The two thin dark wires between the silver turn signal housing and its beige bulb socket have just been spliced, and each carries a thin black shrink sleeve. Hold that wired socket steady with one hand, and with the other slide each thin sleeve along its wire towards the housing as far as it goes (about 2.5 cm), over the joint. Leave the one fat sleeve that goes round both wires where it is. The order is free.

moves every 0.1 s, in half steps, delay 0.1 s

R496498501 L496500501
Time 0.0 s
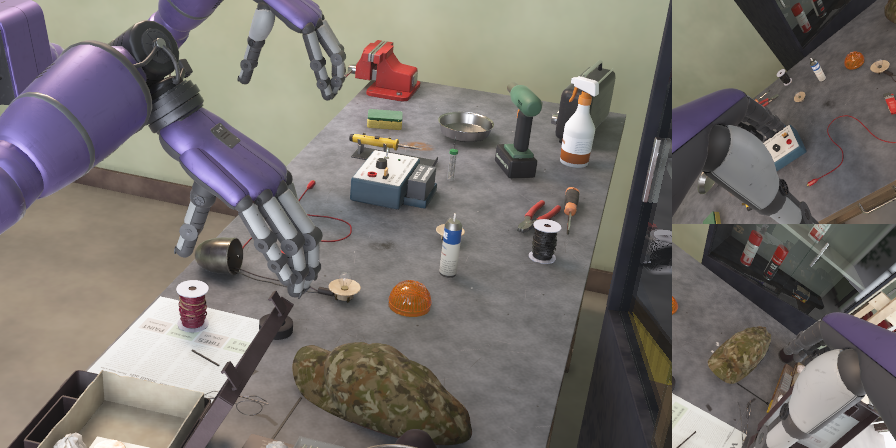C528 R473692576500600500595500468168t526482716i537682718m507683719r478684713l451681680e377645486 L479691773500600500405500531168t526519716i537318718m507317719r478316713l451319680e380706830

hold
R498498500i501500500m501500500r500482502l500496502
Ri503500500m502500500r501428488l503461511
Ri504500500m503500500r503397448l510407492
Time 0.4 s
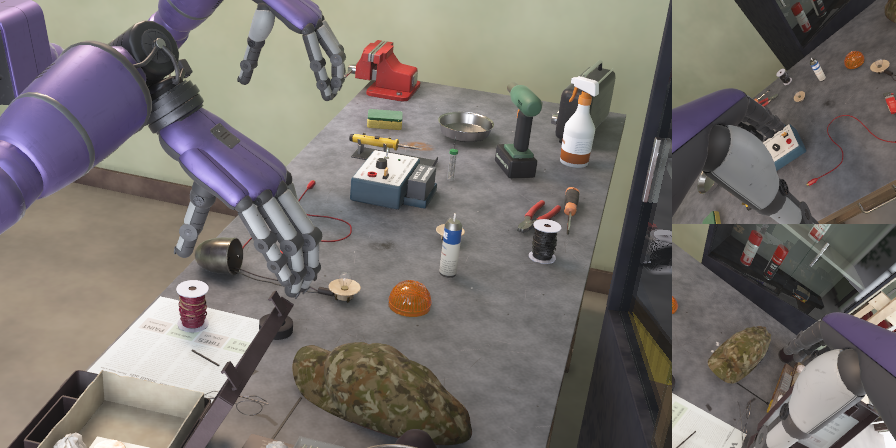C528 R473692576500600500595500468168t526482716i537682718m507683719r478672714l451677682e377645486 L479692773500600500405500531168t526519716i537318718m507317719r478316713l451319680e380707830

Rm503500500r504414407l513395443
Rr503462420l509434421
Rr502494459l502483439
Rl500501477 L496498501
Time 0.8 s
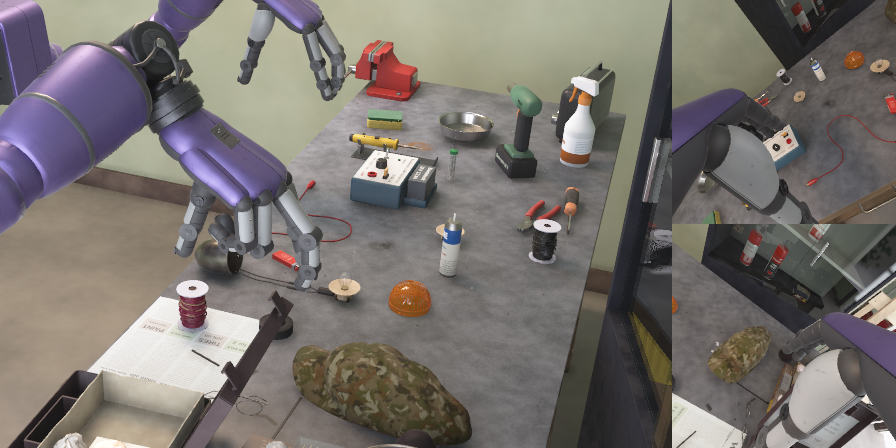C528 R473692576500600500595500468168t526481716i541682718m511683719r482570619l463566614e377645486 L479692773500600500405500531168t526519716i537318718m507317719r478316713l451319680e380707830

Rr500500497l500503492
Rr500500498l501501495 Li499500500m500503500
Rl501500497 Li496500500m500534497r500518502l500504502
Rl501500498 Li493500499m501577474r501572489l503539511
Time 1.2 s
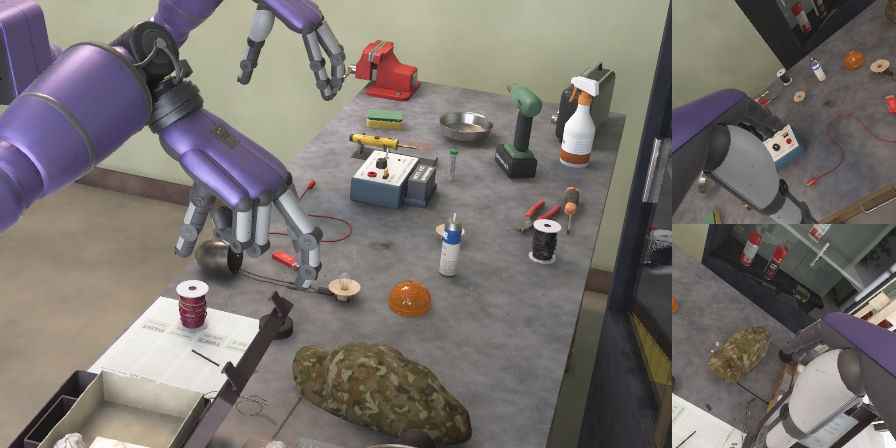C528 R473692576500600500595500468168t526481716i541682718m511683719r483570616l462568606e377645486 L479692773500600500405500531168t526519716i536318718m507319719r478317713l451319680e380707830

Li492500499m503594433r503603448l510593492
Li494500499m503566426r504586407l513605443
Lm503527448r503538420l509566421
Lm501506480r502506458l502517439
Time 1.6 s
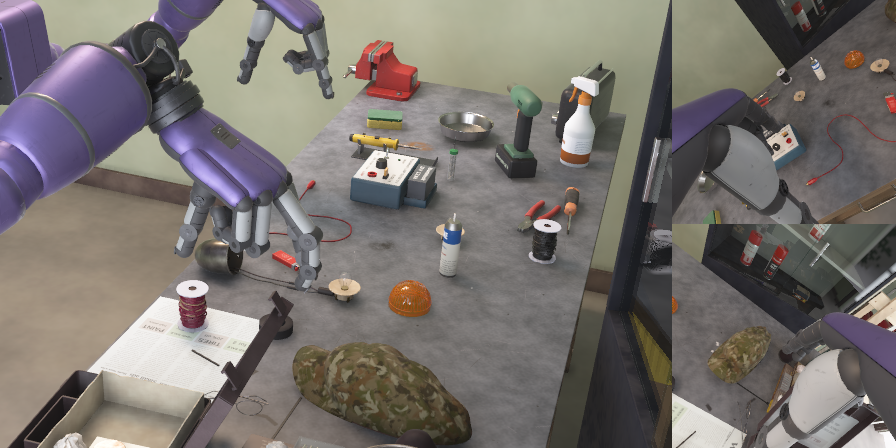C528 R473692576500600500595500468168t526481716i541682718m511683719r483570616l463568605e377645486 L478692773500600500405500531122t526519716i527318717m510423642r482430627l463434632e380707830

Lm501502489l500499477
L498498500m500500492r500500497l500497492
Ll501499495
Ll501500497
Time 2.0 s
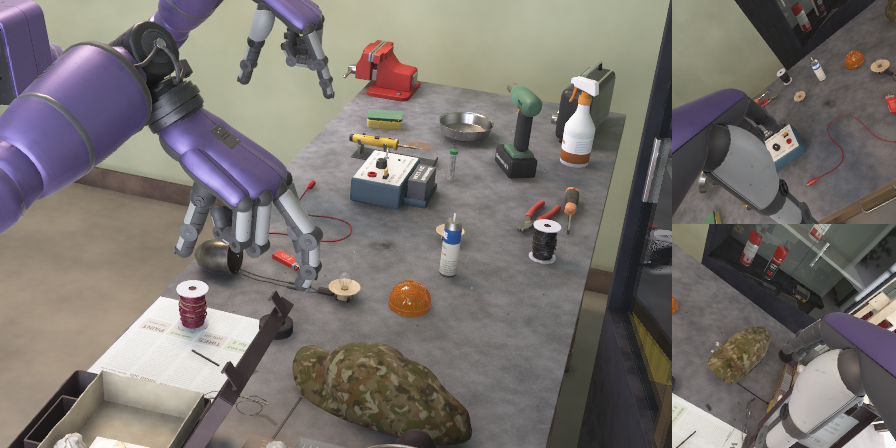C528 R473692576500600500595500468168t526481716i541682718m511683719r483570616l463568605e377646486 L479692773500600500405500531122t526519716i527318717m511424630r482430616l462431607e380707830

Ll501500498
hold
hold
R503502512500496500500t500505502i501491501m500494500 L496502491499504496500t500495501i500514502
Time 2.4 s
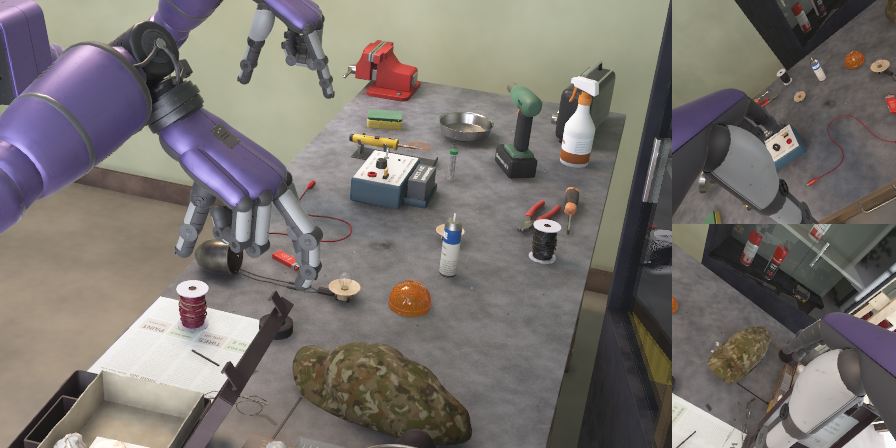C528 R473692576500600500595500468168t526481716i541682718m511683719r483570616l463568605e377646486 L479692773500600500405500531122t526519716i527318717m511424630r482430616l463432605e380707830

R510508525500492500500t500512502i501485501m500488500 L498508480496510493500t500488501i500520502
R518516543500488502500t500511501i500486500m500488500 L499518466494518489500t500488501i500517501
R525524560500484502500t500512500i500489500m500488500 L499526451491526488500t500487500i500513500
R531528567498480500500t500510500i500488500m500488500 L500530443490528484500t500487500i500513500
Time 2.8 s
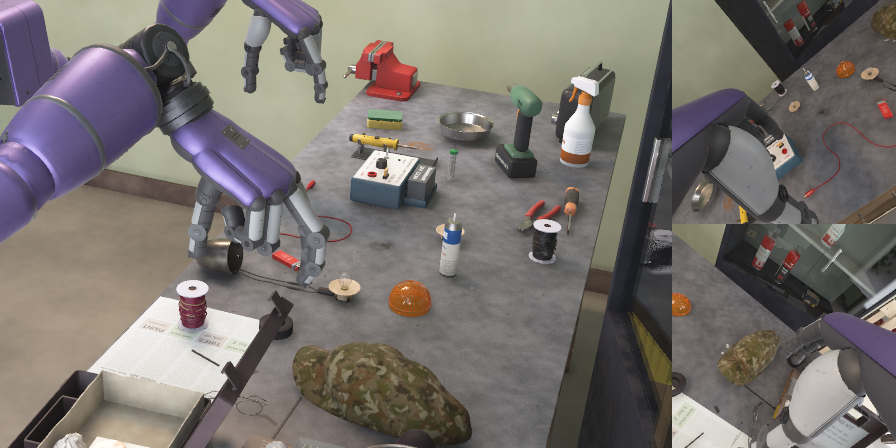C528 R478696585497600500597502477146t527495718i541665719m511669719r483570616l463568605e381648492 L479695766508600496410508543096t527505718i527340719m511424630r482430616l463432605e380716826

R532528569500478500500t500511500i500487500m500488500e531524548 L499530441490530484500t500487500i500514500
R532526571502478500500t500512500i500488500m500488500e529528547 L497530441488530484500t500487500i500513500
R532526571502480498500t500511500i500488500m500488500e526530545 L499530441486530483500t499488500i499513500
R532532571503480497500t500511500i500488500m500488500 L499534441486530483500t500488500i500513500
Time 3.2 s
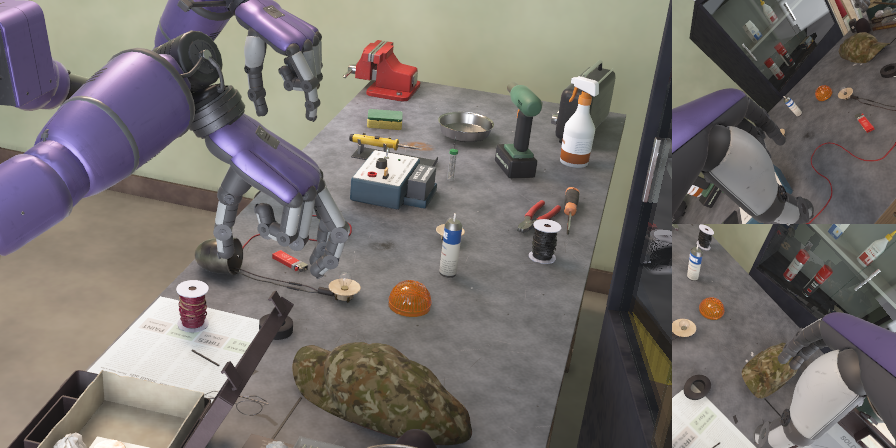C528 R484701598494600498600506492119t527508718i541651719m511655719r483570616l463568605e386650501 L480701754517598488422521559074t527490718i527356719m511424630r482430616l463432605e379728821

R534526570503480495500t500510500i500488500m500488500 L502530442488530482500t500489500i500512500
R530528569503480495500t500510500i500490500m500488500 L499532441488532484500t500489500i500512500
R532528571503480495500t500510500i500495500m500489500 L502532442486530485500t500489500i500511500
R532530571503480497500t500510500i500497500m500495500e520530555 L502534442486530485500t500490500i500511500
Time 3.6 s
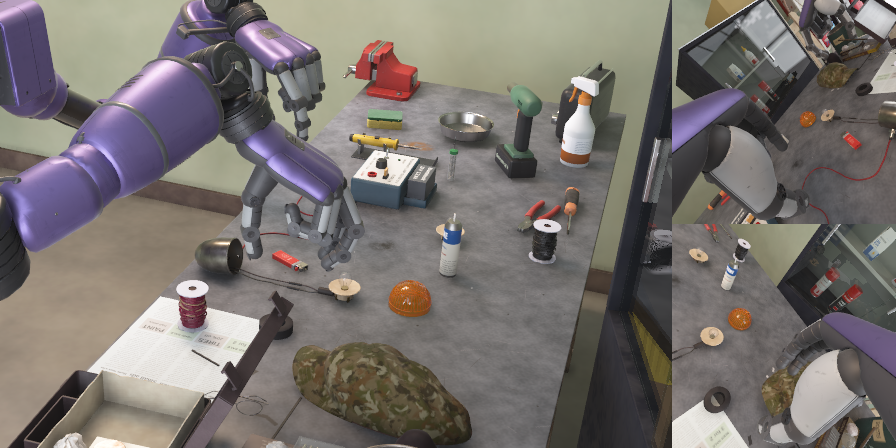C528 R493709615492600497599508511088t527522718i541635719m511638719r483570616l463568605e393655516 L482709738527593474445537575049t526474718i527373719m511424630r482430616l463431605e377745809

R532530571503480497500t500499500m501500500e519528557 L502532442486530483500t500490500i500511500
R532526571503480495500t500509499i500493499m500494499r500501497l500500497e515508558 L502532442488530482500t500490500i499511500
R532530571503480495500t500502500i500499500m500498500r499500500l500500499e511492561 L504534442488530484500t500489500i500511500e512524469
R534522570503480495500t500511499i500496500m500495499r500500499l500500499e510492565 L504530444486530485500t500488500i500512500e520538444
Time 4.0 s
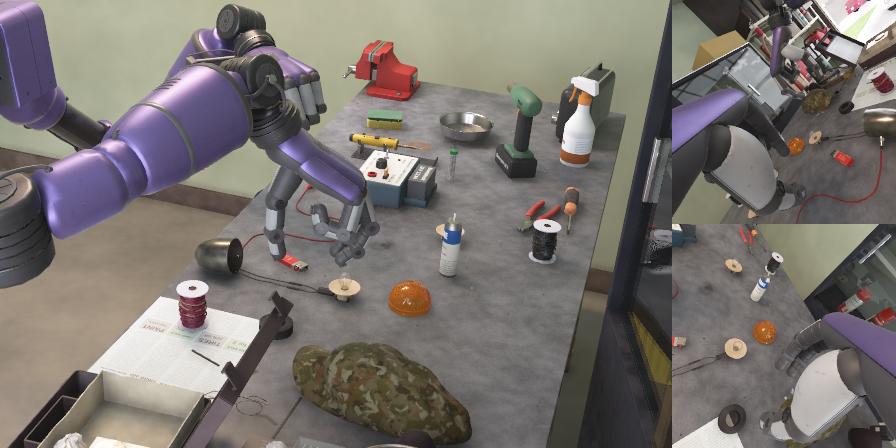C528 R500716631489599495595512528076t527530717i541631719m511633719r483571614l463569603e396653532 L484716724531586461470548582030t526461718i527386720m511424630r482430616l463431605e377755801

R532526569505480495500t499500500i500503500m500501500r500500502l501500501e512520571 L502532444486530485500t500486500i500505500e527546428
R533530566505484493500t500499500i500502500r500500501 L505534439488530482500t500487500i501505500m499500500
R532536561503488493500 L506532441490530482500t500489500
R525542558503494493500 L504532442488528484500t500498499i501507499m499500499r500500499l500500499
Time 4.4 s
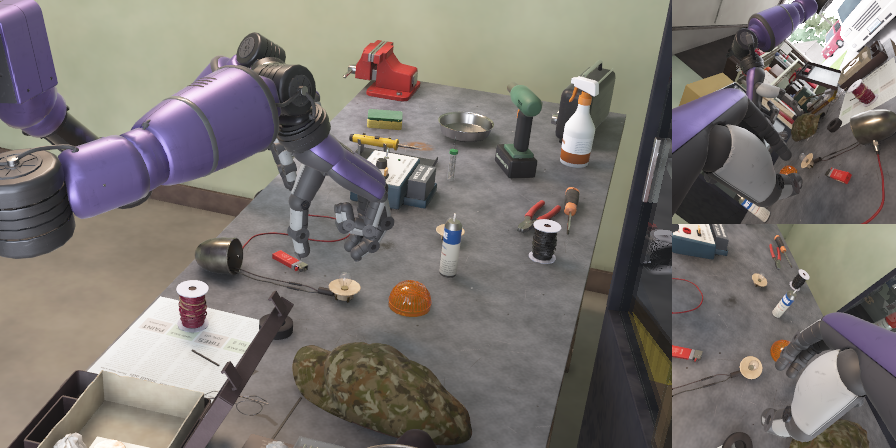C528 R508723645488599494590514541077t526530717i541633719m511633719r483570616l463568604e399656550 L485723710531578446497558582010t526445718i528394720m510424630r482430616l463431605e380764788

R522548554 L504532444488528484500t501485495i503519494m500500496r500499496l501500496
R521550547502500491500 L506532443490528484500t500499499i500502499m499500500r500499500l501500500
R517546541 L505528448493526485500t501486497i502509497m500500498r500499498l501500498
R511532532 L502518461494518491500t502479494i503516494m500500495r500500495l501499496
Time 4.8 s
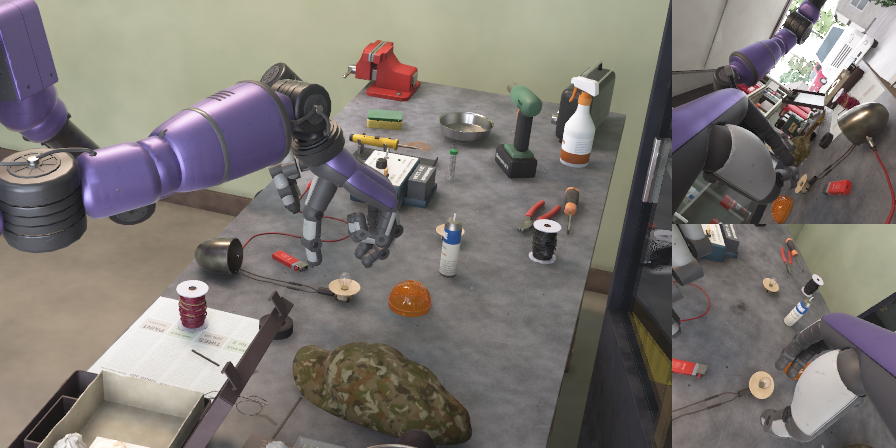C528 R513733655488599495590513543077t526530717i541634719m511633719r483570616l463568604e399662562 L486729698528570435519562576000t527438715i530404717m510424628r482429614l463431603e384767780

R505520521 L501510477497510495500t503473491i505524490r500500495
R500508508 L498502490t499509503i498489503m500500504r500500503l500501503
R498500500501502496500 L498498498500500500500t498513504i496484504r500500504l500501503
L496498501500500500500i495485504r500500504l500500503
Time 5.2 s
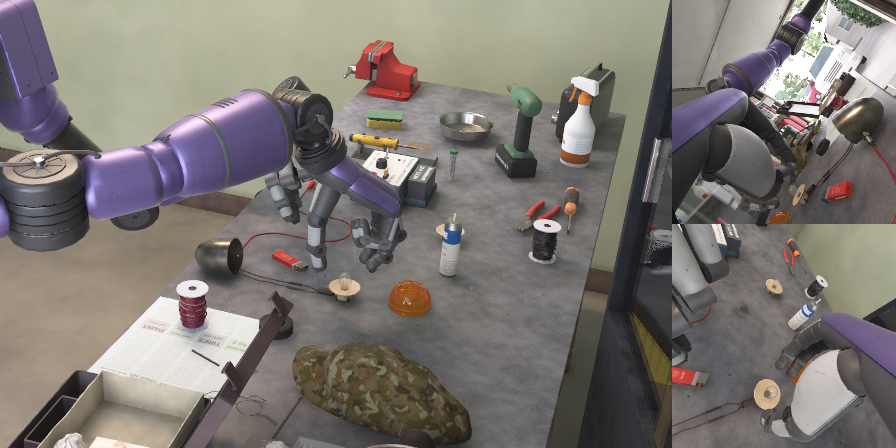C528 R514737659490599495590511542077t526530717i541634719m511633719r483570616l463568604e398665568 L487731693526568431528563573000t528432715i532406717m510424627r483430613l463432602e387768775

Li499492502r500500502l501500502
Li499498501
L498498500
R494496499 L498498502
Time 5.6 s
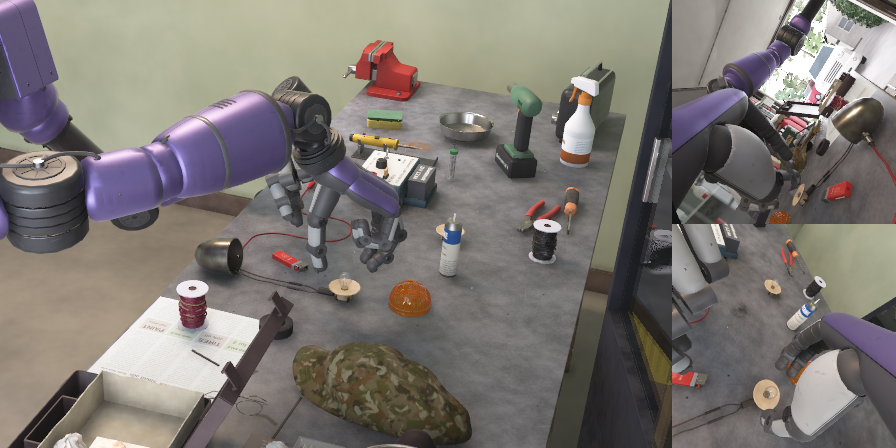C528 R515737659491599496590510542077t526530717i541634719m511633719r483570616l463568604e398665567 L487731693526568431528563572007t526442718i529394720m510424630r483430615l463432604e387768775

R492494500 L497496503t500499500
hold
hold
hold
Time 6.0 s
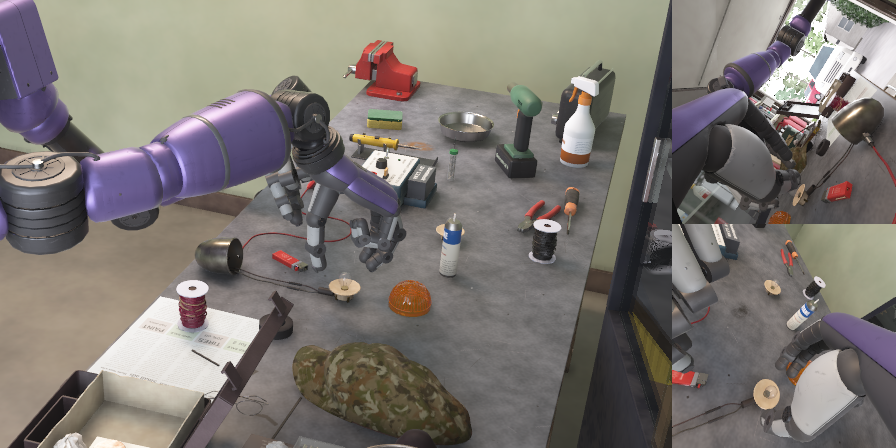C528 R514737659491600496590510542077t526530717i541634719m511633719r483570616l463568604e399665566 L486730693526568431528563573007t526441718i529394720m510424630r483430616l463432605e387768775

hold
Le513492503
Le506482529
Re496506529 Le500472547
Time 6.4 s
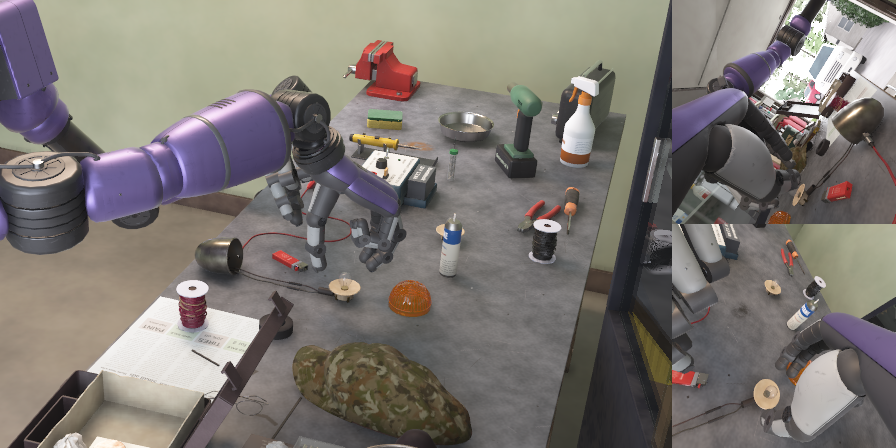C528 R514737659491599496590510542077t526530717i541634719m511633719r483570616l463568604e399665566 L486731693526568431528563573006t526441718i529394720m510424630r483430616l463432605e387768776

Le499466549
Le498466548
Le500466547
Le502464545
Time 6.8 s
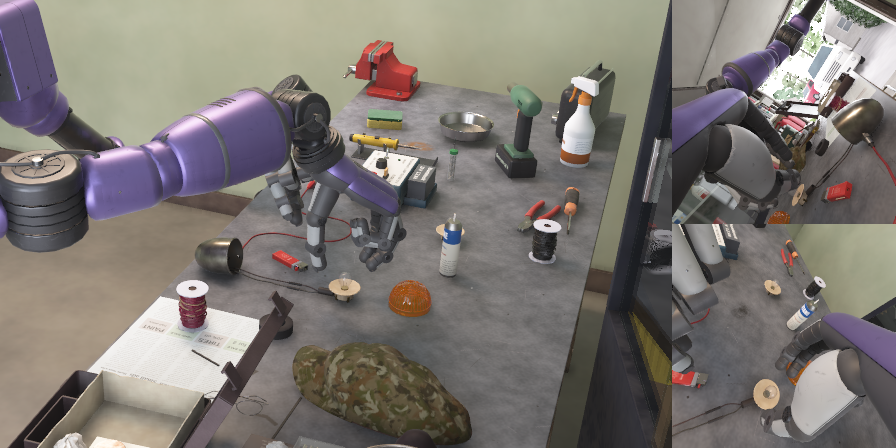C528 R514737659491599496590510542077t526530717i541634719m511633719r483570616l463568604e399665566 L486731693525569432528562573006t526441718i529394720m510424630r483430616l463432605e384759792

Le503462542
Le505462540
L497498503i501500500e504460538
Le506458536
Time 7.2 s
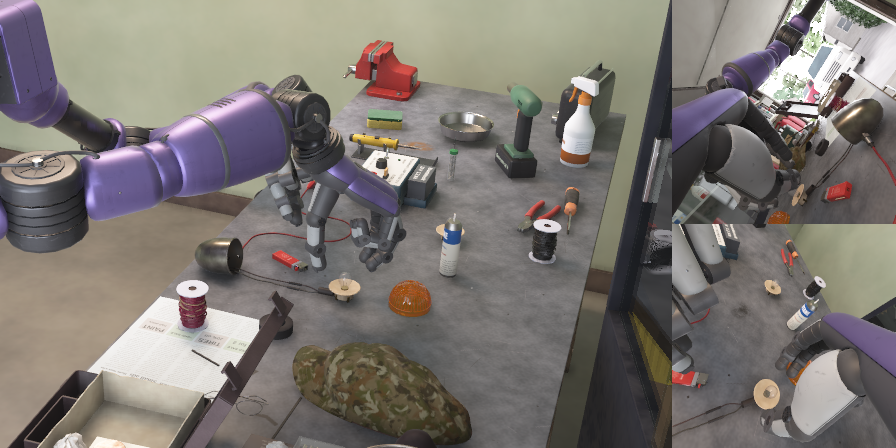C528 R514737659491599496590510542077t526530717i541634719m511633719r483570616l463568604e399665566 L486731693525568432528563573006t526441718i529394720m510424630r483430616l463432605e381750803

Le509458533
Le511458530
Le512456528
Le514454526
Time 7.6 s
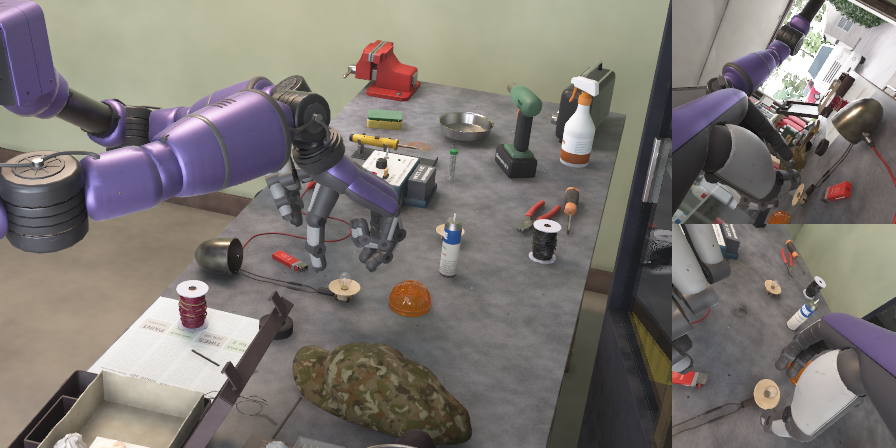C528 R514737659491599496590510542077t526530717i541634719m511633719r483570616l463568604e399665566 L487731693525568431528563573006t526441718i530394720m510424630r483430616l463432605e380739813

Le515458521
hold
R496498501 Le517496494
hold
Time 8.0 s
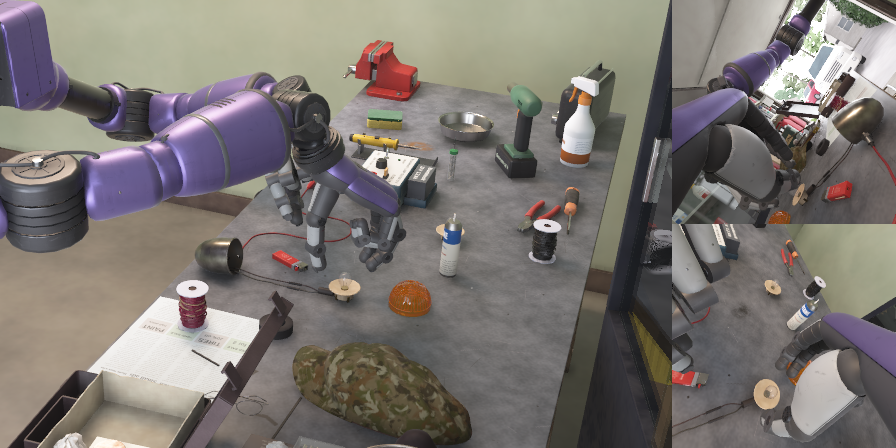C528 R514737659491599496590510542077t526530717i541634719m511633719r483570616l463568604e399665566 L487731693526568431528563573006t526441718i530394720m510424630r483430616l463432605e379733818

Li499500500
Lm501500500
hold
R496500499 Li499500500
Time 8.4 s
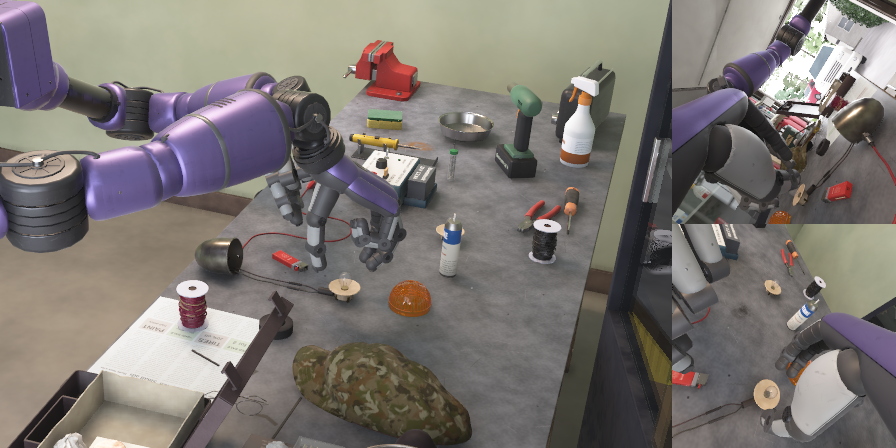C528 R514737659491599496590510542077t526530717i541634719m511633719r483570616l463568604e399665567 L486731693526568431528563572006t526441718i529394720m511424630r483430616l463432605e379733818

R496508499
R494520501
R492534502 Li499500500
R492542502
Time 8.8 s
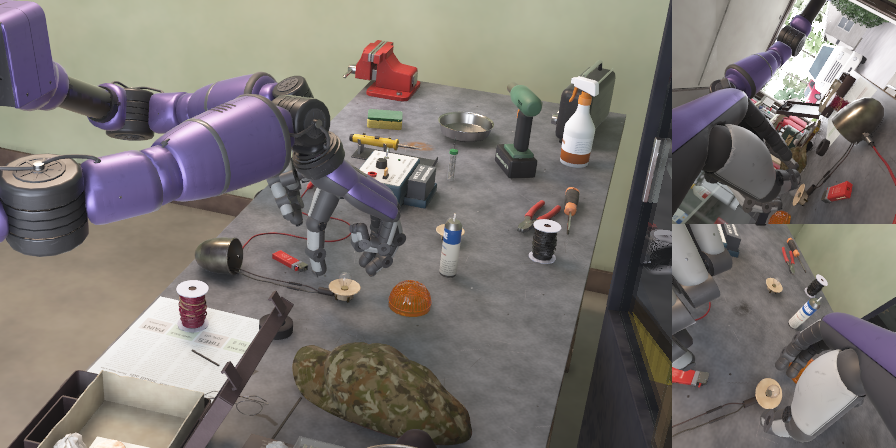C528 R514741660491599496590510542077t526530717i541634719m511633719r483570616l463568604e399667566 L486731693526568431528563573006t526441718i528394720m511424630r483430616l463432605e379733818

R494542499e499532523
R496534499e496526521
R496524501
R494518501
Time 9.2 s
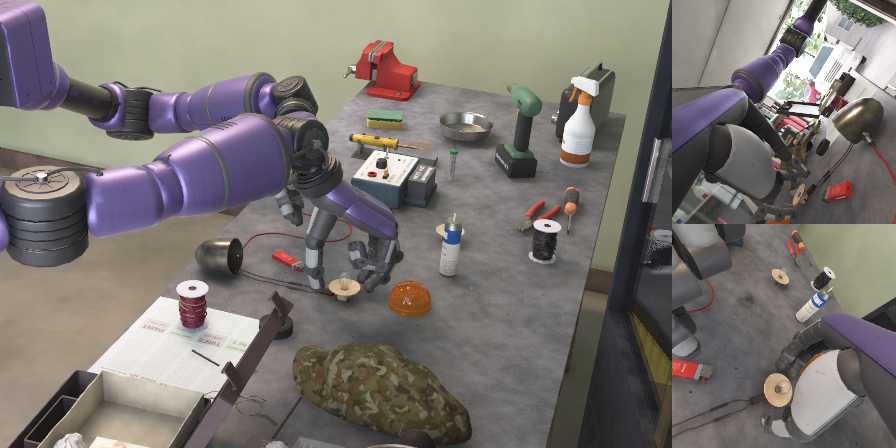C528 R514750660491599496590510542077t526530717i541634719m511633719r483570616l463568604e399671566 L487730693526568431528563572006t526441718i527394720m511424630r483430616l463432605e379733818

R494514499
R496506499
hold
R496502499
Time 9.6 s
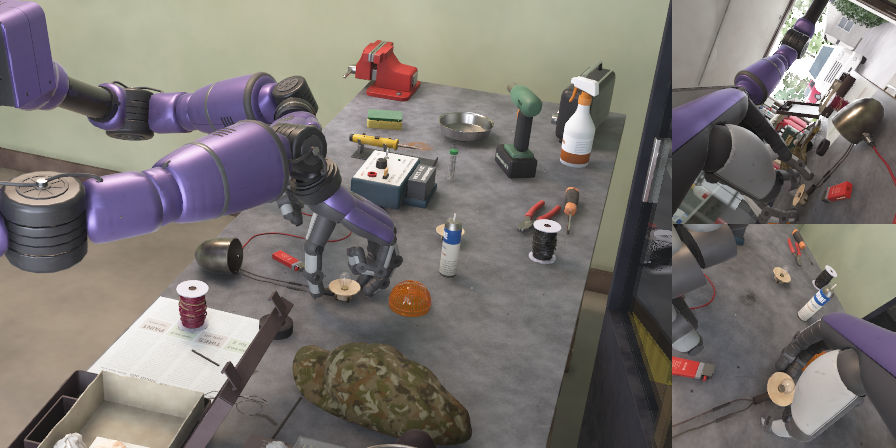C528 R514751660491600496590509542077t526530717i542633719m511633719r483570616l463568604e399672565 L486730693526568431528563572006t526441718i527394720m511424630r483430616l463432605e379733818

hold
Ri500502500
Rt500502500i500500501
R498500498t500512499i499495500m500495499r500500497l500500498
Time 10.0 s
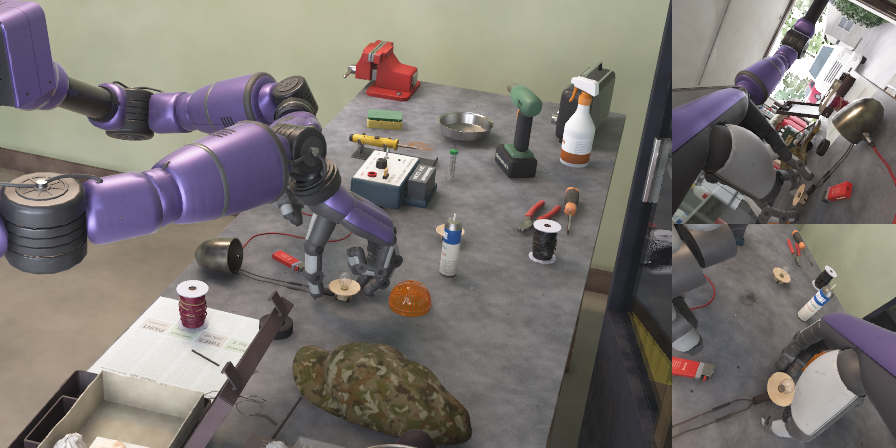C528 R514752660492600497590509542077t526530717i541633719m511633719r483570616l463568604e399672565 L486731693526568431528563572006t526441718i527394720m511424630r483430616l463432605e379733818

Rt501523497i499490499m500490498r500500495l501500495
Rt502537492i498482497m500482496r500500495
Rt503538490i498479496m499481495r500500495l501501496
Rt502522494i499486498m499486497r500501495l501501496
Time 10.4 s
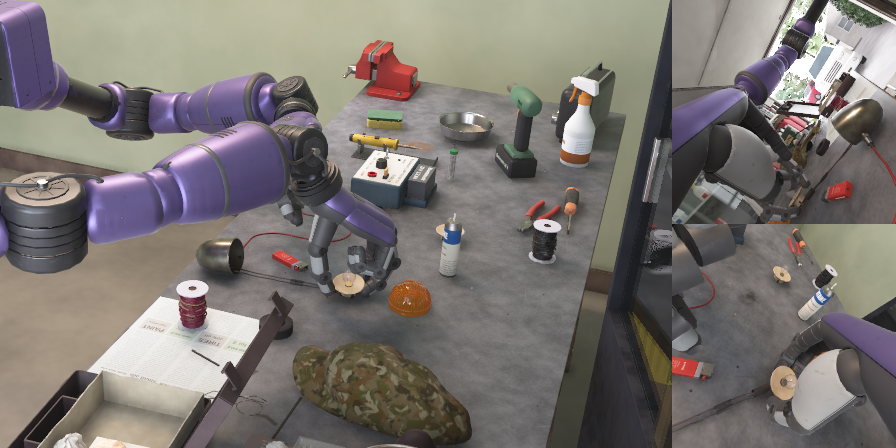C528 R514752660491600496590510542040t527555714i540622718m511620716r483570610l463569599e399672565 L487731693526568431528563572006t526441718i527394720m511424630r483430616l463432605e379733818

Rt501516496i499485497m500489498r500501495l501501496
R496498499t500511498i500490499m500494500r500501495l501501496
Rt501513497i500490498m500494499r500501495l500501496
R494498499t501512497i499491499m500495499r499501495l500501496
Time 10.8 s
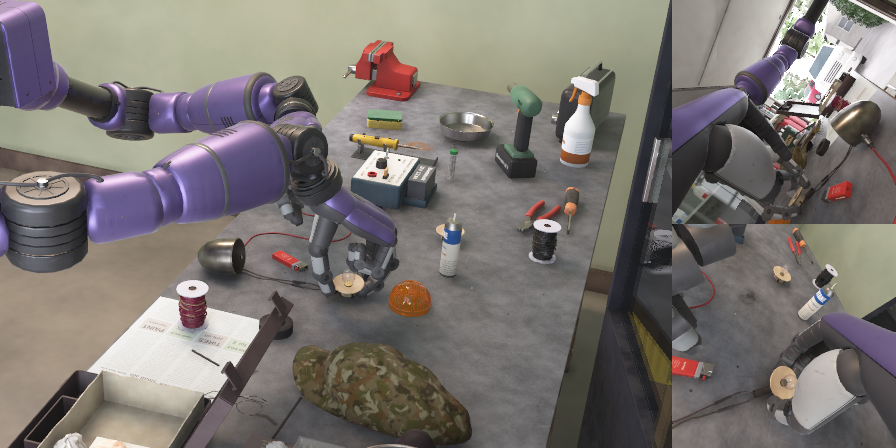C528 R514752660491600496590510542041t527552715i541620718m511618717r483571604l463571594e399672566 L486731693526568431528563572006t526441718i527394720m511424630r483430616l463432605e379733818

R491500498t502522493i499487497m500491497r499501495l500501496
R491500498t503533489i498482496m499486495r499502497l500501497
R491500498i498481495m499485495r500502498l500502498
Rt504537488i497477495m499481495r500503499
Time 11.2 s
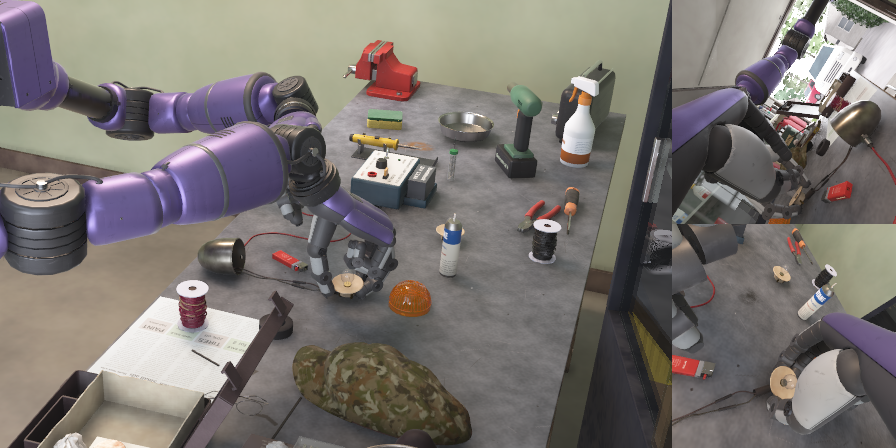C528 R513752659492600496590509542039t527553715i541619718m510618717r483572599l462572590e399672564 L486731693526568431528563572006t526441718i527394720m511424630r483430616l463432605e379733818

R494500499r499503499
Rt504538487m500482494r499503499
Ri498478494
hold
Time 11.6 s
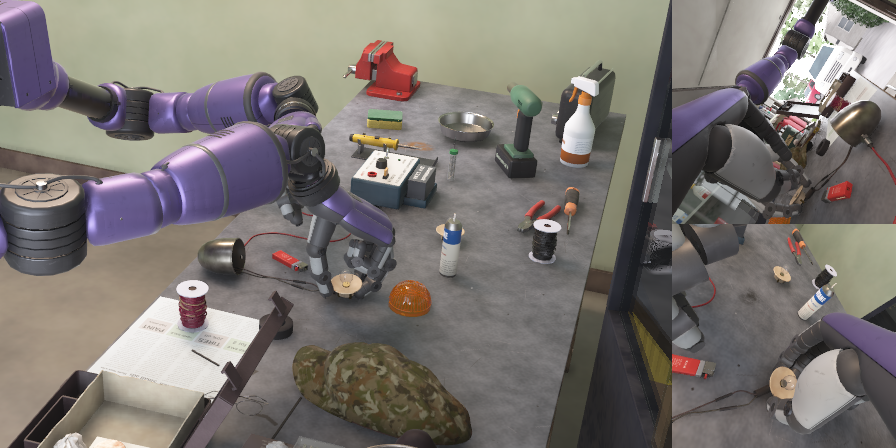C528 R513752659491600496590509542039t527552716i541618719m511616718r482575598l461573589e399672564 L486731693526568431528563572006t526441718i527394720m511424630r483430616l463432605e379733818

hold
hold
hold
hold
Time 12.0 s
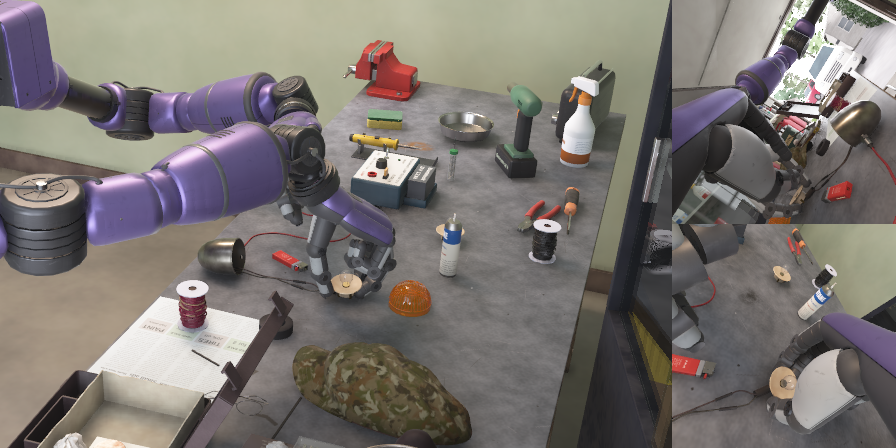C528 R513752659491600496590509542039t527552716i542618719m511616718r482575598l461573589e399672564 L486731693526568431528563572006t526441718i527394720m511424630r483430616l463432605e379733818

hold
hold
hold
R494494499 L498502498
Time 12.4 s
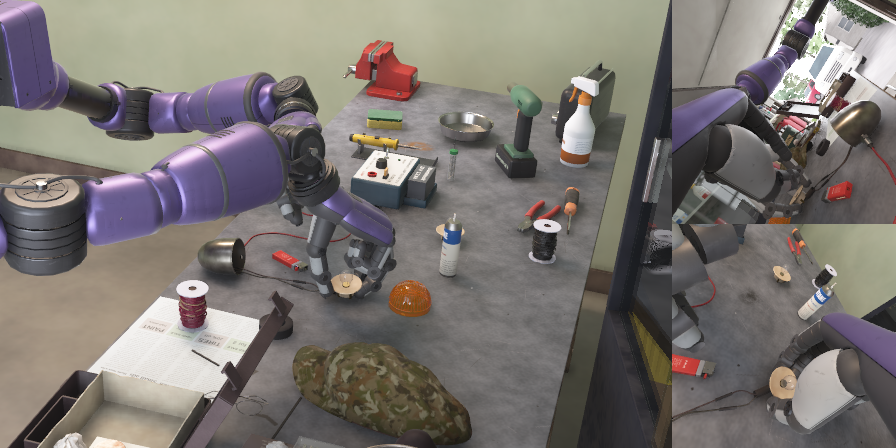C528 R513752659491600496590509542039t527552716i542618719m511616718r482575598l461573589e399672564 L486731693526568431528563572006t526441718i527394720m511424630r483430616l463432605e379733818

R494486499 L499506494
R494472499 L499510488
R494460499502500500500 L498512482
R494454499504500499500 L500514480
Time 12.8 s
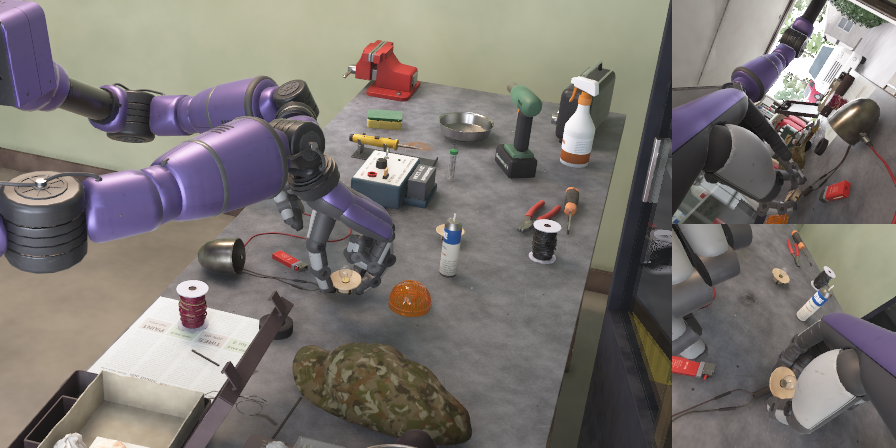C528 R513747659492600497590509542039t527552716i542618719m511616718r482575598l461573589e399670562 L487733690525568431528563572006t526441718i527394720m511424630r483430616l463432605e380734816

R491454498506500499500 L499516478
R489456498506500499500e501492496 L500518480
R487456499506498501500e499492496 L498516480
R487454499508500500500 L500516480
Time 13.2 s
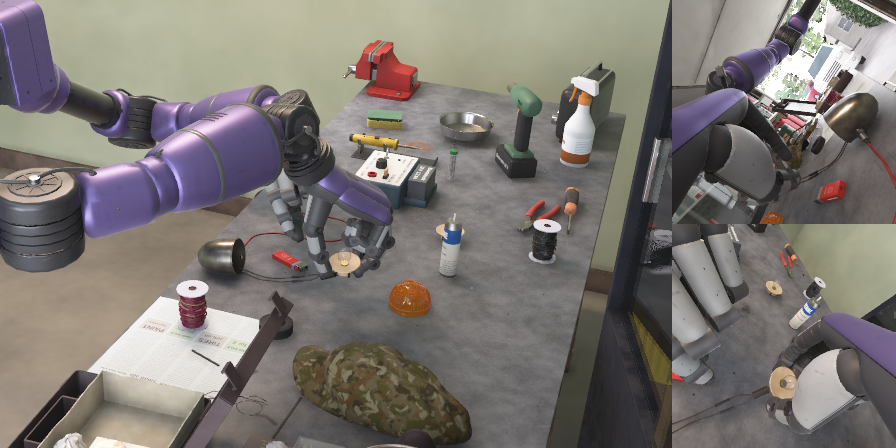C528 R511738659494600501590505542039t527552716i542618719m511616718r482575598l461573589e399666556 L487737685525568431528563572006t526441718i527394720m511424630r483430616l463432605e382737814

R487458499508500500500t505539486 L500514482
R491470498 L499510486
R494480501504500501500 L498504492
R495490503 L498502498e517502486
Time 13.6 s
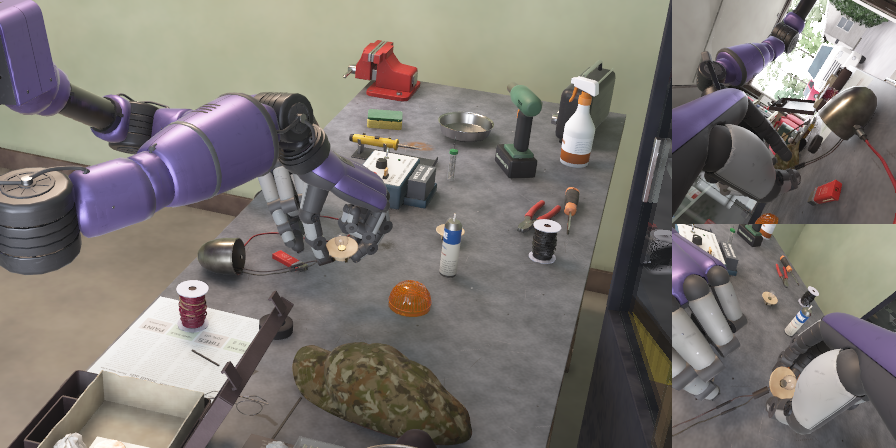C528 R510731659495600506591502542039t527552716i542618719m511616718r482575598l461573589e399664551 L488740682525568431528563573006t526441718i527394720m511424630r483430616l463432605e383739812

hold
hold
hold
hold
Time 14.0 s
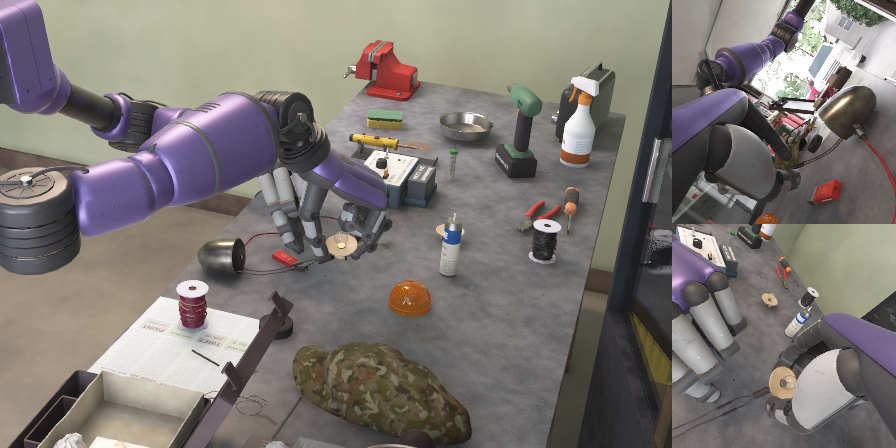C528 R510731659494600506591503542039t527552716i542618719m511616718r482575598l461573589e399664551 L488740682526568431528563573006t526441718i527394720m511424630r483430616l463432605e382738812

hold
hold
L497498503
hold
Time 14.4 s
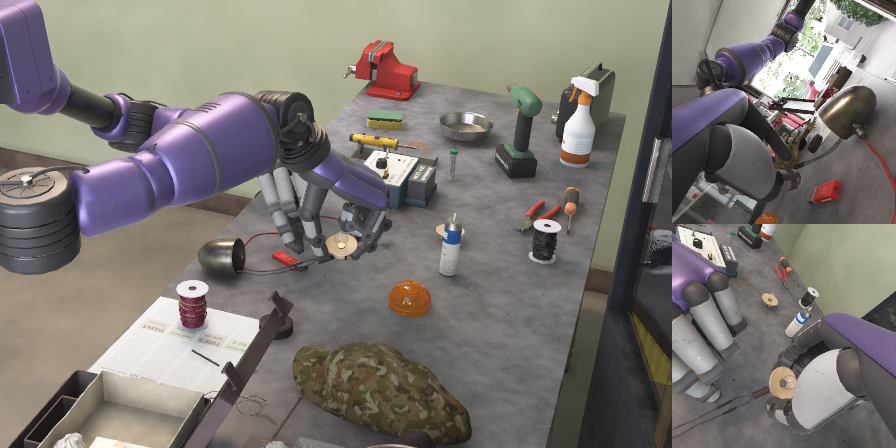C528 R510731659494600506591503542039t527552716i542618719m511616718r482575598l461573589e399664551 L488740682526568431528563572006t526441718i527394720m511424630r483430616l463432605e382738812

hold
L496498501
hold
hold
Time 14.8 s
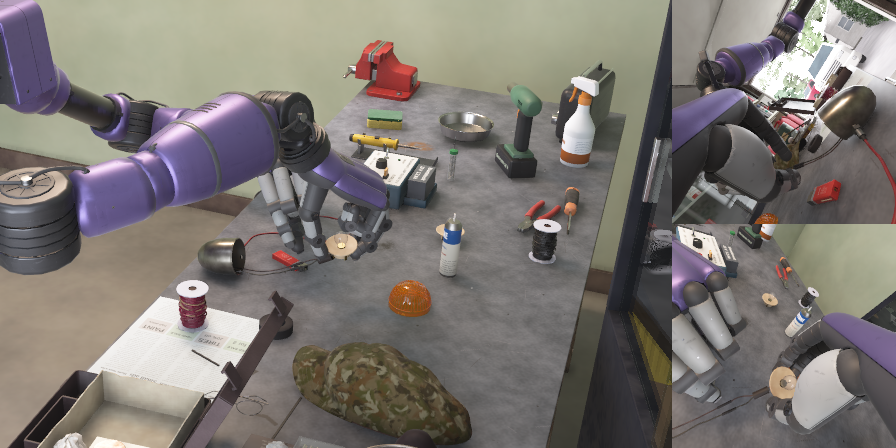C528 R510731659494600506591503542039t527552716i542618719m511616718r482575598l461573589e399664551 L488740682526568431528563572006t526441718i527394720m511424630r483430616l463432605e382738812

L499498494
L501500487
L505504478
L509508474
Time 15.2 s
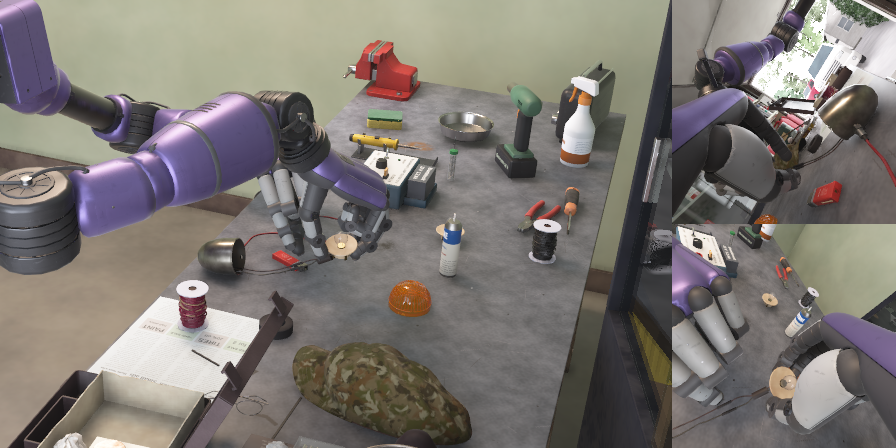C528 R510731659494600506591503542039t527552716i542618719m511616718r482575598l461573589e399664551 L489741679525568431528563572006t526441718i527394720m511424630r483430616l463432605e384739810

L507510474
Rt506539487i496478494 L505510478
L504510483
L503510487
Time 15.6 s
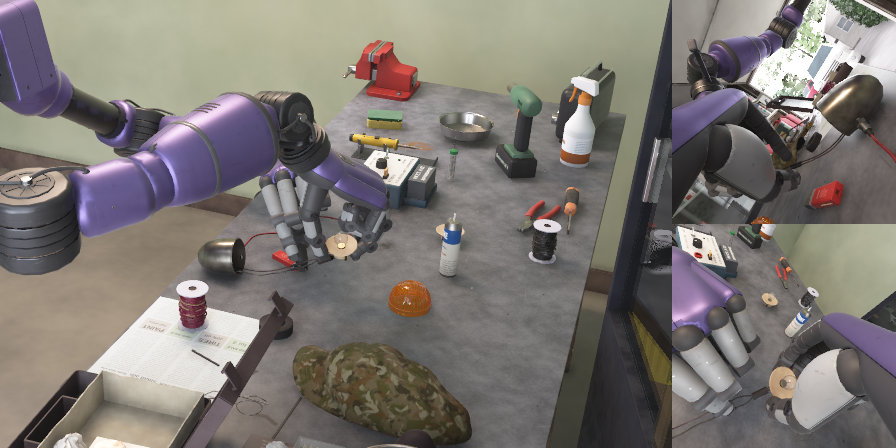C528 R510731659494600506591503542039t528552716i541618719m511616718r482575598l461573589e399664551 L490743674525568431528563573006t526441718i527394720m511424630r483430616l463432605e387741807

L500506492
L499504496
hold
hold
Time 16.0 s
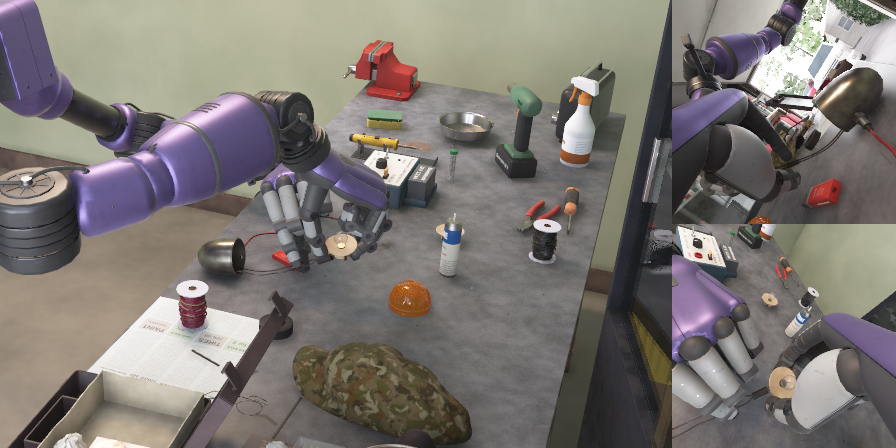C528 R510731659494600506591503542039t529552716i541618719m511615717r482575598l461573589e399664551 L491745672525568431528563572006t526441718i527394720m511424630r483430616l463432605e387743805

Lt500496500i500505500
Rt503539486 Lt500495500i500506500
Lt500495500i500506500
Lt500496500i501506500
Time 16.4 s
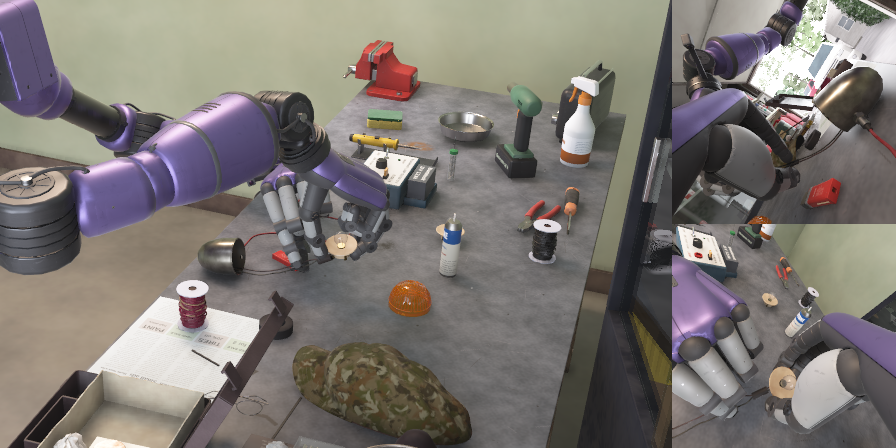C528 R510731659494600506591503542039t529552716i541618719m511615717r482575598l461573589e399664551 L491745672526568431528563572000t526438718i528399720m511424630r483430616l463432605e387743805

Lt500496500i501506500
Lt500496500i501507500
Lt500495500
Lt500497499i501506498m500500499l500500499
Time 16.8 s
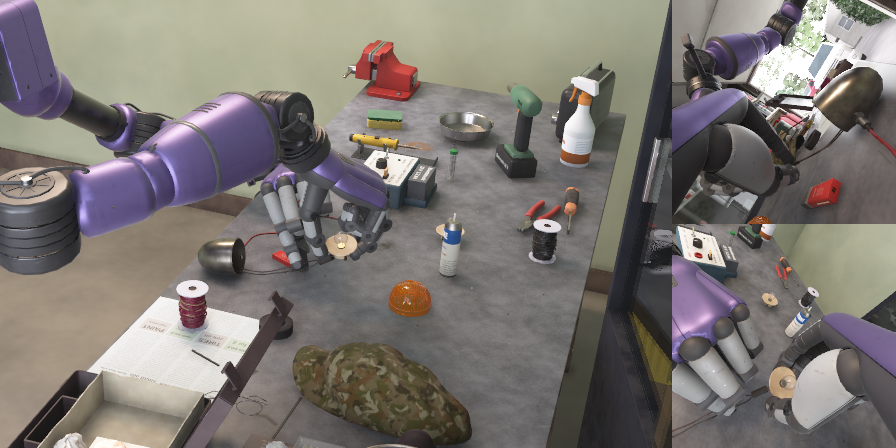C528 R510731659494600506591503542039t528552716i541618719m511616718r482575598l461573589e399664551 L491745672526568431528563572000t526434718i528404721m511424630r483430616l463432605e387743805

Lt501490496i502512495m500500495r500499496l500499496
Lt502484494i503518493m500501494r500500495l501499495
Lt502481493i503518493m500501494r500500495l502499495
Lm500500494r500500495l501499496
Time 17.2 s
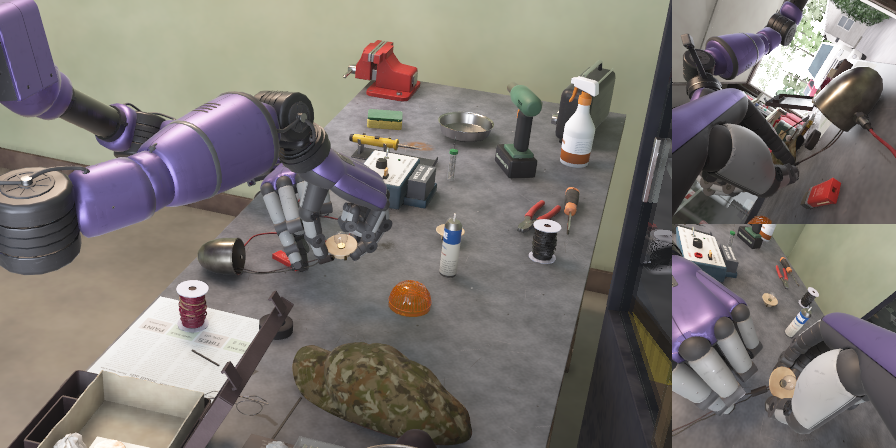C528 R510731659494600506591503542039t528552716i541618719m511616718r482575598l461573589e399664551 L491745672526568431528563572000t526433717i529408719m511424625r483429611l463431600e387743805

Lt502482494m500500494r500499495l501499496
Lm500500495r500499495l500499496
Lm500500495r499499495l500499496
Rt502539486 L496500501t502479493i503519493m500500495r499499495l500499496
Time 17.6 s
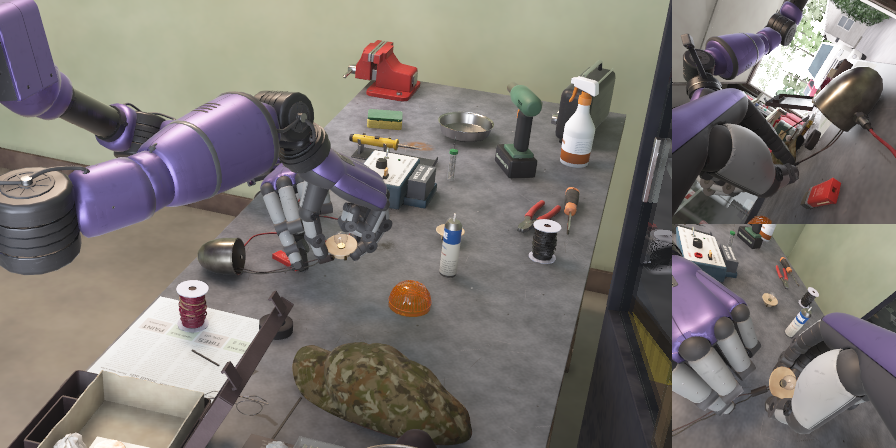C528 R510731659494600506591503542039t528552716i541618719m511616718r482575598l461573589e399664551 L491745672526568431528563572000t526433717i529408719m511424618r483429605l463429595e387743805

L492500502t504471489i505527489m500500495r499499495l500499496
L487502505t504469488i505528488m500499496l500499496
L483504506i505529488m500498497r500498497l500499497
L477506507m500498497e502502498
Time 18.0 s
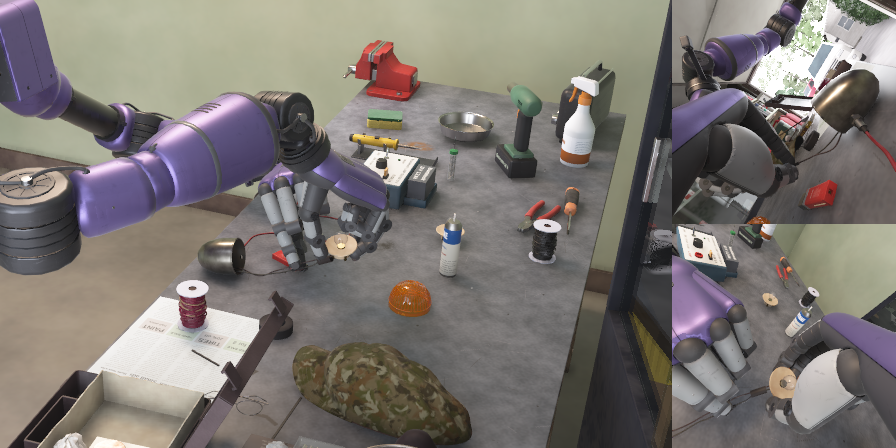C528 R510731660494600506591503542039t527552716i541618719m511616718r482575598l461573589e399664551 L489746672526568431528563572000t525432717i529408719m511423612r483428599l462428590e385743806

L475508508m500498498r500497498
L474508510
R501494496500500498500 L472510510
L471508508t509471489i504529487
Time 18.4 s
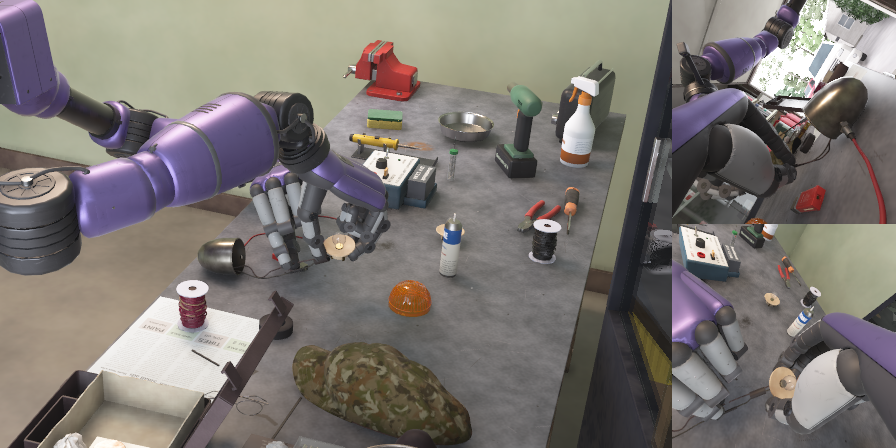C528 R509732660493600506590504543039t527552716i541617719m511615718r482575598l461573589e399665551 L485747674527567431528563572000t522431716i530408720m511421610r483425598l461427589e381743810

R503492495 L469508507
L469510509
L475508508t511470489i505528488
L481506506
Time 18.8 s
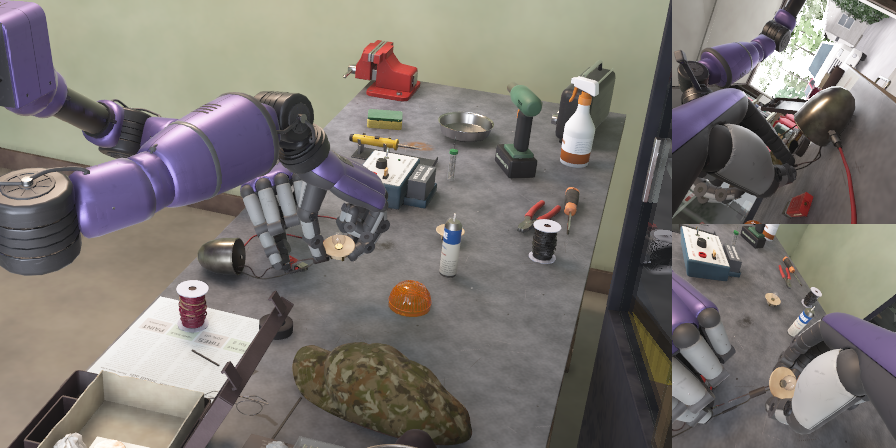C528 R509732660493600506590504543039t527552716i541617719m511615718r482575598l461573589e399665551 L481748675527567431528563572000t522431716i529409719m511421610r483425598l461427589e376743812

L486504503
hold
hold
hold
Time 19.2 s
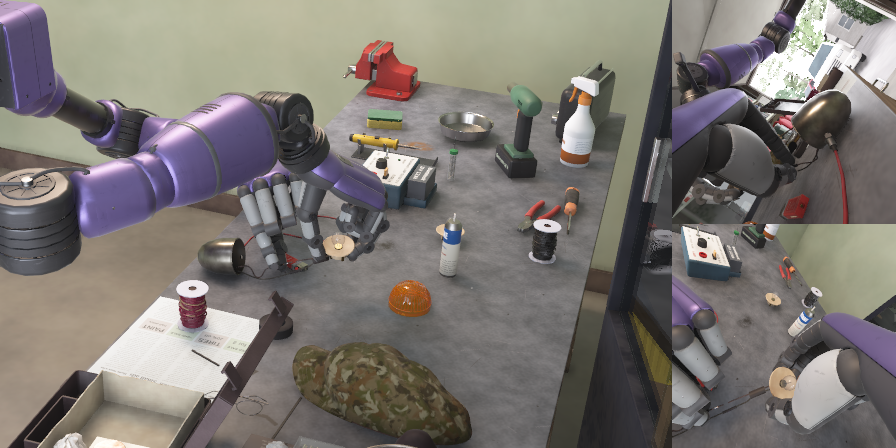C528 R509732660493600506590504543039t527551716i541617719m511615718r482575598l461573589e399665551 L480748675527567431528563572000t522431716i529408719m511421610r483425598l461427589e376743812

hold
L489502505t513466487i506531486
L483504506t513464485i506534484
L479504507t513463485i507535484
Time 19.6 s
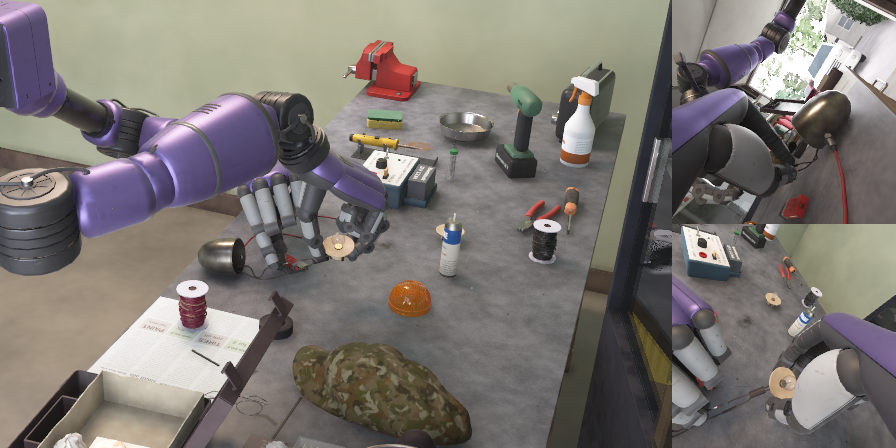C528 R509731660494600506590503543038t527552716i541618719m511615718r482575598l461573589e399664551 L478749676526568431528563572000t524429716i529410719m511421610r483425598l461427589e375743812

L481502506t507466486i507535484e506498499
L484500503t506466486i506535483e511498495
L489500505
Li507535483
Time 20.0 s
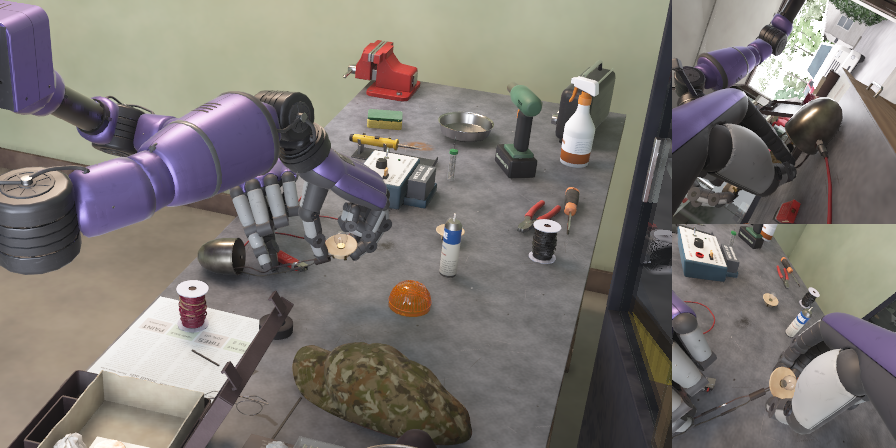C528 R510731659494600506590503543038t527552716i541618719m511615718r482575598l461573589e399664551 L476749676526568431528563573000t523429716i529411719m511421610r483425598l461427589e373742814

hold
L498498500
Lt507469487i507532485m500499498r499498498l500499499
Lt506476490i505525489m500499495r500499496l500499497
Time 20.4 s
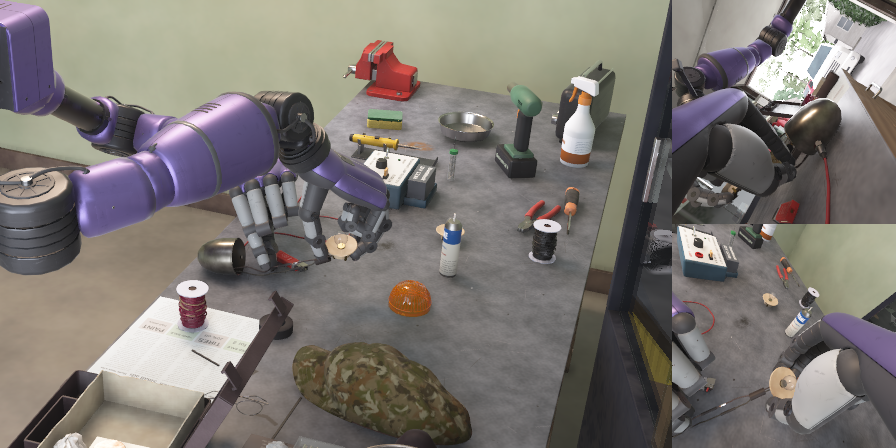C528 R510731659494600506590503543038t527552716i541618719m511615718r482575598l461573589e399664551 L476749677526568431528563572000t523429716i529411719m511421609r483425598l461427589e372742814

Lt505483493i504518492r500499496l499499497
Lt504490496i502511496m500499496r500498496l499498497
Lt501497498i497503498m500499496r500498496l499498497
Lt501501499i499499500m500499497
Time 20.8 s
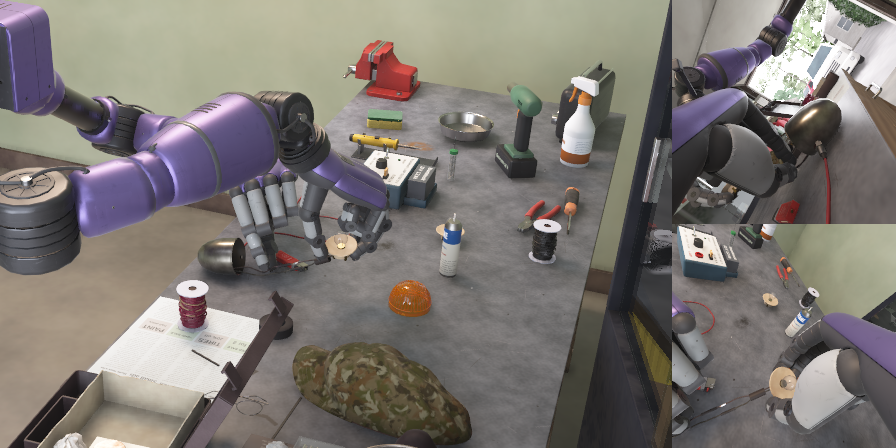C528 R510731659494600506590503543038t527552716i541618719m511615718r482575598l461573589e399664551 L476749677526568431528563572000t524430716i531411719m511419603r483424593l459424584e372742814

Lt502504500i500495501m500501503r500501502l500501502
Lt501510501i499487502m500503511r500504509l502504508
Lt501513502i498482502m500505524r500505516l503507518
Lt500510501m500503516l502504512
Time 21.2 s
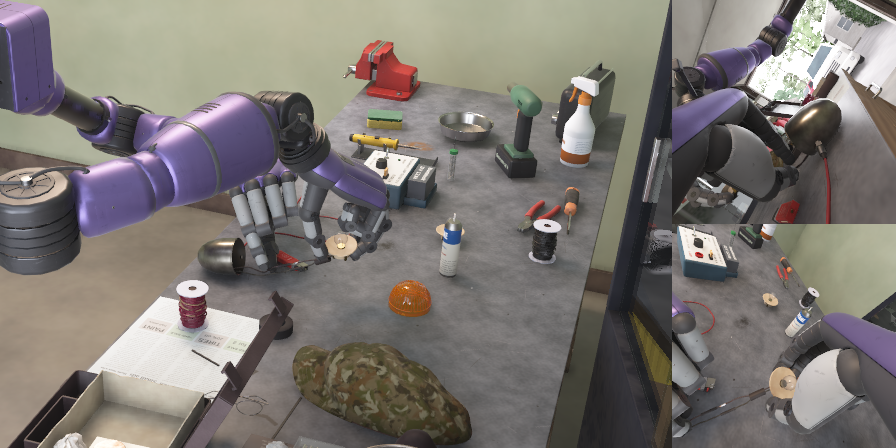C528 R510731659494600506590503543038t527552716i541618719m511615718r482575598l461573589e399664551 L476749677526568431528563572003t525440716i530398720m511423615r483428601l461429593e372742814

Lt500504500
Lt501501501i499498500m500500504r500501504l501500503
L498498502t501500501i499499500m500501506r500500504l501500503
L498494502t501499502i499499500m500500504r500500504l501500503
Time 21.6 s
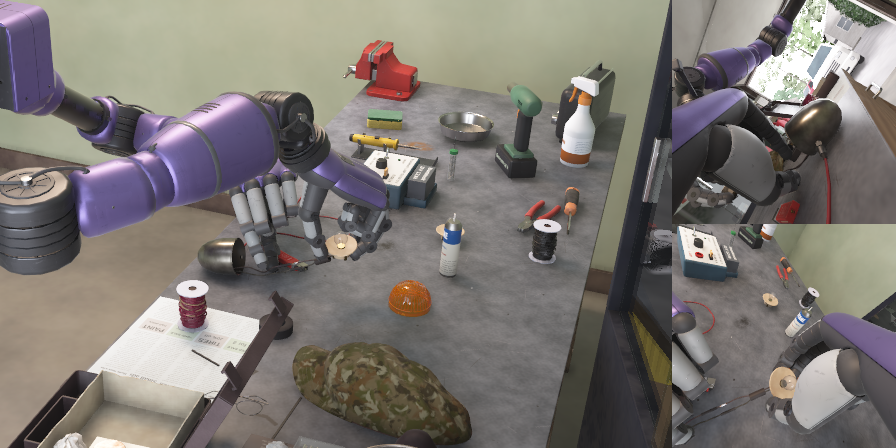C528 R510731659494600506590503543038t527552716i541618719m511615718r482575598l461573589e399664551 L476749677526568431528563572009t526443717i529391721m511424625r483430610l462431600e372742814

L497492505t501499501i499500500m499499503r499500504l501500503
L494490510r499500504
L493484516l501501502
L496478521m500500501
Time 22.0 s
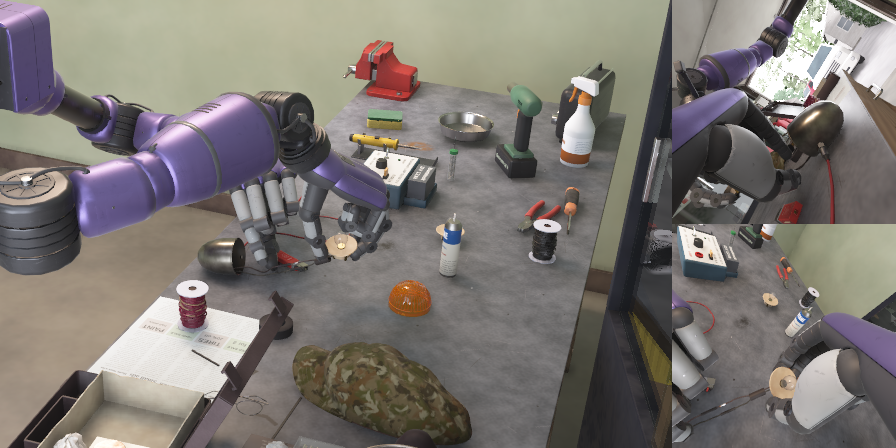C528 R510731659494600506590503543038t527552716i541618719m511615718r482575598l461573589e399664551 L475747678526568431528563572009t526442718i528390721m511424629r483430615l463431604e372741815

L506480519
L519482514
L532482507
L540480504
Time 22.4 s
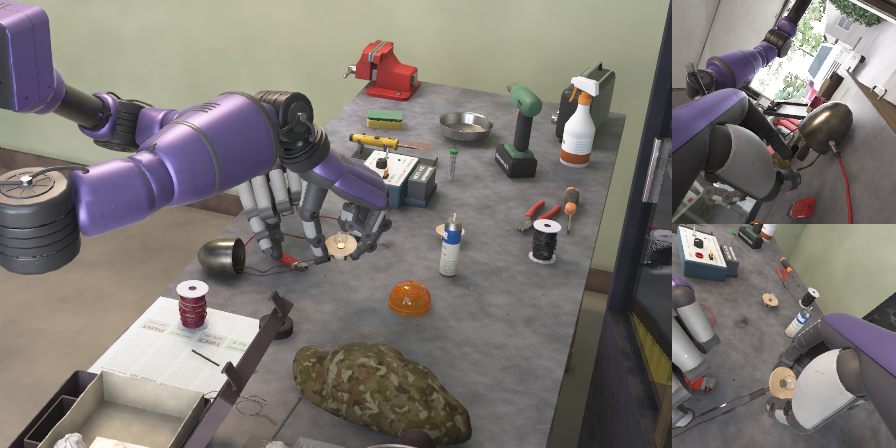C528 R510731659494600506590503543038t527552716i541618719m511615718r482575598l461573589e399664551 L478744682526568431528563572009t526442718i528390721m511424630r483430616l463432605e373740816

L540482504e556494475
L533484503
L525486503
L515490503
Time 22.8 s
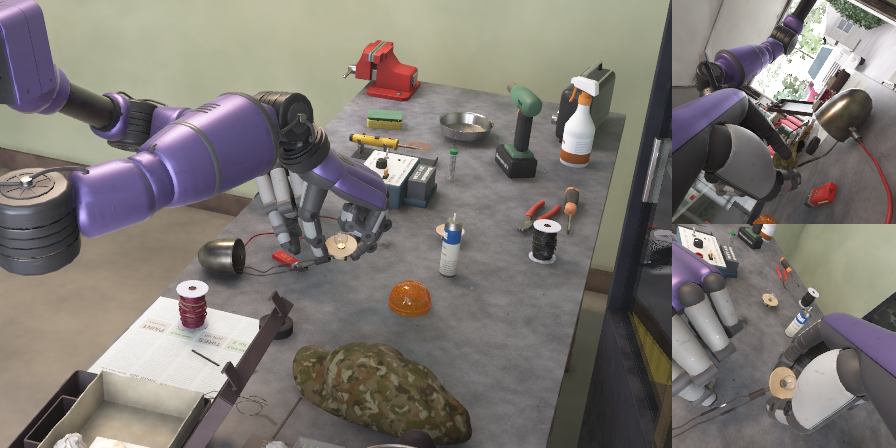C528 R510731659494600506590503543038t527552716i541618719m511615718r482575598l461573589e399664551 L488740682524568431528563572008t526442718i528390721m511424630r483430616l463432605e383738812

L505496503
hold
hold
hold
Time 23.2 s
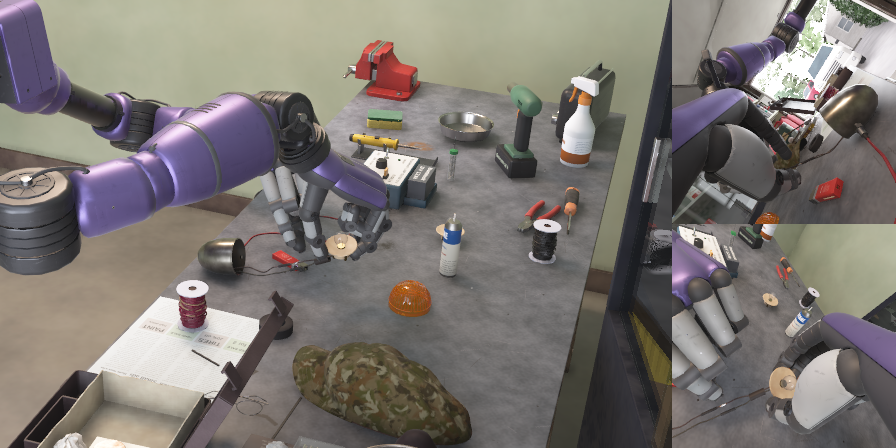C528 R510731659494600506590503543038t527552716i541618719m511615718r482575598l461573589e399664551 L489740682525568431528563572008t526442718i528390721m511424630r482430616l463432605e383738812

hold
hold
L498498492
L498502482
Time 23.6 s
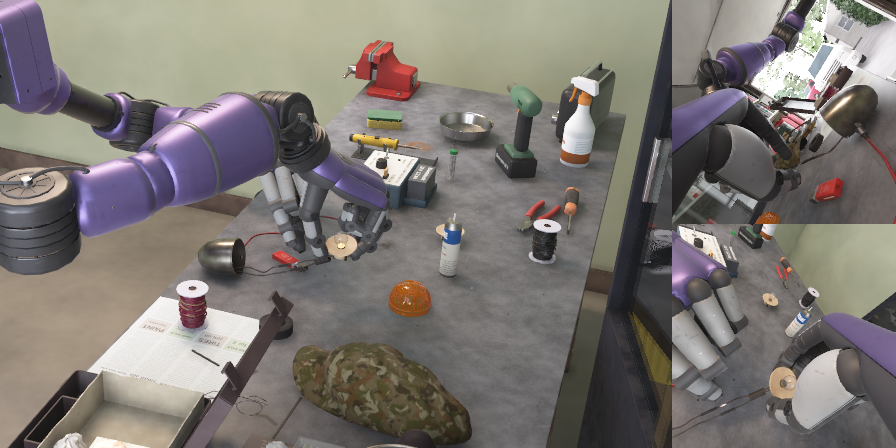C528 R510731659494600506590503543038t527552716i541618719m511615718r482575598l461573589e399664551 L489740681526568431528563572008t526442718i528390721m511424630r482430616l463432605e383738812

L499506469
L502506463
L502508461
L502510465
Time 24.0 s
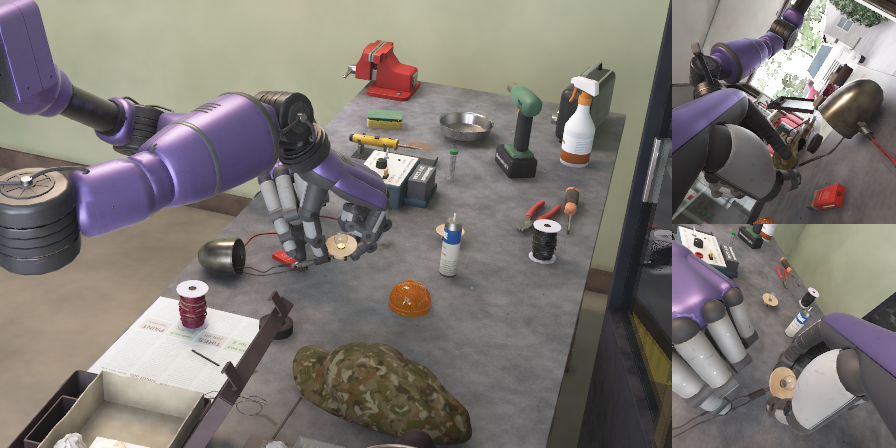C528 R510731659494600506590503543038t527552716i541618719m511615718r482575598l461573589e399664551 L490742673525568431528563573008t526442718i528390721m511424630r482430616l463432605e387740808

L503514475e524516470
L502514483
L502510491
L501504494
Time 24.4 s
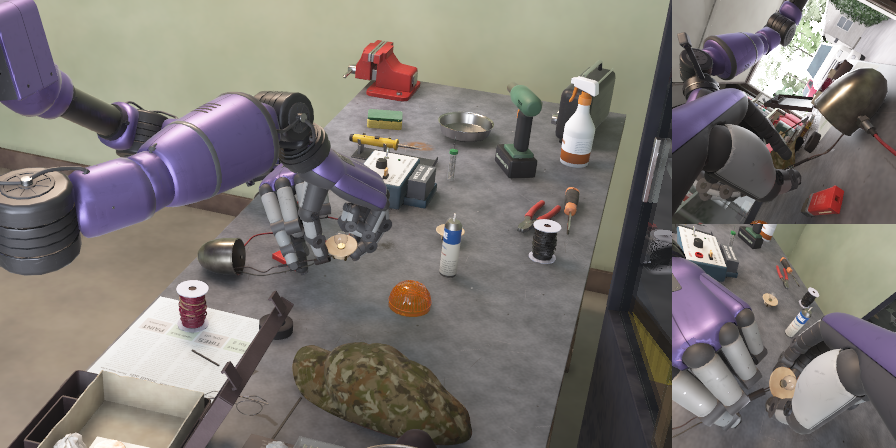C528 R510731659494600506590503543038t527552716i541618719m511615718r482575598l461573589e399664551 L491745669525568431528563573008t526442718i528390721m511424630r482430616l463432605e389742806

L500500498
hold
Lt500495500i500505500
Lt500494500i500506500
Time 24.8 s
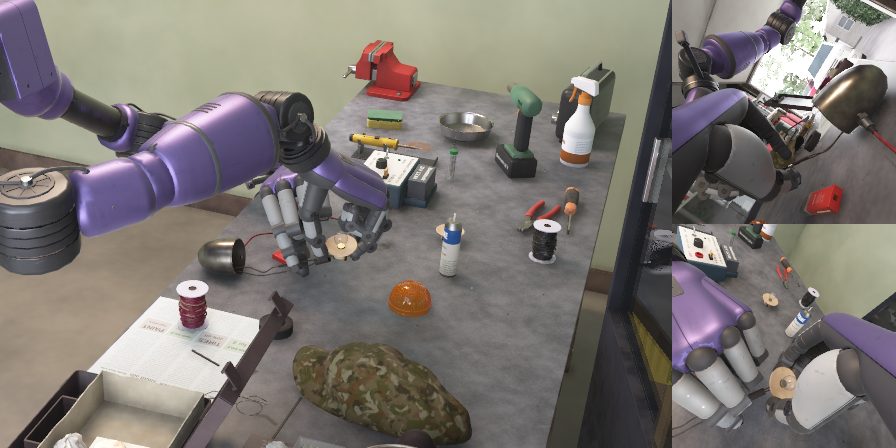C528 R510731659494600506590503543038t527552716i541618719m511615718r482575598l461573589e399664551 L491745668526568431528563572007t527441718i528391721m511424630r482430616l463432605e389743805

Lt500494500i500506500
Lt500494500i501506500
Lt500495500i501506500
Lt500495500i501506500
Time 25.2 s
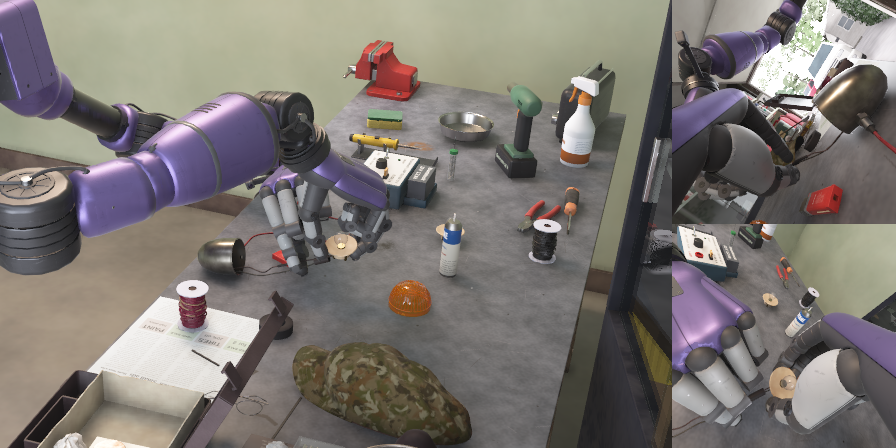C528 R510731659494600506590503543038t527552716i541618719m511615718r482575598l461573589e399664551 L491745668526568431528563572000t527433718i529400721m511424630r482430616l463432605e389743805

Lt499494500i500505500
Lt500494497i501507497m500500498r500500499l501500498
Lt501488495i502514494m500501494r500500495l501500495
Lt502483493i503520492
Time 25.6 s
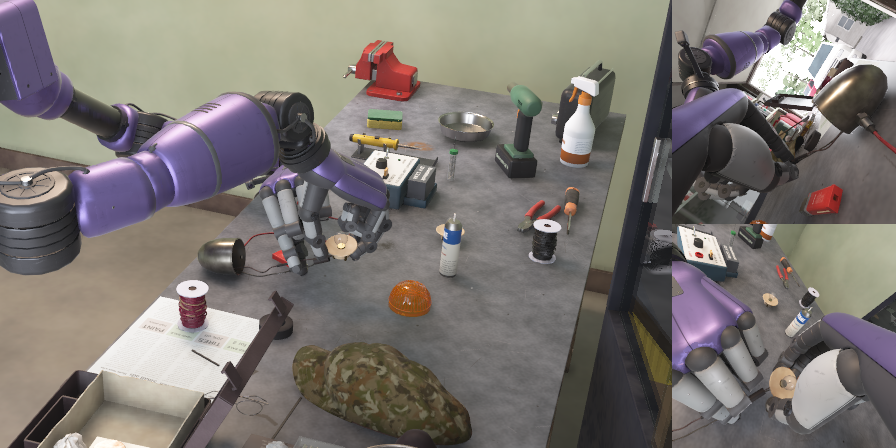C528 R510731659494600506590503543038t527552716i541618719m511615718r482575598l461573589e399664551 L491745668526568431528563572000t526430717i529404720m511424628r483430614l463431603e389743805

Lm500500494r500500495l501499495
Lm500500494r500499495l501499496
Lm501500494r500499495l501499496
Lm501500495r500499495l501499496
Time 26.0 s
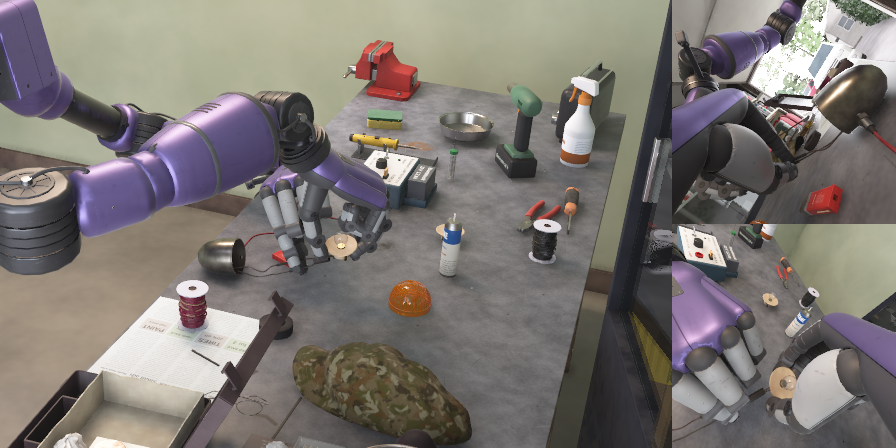C528 R510731659494600506590503543038t527552716i541618719m511615718r482575598l461573589e399664551 L491745668526568431528563572000t526429717i529405720m511424620r483429607l463430597e389743805

Lm500500495r500499495l500499496
Rt502539486m500484494 L496500501t503481493i503521492m500500495r499499495l500499496
L492500502t504473490i505529488m500499495r499499496l500499496
L487502505t504472489i505530487r499498497l500499497
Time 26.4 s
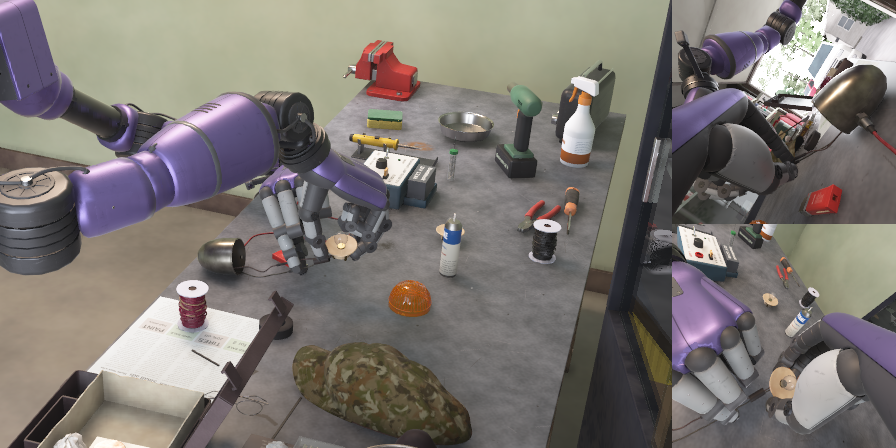C528 R510731659494600506590503543038t527552716i541617719m511616718r482575598l461573589e399664551 L491745668526568431528563572000t526428716i529406719m511424614r483429602l462429592e388743805

L481504508t504476491i505526489m500498497r500498498l500498498
L477506507t505477491m500498498r500497498
L475506508i505526489l500499499
L473508508t502477490m500499499r499498498
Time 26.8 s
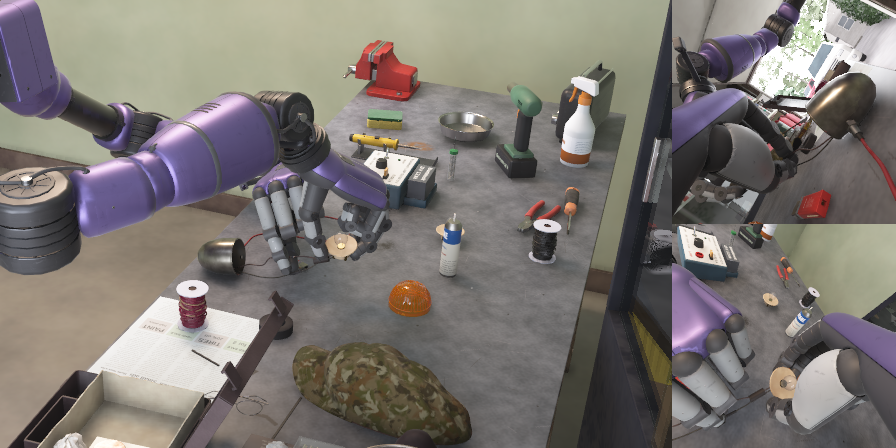C528 R510731659494600506590503543038t526552716i541617719m511616718r482575598l461573589e399664551 L486747670526568431528563573000t524421714i541415717m512421610r483426599l461427590e384743807

L475506510i493520490
L475504508t507487495i491509495
L473506508t508489496i493510494
L475504508i499515493e502500500
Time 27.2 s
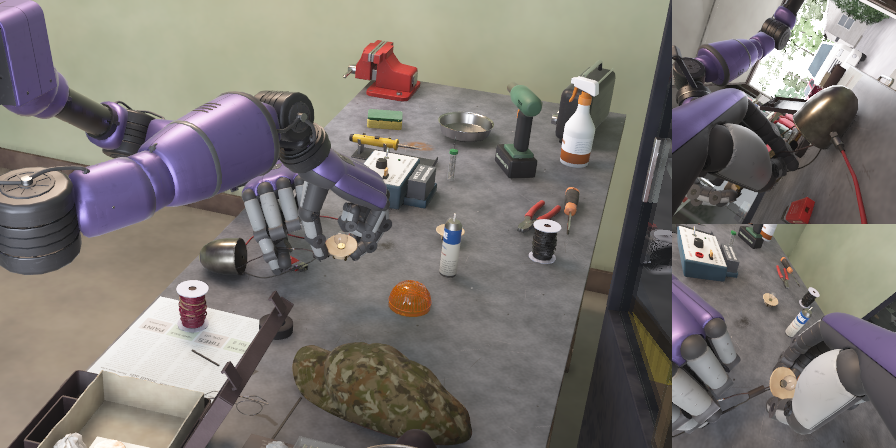C528 R510731659494600506590503543038t526552716i541617719m511616718r482575598l461573589e399664551 L482748671526568431527563573000t514412710i533420715m511421610r482425598l461426589e380744809

L479504507i502516492
L485502505
hold
L497498503
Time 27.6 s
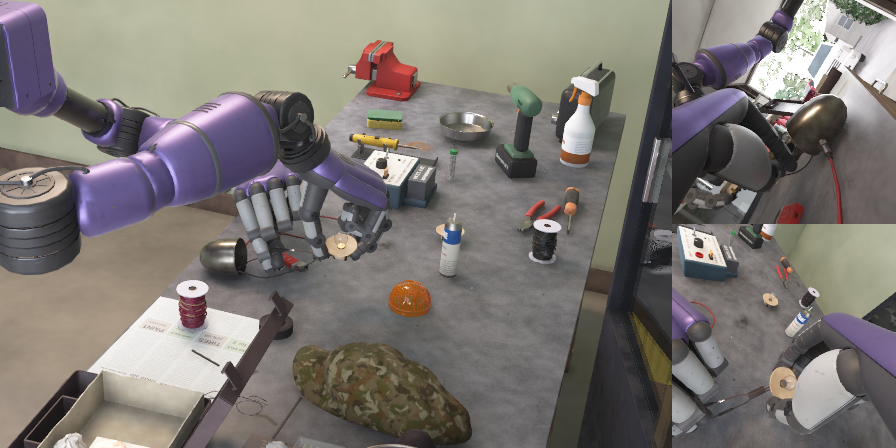C528 R510731659494600506590503543038t526552716i541617719m511616718r482575598l461573589e399664551 L478749672526568431528563573000t512413710i532421715m511421610r482425598l461426589e376743812

hold
hold
hold
hold
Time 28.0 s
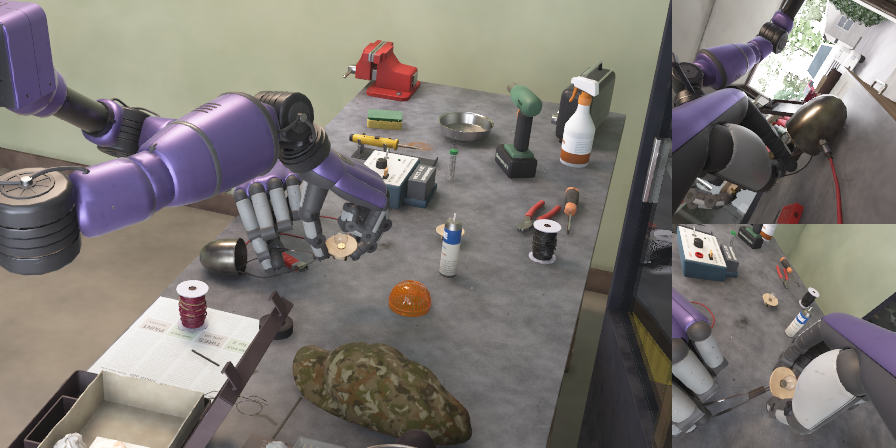C528 R510731659494600506590503543038t526552716i541617719m511616718r482575598l461573589e399664551 L478749672526568431528563572000t512413710i532421714m511421610r482425598l461426589e376743812

Rt504539486
hold
hold
Lt516490497i502513493m500501501r500499500l501501500
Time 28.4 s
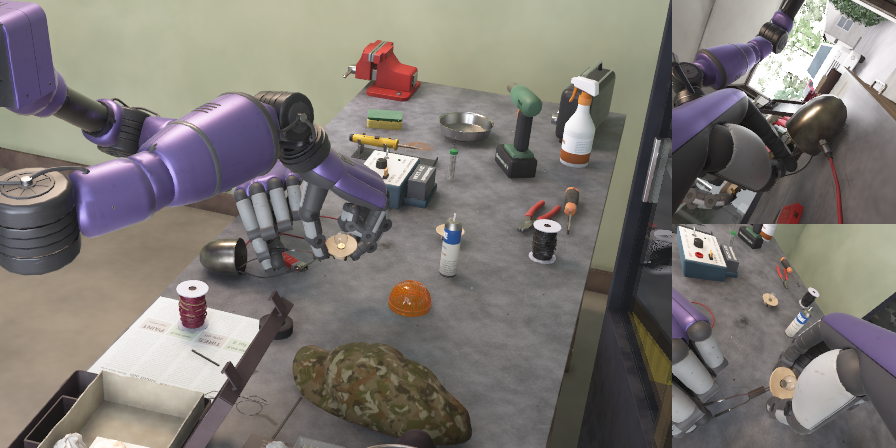C528 R510731659494600506590503543038t526552716i541617719m511616718r482575598l461573589e399664551 L478749672526568431528563572000t512413710i532421714m511421610r482425598l461426589e376743812

L498498500t513502502i499500499m500503505r500502506l502503504
Lt510519506i497483504m500502514r500502507l503506507
Lt508527507i496475505m500501512r500504514l502504513
Lt508526507i495475505m500500508r500502507
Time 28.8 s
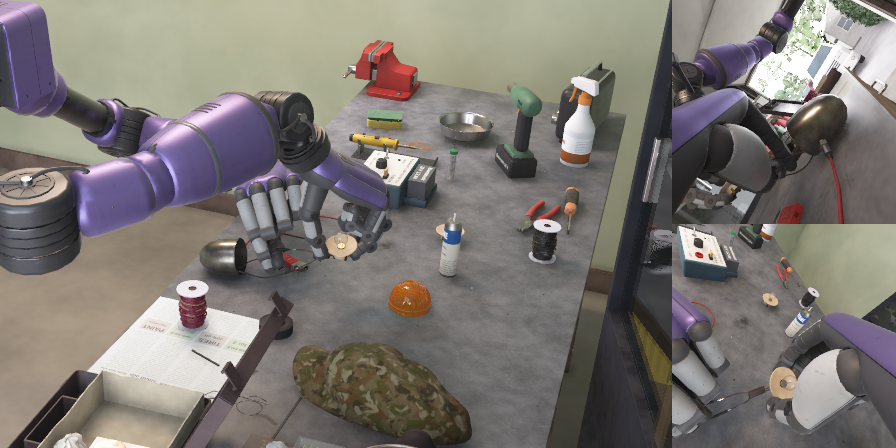C528 R510731659494600506590503543038t526552716i541617719m511616718r482575598l461573589e399664551 L478749672526568431528563572000t512416709i532419713m511423621r483428607l463432597e377743812

Lm499500509
Lt509510503i498492502m499500504r500500504l500500503
Lm499500504r500500504
Lm500500502
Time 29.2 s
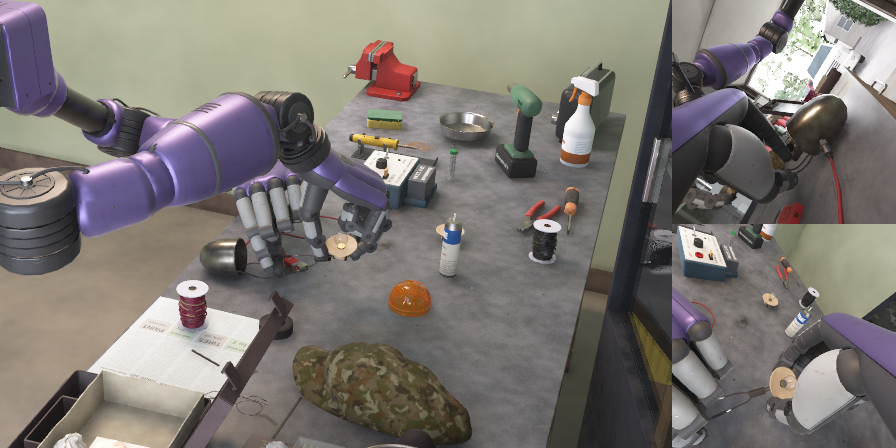C528 R510731659494600506590503543038t526552716i541617719m511616718r482575598l461573589e399664551 L478749672526568431528563572005t523440717i527395719m511423628r483429613l462432604e377743812

L498496500r500500502
L497492503
L493490508
L495486515
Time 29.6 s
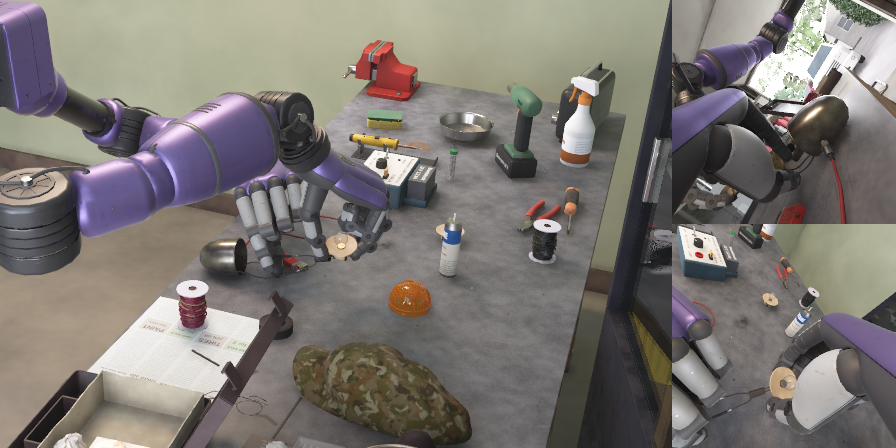C528 R510731659494600506590503543038t526552716i541617719m511616718r482575598l461573589e399664551 L478748672526568431528563572006t526442718i528395720m511424630r483430615l462432604e377742812

Rt505539486 L497480523
L504476526
L520476526
L534476523
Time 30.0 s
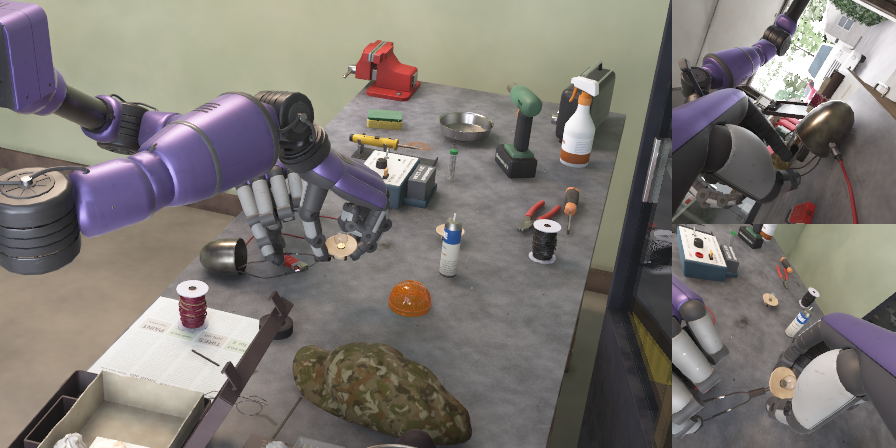C528 R510731659494600506590503543038t527552716i541618719m511616718r482575598l461573589e399664551 L480744678526567431528563572006t526442718i528395720m511424630r483430615l462432604e376740814

L540478522e551490481
L537482519
L526484515
L514490507
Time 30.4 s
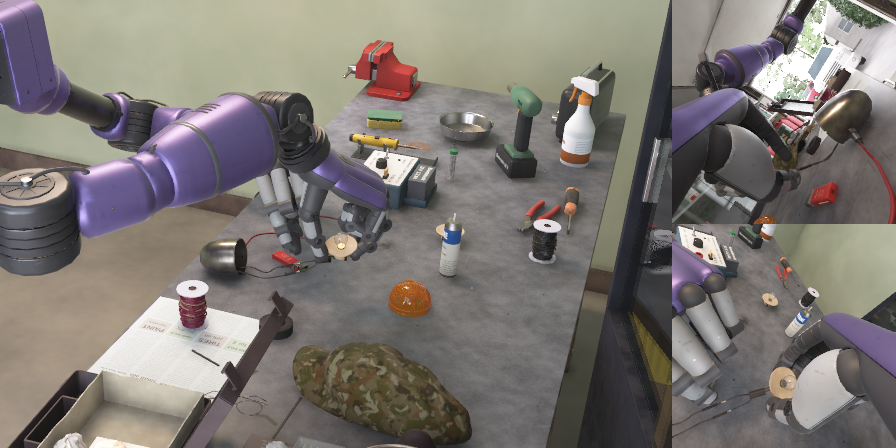C528 R510731659494600506590503542038t527552716i541618719m511616718r482575598l461573589e399664551 L488740682525568431528564572006t526442718i528395720m511424630r483430615l462432604e383738812

hold
hold
hold
hold
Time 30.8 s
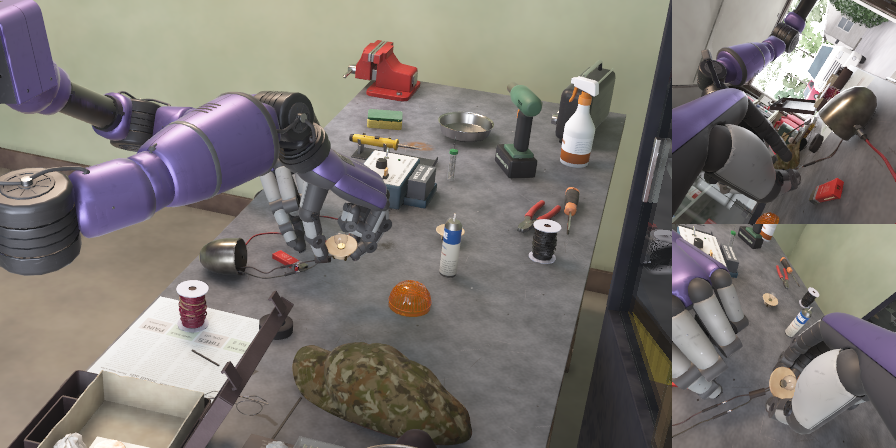C528 R510731659494600506590503543038t527552716i541618719m511616718r482575598l461573589e399664551 L489740682525568431528563572006t526442718i528395720m511424630r483430615l462432604e383737812

hold
hold
hold
hold
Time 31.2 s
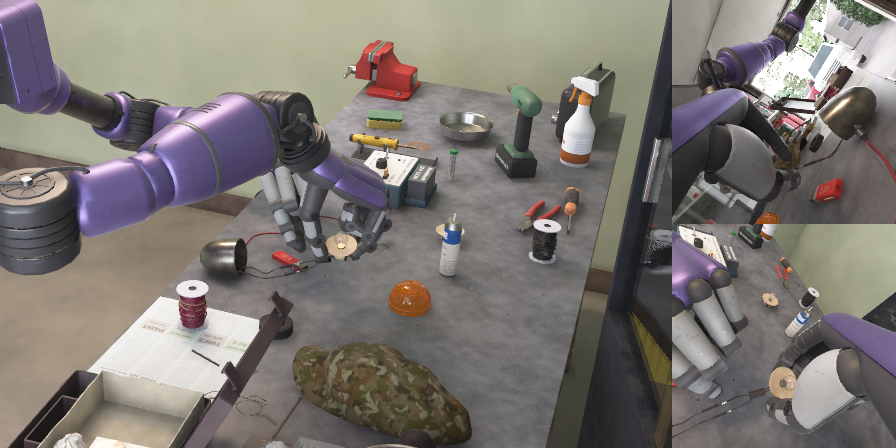C528 R510731659494600506590503543038t527552716i541618719m511616718r482575598l461573589e399664551 L489740682526568431528563572006t526442718i528395720m511424630r483430615l462432604e383737812

hold
L497502495
L495508487
L494516475
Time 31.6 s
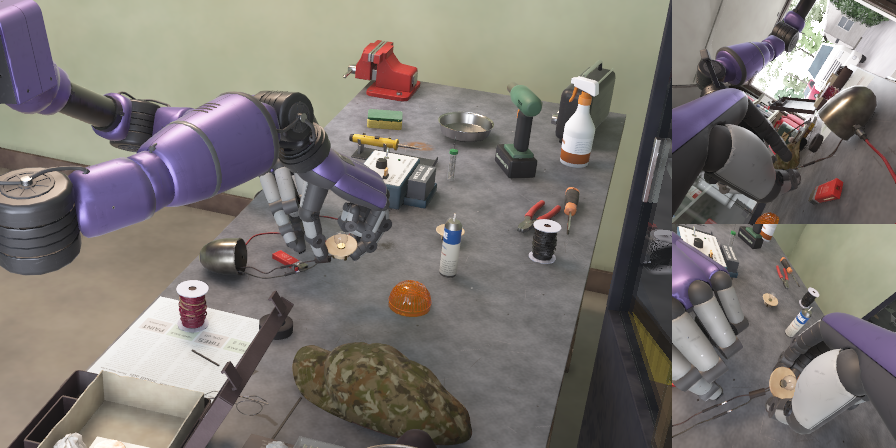C528 R510731659494600506590503543038t527552716i541618719m511616718r482575598l461573589e399664551 L489741680525568431528563573006t526442718i528395720m511424630r483430615l462432604e383738812

L494520464
L494522462
L495520468
L499516476e521516473
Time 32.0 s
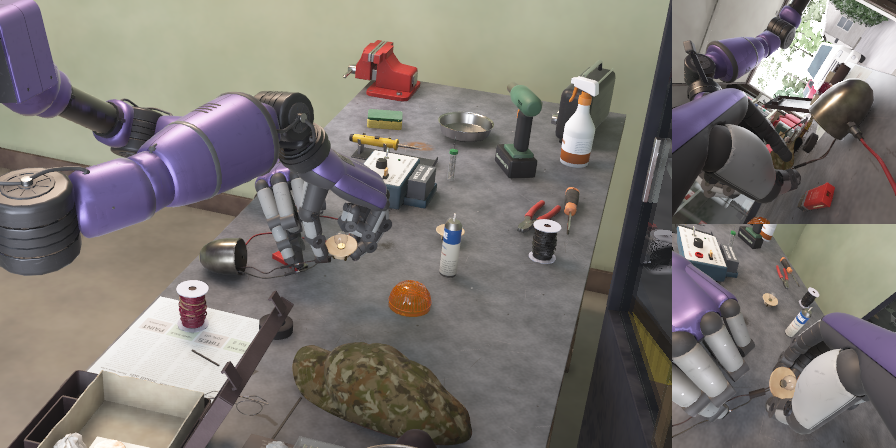C528 R510731659494600506590503543038t527552716i541618719m511616718r482575598l461573589e399664551 L488745673525568431528563573006t526442718i528395720m511424630r483430615l462432604e385741809

L502514483
L502510489
L499508494
hold
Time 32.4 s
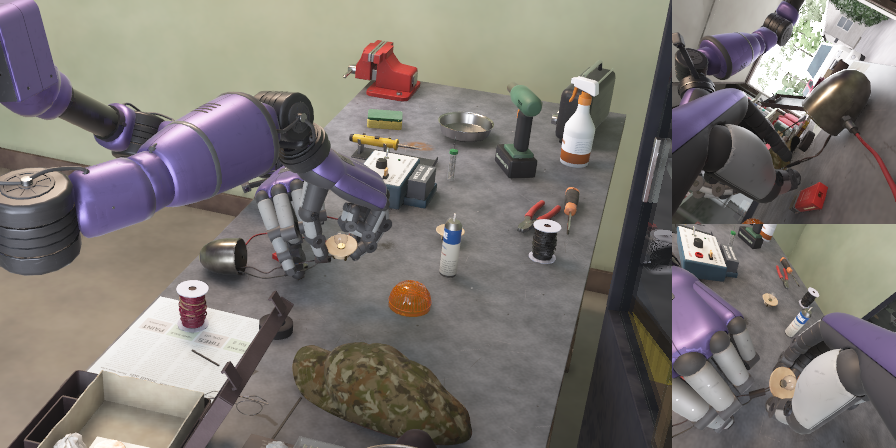C528 R510731659494600506590503543038t527552716i541618719m511616718r482575598l461573589e399664551 L489749669525568431528563572006t526442718i528395720m511424630r483430615l462432604e386743806

hold
hold
Lt500496500i500504500
Lt500495500i500505500
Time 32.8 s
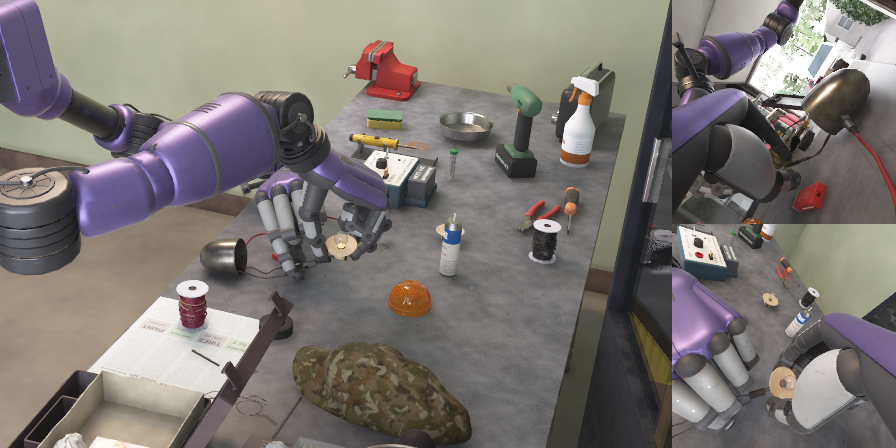C528 R510731659494600506590503543038t527552716i541618719m511616718r482575598l461573589e399664551 L489749669526568431528563572005t526441718i528396720m511424630r483430615l462432604e386744806

Lt500495500i500505500
Lt500496500i500505500
Lt500496500i500505500
Lt500496500i501506500
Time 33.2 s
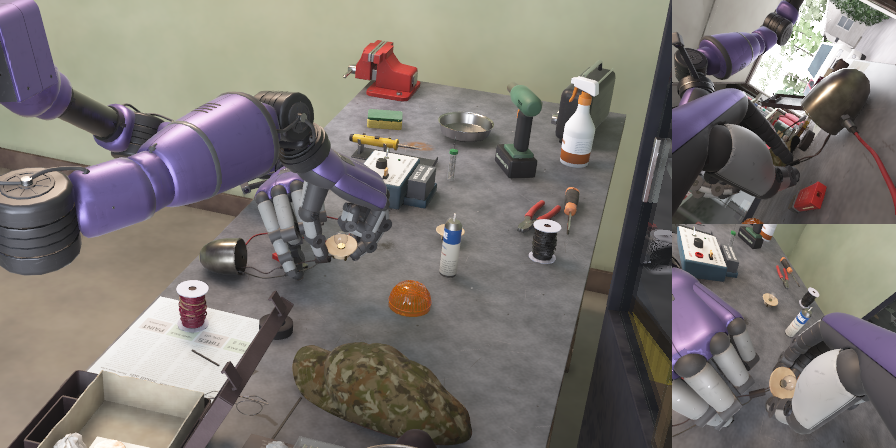C528 R510731659494600506590503543038t527552716i541618719m511616718r482575598l461573589e399664551 L489749669526568431528563572000t526435718i528402720m511424630r483430615l462432604e386744806

Lt500496500i501506500
Lt500497499i500504499
Lt501491497i502510496m500500496r500500496l501499497
Lt502485495i503515494m500501494r500500495l502499495
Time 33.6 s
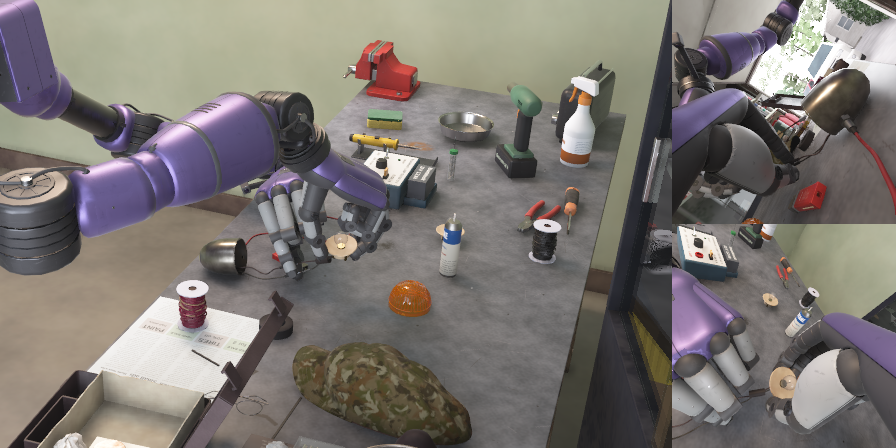C528 R510731659494600506590503543038t527552716i541618719m511616718r482575598l461573589e399664551 L489749669526568431528563572000t526433718i528405720m511424630r483430615l462432604e386744806

Lt502483494i503516493r500500495
Lt502483494i503517494m500500494r500500495l501499496
Lm500500494r500499495l501499496
Lm500500495r500499495l501499496
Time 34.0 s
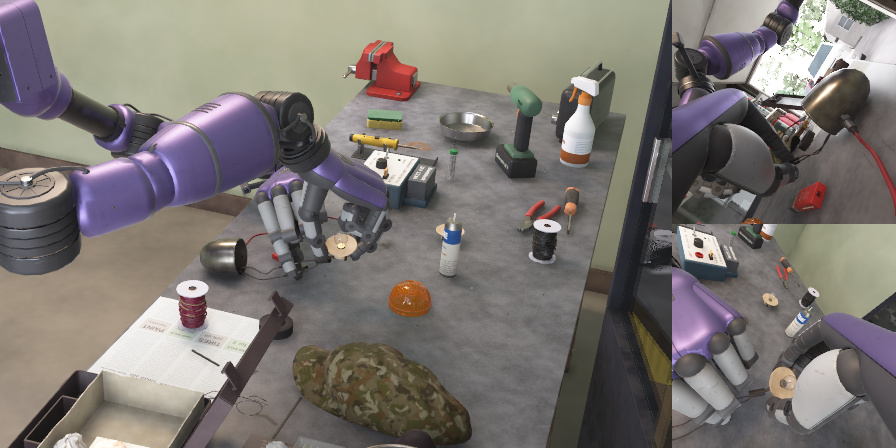C528 R510731659494600506590503543038t527552716i541618719m511616718r482575598l461573589e399664551 L489749669526568431528563572000t527431717i529406720m511424621r483429608l463430598e386744806

Lm500500495r500499495l500499496
Lt502481494i503521492m500500495r499499495l500499496
L494498501t504471489i505531486m500500495r499499495l500499496
L488500503t504469488i505532486m500499495r499499496l500499496
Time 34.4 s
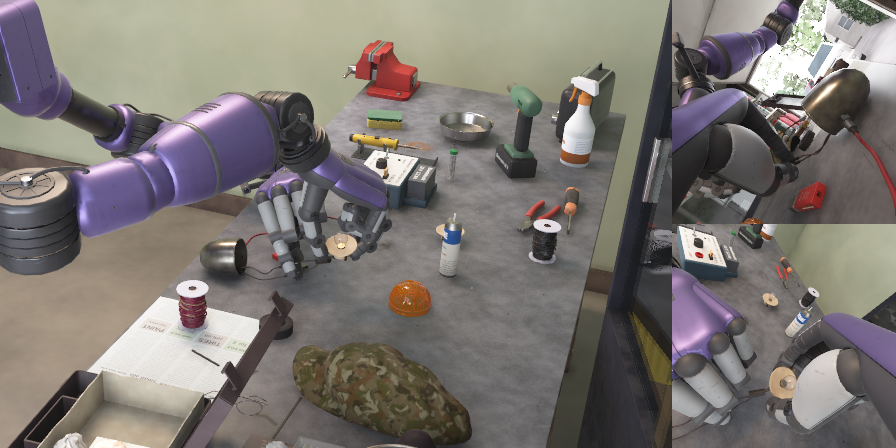C528 R510731659494600506590503543038t527552716i541618719m511616718r482575598l461573589e399664551 L489749669526568431528563572000t526430717i529407719m511424614r483428602l462429592e386744806

L483502506t504468488i506533486r500498497l500499497
L479502507m500498497r500498498l500498498
L477504507i506533485r499497498
L479504507t506473489i504530486
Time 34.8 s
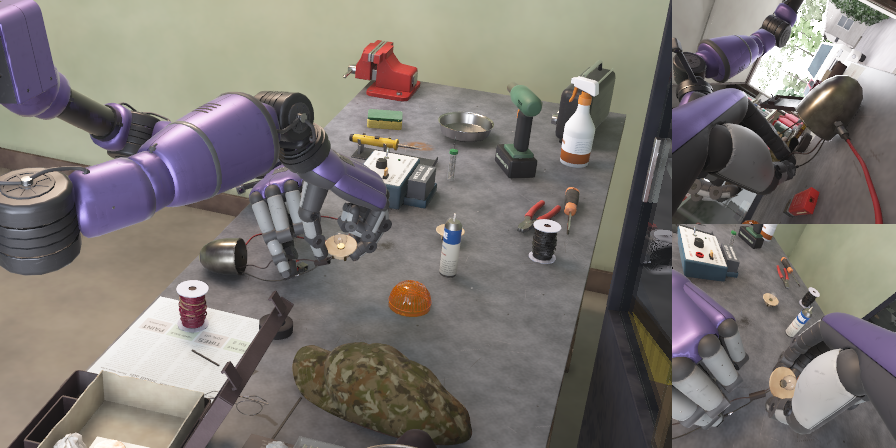C528 R510731659494600506590503543039t527552716i541618719m511616718r482575598l461573589e399664551 L485750670526568431528563573000t522425715i531411718m511422610r483426598l461427589e382744808

L481502506
L479502507
L483502506
L487502505
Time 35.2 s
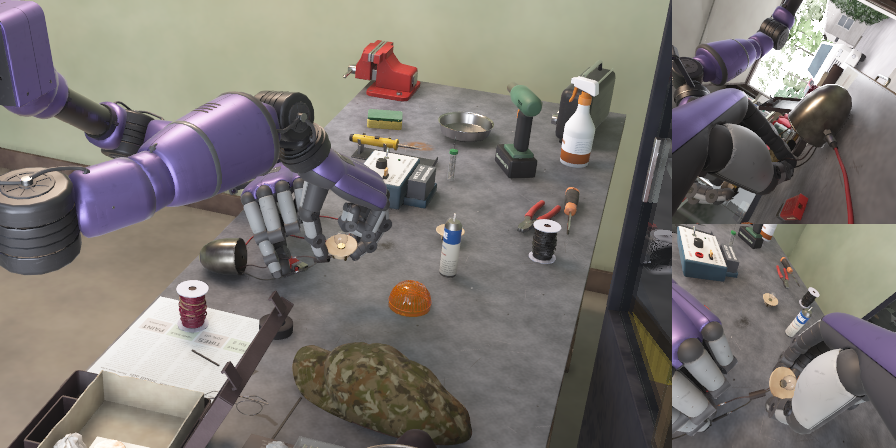C528 R510731659494600506590503543039t527552716i541618719m511616718r482575598l461573589e399664551 L481750672526568431528563573000t520424715i532413718m511421610r482425598l461427589e378744810

hold
hold
hold
hold
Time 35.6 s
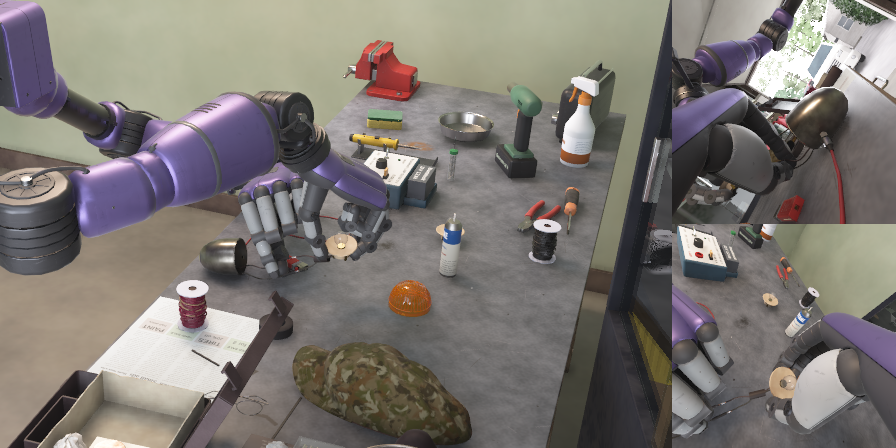C528 R510731659494600506590503543039t527552716i541618719m511616718r482575598l461573589e399664551 L481751672526568431528563572000t518424715i532413718m511421610r482425598l461427589e378744810

Lt511473489
hold
Lt511477491i503525488m500499497r500498497l500499498
Lt510482493i502520491m500499495r500499497l499499498
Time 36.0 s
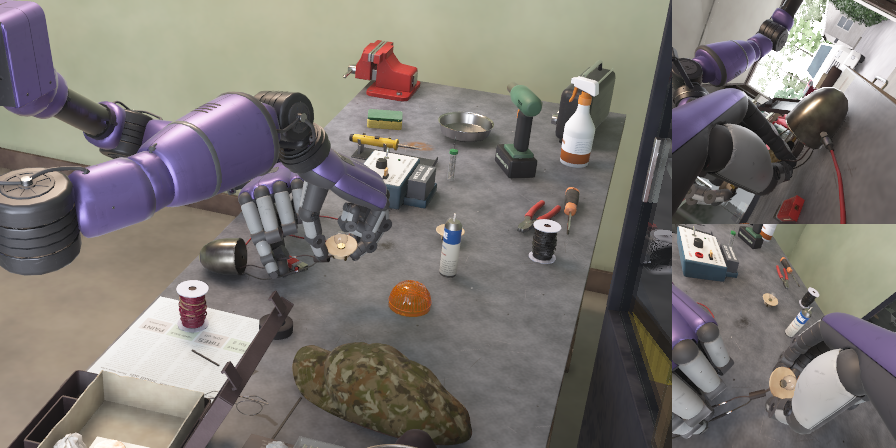C528 R510731659494600506590503543039t527552716i541618719m511616718r482575598l461573589e399664551 L481751672526568431528563572000t517424715i532412718m511421610r482425598l461426589e378744810

Lt511488495i504513494m500501500r501500500l500501500
Lt510503499i501497499m500503511r501505506l501504508
Lt508516502i498482502m500504519r501505518l502506513
Lt507519503i497480503m500504515l501503509
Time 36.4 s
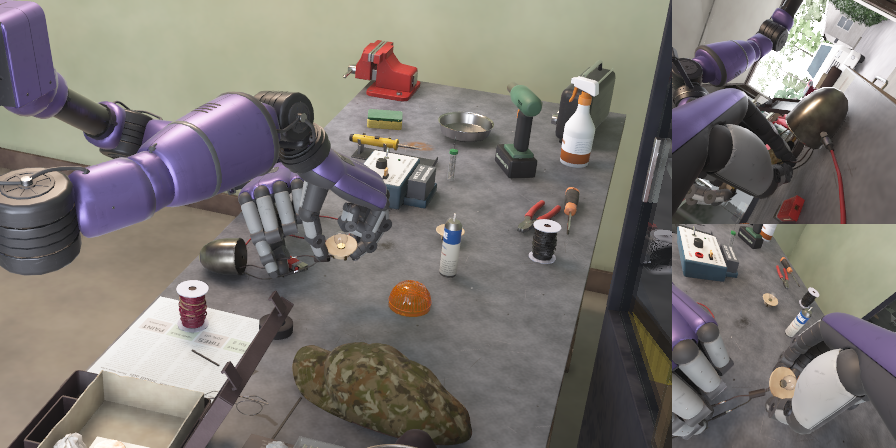C528 R510731659494600506590503543039t527552716i541618719m511616718r482575598l461573589e399664551 L481751672526568431528563572000t521430714i531407718m511424618r484429604l461430595e378744810

Lm500500509
Lt501507502m500500504r500500504l501500503
L498498502i499500500m500499503l501500503
L498498502t502504503m500499503r499500502l501500503
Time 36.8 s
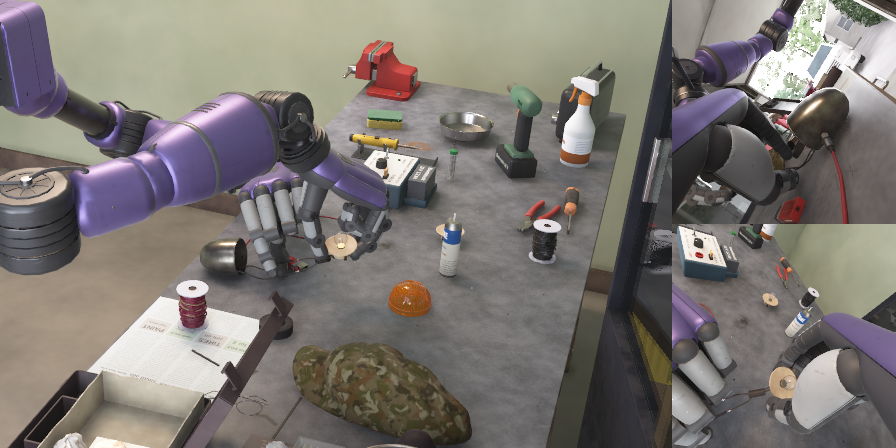C528 R510731659494600506590503543039t527552716i541618719m511616718r482575598l461573589e399664551 L481750672526568431528563572005t524440716i529392721m511425627r484430615l462431600e378744810

L497496507t502504502l501500503
L494492511t503504502i499501499
L494486518e514492499
L497478523t502502501
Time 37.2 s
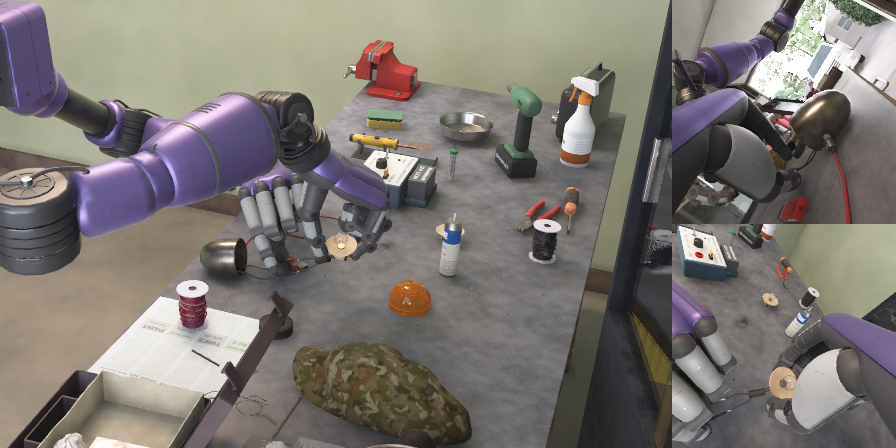C528 R510731659494600506590503543039t527552716i541618719m511616718r482575598l461573589e399664551 L480748674526568431528563572008t527444718i528394720m511424630r483430616l463431604e377742812

L508472527t499499500i499500500
L519472529t498497499i499501500
L528474527
L531474522
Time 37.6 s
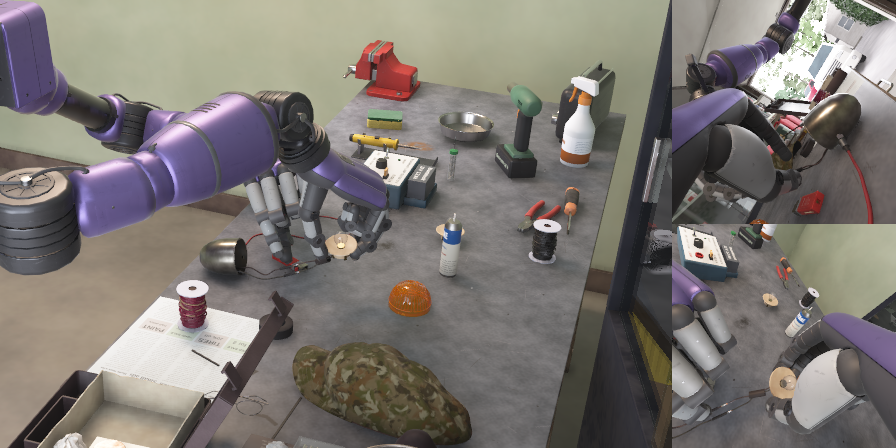C528 R510731659494600506590503543039t527552716i541618719m511616718r482575598l461573589e399664551 L483743679526568431528563572007t526442718i527394720m511424630r483430616l463431604e378740813

L528478516
L517486511
L505492505
hold
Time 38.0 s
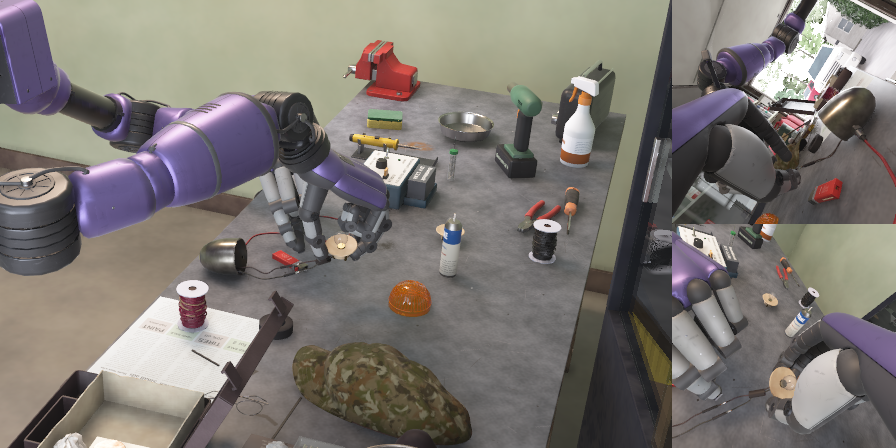C528 R510731659494600506590503543039t527552716i541618719m511616718r482575598l461573589e399664551 L489740682525568431528563572006t526441718i527395720m511424630r483430616l463431604e383738812

hold
hold
hold
hold
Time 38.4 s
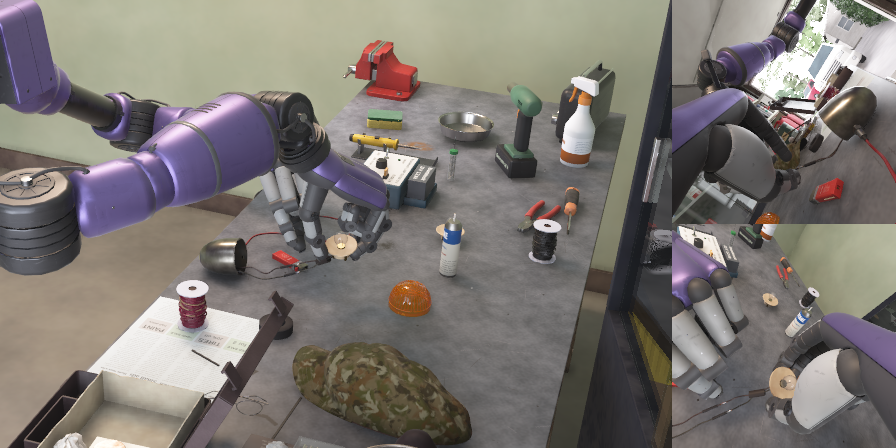C528 R510731659494600506590503543039t527552716i541618719m511616718r482575598l461573589e399664551 L489740682526568431528563573006t526441718i527395720m511424630r483430616l463431604e383738812

hold
hold
L497504495
L495510487e520508481
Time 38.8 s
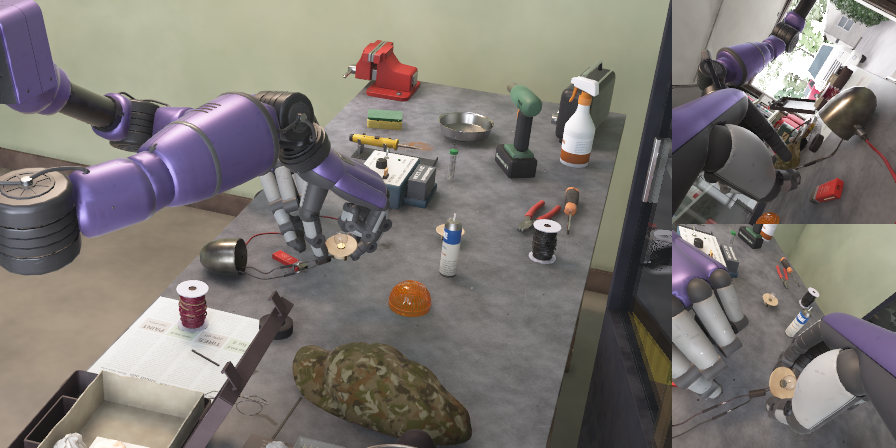C528 R510731659494600506590503543039t527552716i541618719m511616718r482575598l461573589e399664551 L489740682526568431528563572006t526441718i527395720m511424630r483430616l463431604e383738812

L494516475
L493520467
L492526463
L495524466
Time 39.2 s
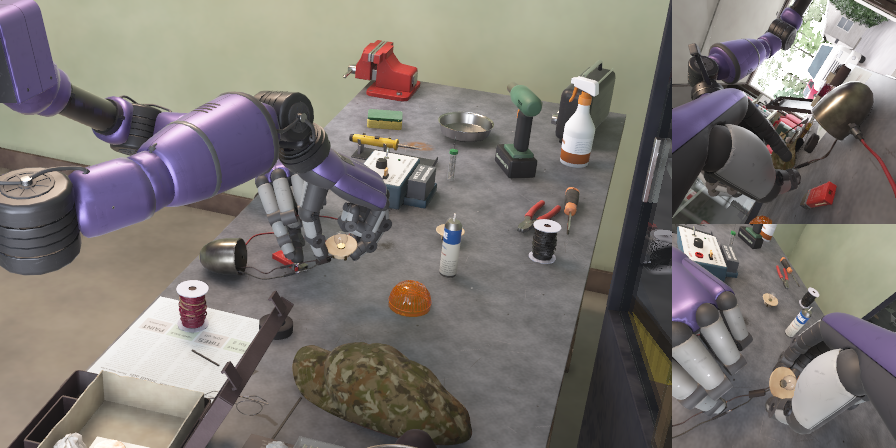C528 R510731659494600506590503543039t527552716i541618719m511616718r482575598l461573589e399664551 L488745674525568431528563573006t526441718i527395720m511424630r483430616l463431604e384741809

L498520474
L502516481
L502510489
L501506494
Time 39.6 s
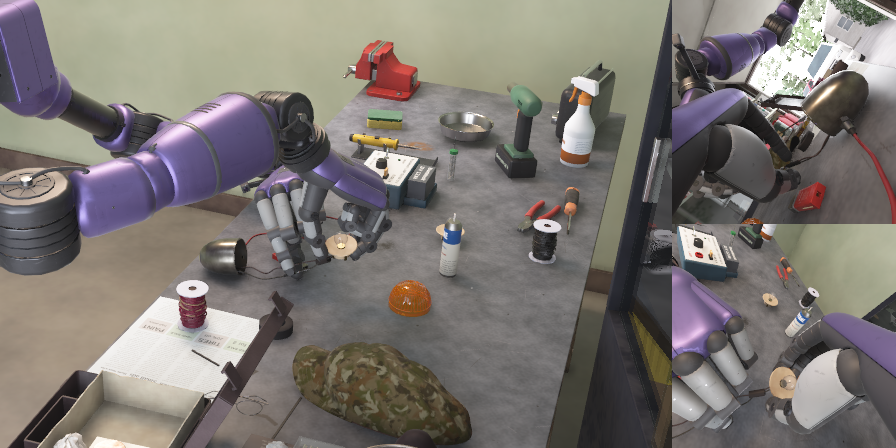C528 R510731659494600506590503543039t527552716i541618719m511616718r482575598l461573589e399664551 L489749669525568431528563572006t526441718i527395720m511424630r483430616l463431604e386744806

hold
hold
Lt500497500i500504500
Lt501496500i501505500
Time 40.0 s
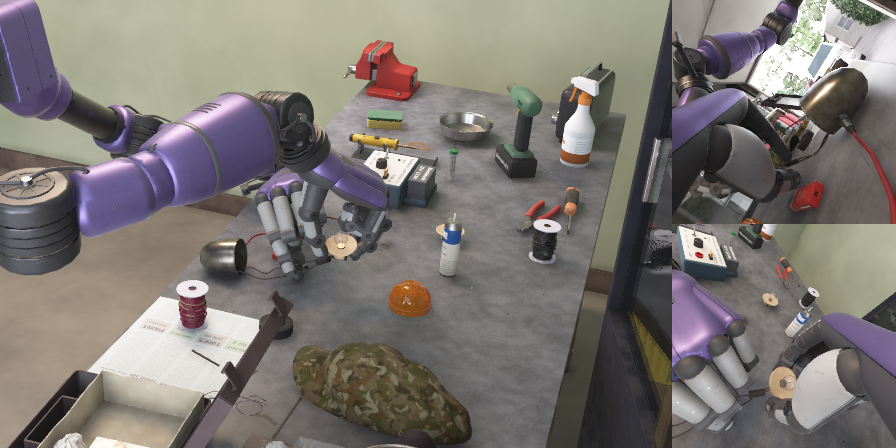C528 R510731659494600506590503543039t527552716i541618719m511616718r482575598l461573589e399664551 L489749669526568431528563572005t526440717i527396720m511424630r483430616l463431604e386744805

Li501505500
Lt500496500i500505500
Lt500496500i500505500
Lt500496500i501505500
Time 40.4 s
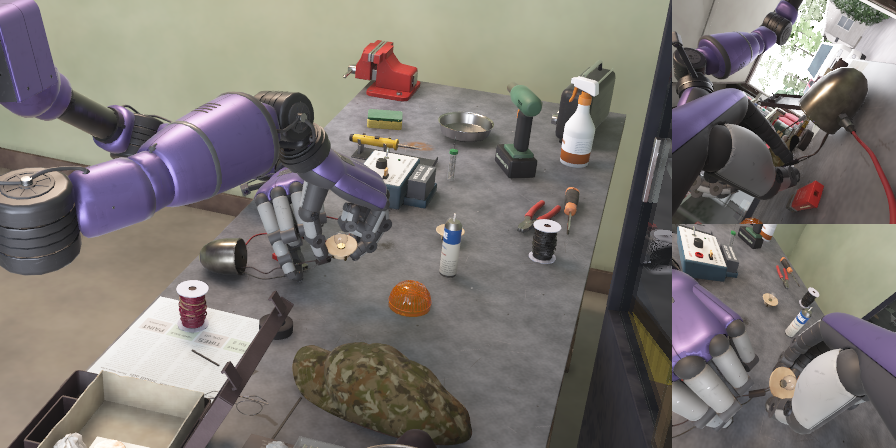C528 R510731659494600506590503543039t527552716i541618719m511616718r482575598l461573589e399664551 L489749669526568431528563572000t526436718i528401720m511424630r483430616l463431604e385744805

Lt500496500i501506500
Lt500498499i501504499r500500499
Lt500492497i501510496m500500496r500499496l500500497
Lt501485495i502515494m500501494r500500495l501499496
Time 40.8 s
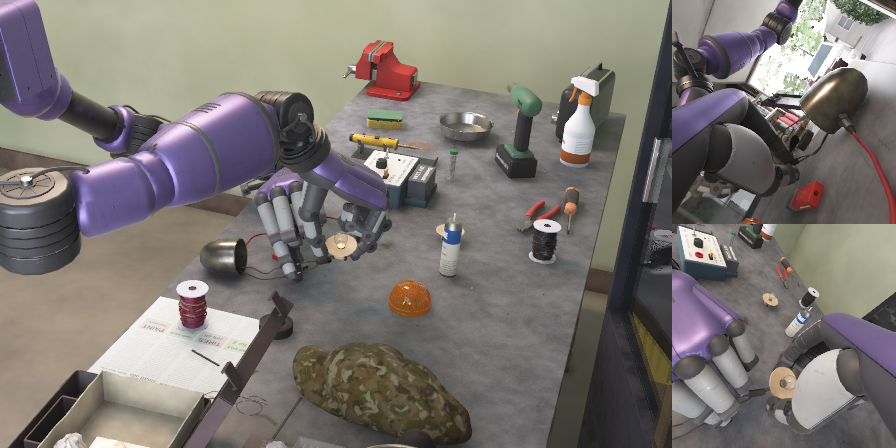C528 R510731659494600506590503543039t527552716i541618719m511616718r482575598l461573589e399664551 L489749669526568431528563572000t526433717i529406719m511424629r483430615l463431603e385744805

Lt502484495i503515494r500500495l501499496
Lt502484495i503515494m500500494r500500495l501499496
Li503516494m500500494r500500495l501499496
Lm500500494r500499495l501499496
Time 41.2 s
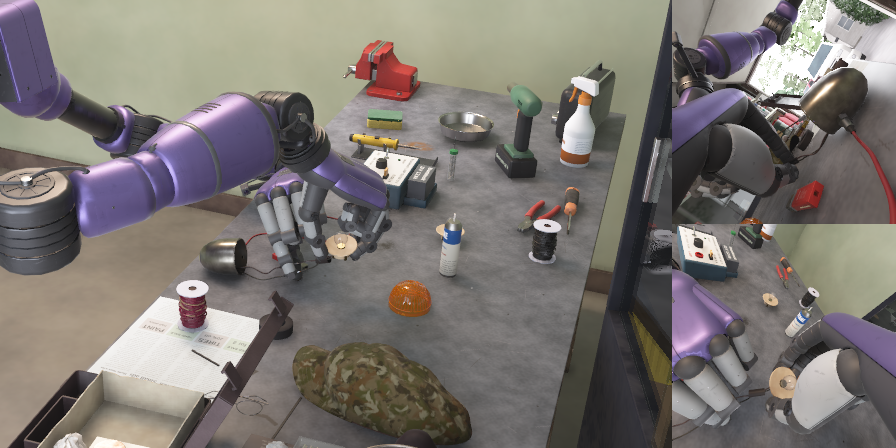C528 R510731659494600506590503543039t527552716i541618719m511616718r482575598l461573589e399664551 L489749669526568431528563572000t526432717i529407719m511424622r483430609l463430598e385744805

Lm500500495r500499495l500499496
Lt503481494i503519493m500500495r500499495l500499496
L492500502t504471489i505529488m500499495r499499495l500499496
L489500505t504470488i505530487m500499496r499499496l500499496
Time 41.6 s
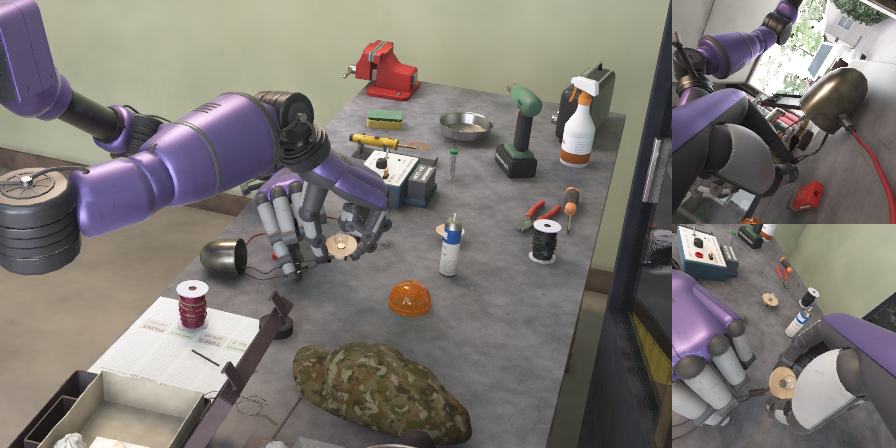C528 R510731659494600506590503543039t527552716i541618719m511616718r482575598l461573589e399664551 L488750669526568431528563572000t527430717i531407719m511424614r483429602l462428592e385744806

L483502506i503531486m500498497r499498497l500499497e505500497
L479504507i499531486m500498497l500499498
L477504507t508472490r500497498
L477506507
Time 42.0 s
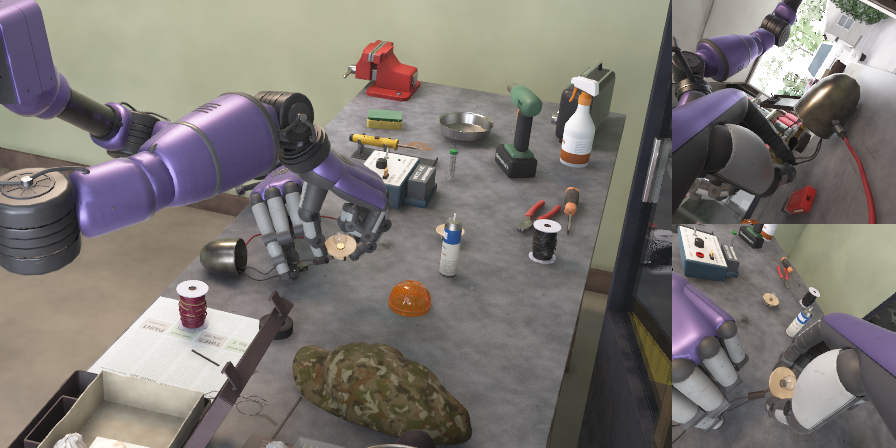C528 R509731660494600506590503543039t527552716i541617719m511615718r482575598l461573589e399664551 L486750670526568431528563573000t522429716i530407719m511422610r482427599l462427589e383743808

L479504507t511472489r499498499
L482504504
hold
Lt512472489r500499499
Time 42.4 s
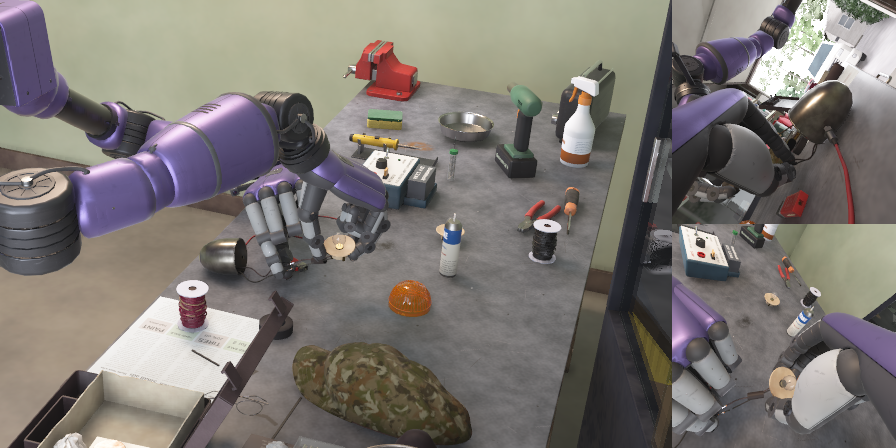C528 R509732660493600506590503543039t528552716i541617719m511615718r482575598l461573589e399665551 L483751671526567431527563572000t522429716i530406719m511421610r482425598l461427589e380744809

hold
hold
hold
L492502502t513472489
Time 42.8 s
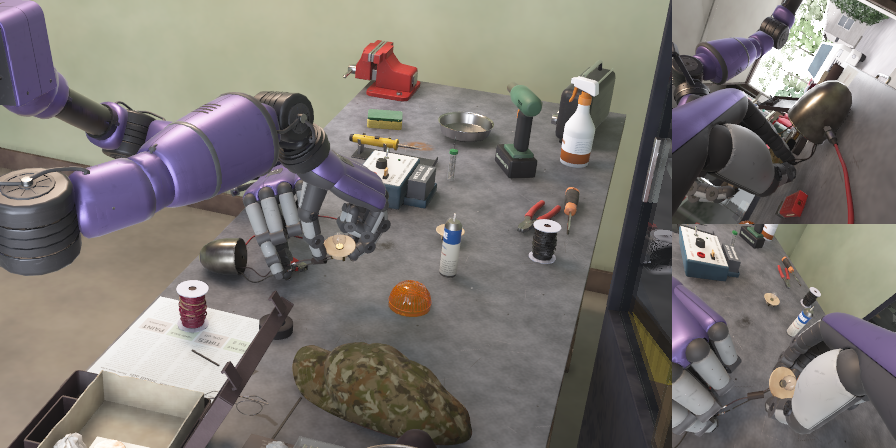C528 R509732660493600506590503543039t528551716i541617719m511615718r482575598l461573589e399665551 L483751671526568431528563572000t523429716i530406720m511421610r482425598l461427589e380744809

hold
hold
L490502502t514469487i505534484
L485504505t514467486i505536483
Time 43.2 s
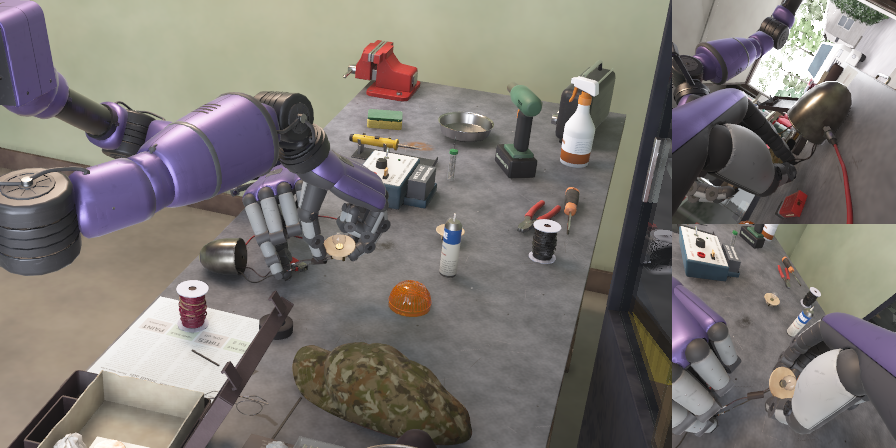C528 R509732660493600506590503543039t528551716i541617719m511615718r482575598l461573589e399665551 L483751671526568431528563572000t523429716i530406719m511421610r482425598l461427589e380744809

Rt502540486 L479506507i506536483
L475506508
L477506505
L480506504t516466486
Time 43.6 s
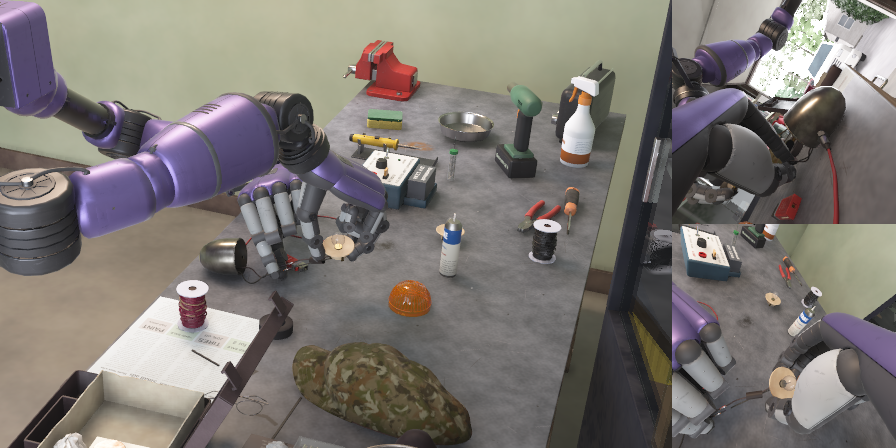C528 R509732660493600506590504543039t528551716i541617719m511615718r482575598l461573589e399665551 L480751672527567431527563572000t523429716i529406719m511421610r482425598l461427589e377744811

hold
L488504503
hold
hold
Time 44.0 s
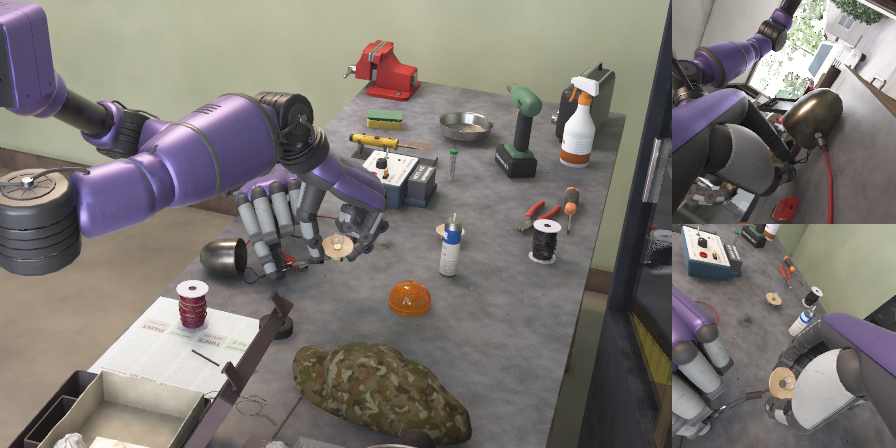C528 R508732660493600506590504543039t528551716i541617719m511615718r482575598l461573589e399665551 L479752672527567431528563572000t523429716i529406719m511421610r482425598l461427589e376744811

L502500498
L513498495t513474490i505527488
L513498495t504491498i501509497
L505496497t500501500i500499500l500500501
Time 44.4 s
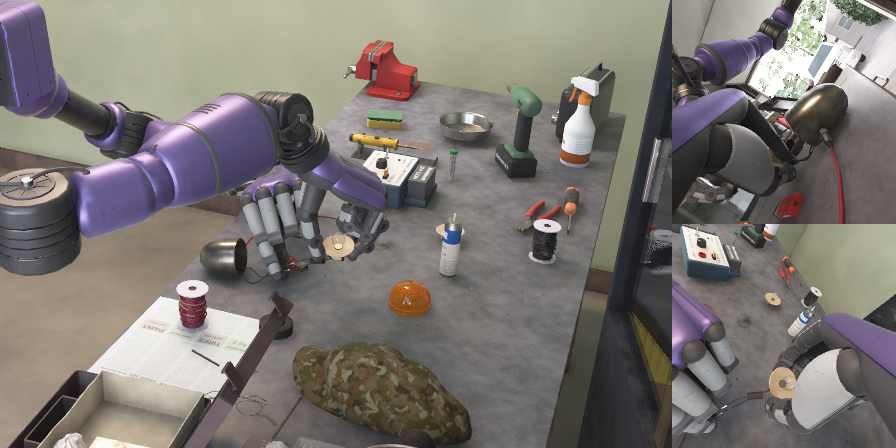C528 R509732660493600506590504543039t527551716i541617719m511615718r482575598l461573589e399665551 L483751671525568431528563572000t522429716i529406719m511421610r482425598l461427589e380744809

L500496500t500502500i500498500l500500501
L496494501t501503500i500497500l501500500
L495490505t501504500i499497500l501500500e515496495
L494488511t503510501i499491500m500504506r500503507l501503506
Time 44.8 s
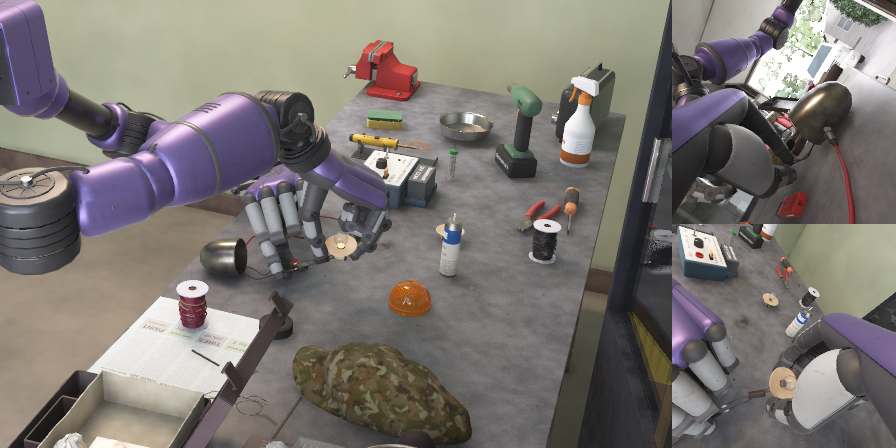C528 R510731659494600506590503543039t527552716i541617719m511616718r482575598l461573589e399664551 L482750671525568431528563572000t522433716i528403720m511421610r482425598l461427589e380743810

L495482522t503508501m500504508r500502506l501502505
L495478526t503505501i499494500m500499510r500503512l502503510
L506472529i500498500m499500506r500501507l501501506
L517470529m499500504r500500506l500500505
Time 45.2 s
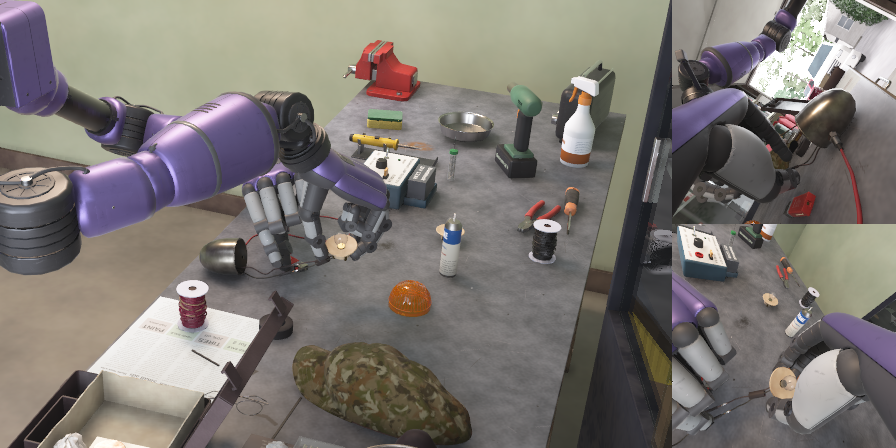C528 R510731659494600506590503543039t527552716i541617719m511616718r482575598l461573589e399664551 L483746676526568431528563572006t526441718i528395720m511423620r483428609l462431599e379741813

L524468527m499500504r500500504l500500503
L526472525m499500504l501500503
L518478518m499500504r500501503
L511484512m499500504r500501502l501501502
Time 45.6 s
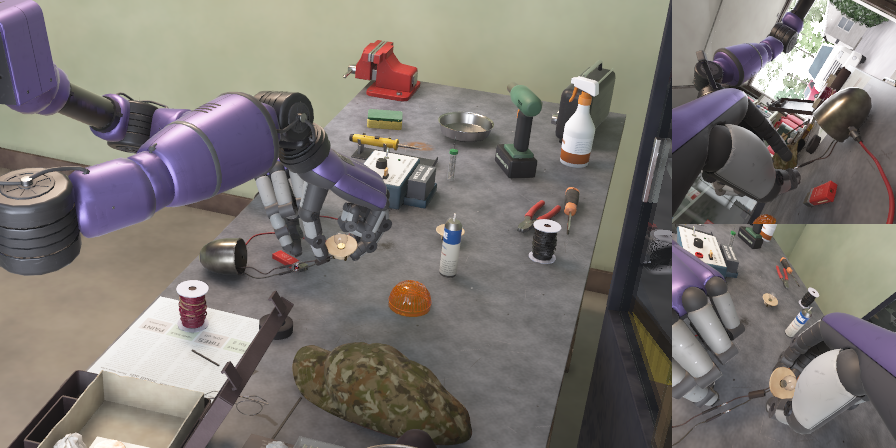C528 R510731659494600506590503543039t527552716i541617719m511616718r482575598l461573589e399664551 L488740682525568431528563572005t526441718i528395720m510424625r483428614l462431602e383738812

Li501500500m499500504r500501502
Lm499499504
Ll501500501
Lm499500501
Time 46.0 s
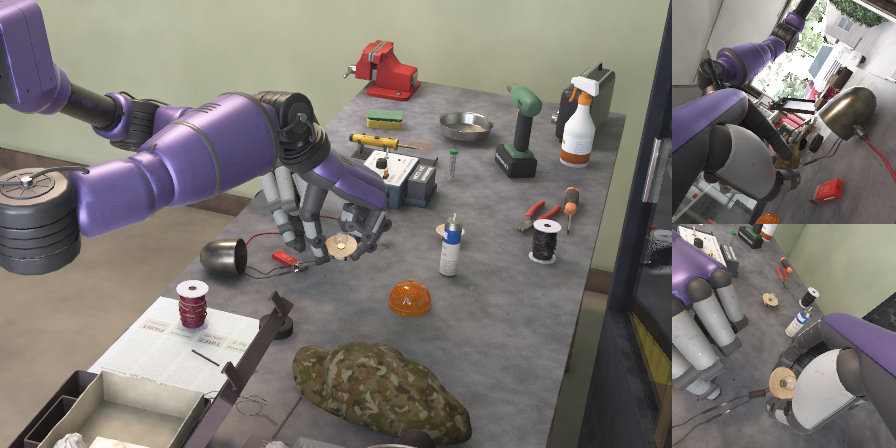C528 R510731659494600506590503543039t527552716i541617719m511616718r482575598l461573589e399664551 L489740682525568431528563572005t526441718i529395720m509424629r483429615l462432604e383738812

Li501500500m499500500
L498496502m498500500
R498502500498500500500 L497492507i501500500m499500500
R502510500 L499484513e519492494
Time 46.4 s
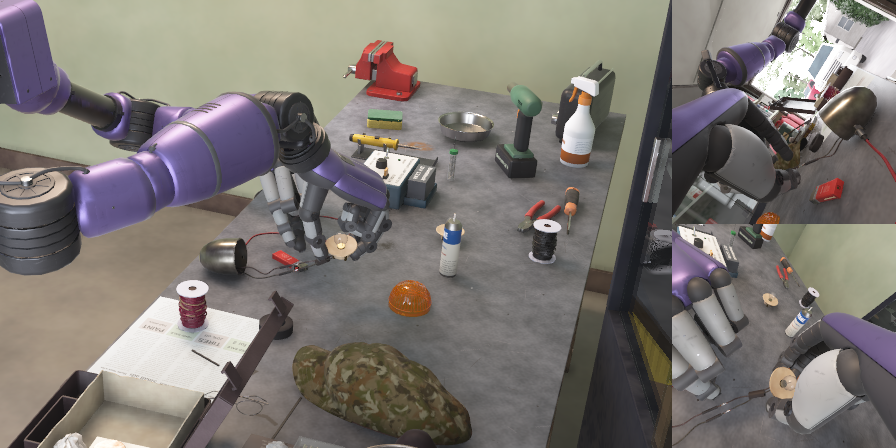C528 R510731659494600505590503543039t527552716i541617719m511616718r482575598l461573589e399664551 L489739682526568431528563572005t526441718i531395720m508424630r483429616l463431604e383737813

R504524501496500501500 L499474523
R508534500492500502500 L499462531m499500500
R507538503492500502500 L500458535
R506538501492500500500 L500456537
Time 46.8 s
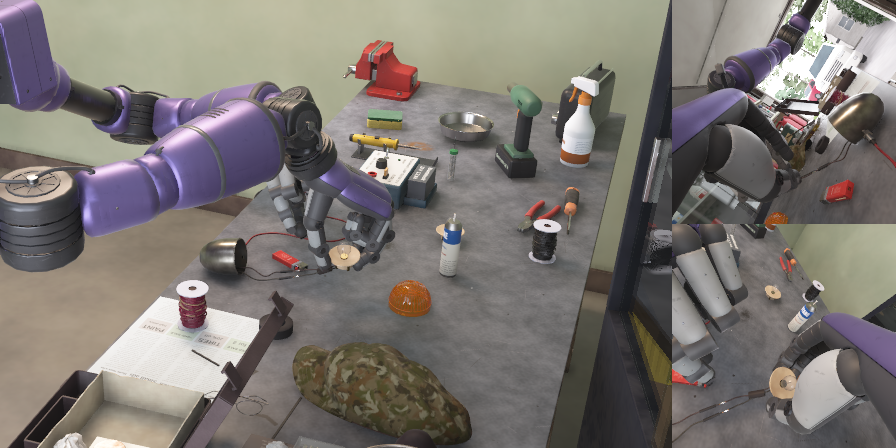C528 R512738659491600501590508543039t527552716i541617719m511616718r482575598l461573589e399667559 L489732688526568431528563572005t526441718i531395720m507423630r483429616l463431604e382733816

R504538499491502498500 L500454535i501500500
R502536500493502497500t505540486 L498454535m499500500e523476503
R499532504498500498500 L500456537
R498528500498500498500 L500456537m499500500
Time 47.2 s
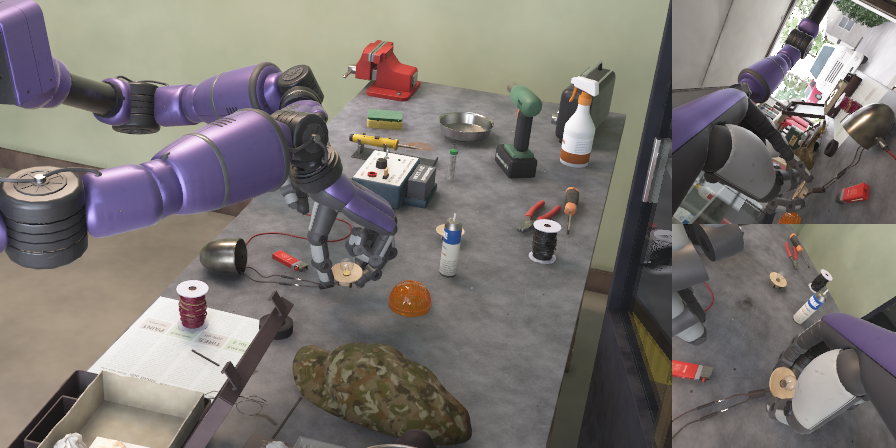C528 R513746659490599496590510542038t527552716i541617719m511616718r482575598l461573589e399670564 L490723695526568431528563573005t526441718i532396719m507423630r483429616l463431604e382729819

R498522500e495518526 L500458535i500499500m499501500
R496518501 L497462531i501499500m498501500
R496510499 L497468525
R494506499 L497480515
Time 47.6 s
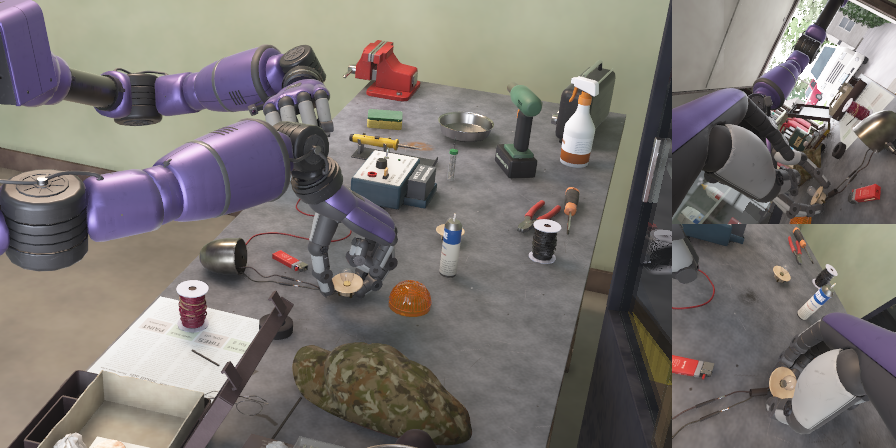C528 R514752659490599495590511542039t527552716i541617719m511615718r482575598l461573589e399672565 L490714703526568431528563572005t526441718i534397719m505424631r483429616l463431604e382723822

R496502499 L497492507i501498500m498500499
hold
hold
Li501498501m498501499
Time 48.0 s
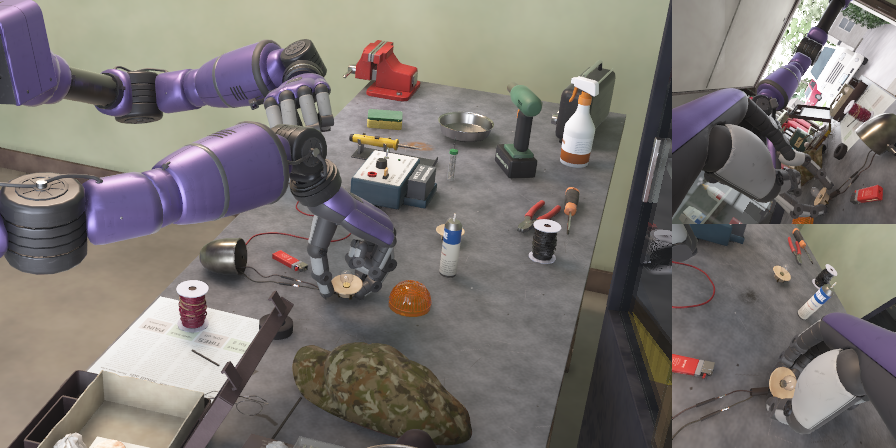C528 R514752659491600496590510542038t527552716i541617719m511615718r482575598l461573589e399672564 L490713703526568431528563572005t526441718i535397719m504423631r483429616l463431604e383723822

Rt503530491i498484496m499488496 Li500498501
R498500500t501510498i499494499m500496499l501500500
Rt500499500i500501500m500501500l500500501
R500500502t500499500i500502500m500502500l500500501
R500500502t500501499i500501500m500501500l501500500
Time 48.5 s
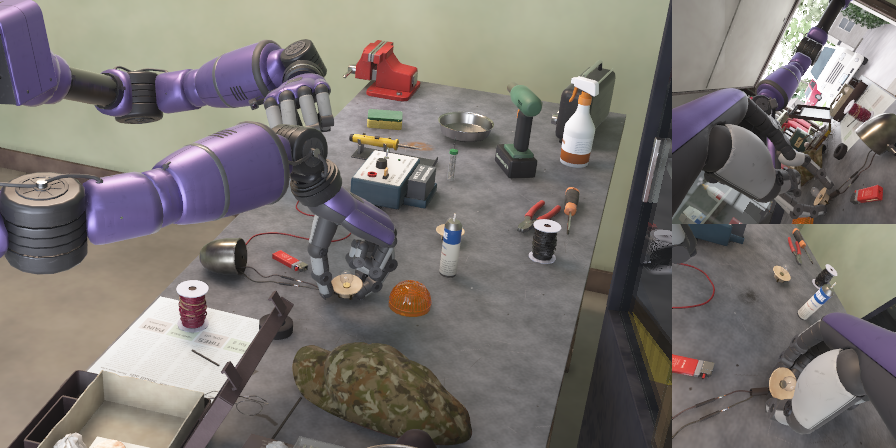C528 R514752659491600496590510542042t527548717i541617719m511616718r482576598l461573589e399672565 L490713703526568431528563573004t526441718i536397719m503424631r483429616l463431604e383723822

R500498502t500501499i500502500m500501500l501500500
R498498502t500496500i500507501m500505500r500499501
R498498502t500489501i500513501m501512501r500500505l500499503
Rm500508501r501496510l501495506
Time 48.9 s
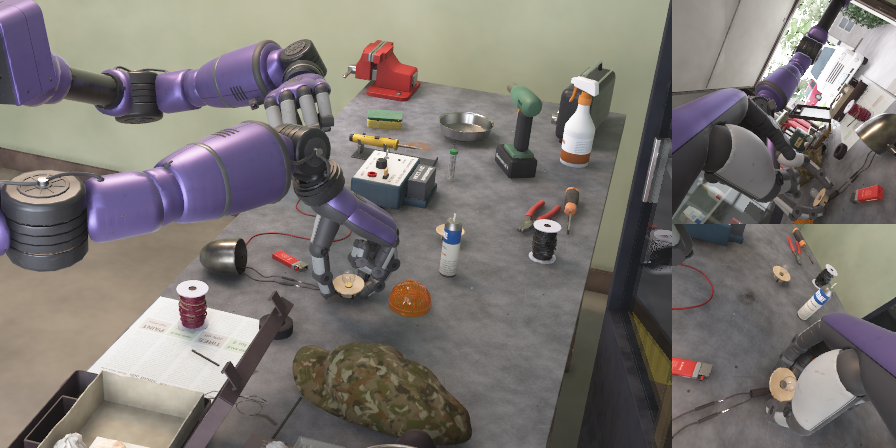C528 R515752660491599496590510542048t527546716i541620719m511620718r482575599l461573590e399672567 L490713703526568431528563573004t526441718i536397719m503424631r483429616l463431604e383723822

R498498500t500489501i501517501m500508501r501498506l501496510
Rt500495500i501514500m500503500r501495507l500499506
R498500498t500497500i501513500r500497506l500500505
Rt500497500i501511500m500503500l501500503
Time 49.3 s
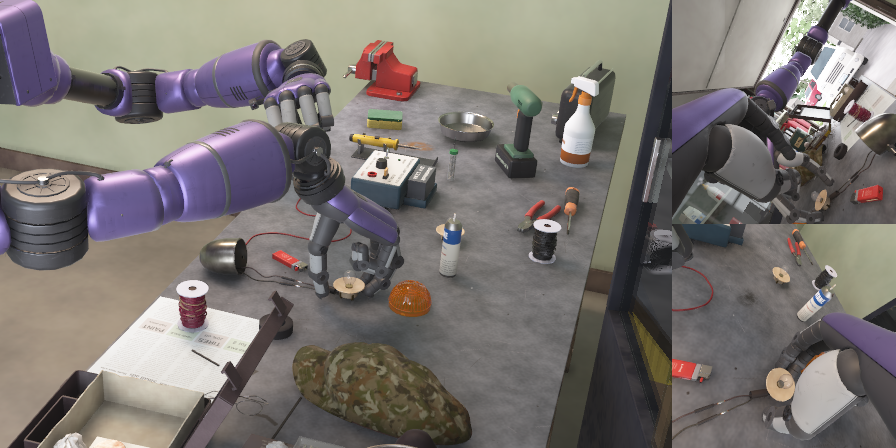C528 R515751660491600496590510542072t526534717i541635719m511630719r484570609l461570599e399672567 L490713703526568431528563572004t526441718i536397719m503424631r483429616l463431604e383723822

Rt500496500m500503500r499500504l501500503
R498500498t500495500i500509500m500505500r499501503l501500503
Rt500496500
Rt500496500i500507500m500504500r500501502l501499502
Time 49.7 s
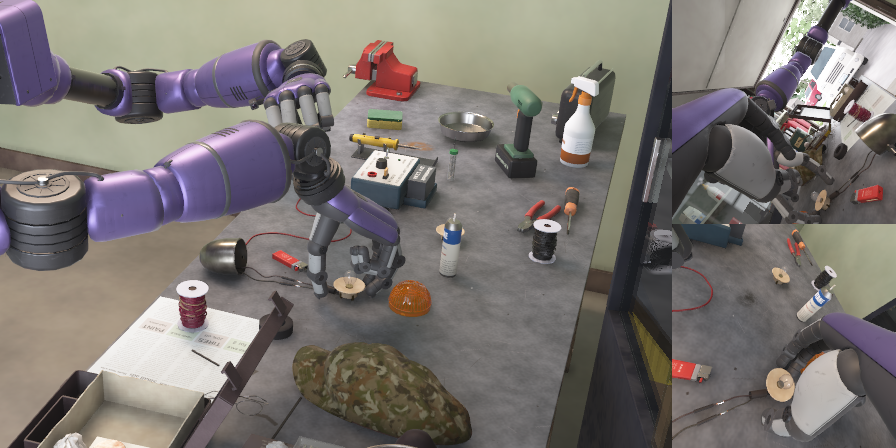C528 R515751660491600496590509542082t526530717i542643719m511634719r483570614l462569603e399672567 L490713703526568431528563572004t526441718i536397719m503424631r483429616l463431604e383723822

Ri500504501
R498500500i500503501
R498496500i500501501
R496490499i500500501
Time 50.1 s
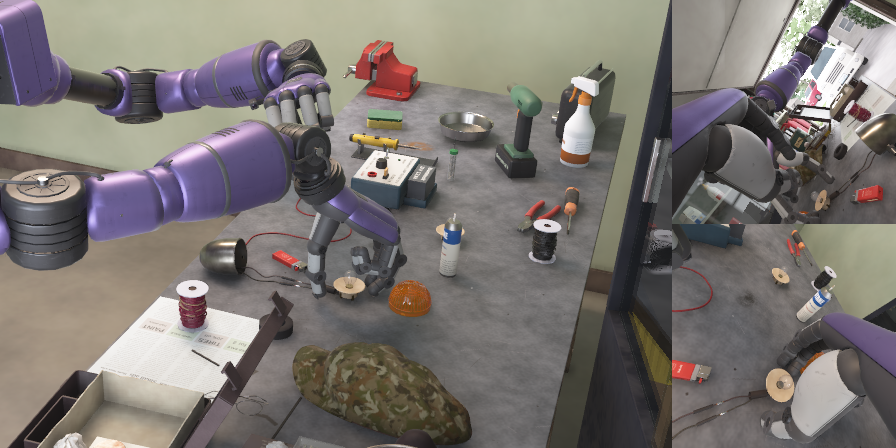C528 R516751660491600496590509542087t526527717i542644719m511637719r483570616l463568604e399672567 L490713703526568431528563572004t526441718i536397719m503424631r483429616l463431604e383723822

R496480499
R494468499i500495500
R494462499i500493499
R493460497i500493499
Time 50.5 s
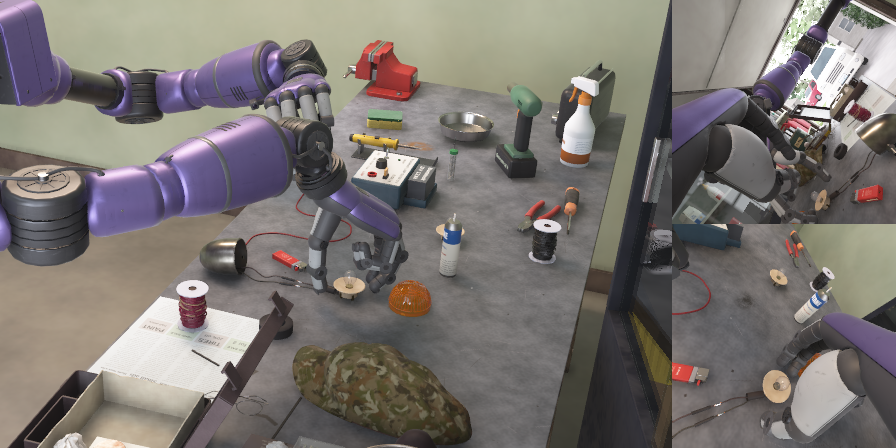C528 R516747660491600496590510542086t526527717i542642720m511637719r483570616l463568604e399669568 L490713704526568431528563572004t526441718i536397719m503424631r483429616l463431604e383723822

R490452492
R487444487
R483434477e498474492
R478430474e499472486
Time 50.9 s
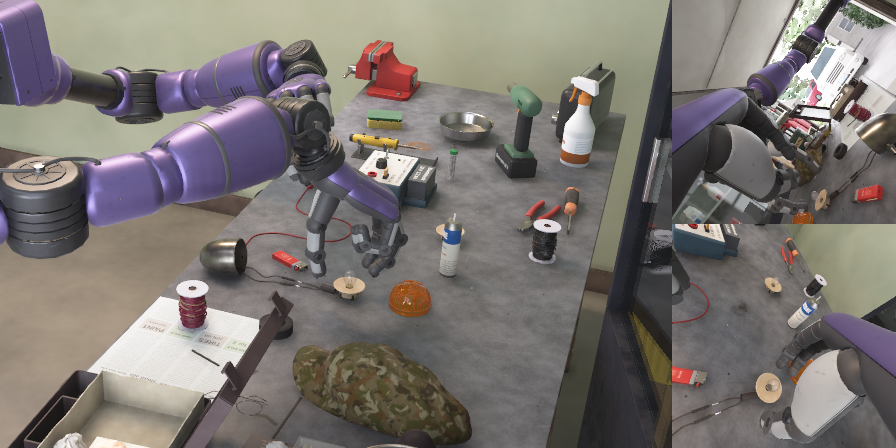C528 R514736658492600496590509542084t526527717i542637719m511637719r483570616l463568604e399663562 L490713704526568431528563572004t526441718i536397719m503424631r483429616l463431604e383723822

R477428470e498472482
R475434471
R483448477
R489466486
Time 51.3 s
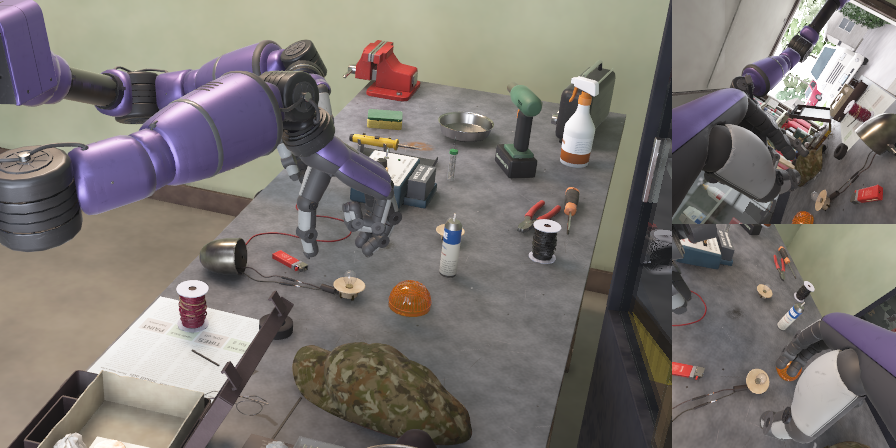C528 R510722651493600496591508542084t526527717i542637719m511637719r483570616l463568604e399655552 L490713703526568431528563572004t526441718i536397719m503424631r483429616l463431604e383723821

R492486493
hold
hold
hold
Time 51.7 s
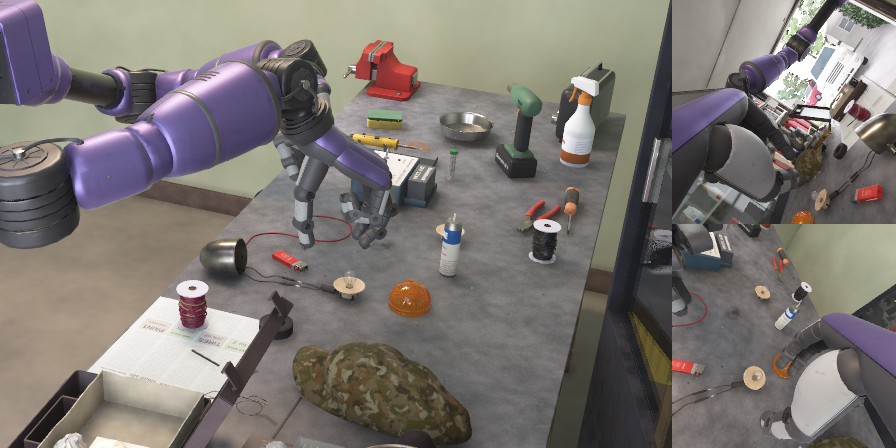C528 R509719650491600496590510542084t526527717i542637719m511637719r483570616l463568604e398655552 L490713703526568431528563572004t526441718i536397719m503424631r483429616l463431604e383723822

hold
hold
hold
hold
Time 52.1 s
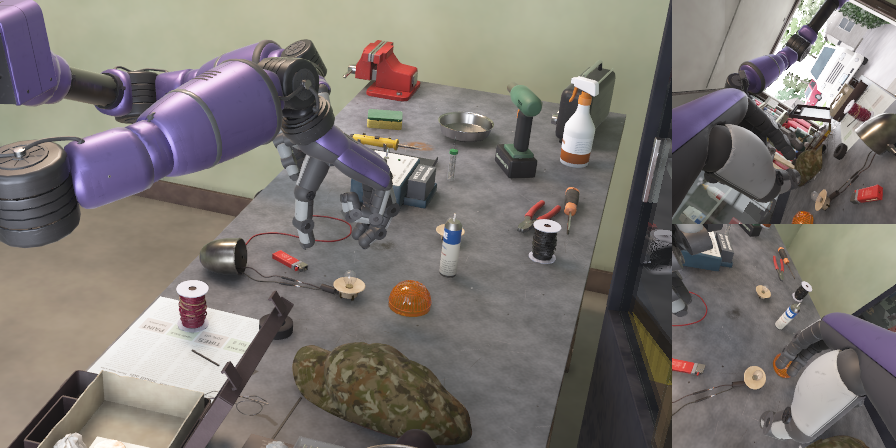C528 R509719650491599496590510542084t526527717i542637719m511637719r483570616l463568604e398655553 L490713703526568431528563573004t526441718i536397719m503424631r483429616l463431604e383723822

hold
hold
hold
hold
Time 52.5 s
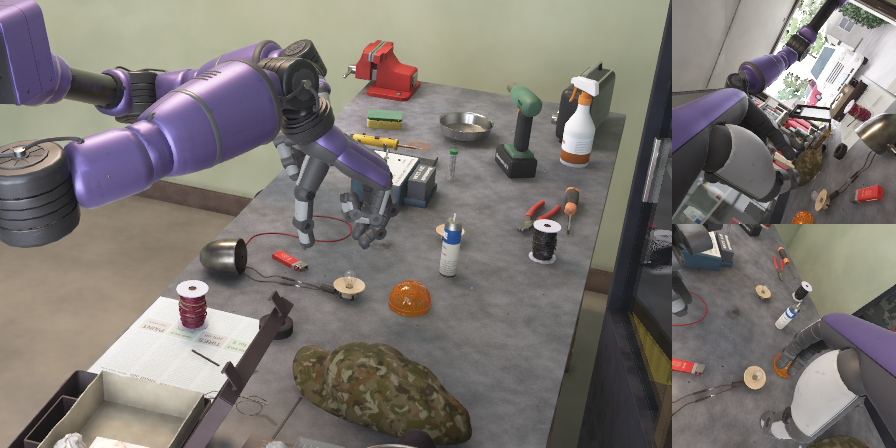C528 R509719650491599496590510542084t526527717i542637719m511637719r483570616l463568604e398655552 L490713703526568431528563572004t526441718i536397719m503424631r483429616l463431604e383723822

hold
hold
hold
hold
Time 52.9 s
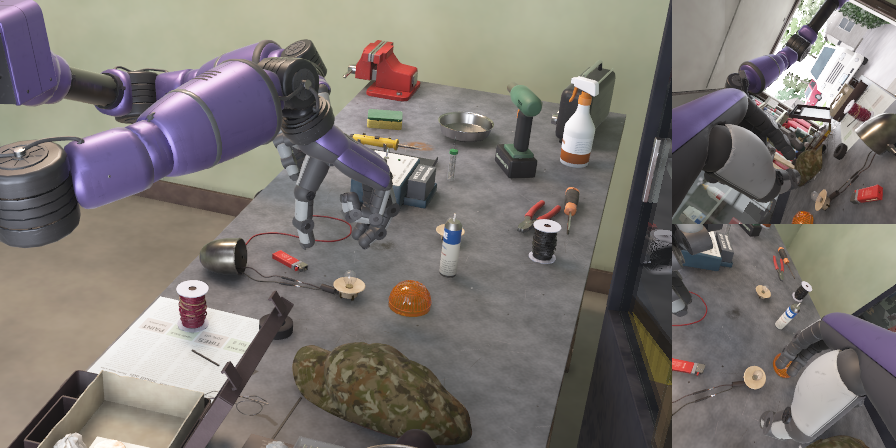C528 R509719650491599496590510542084t526527717i542637719m511637719r483570616l463568604e398655552 L490713703526568431528563572004t526441718i536397719m503424631r483429616l463431604e383723822

done
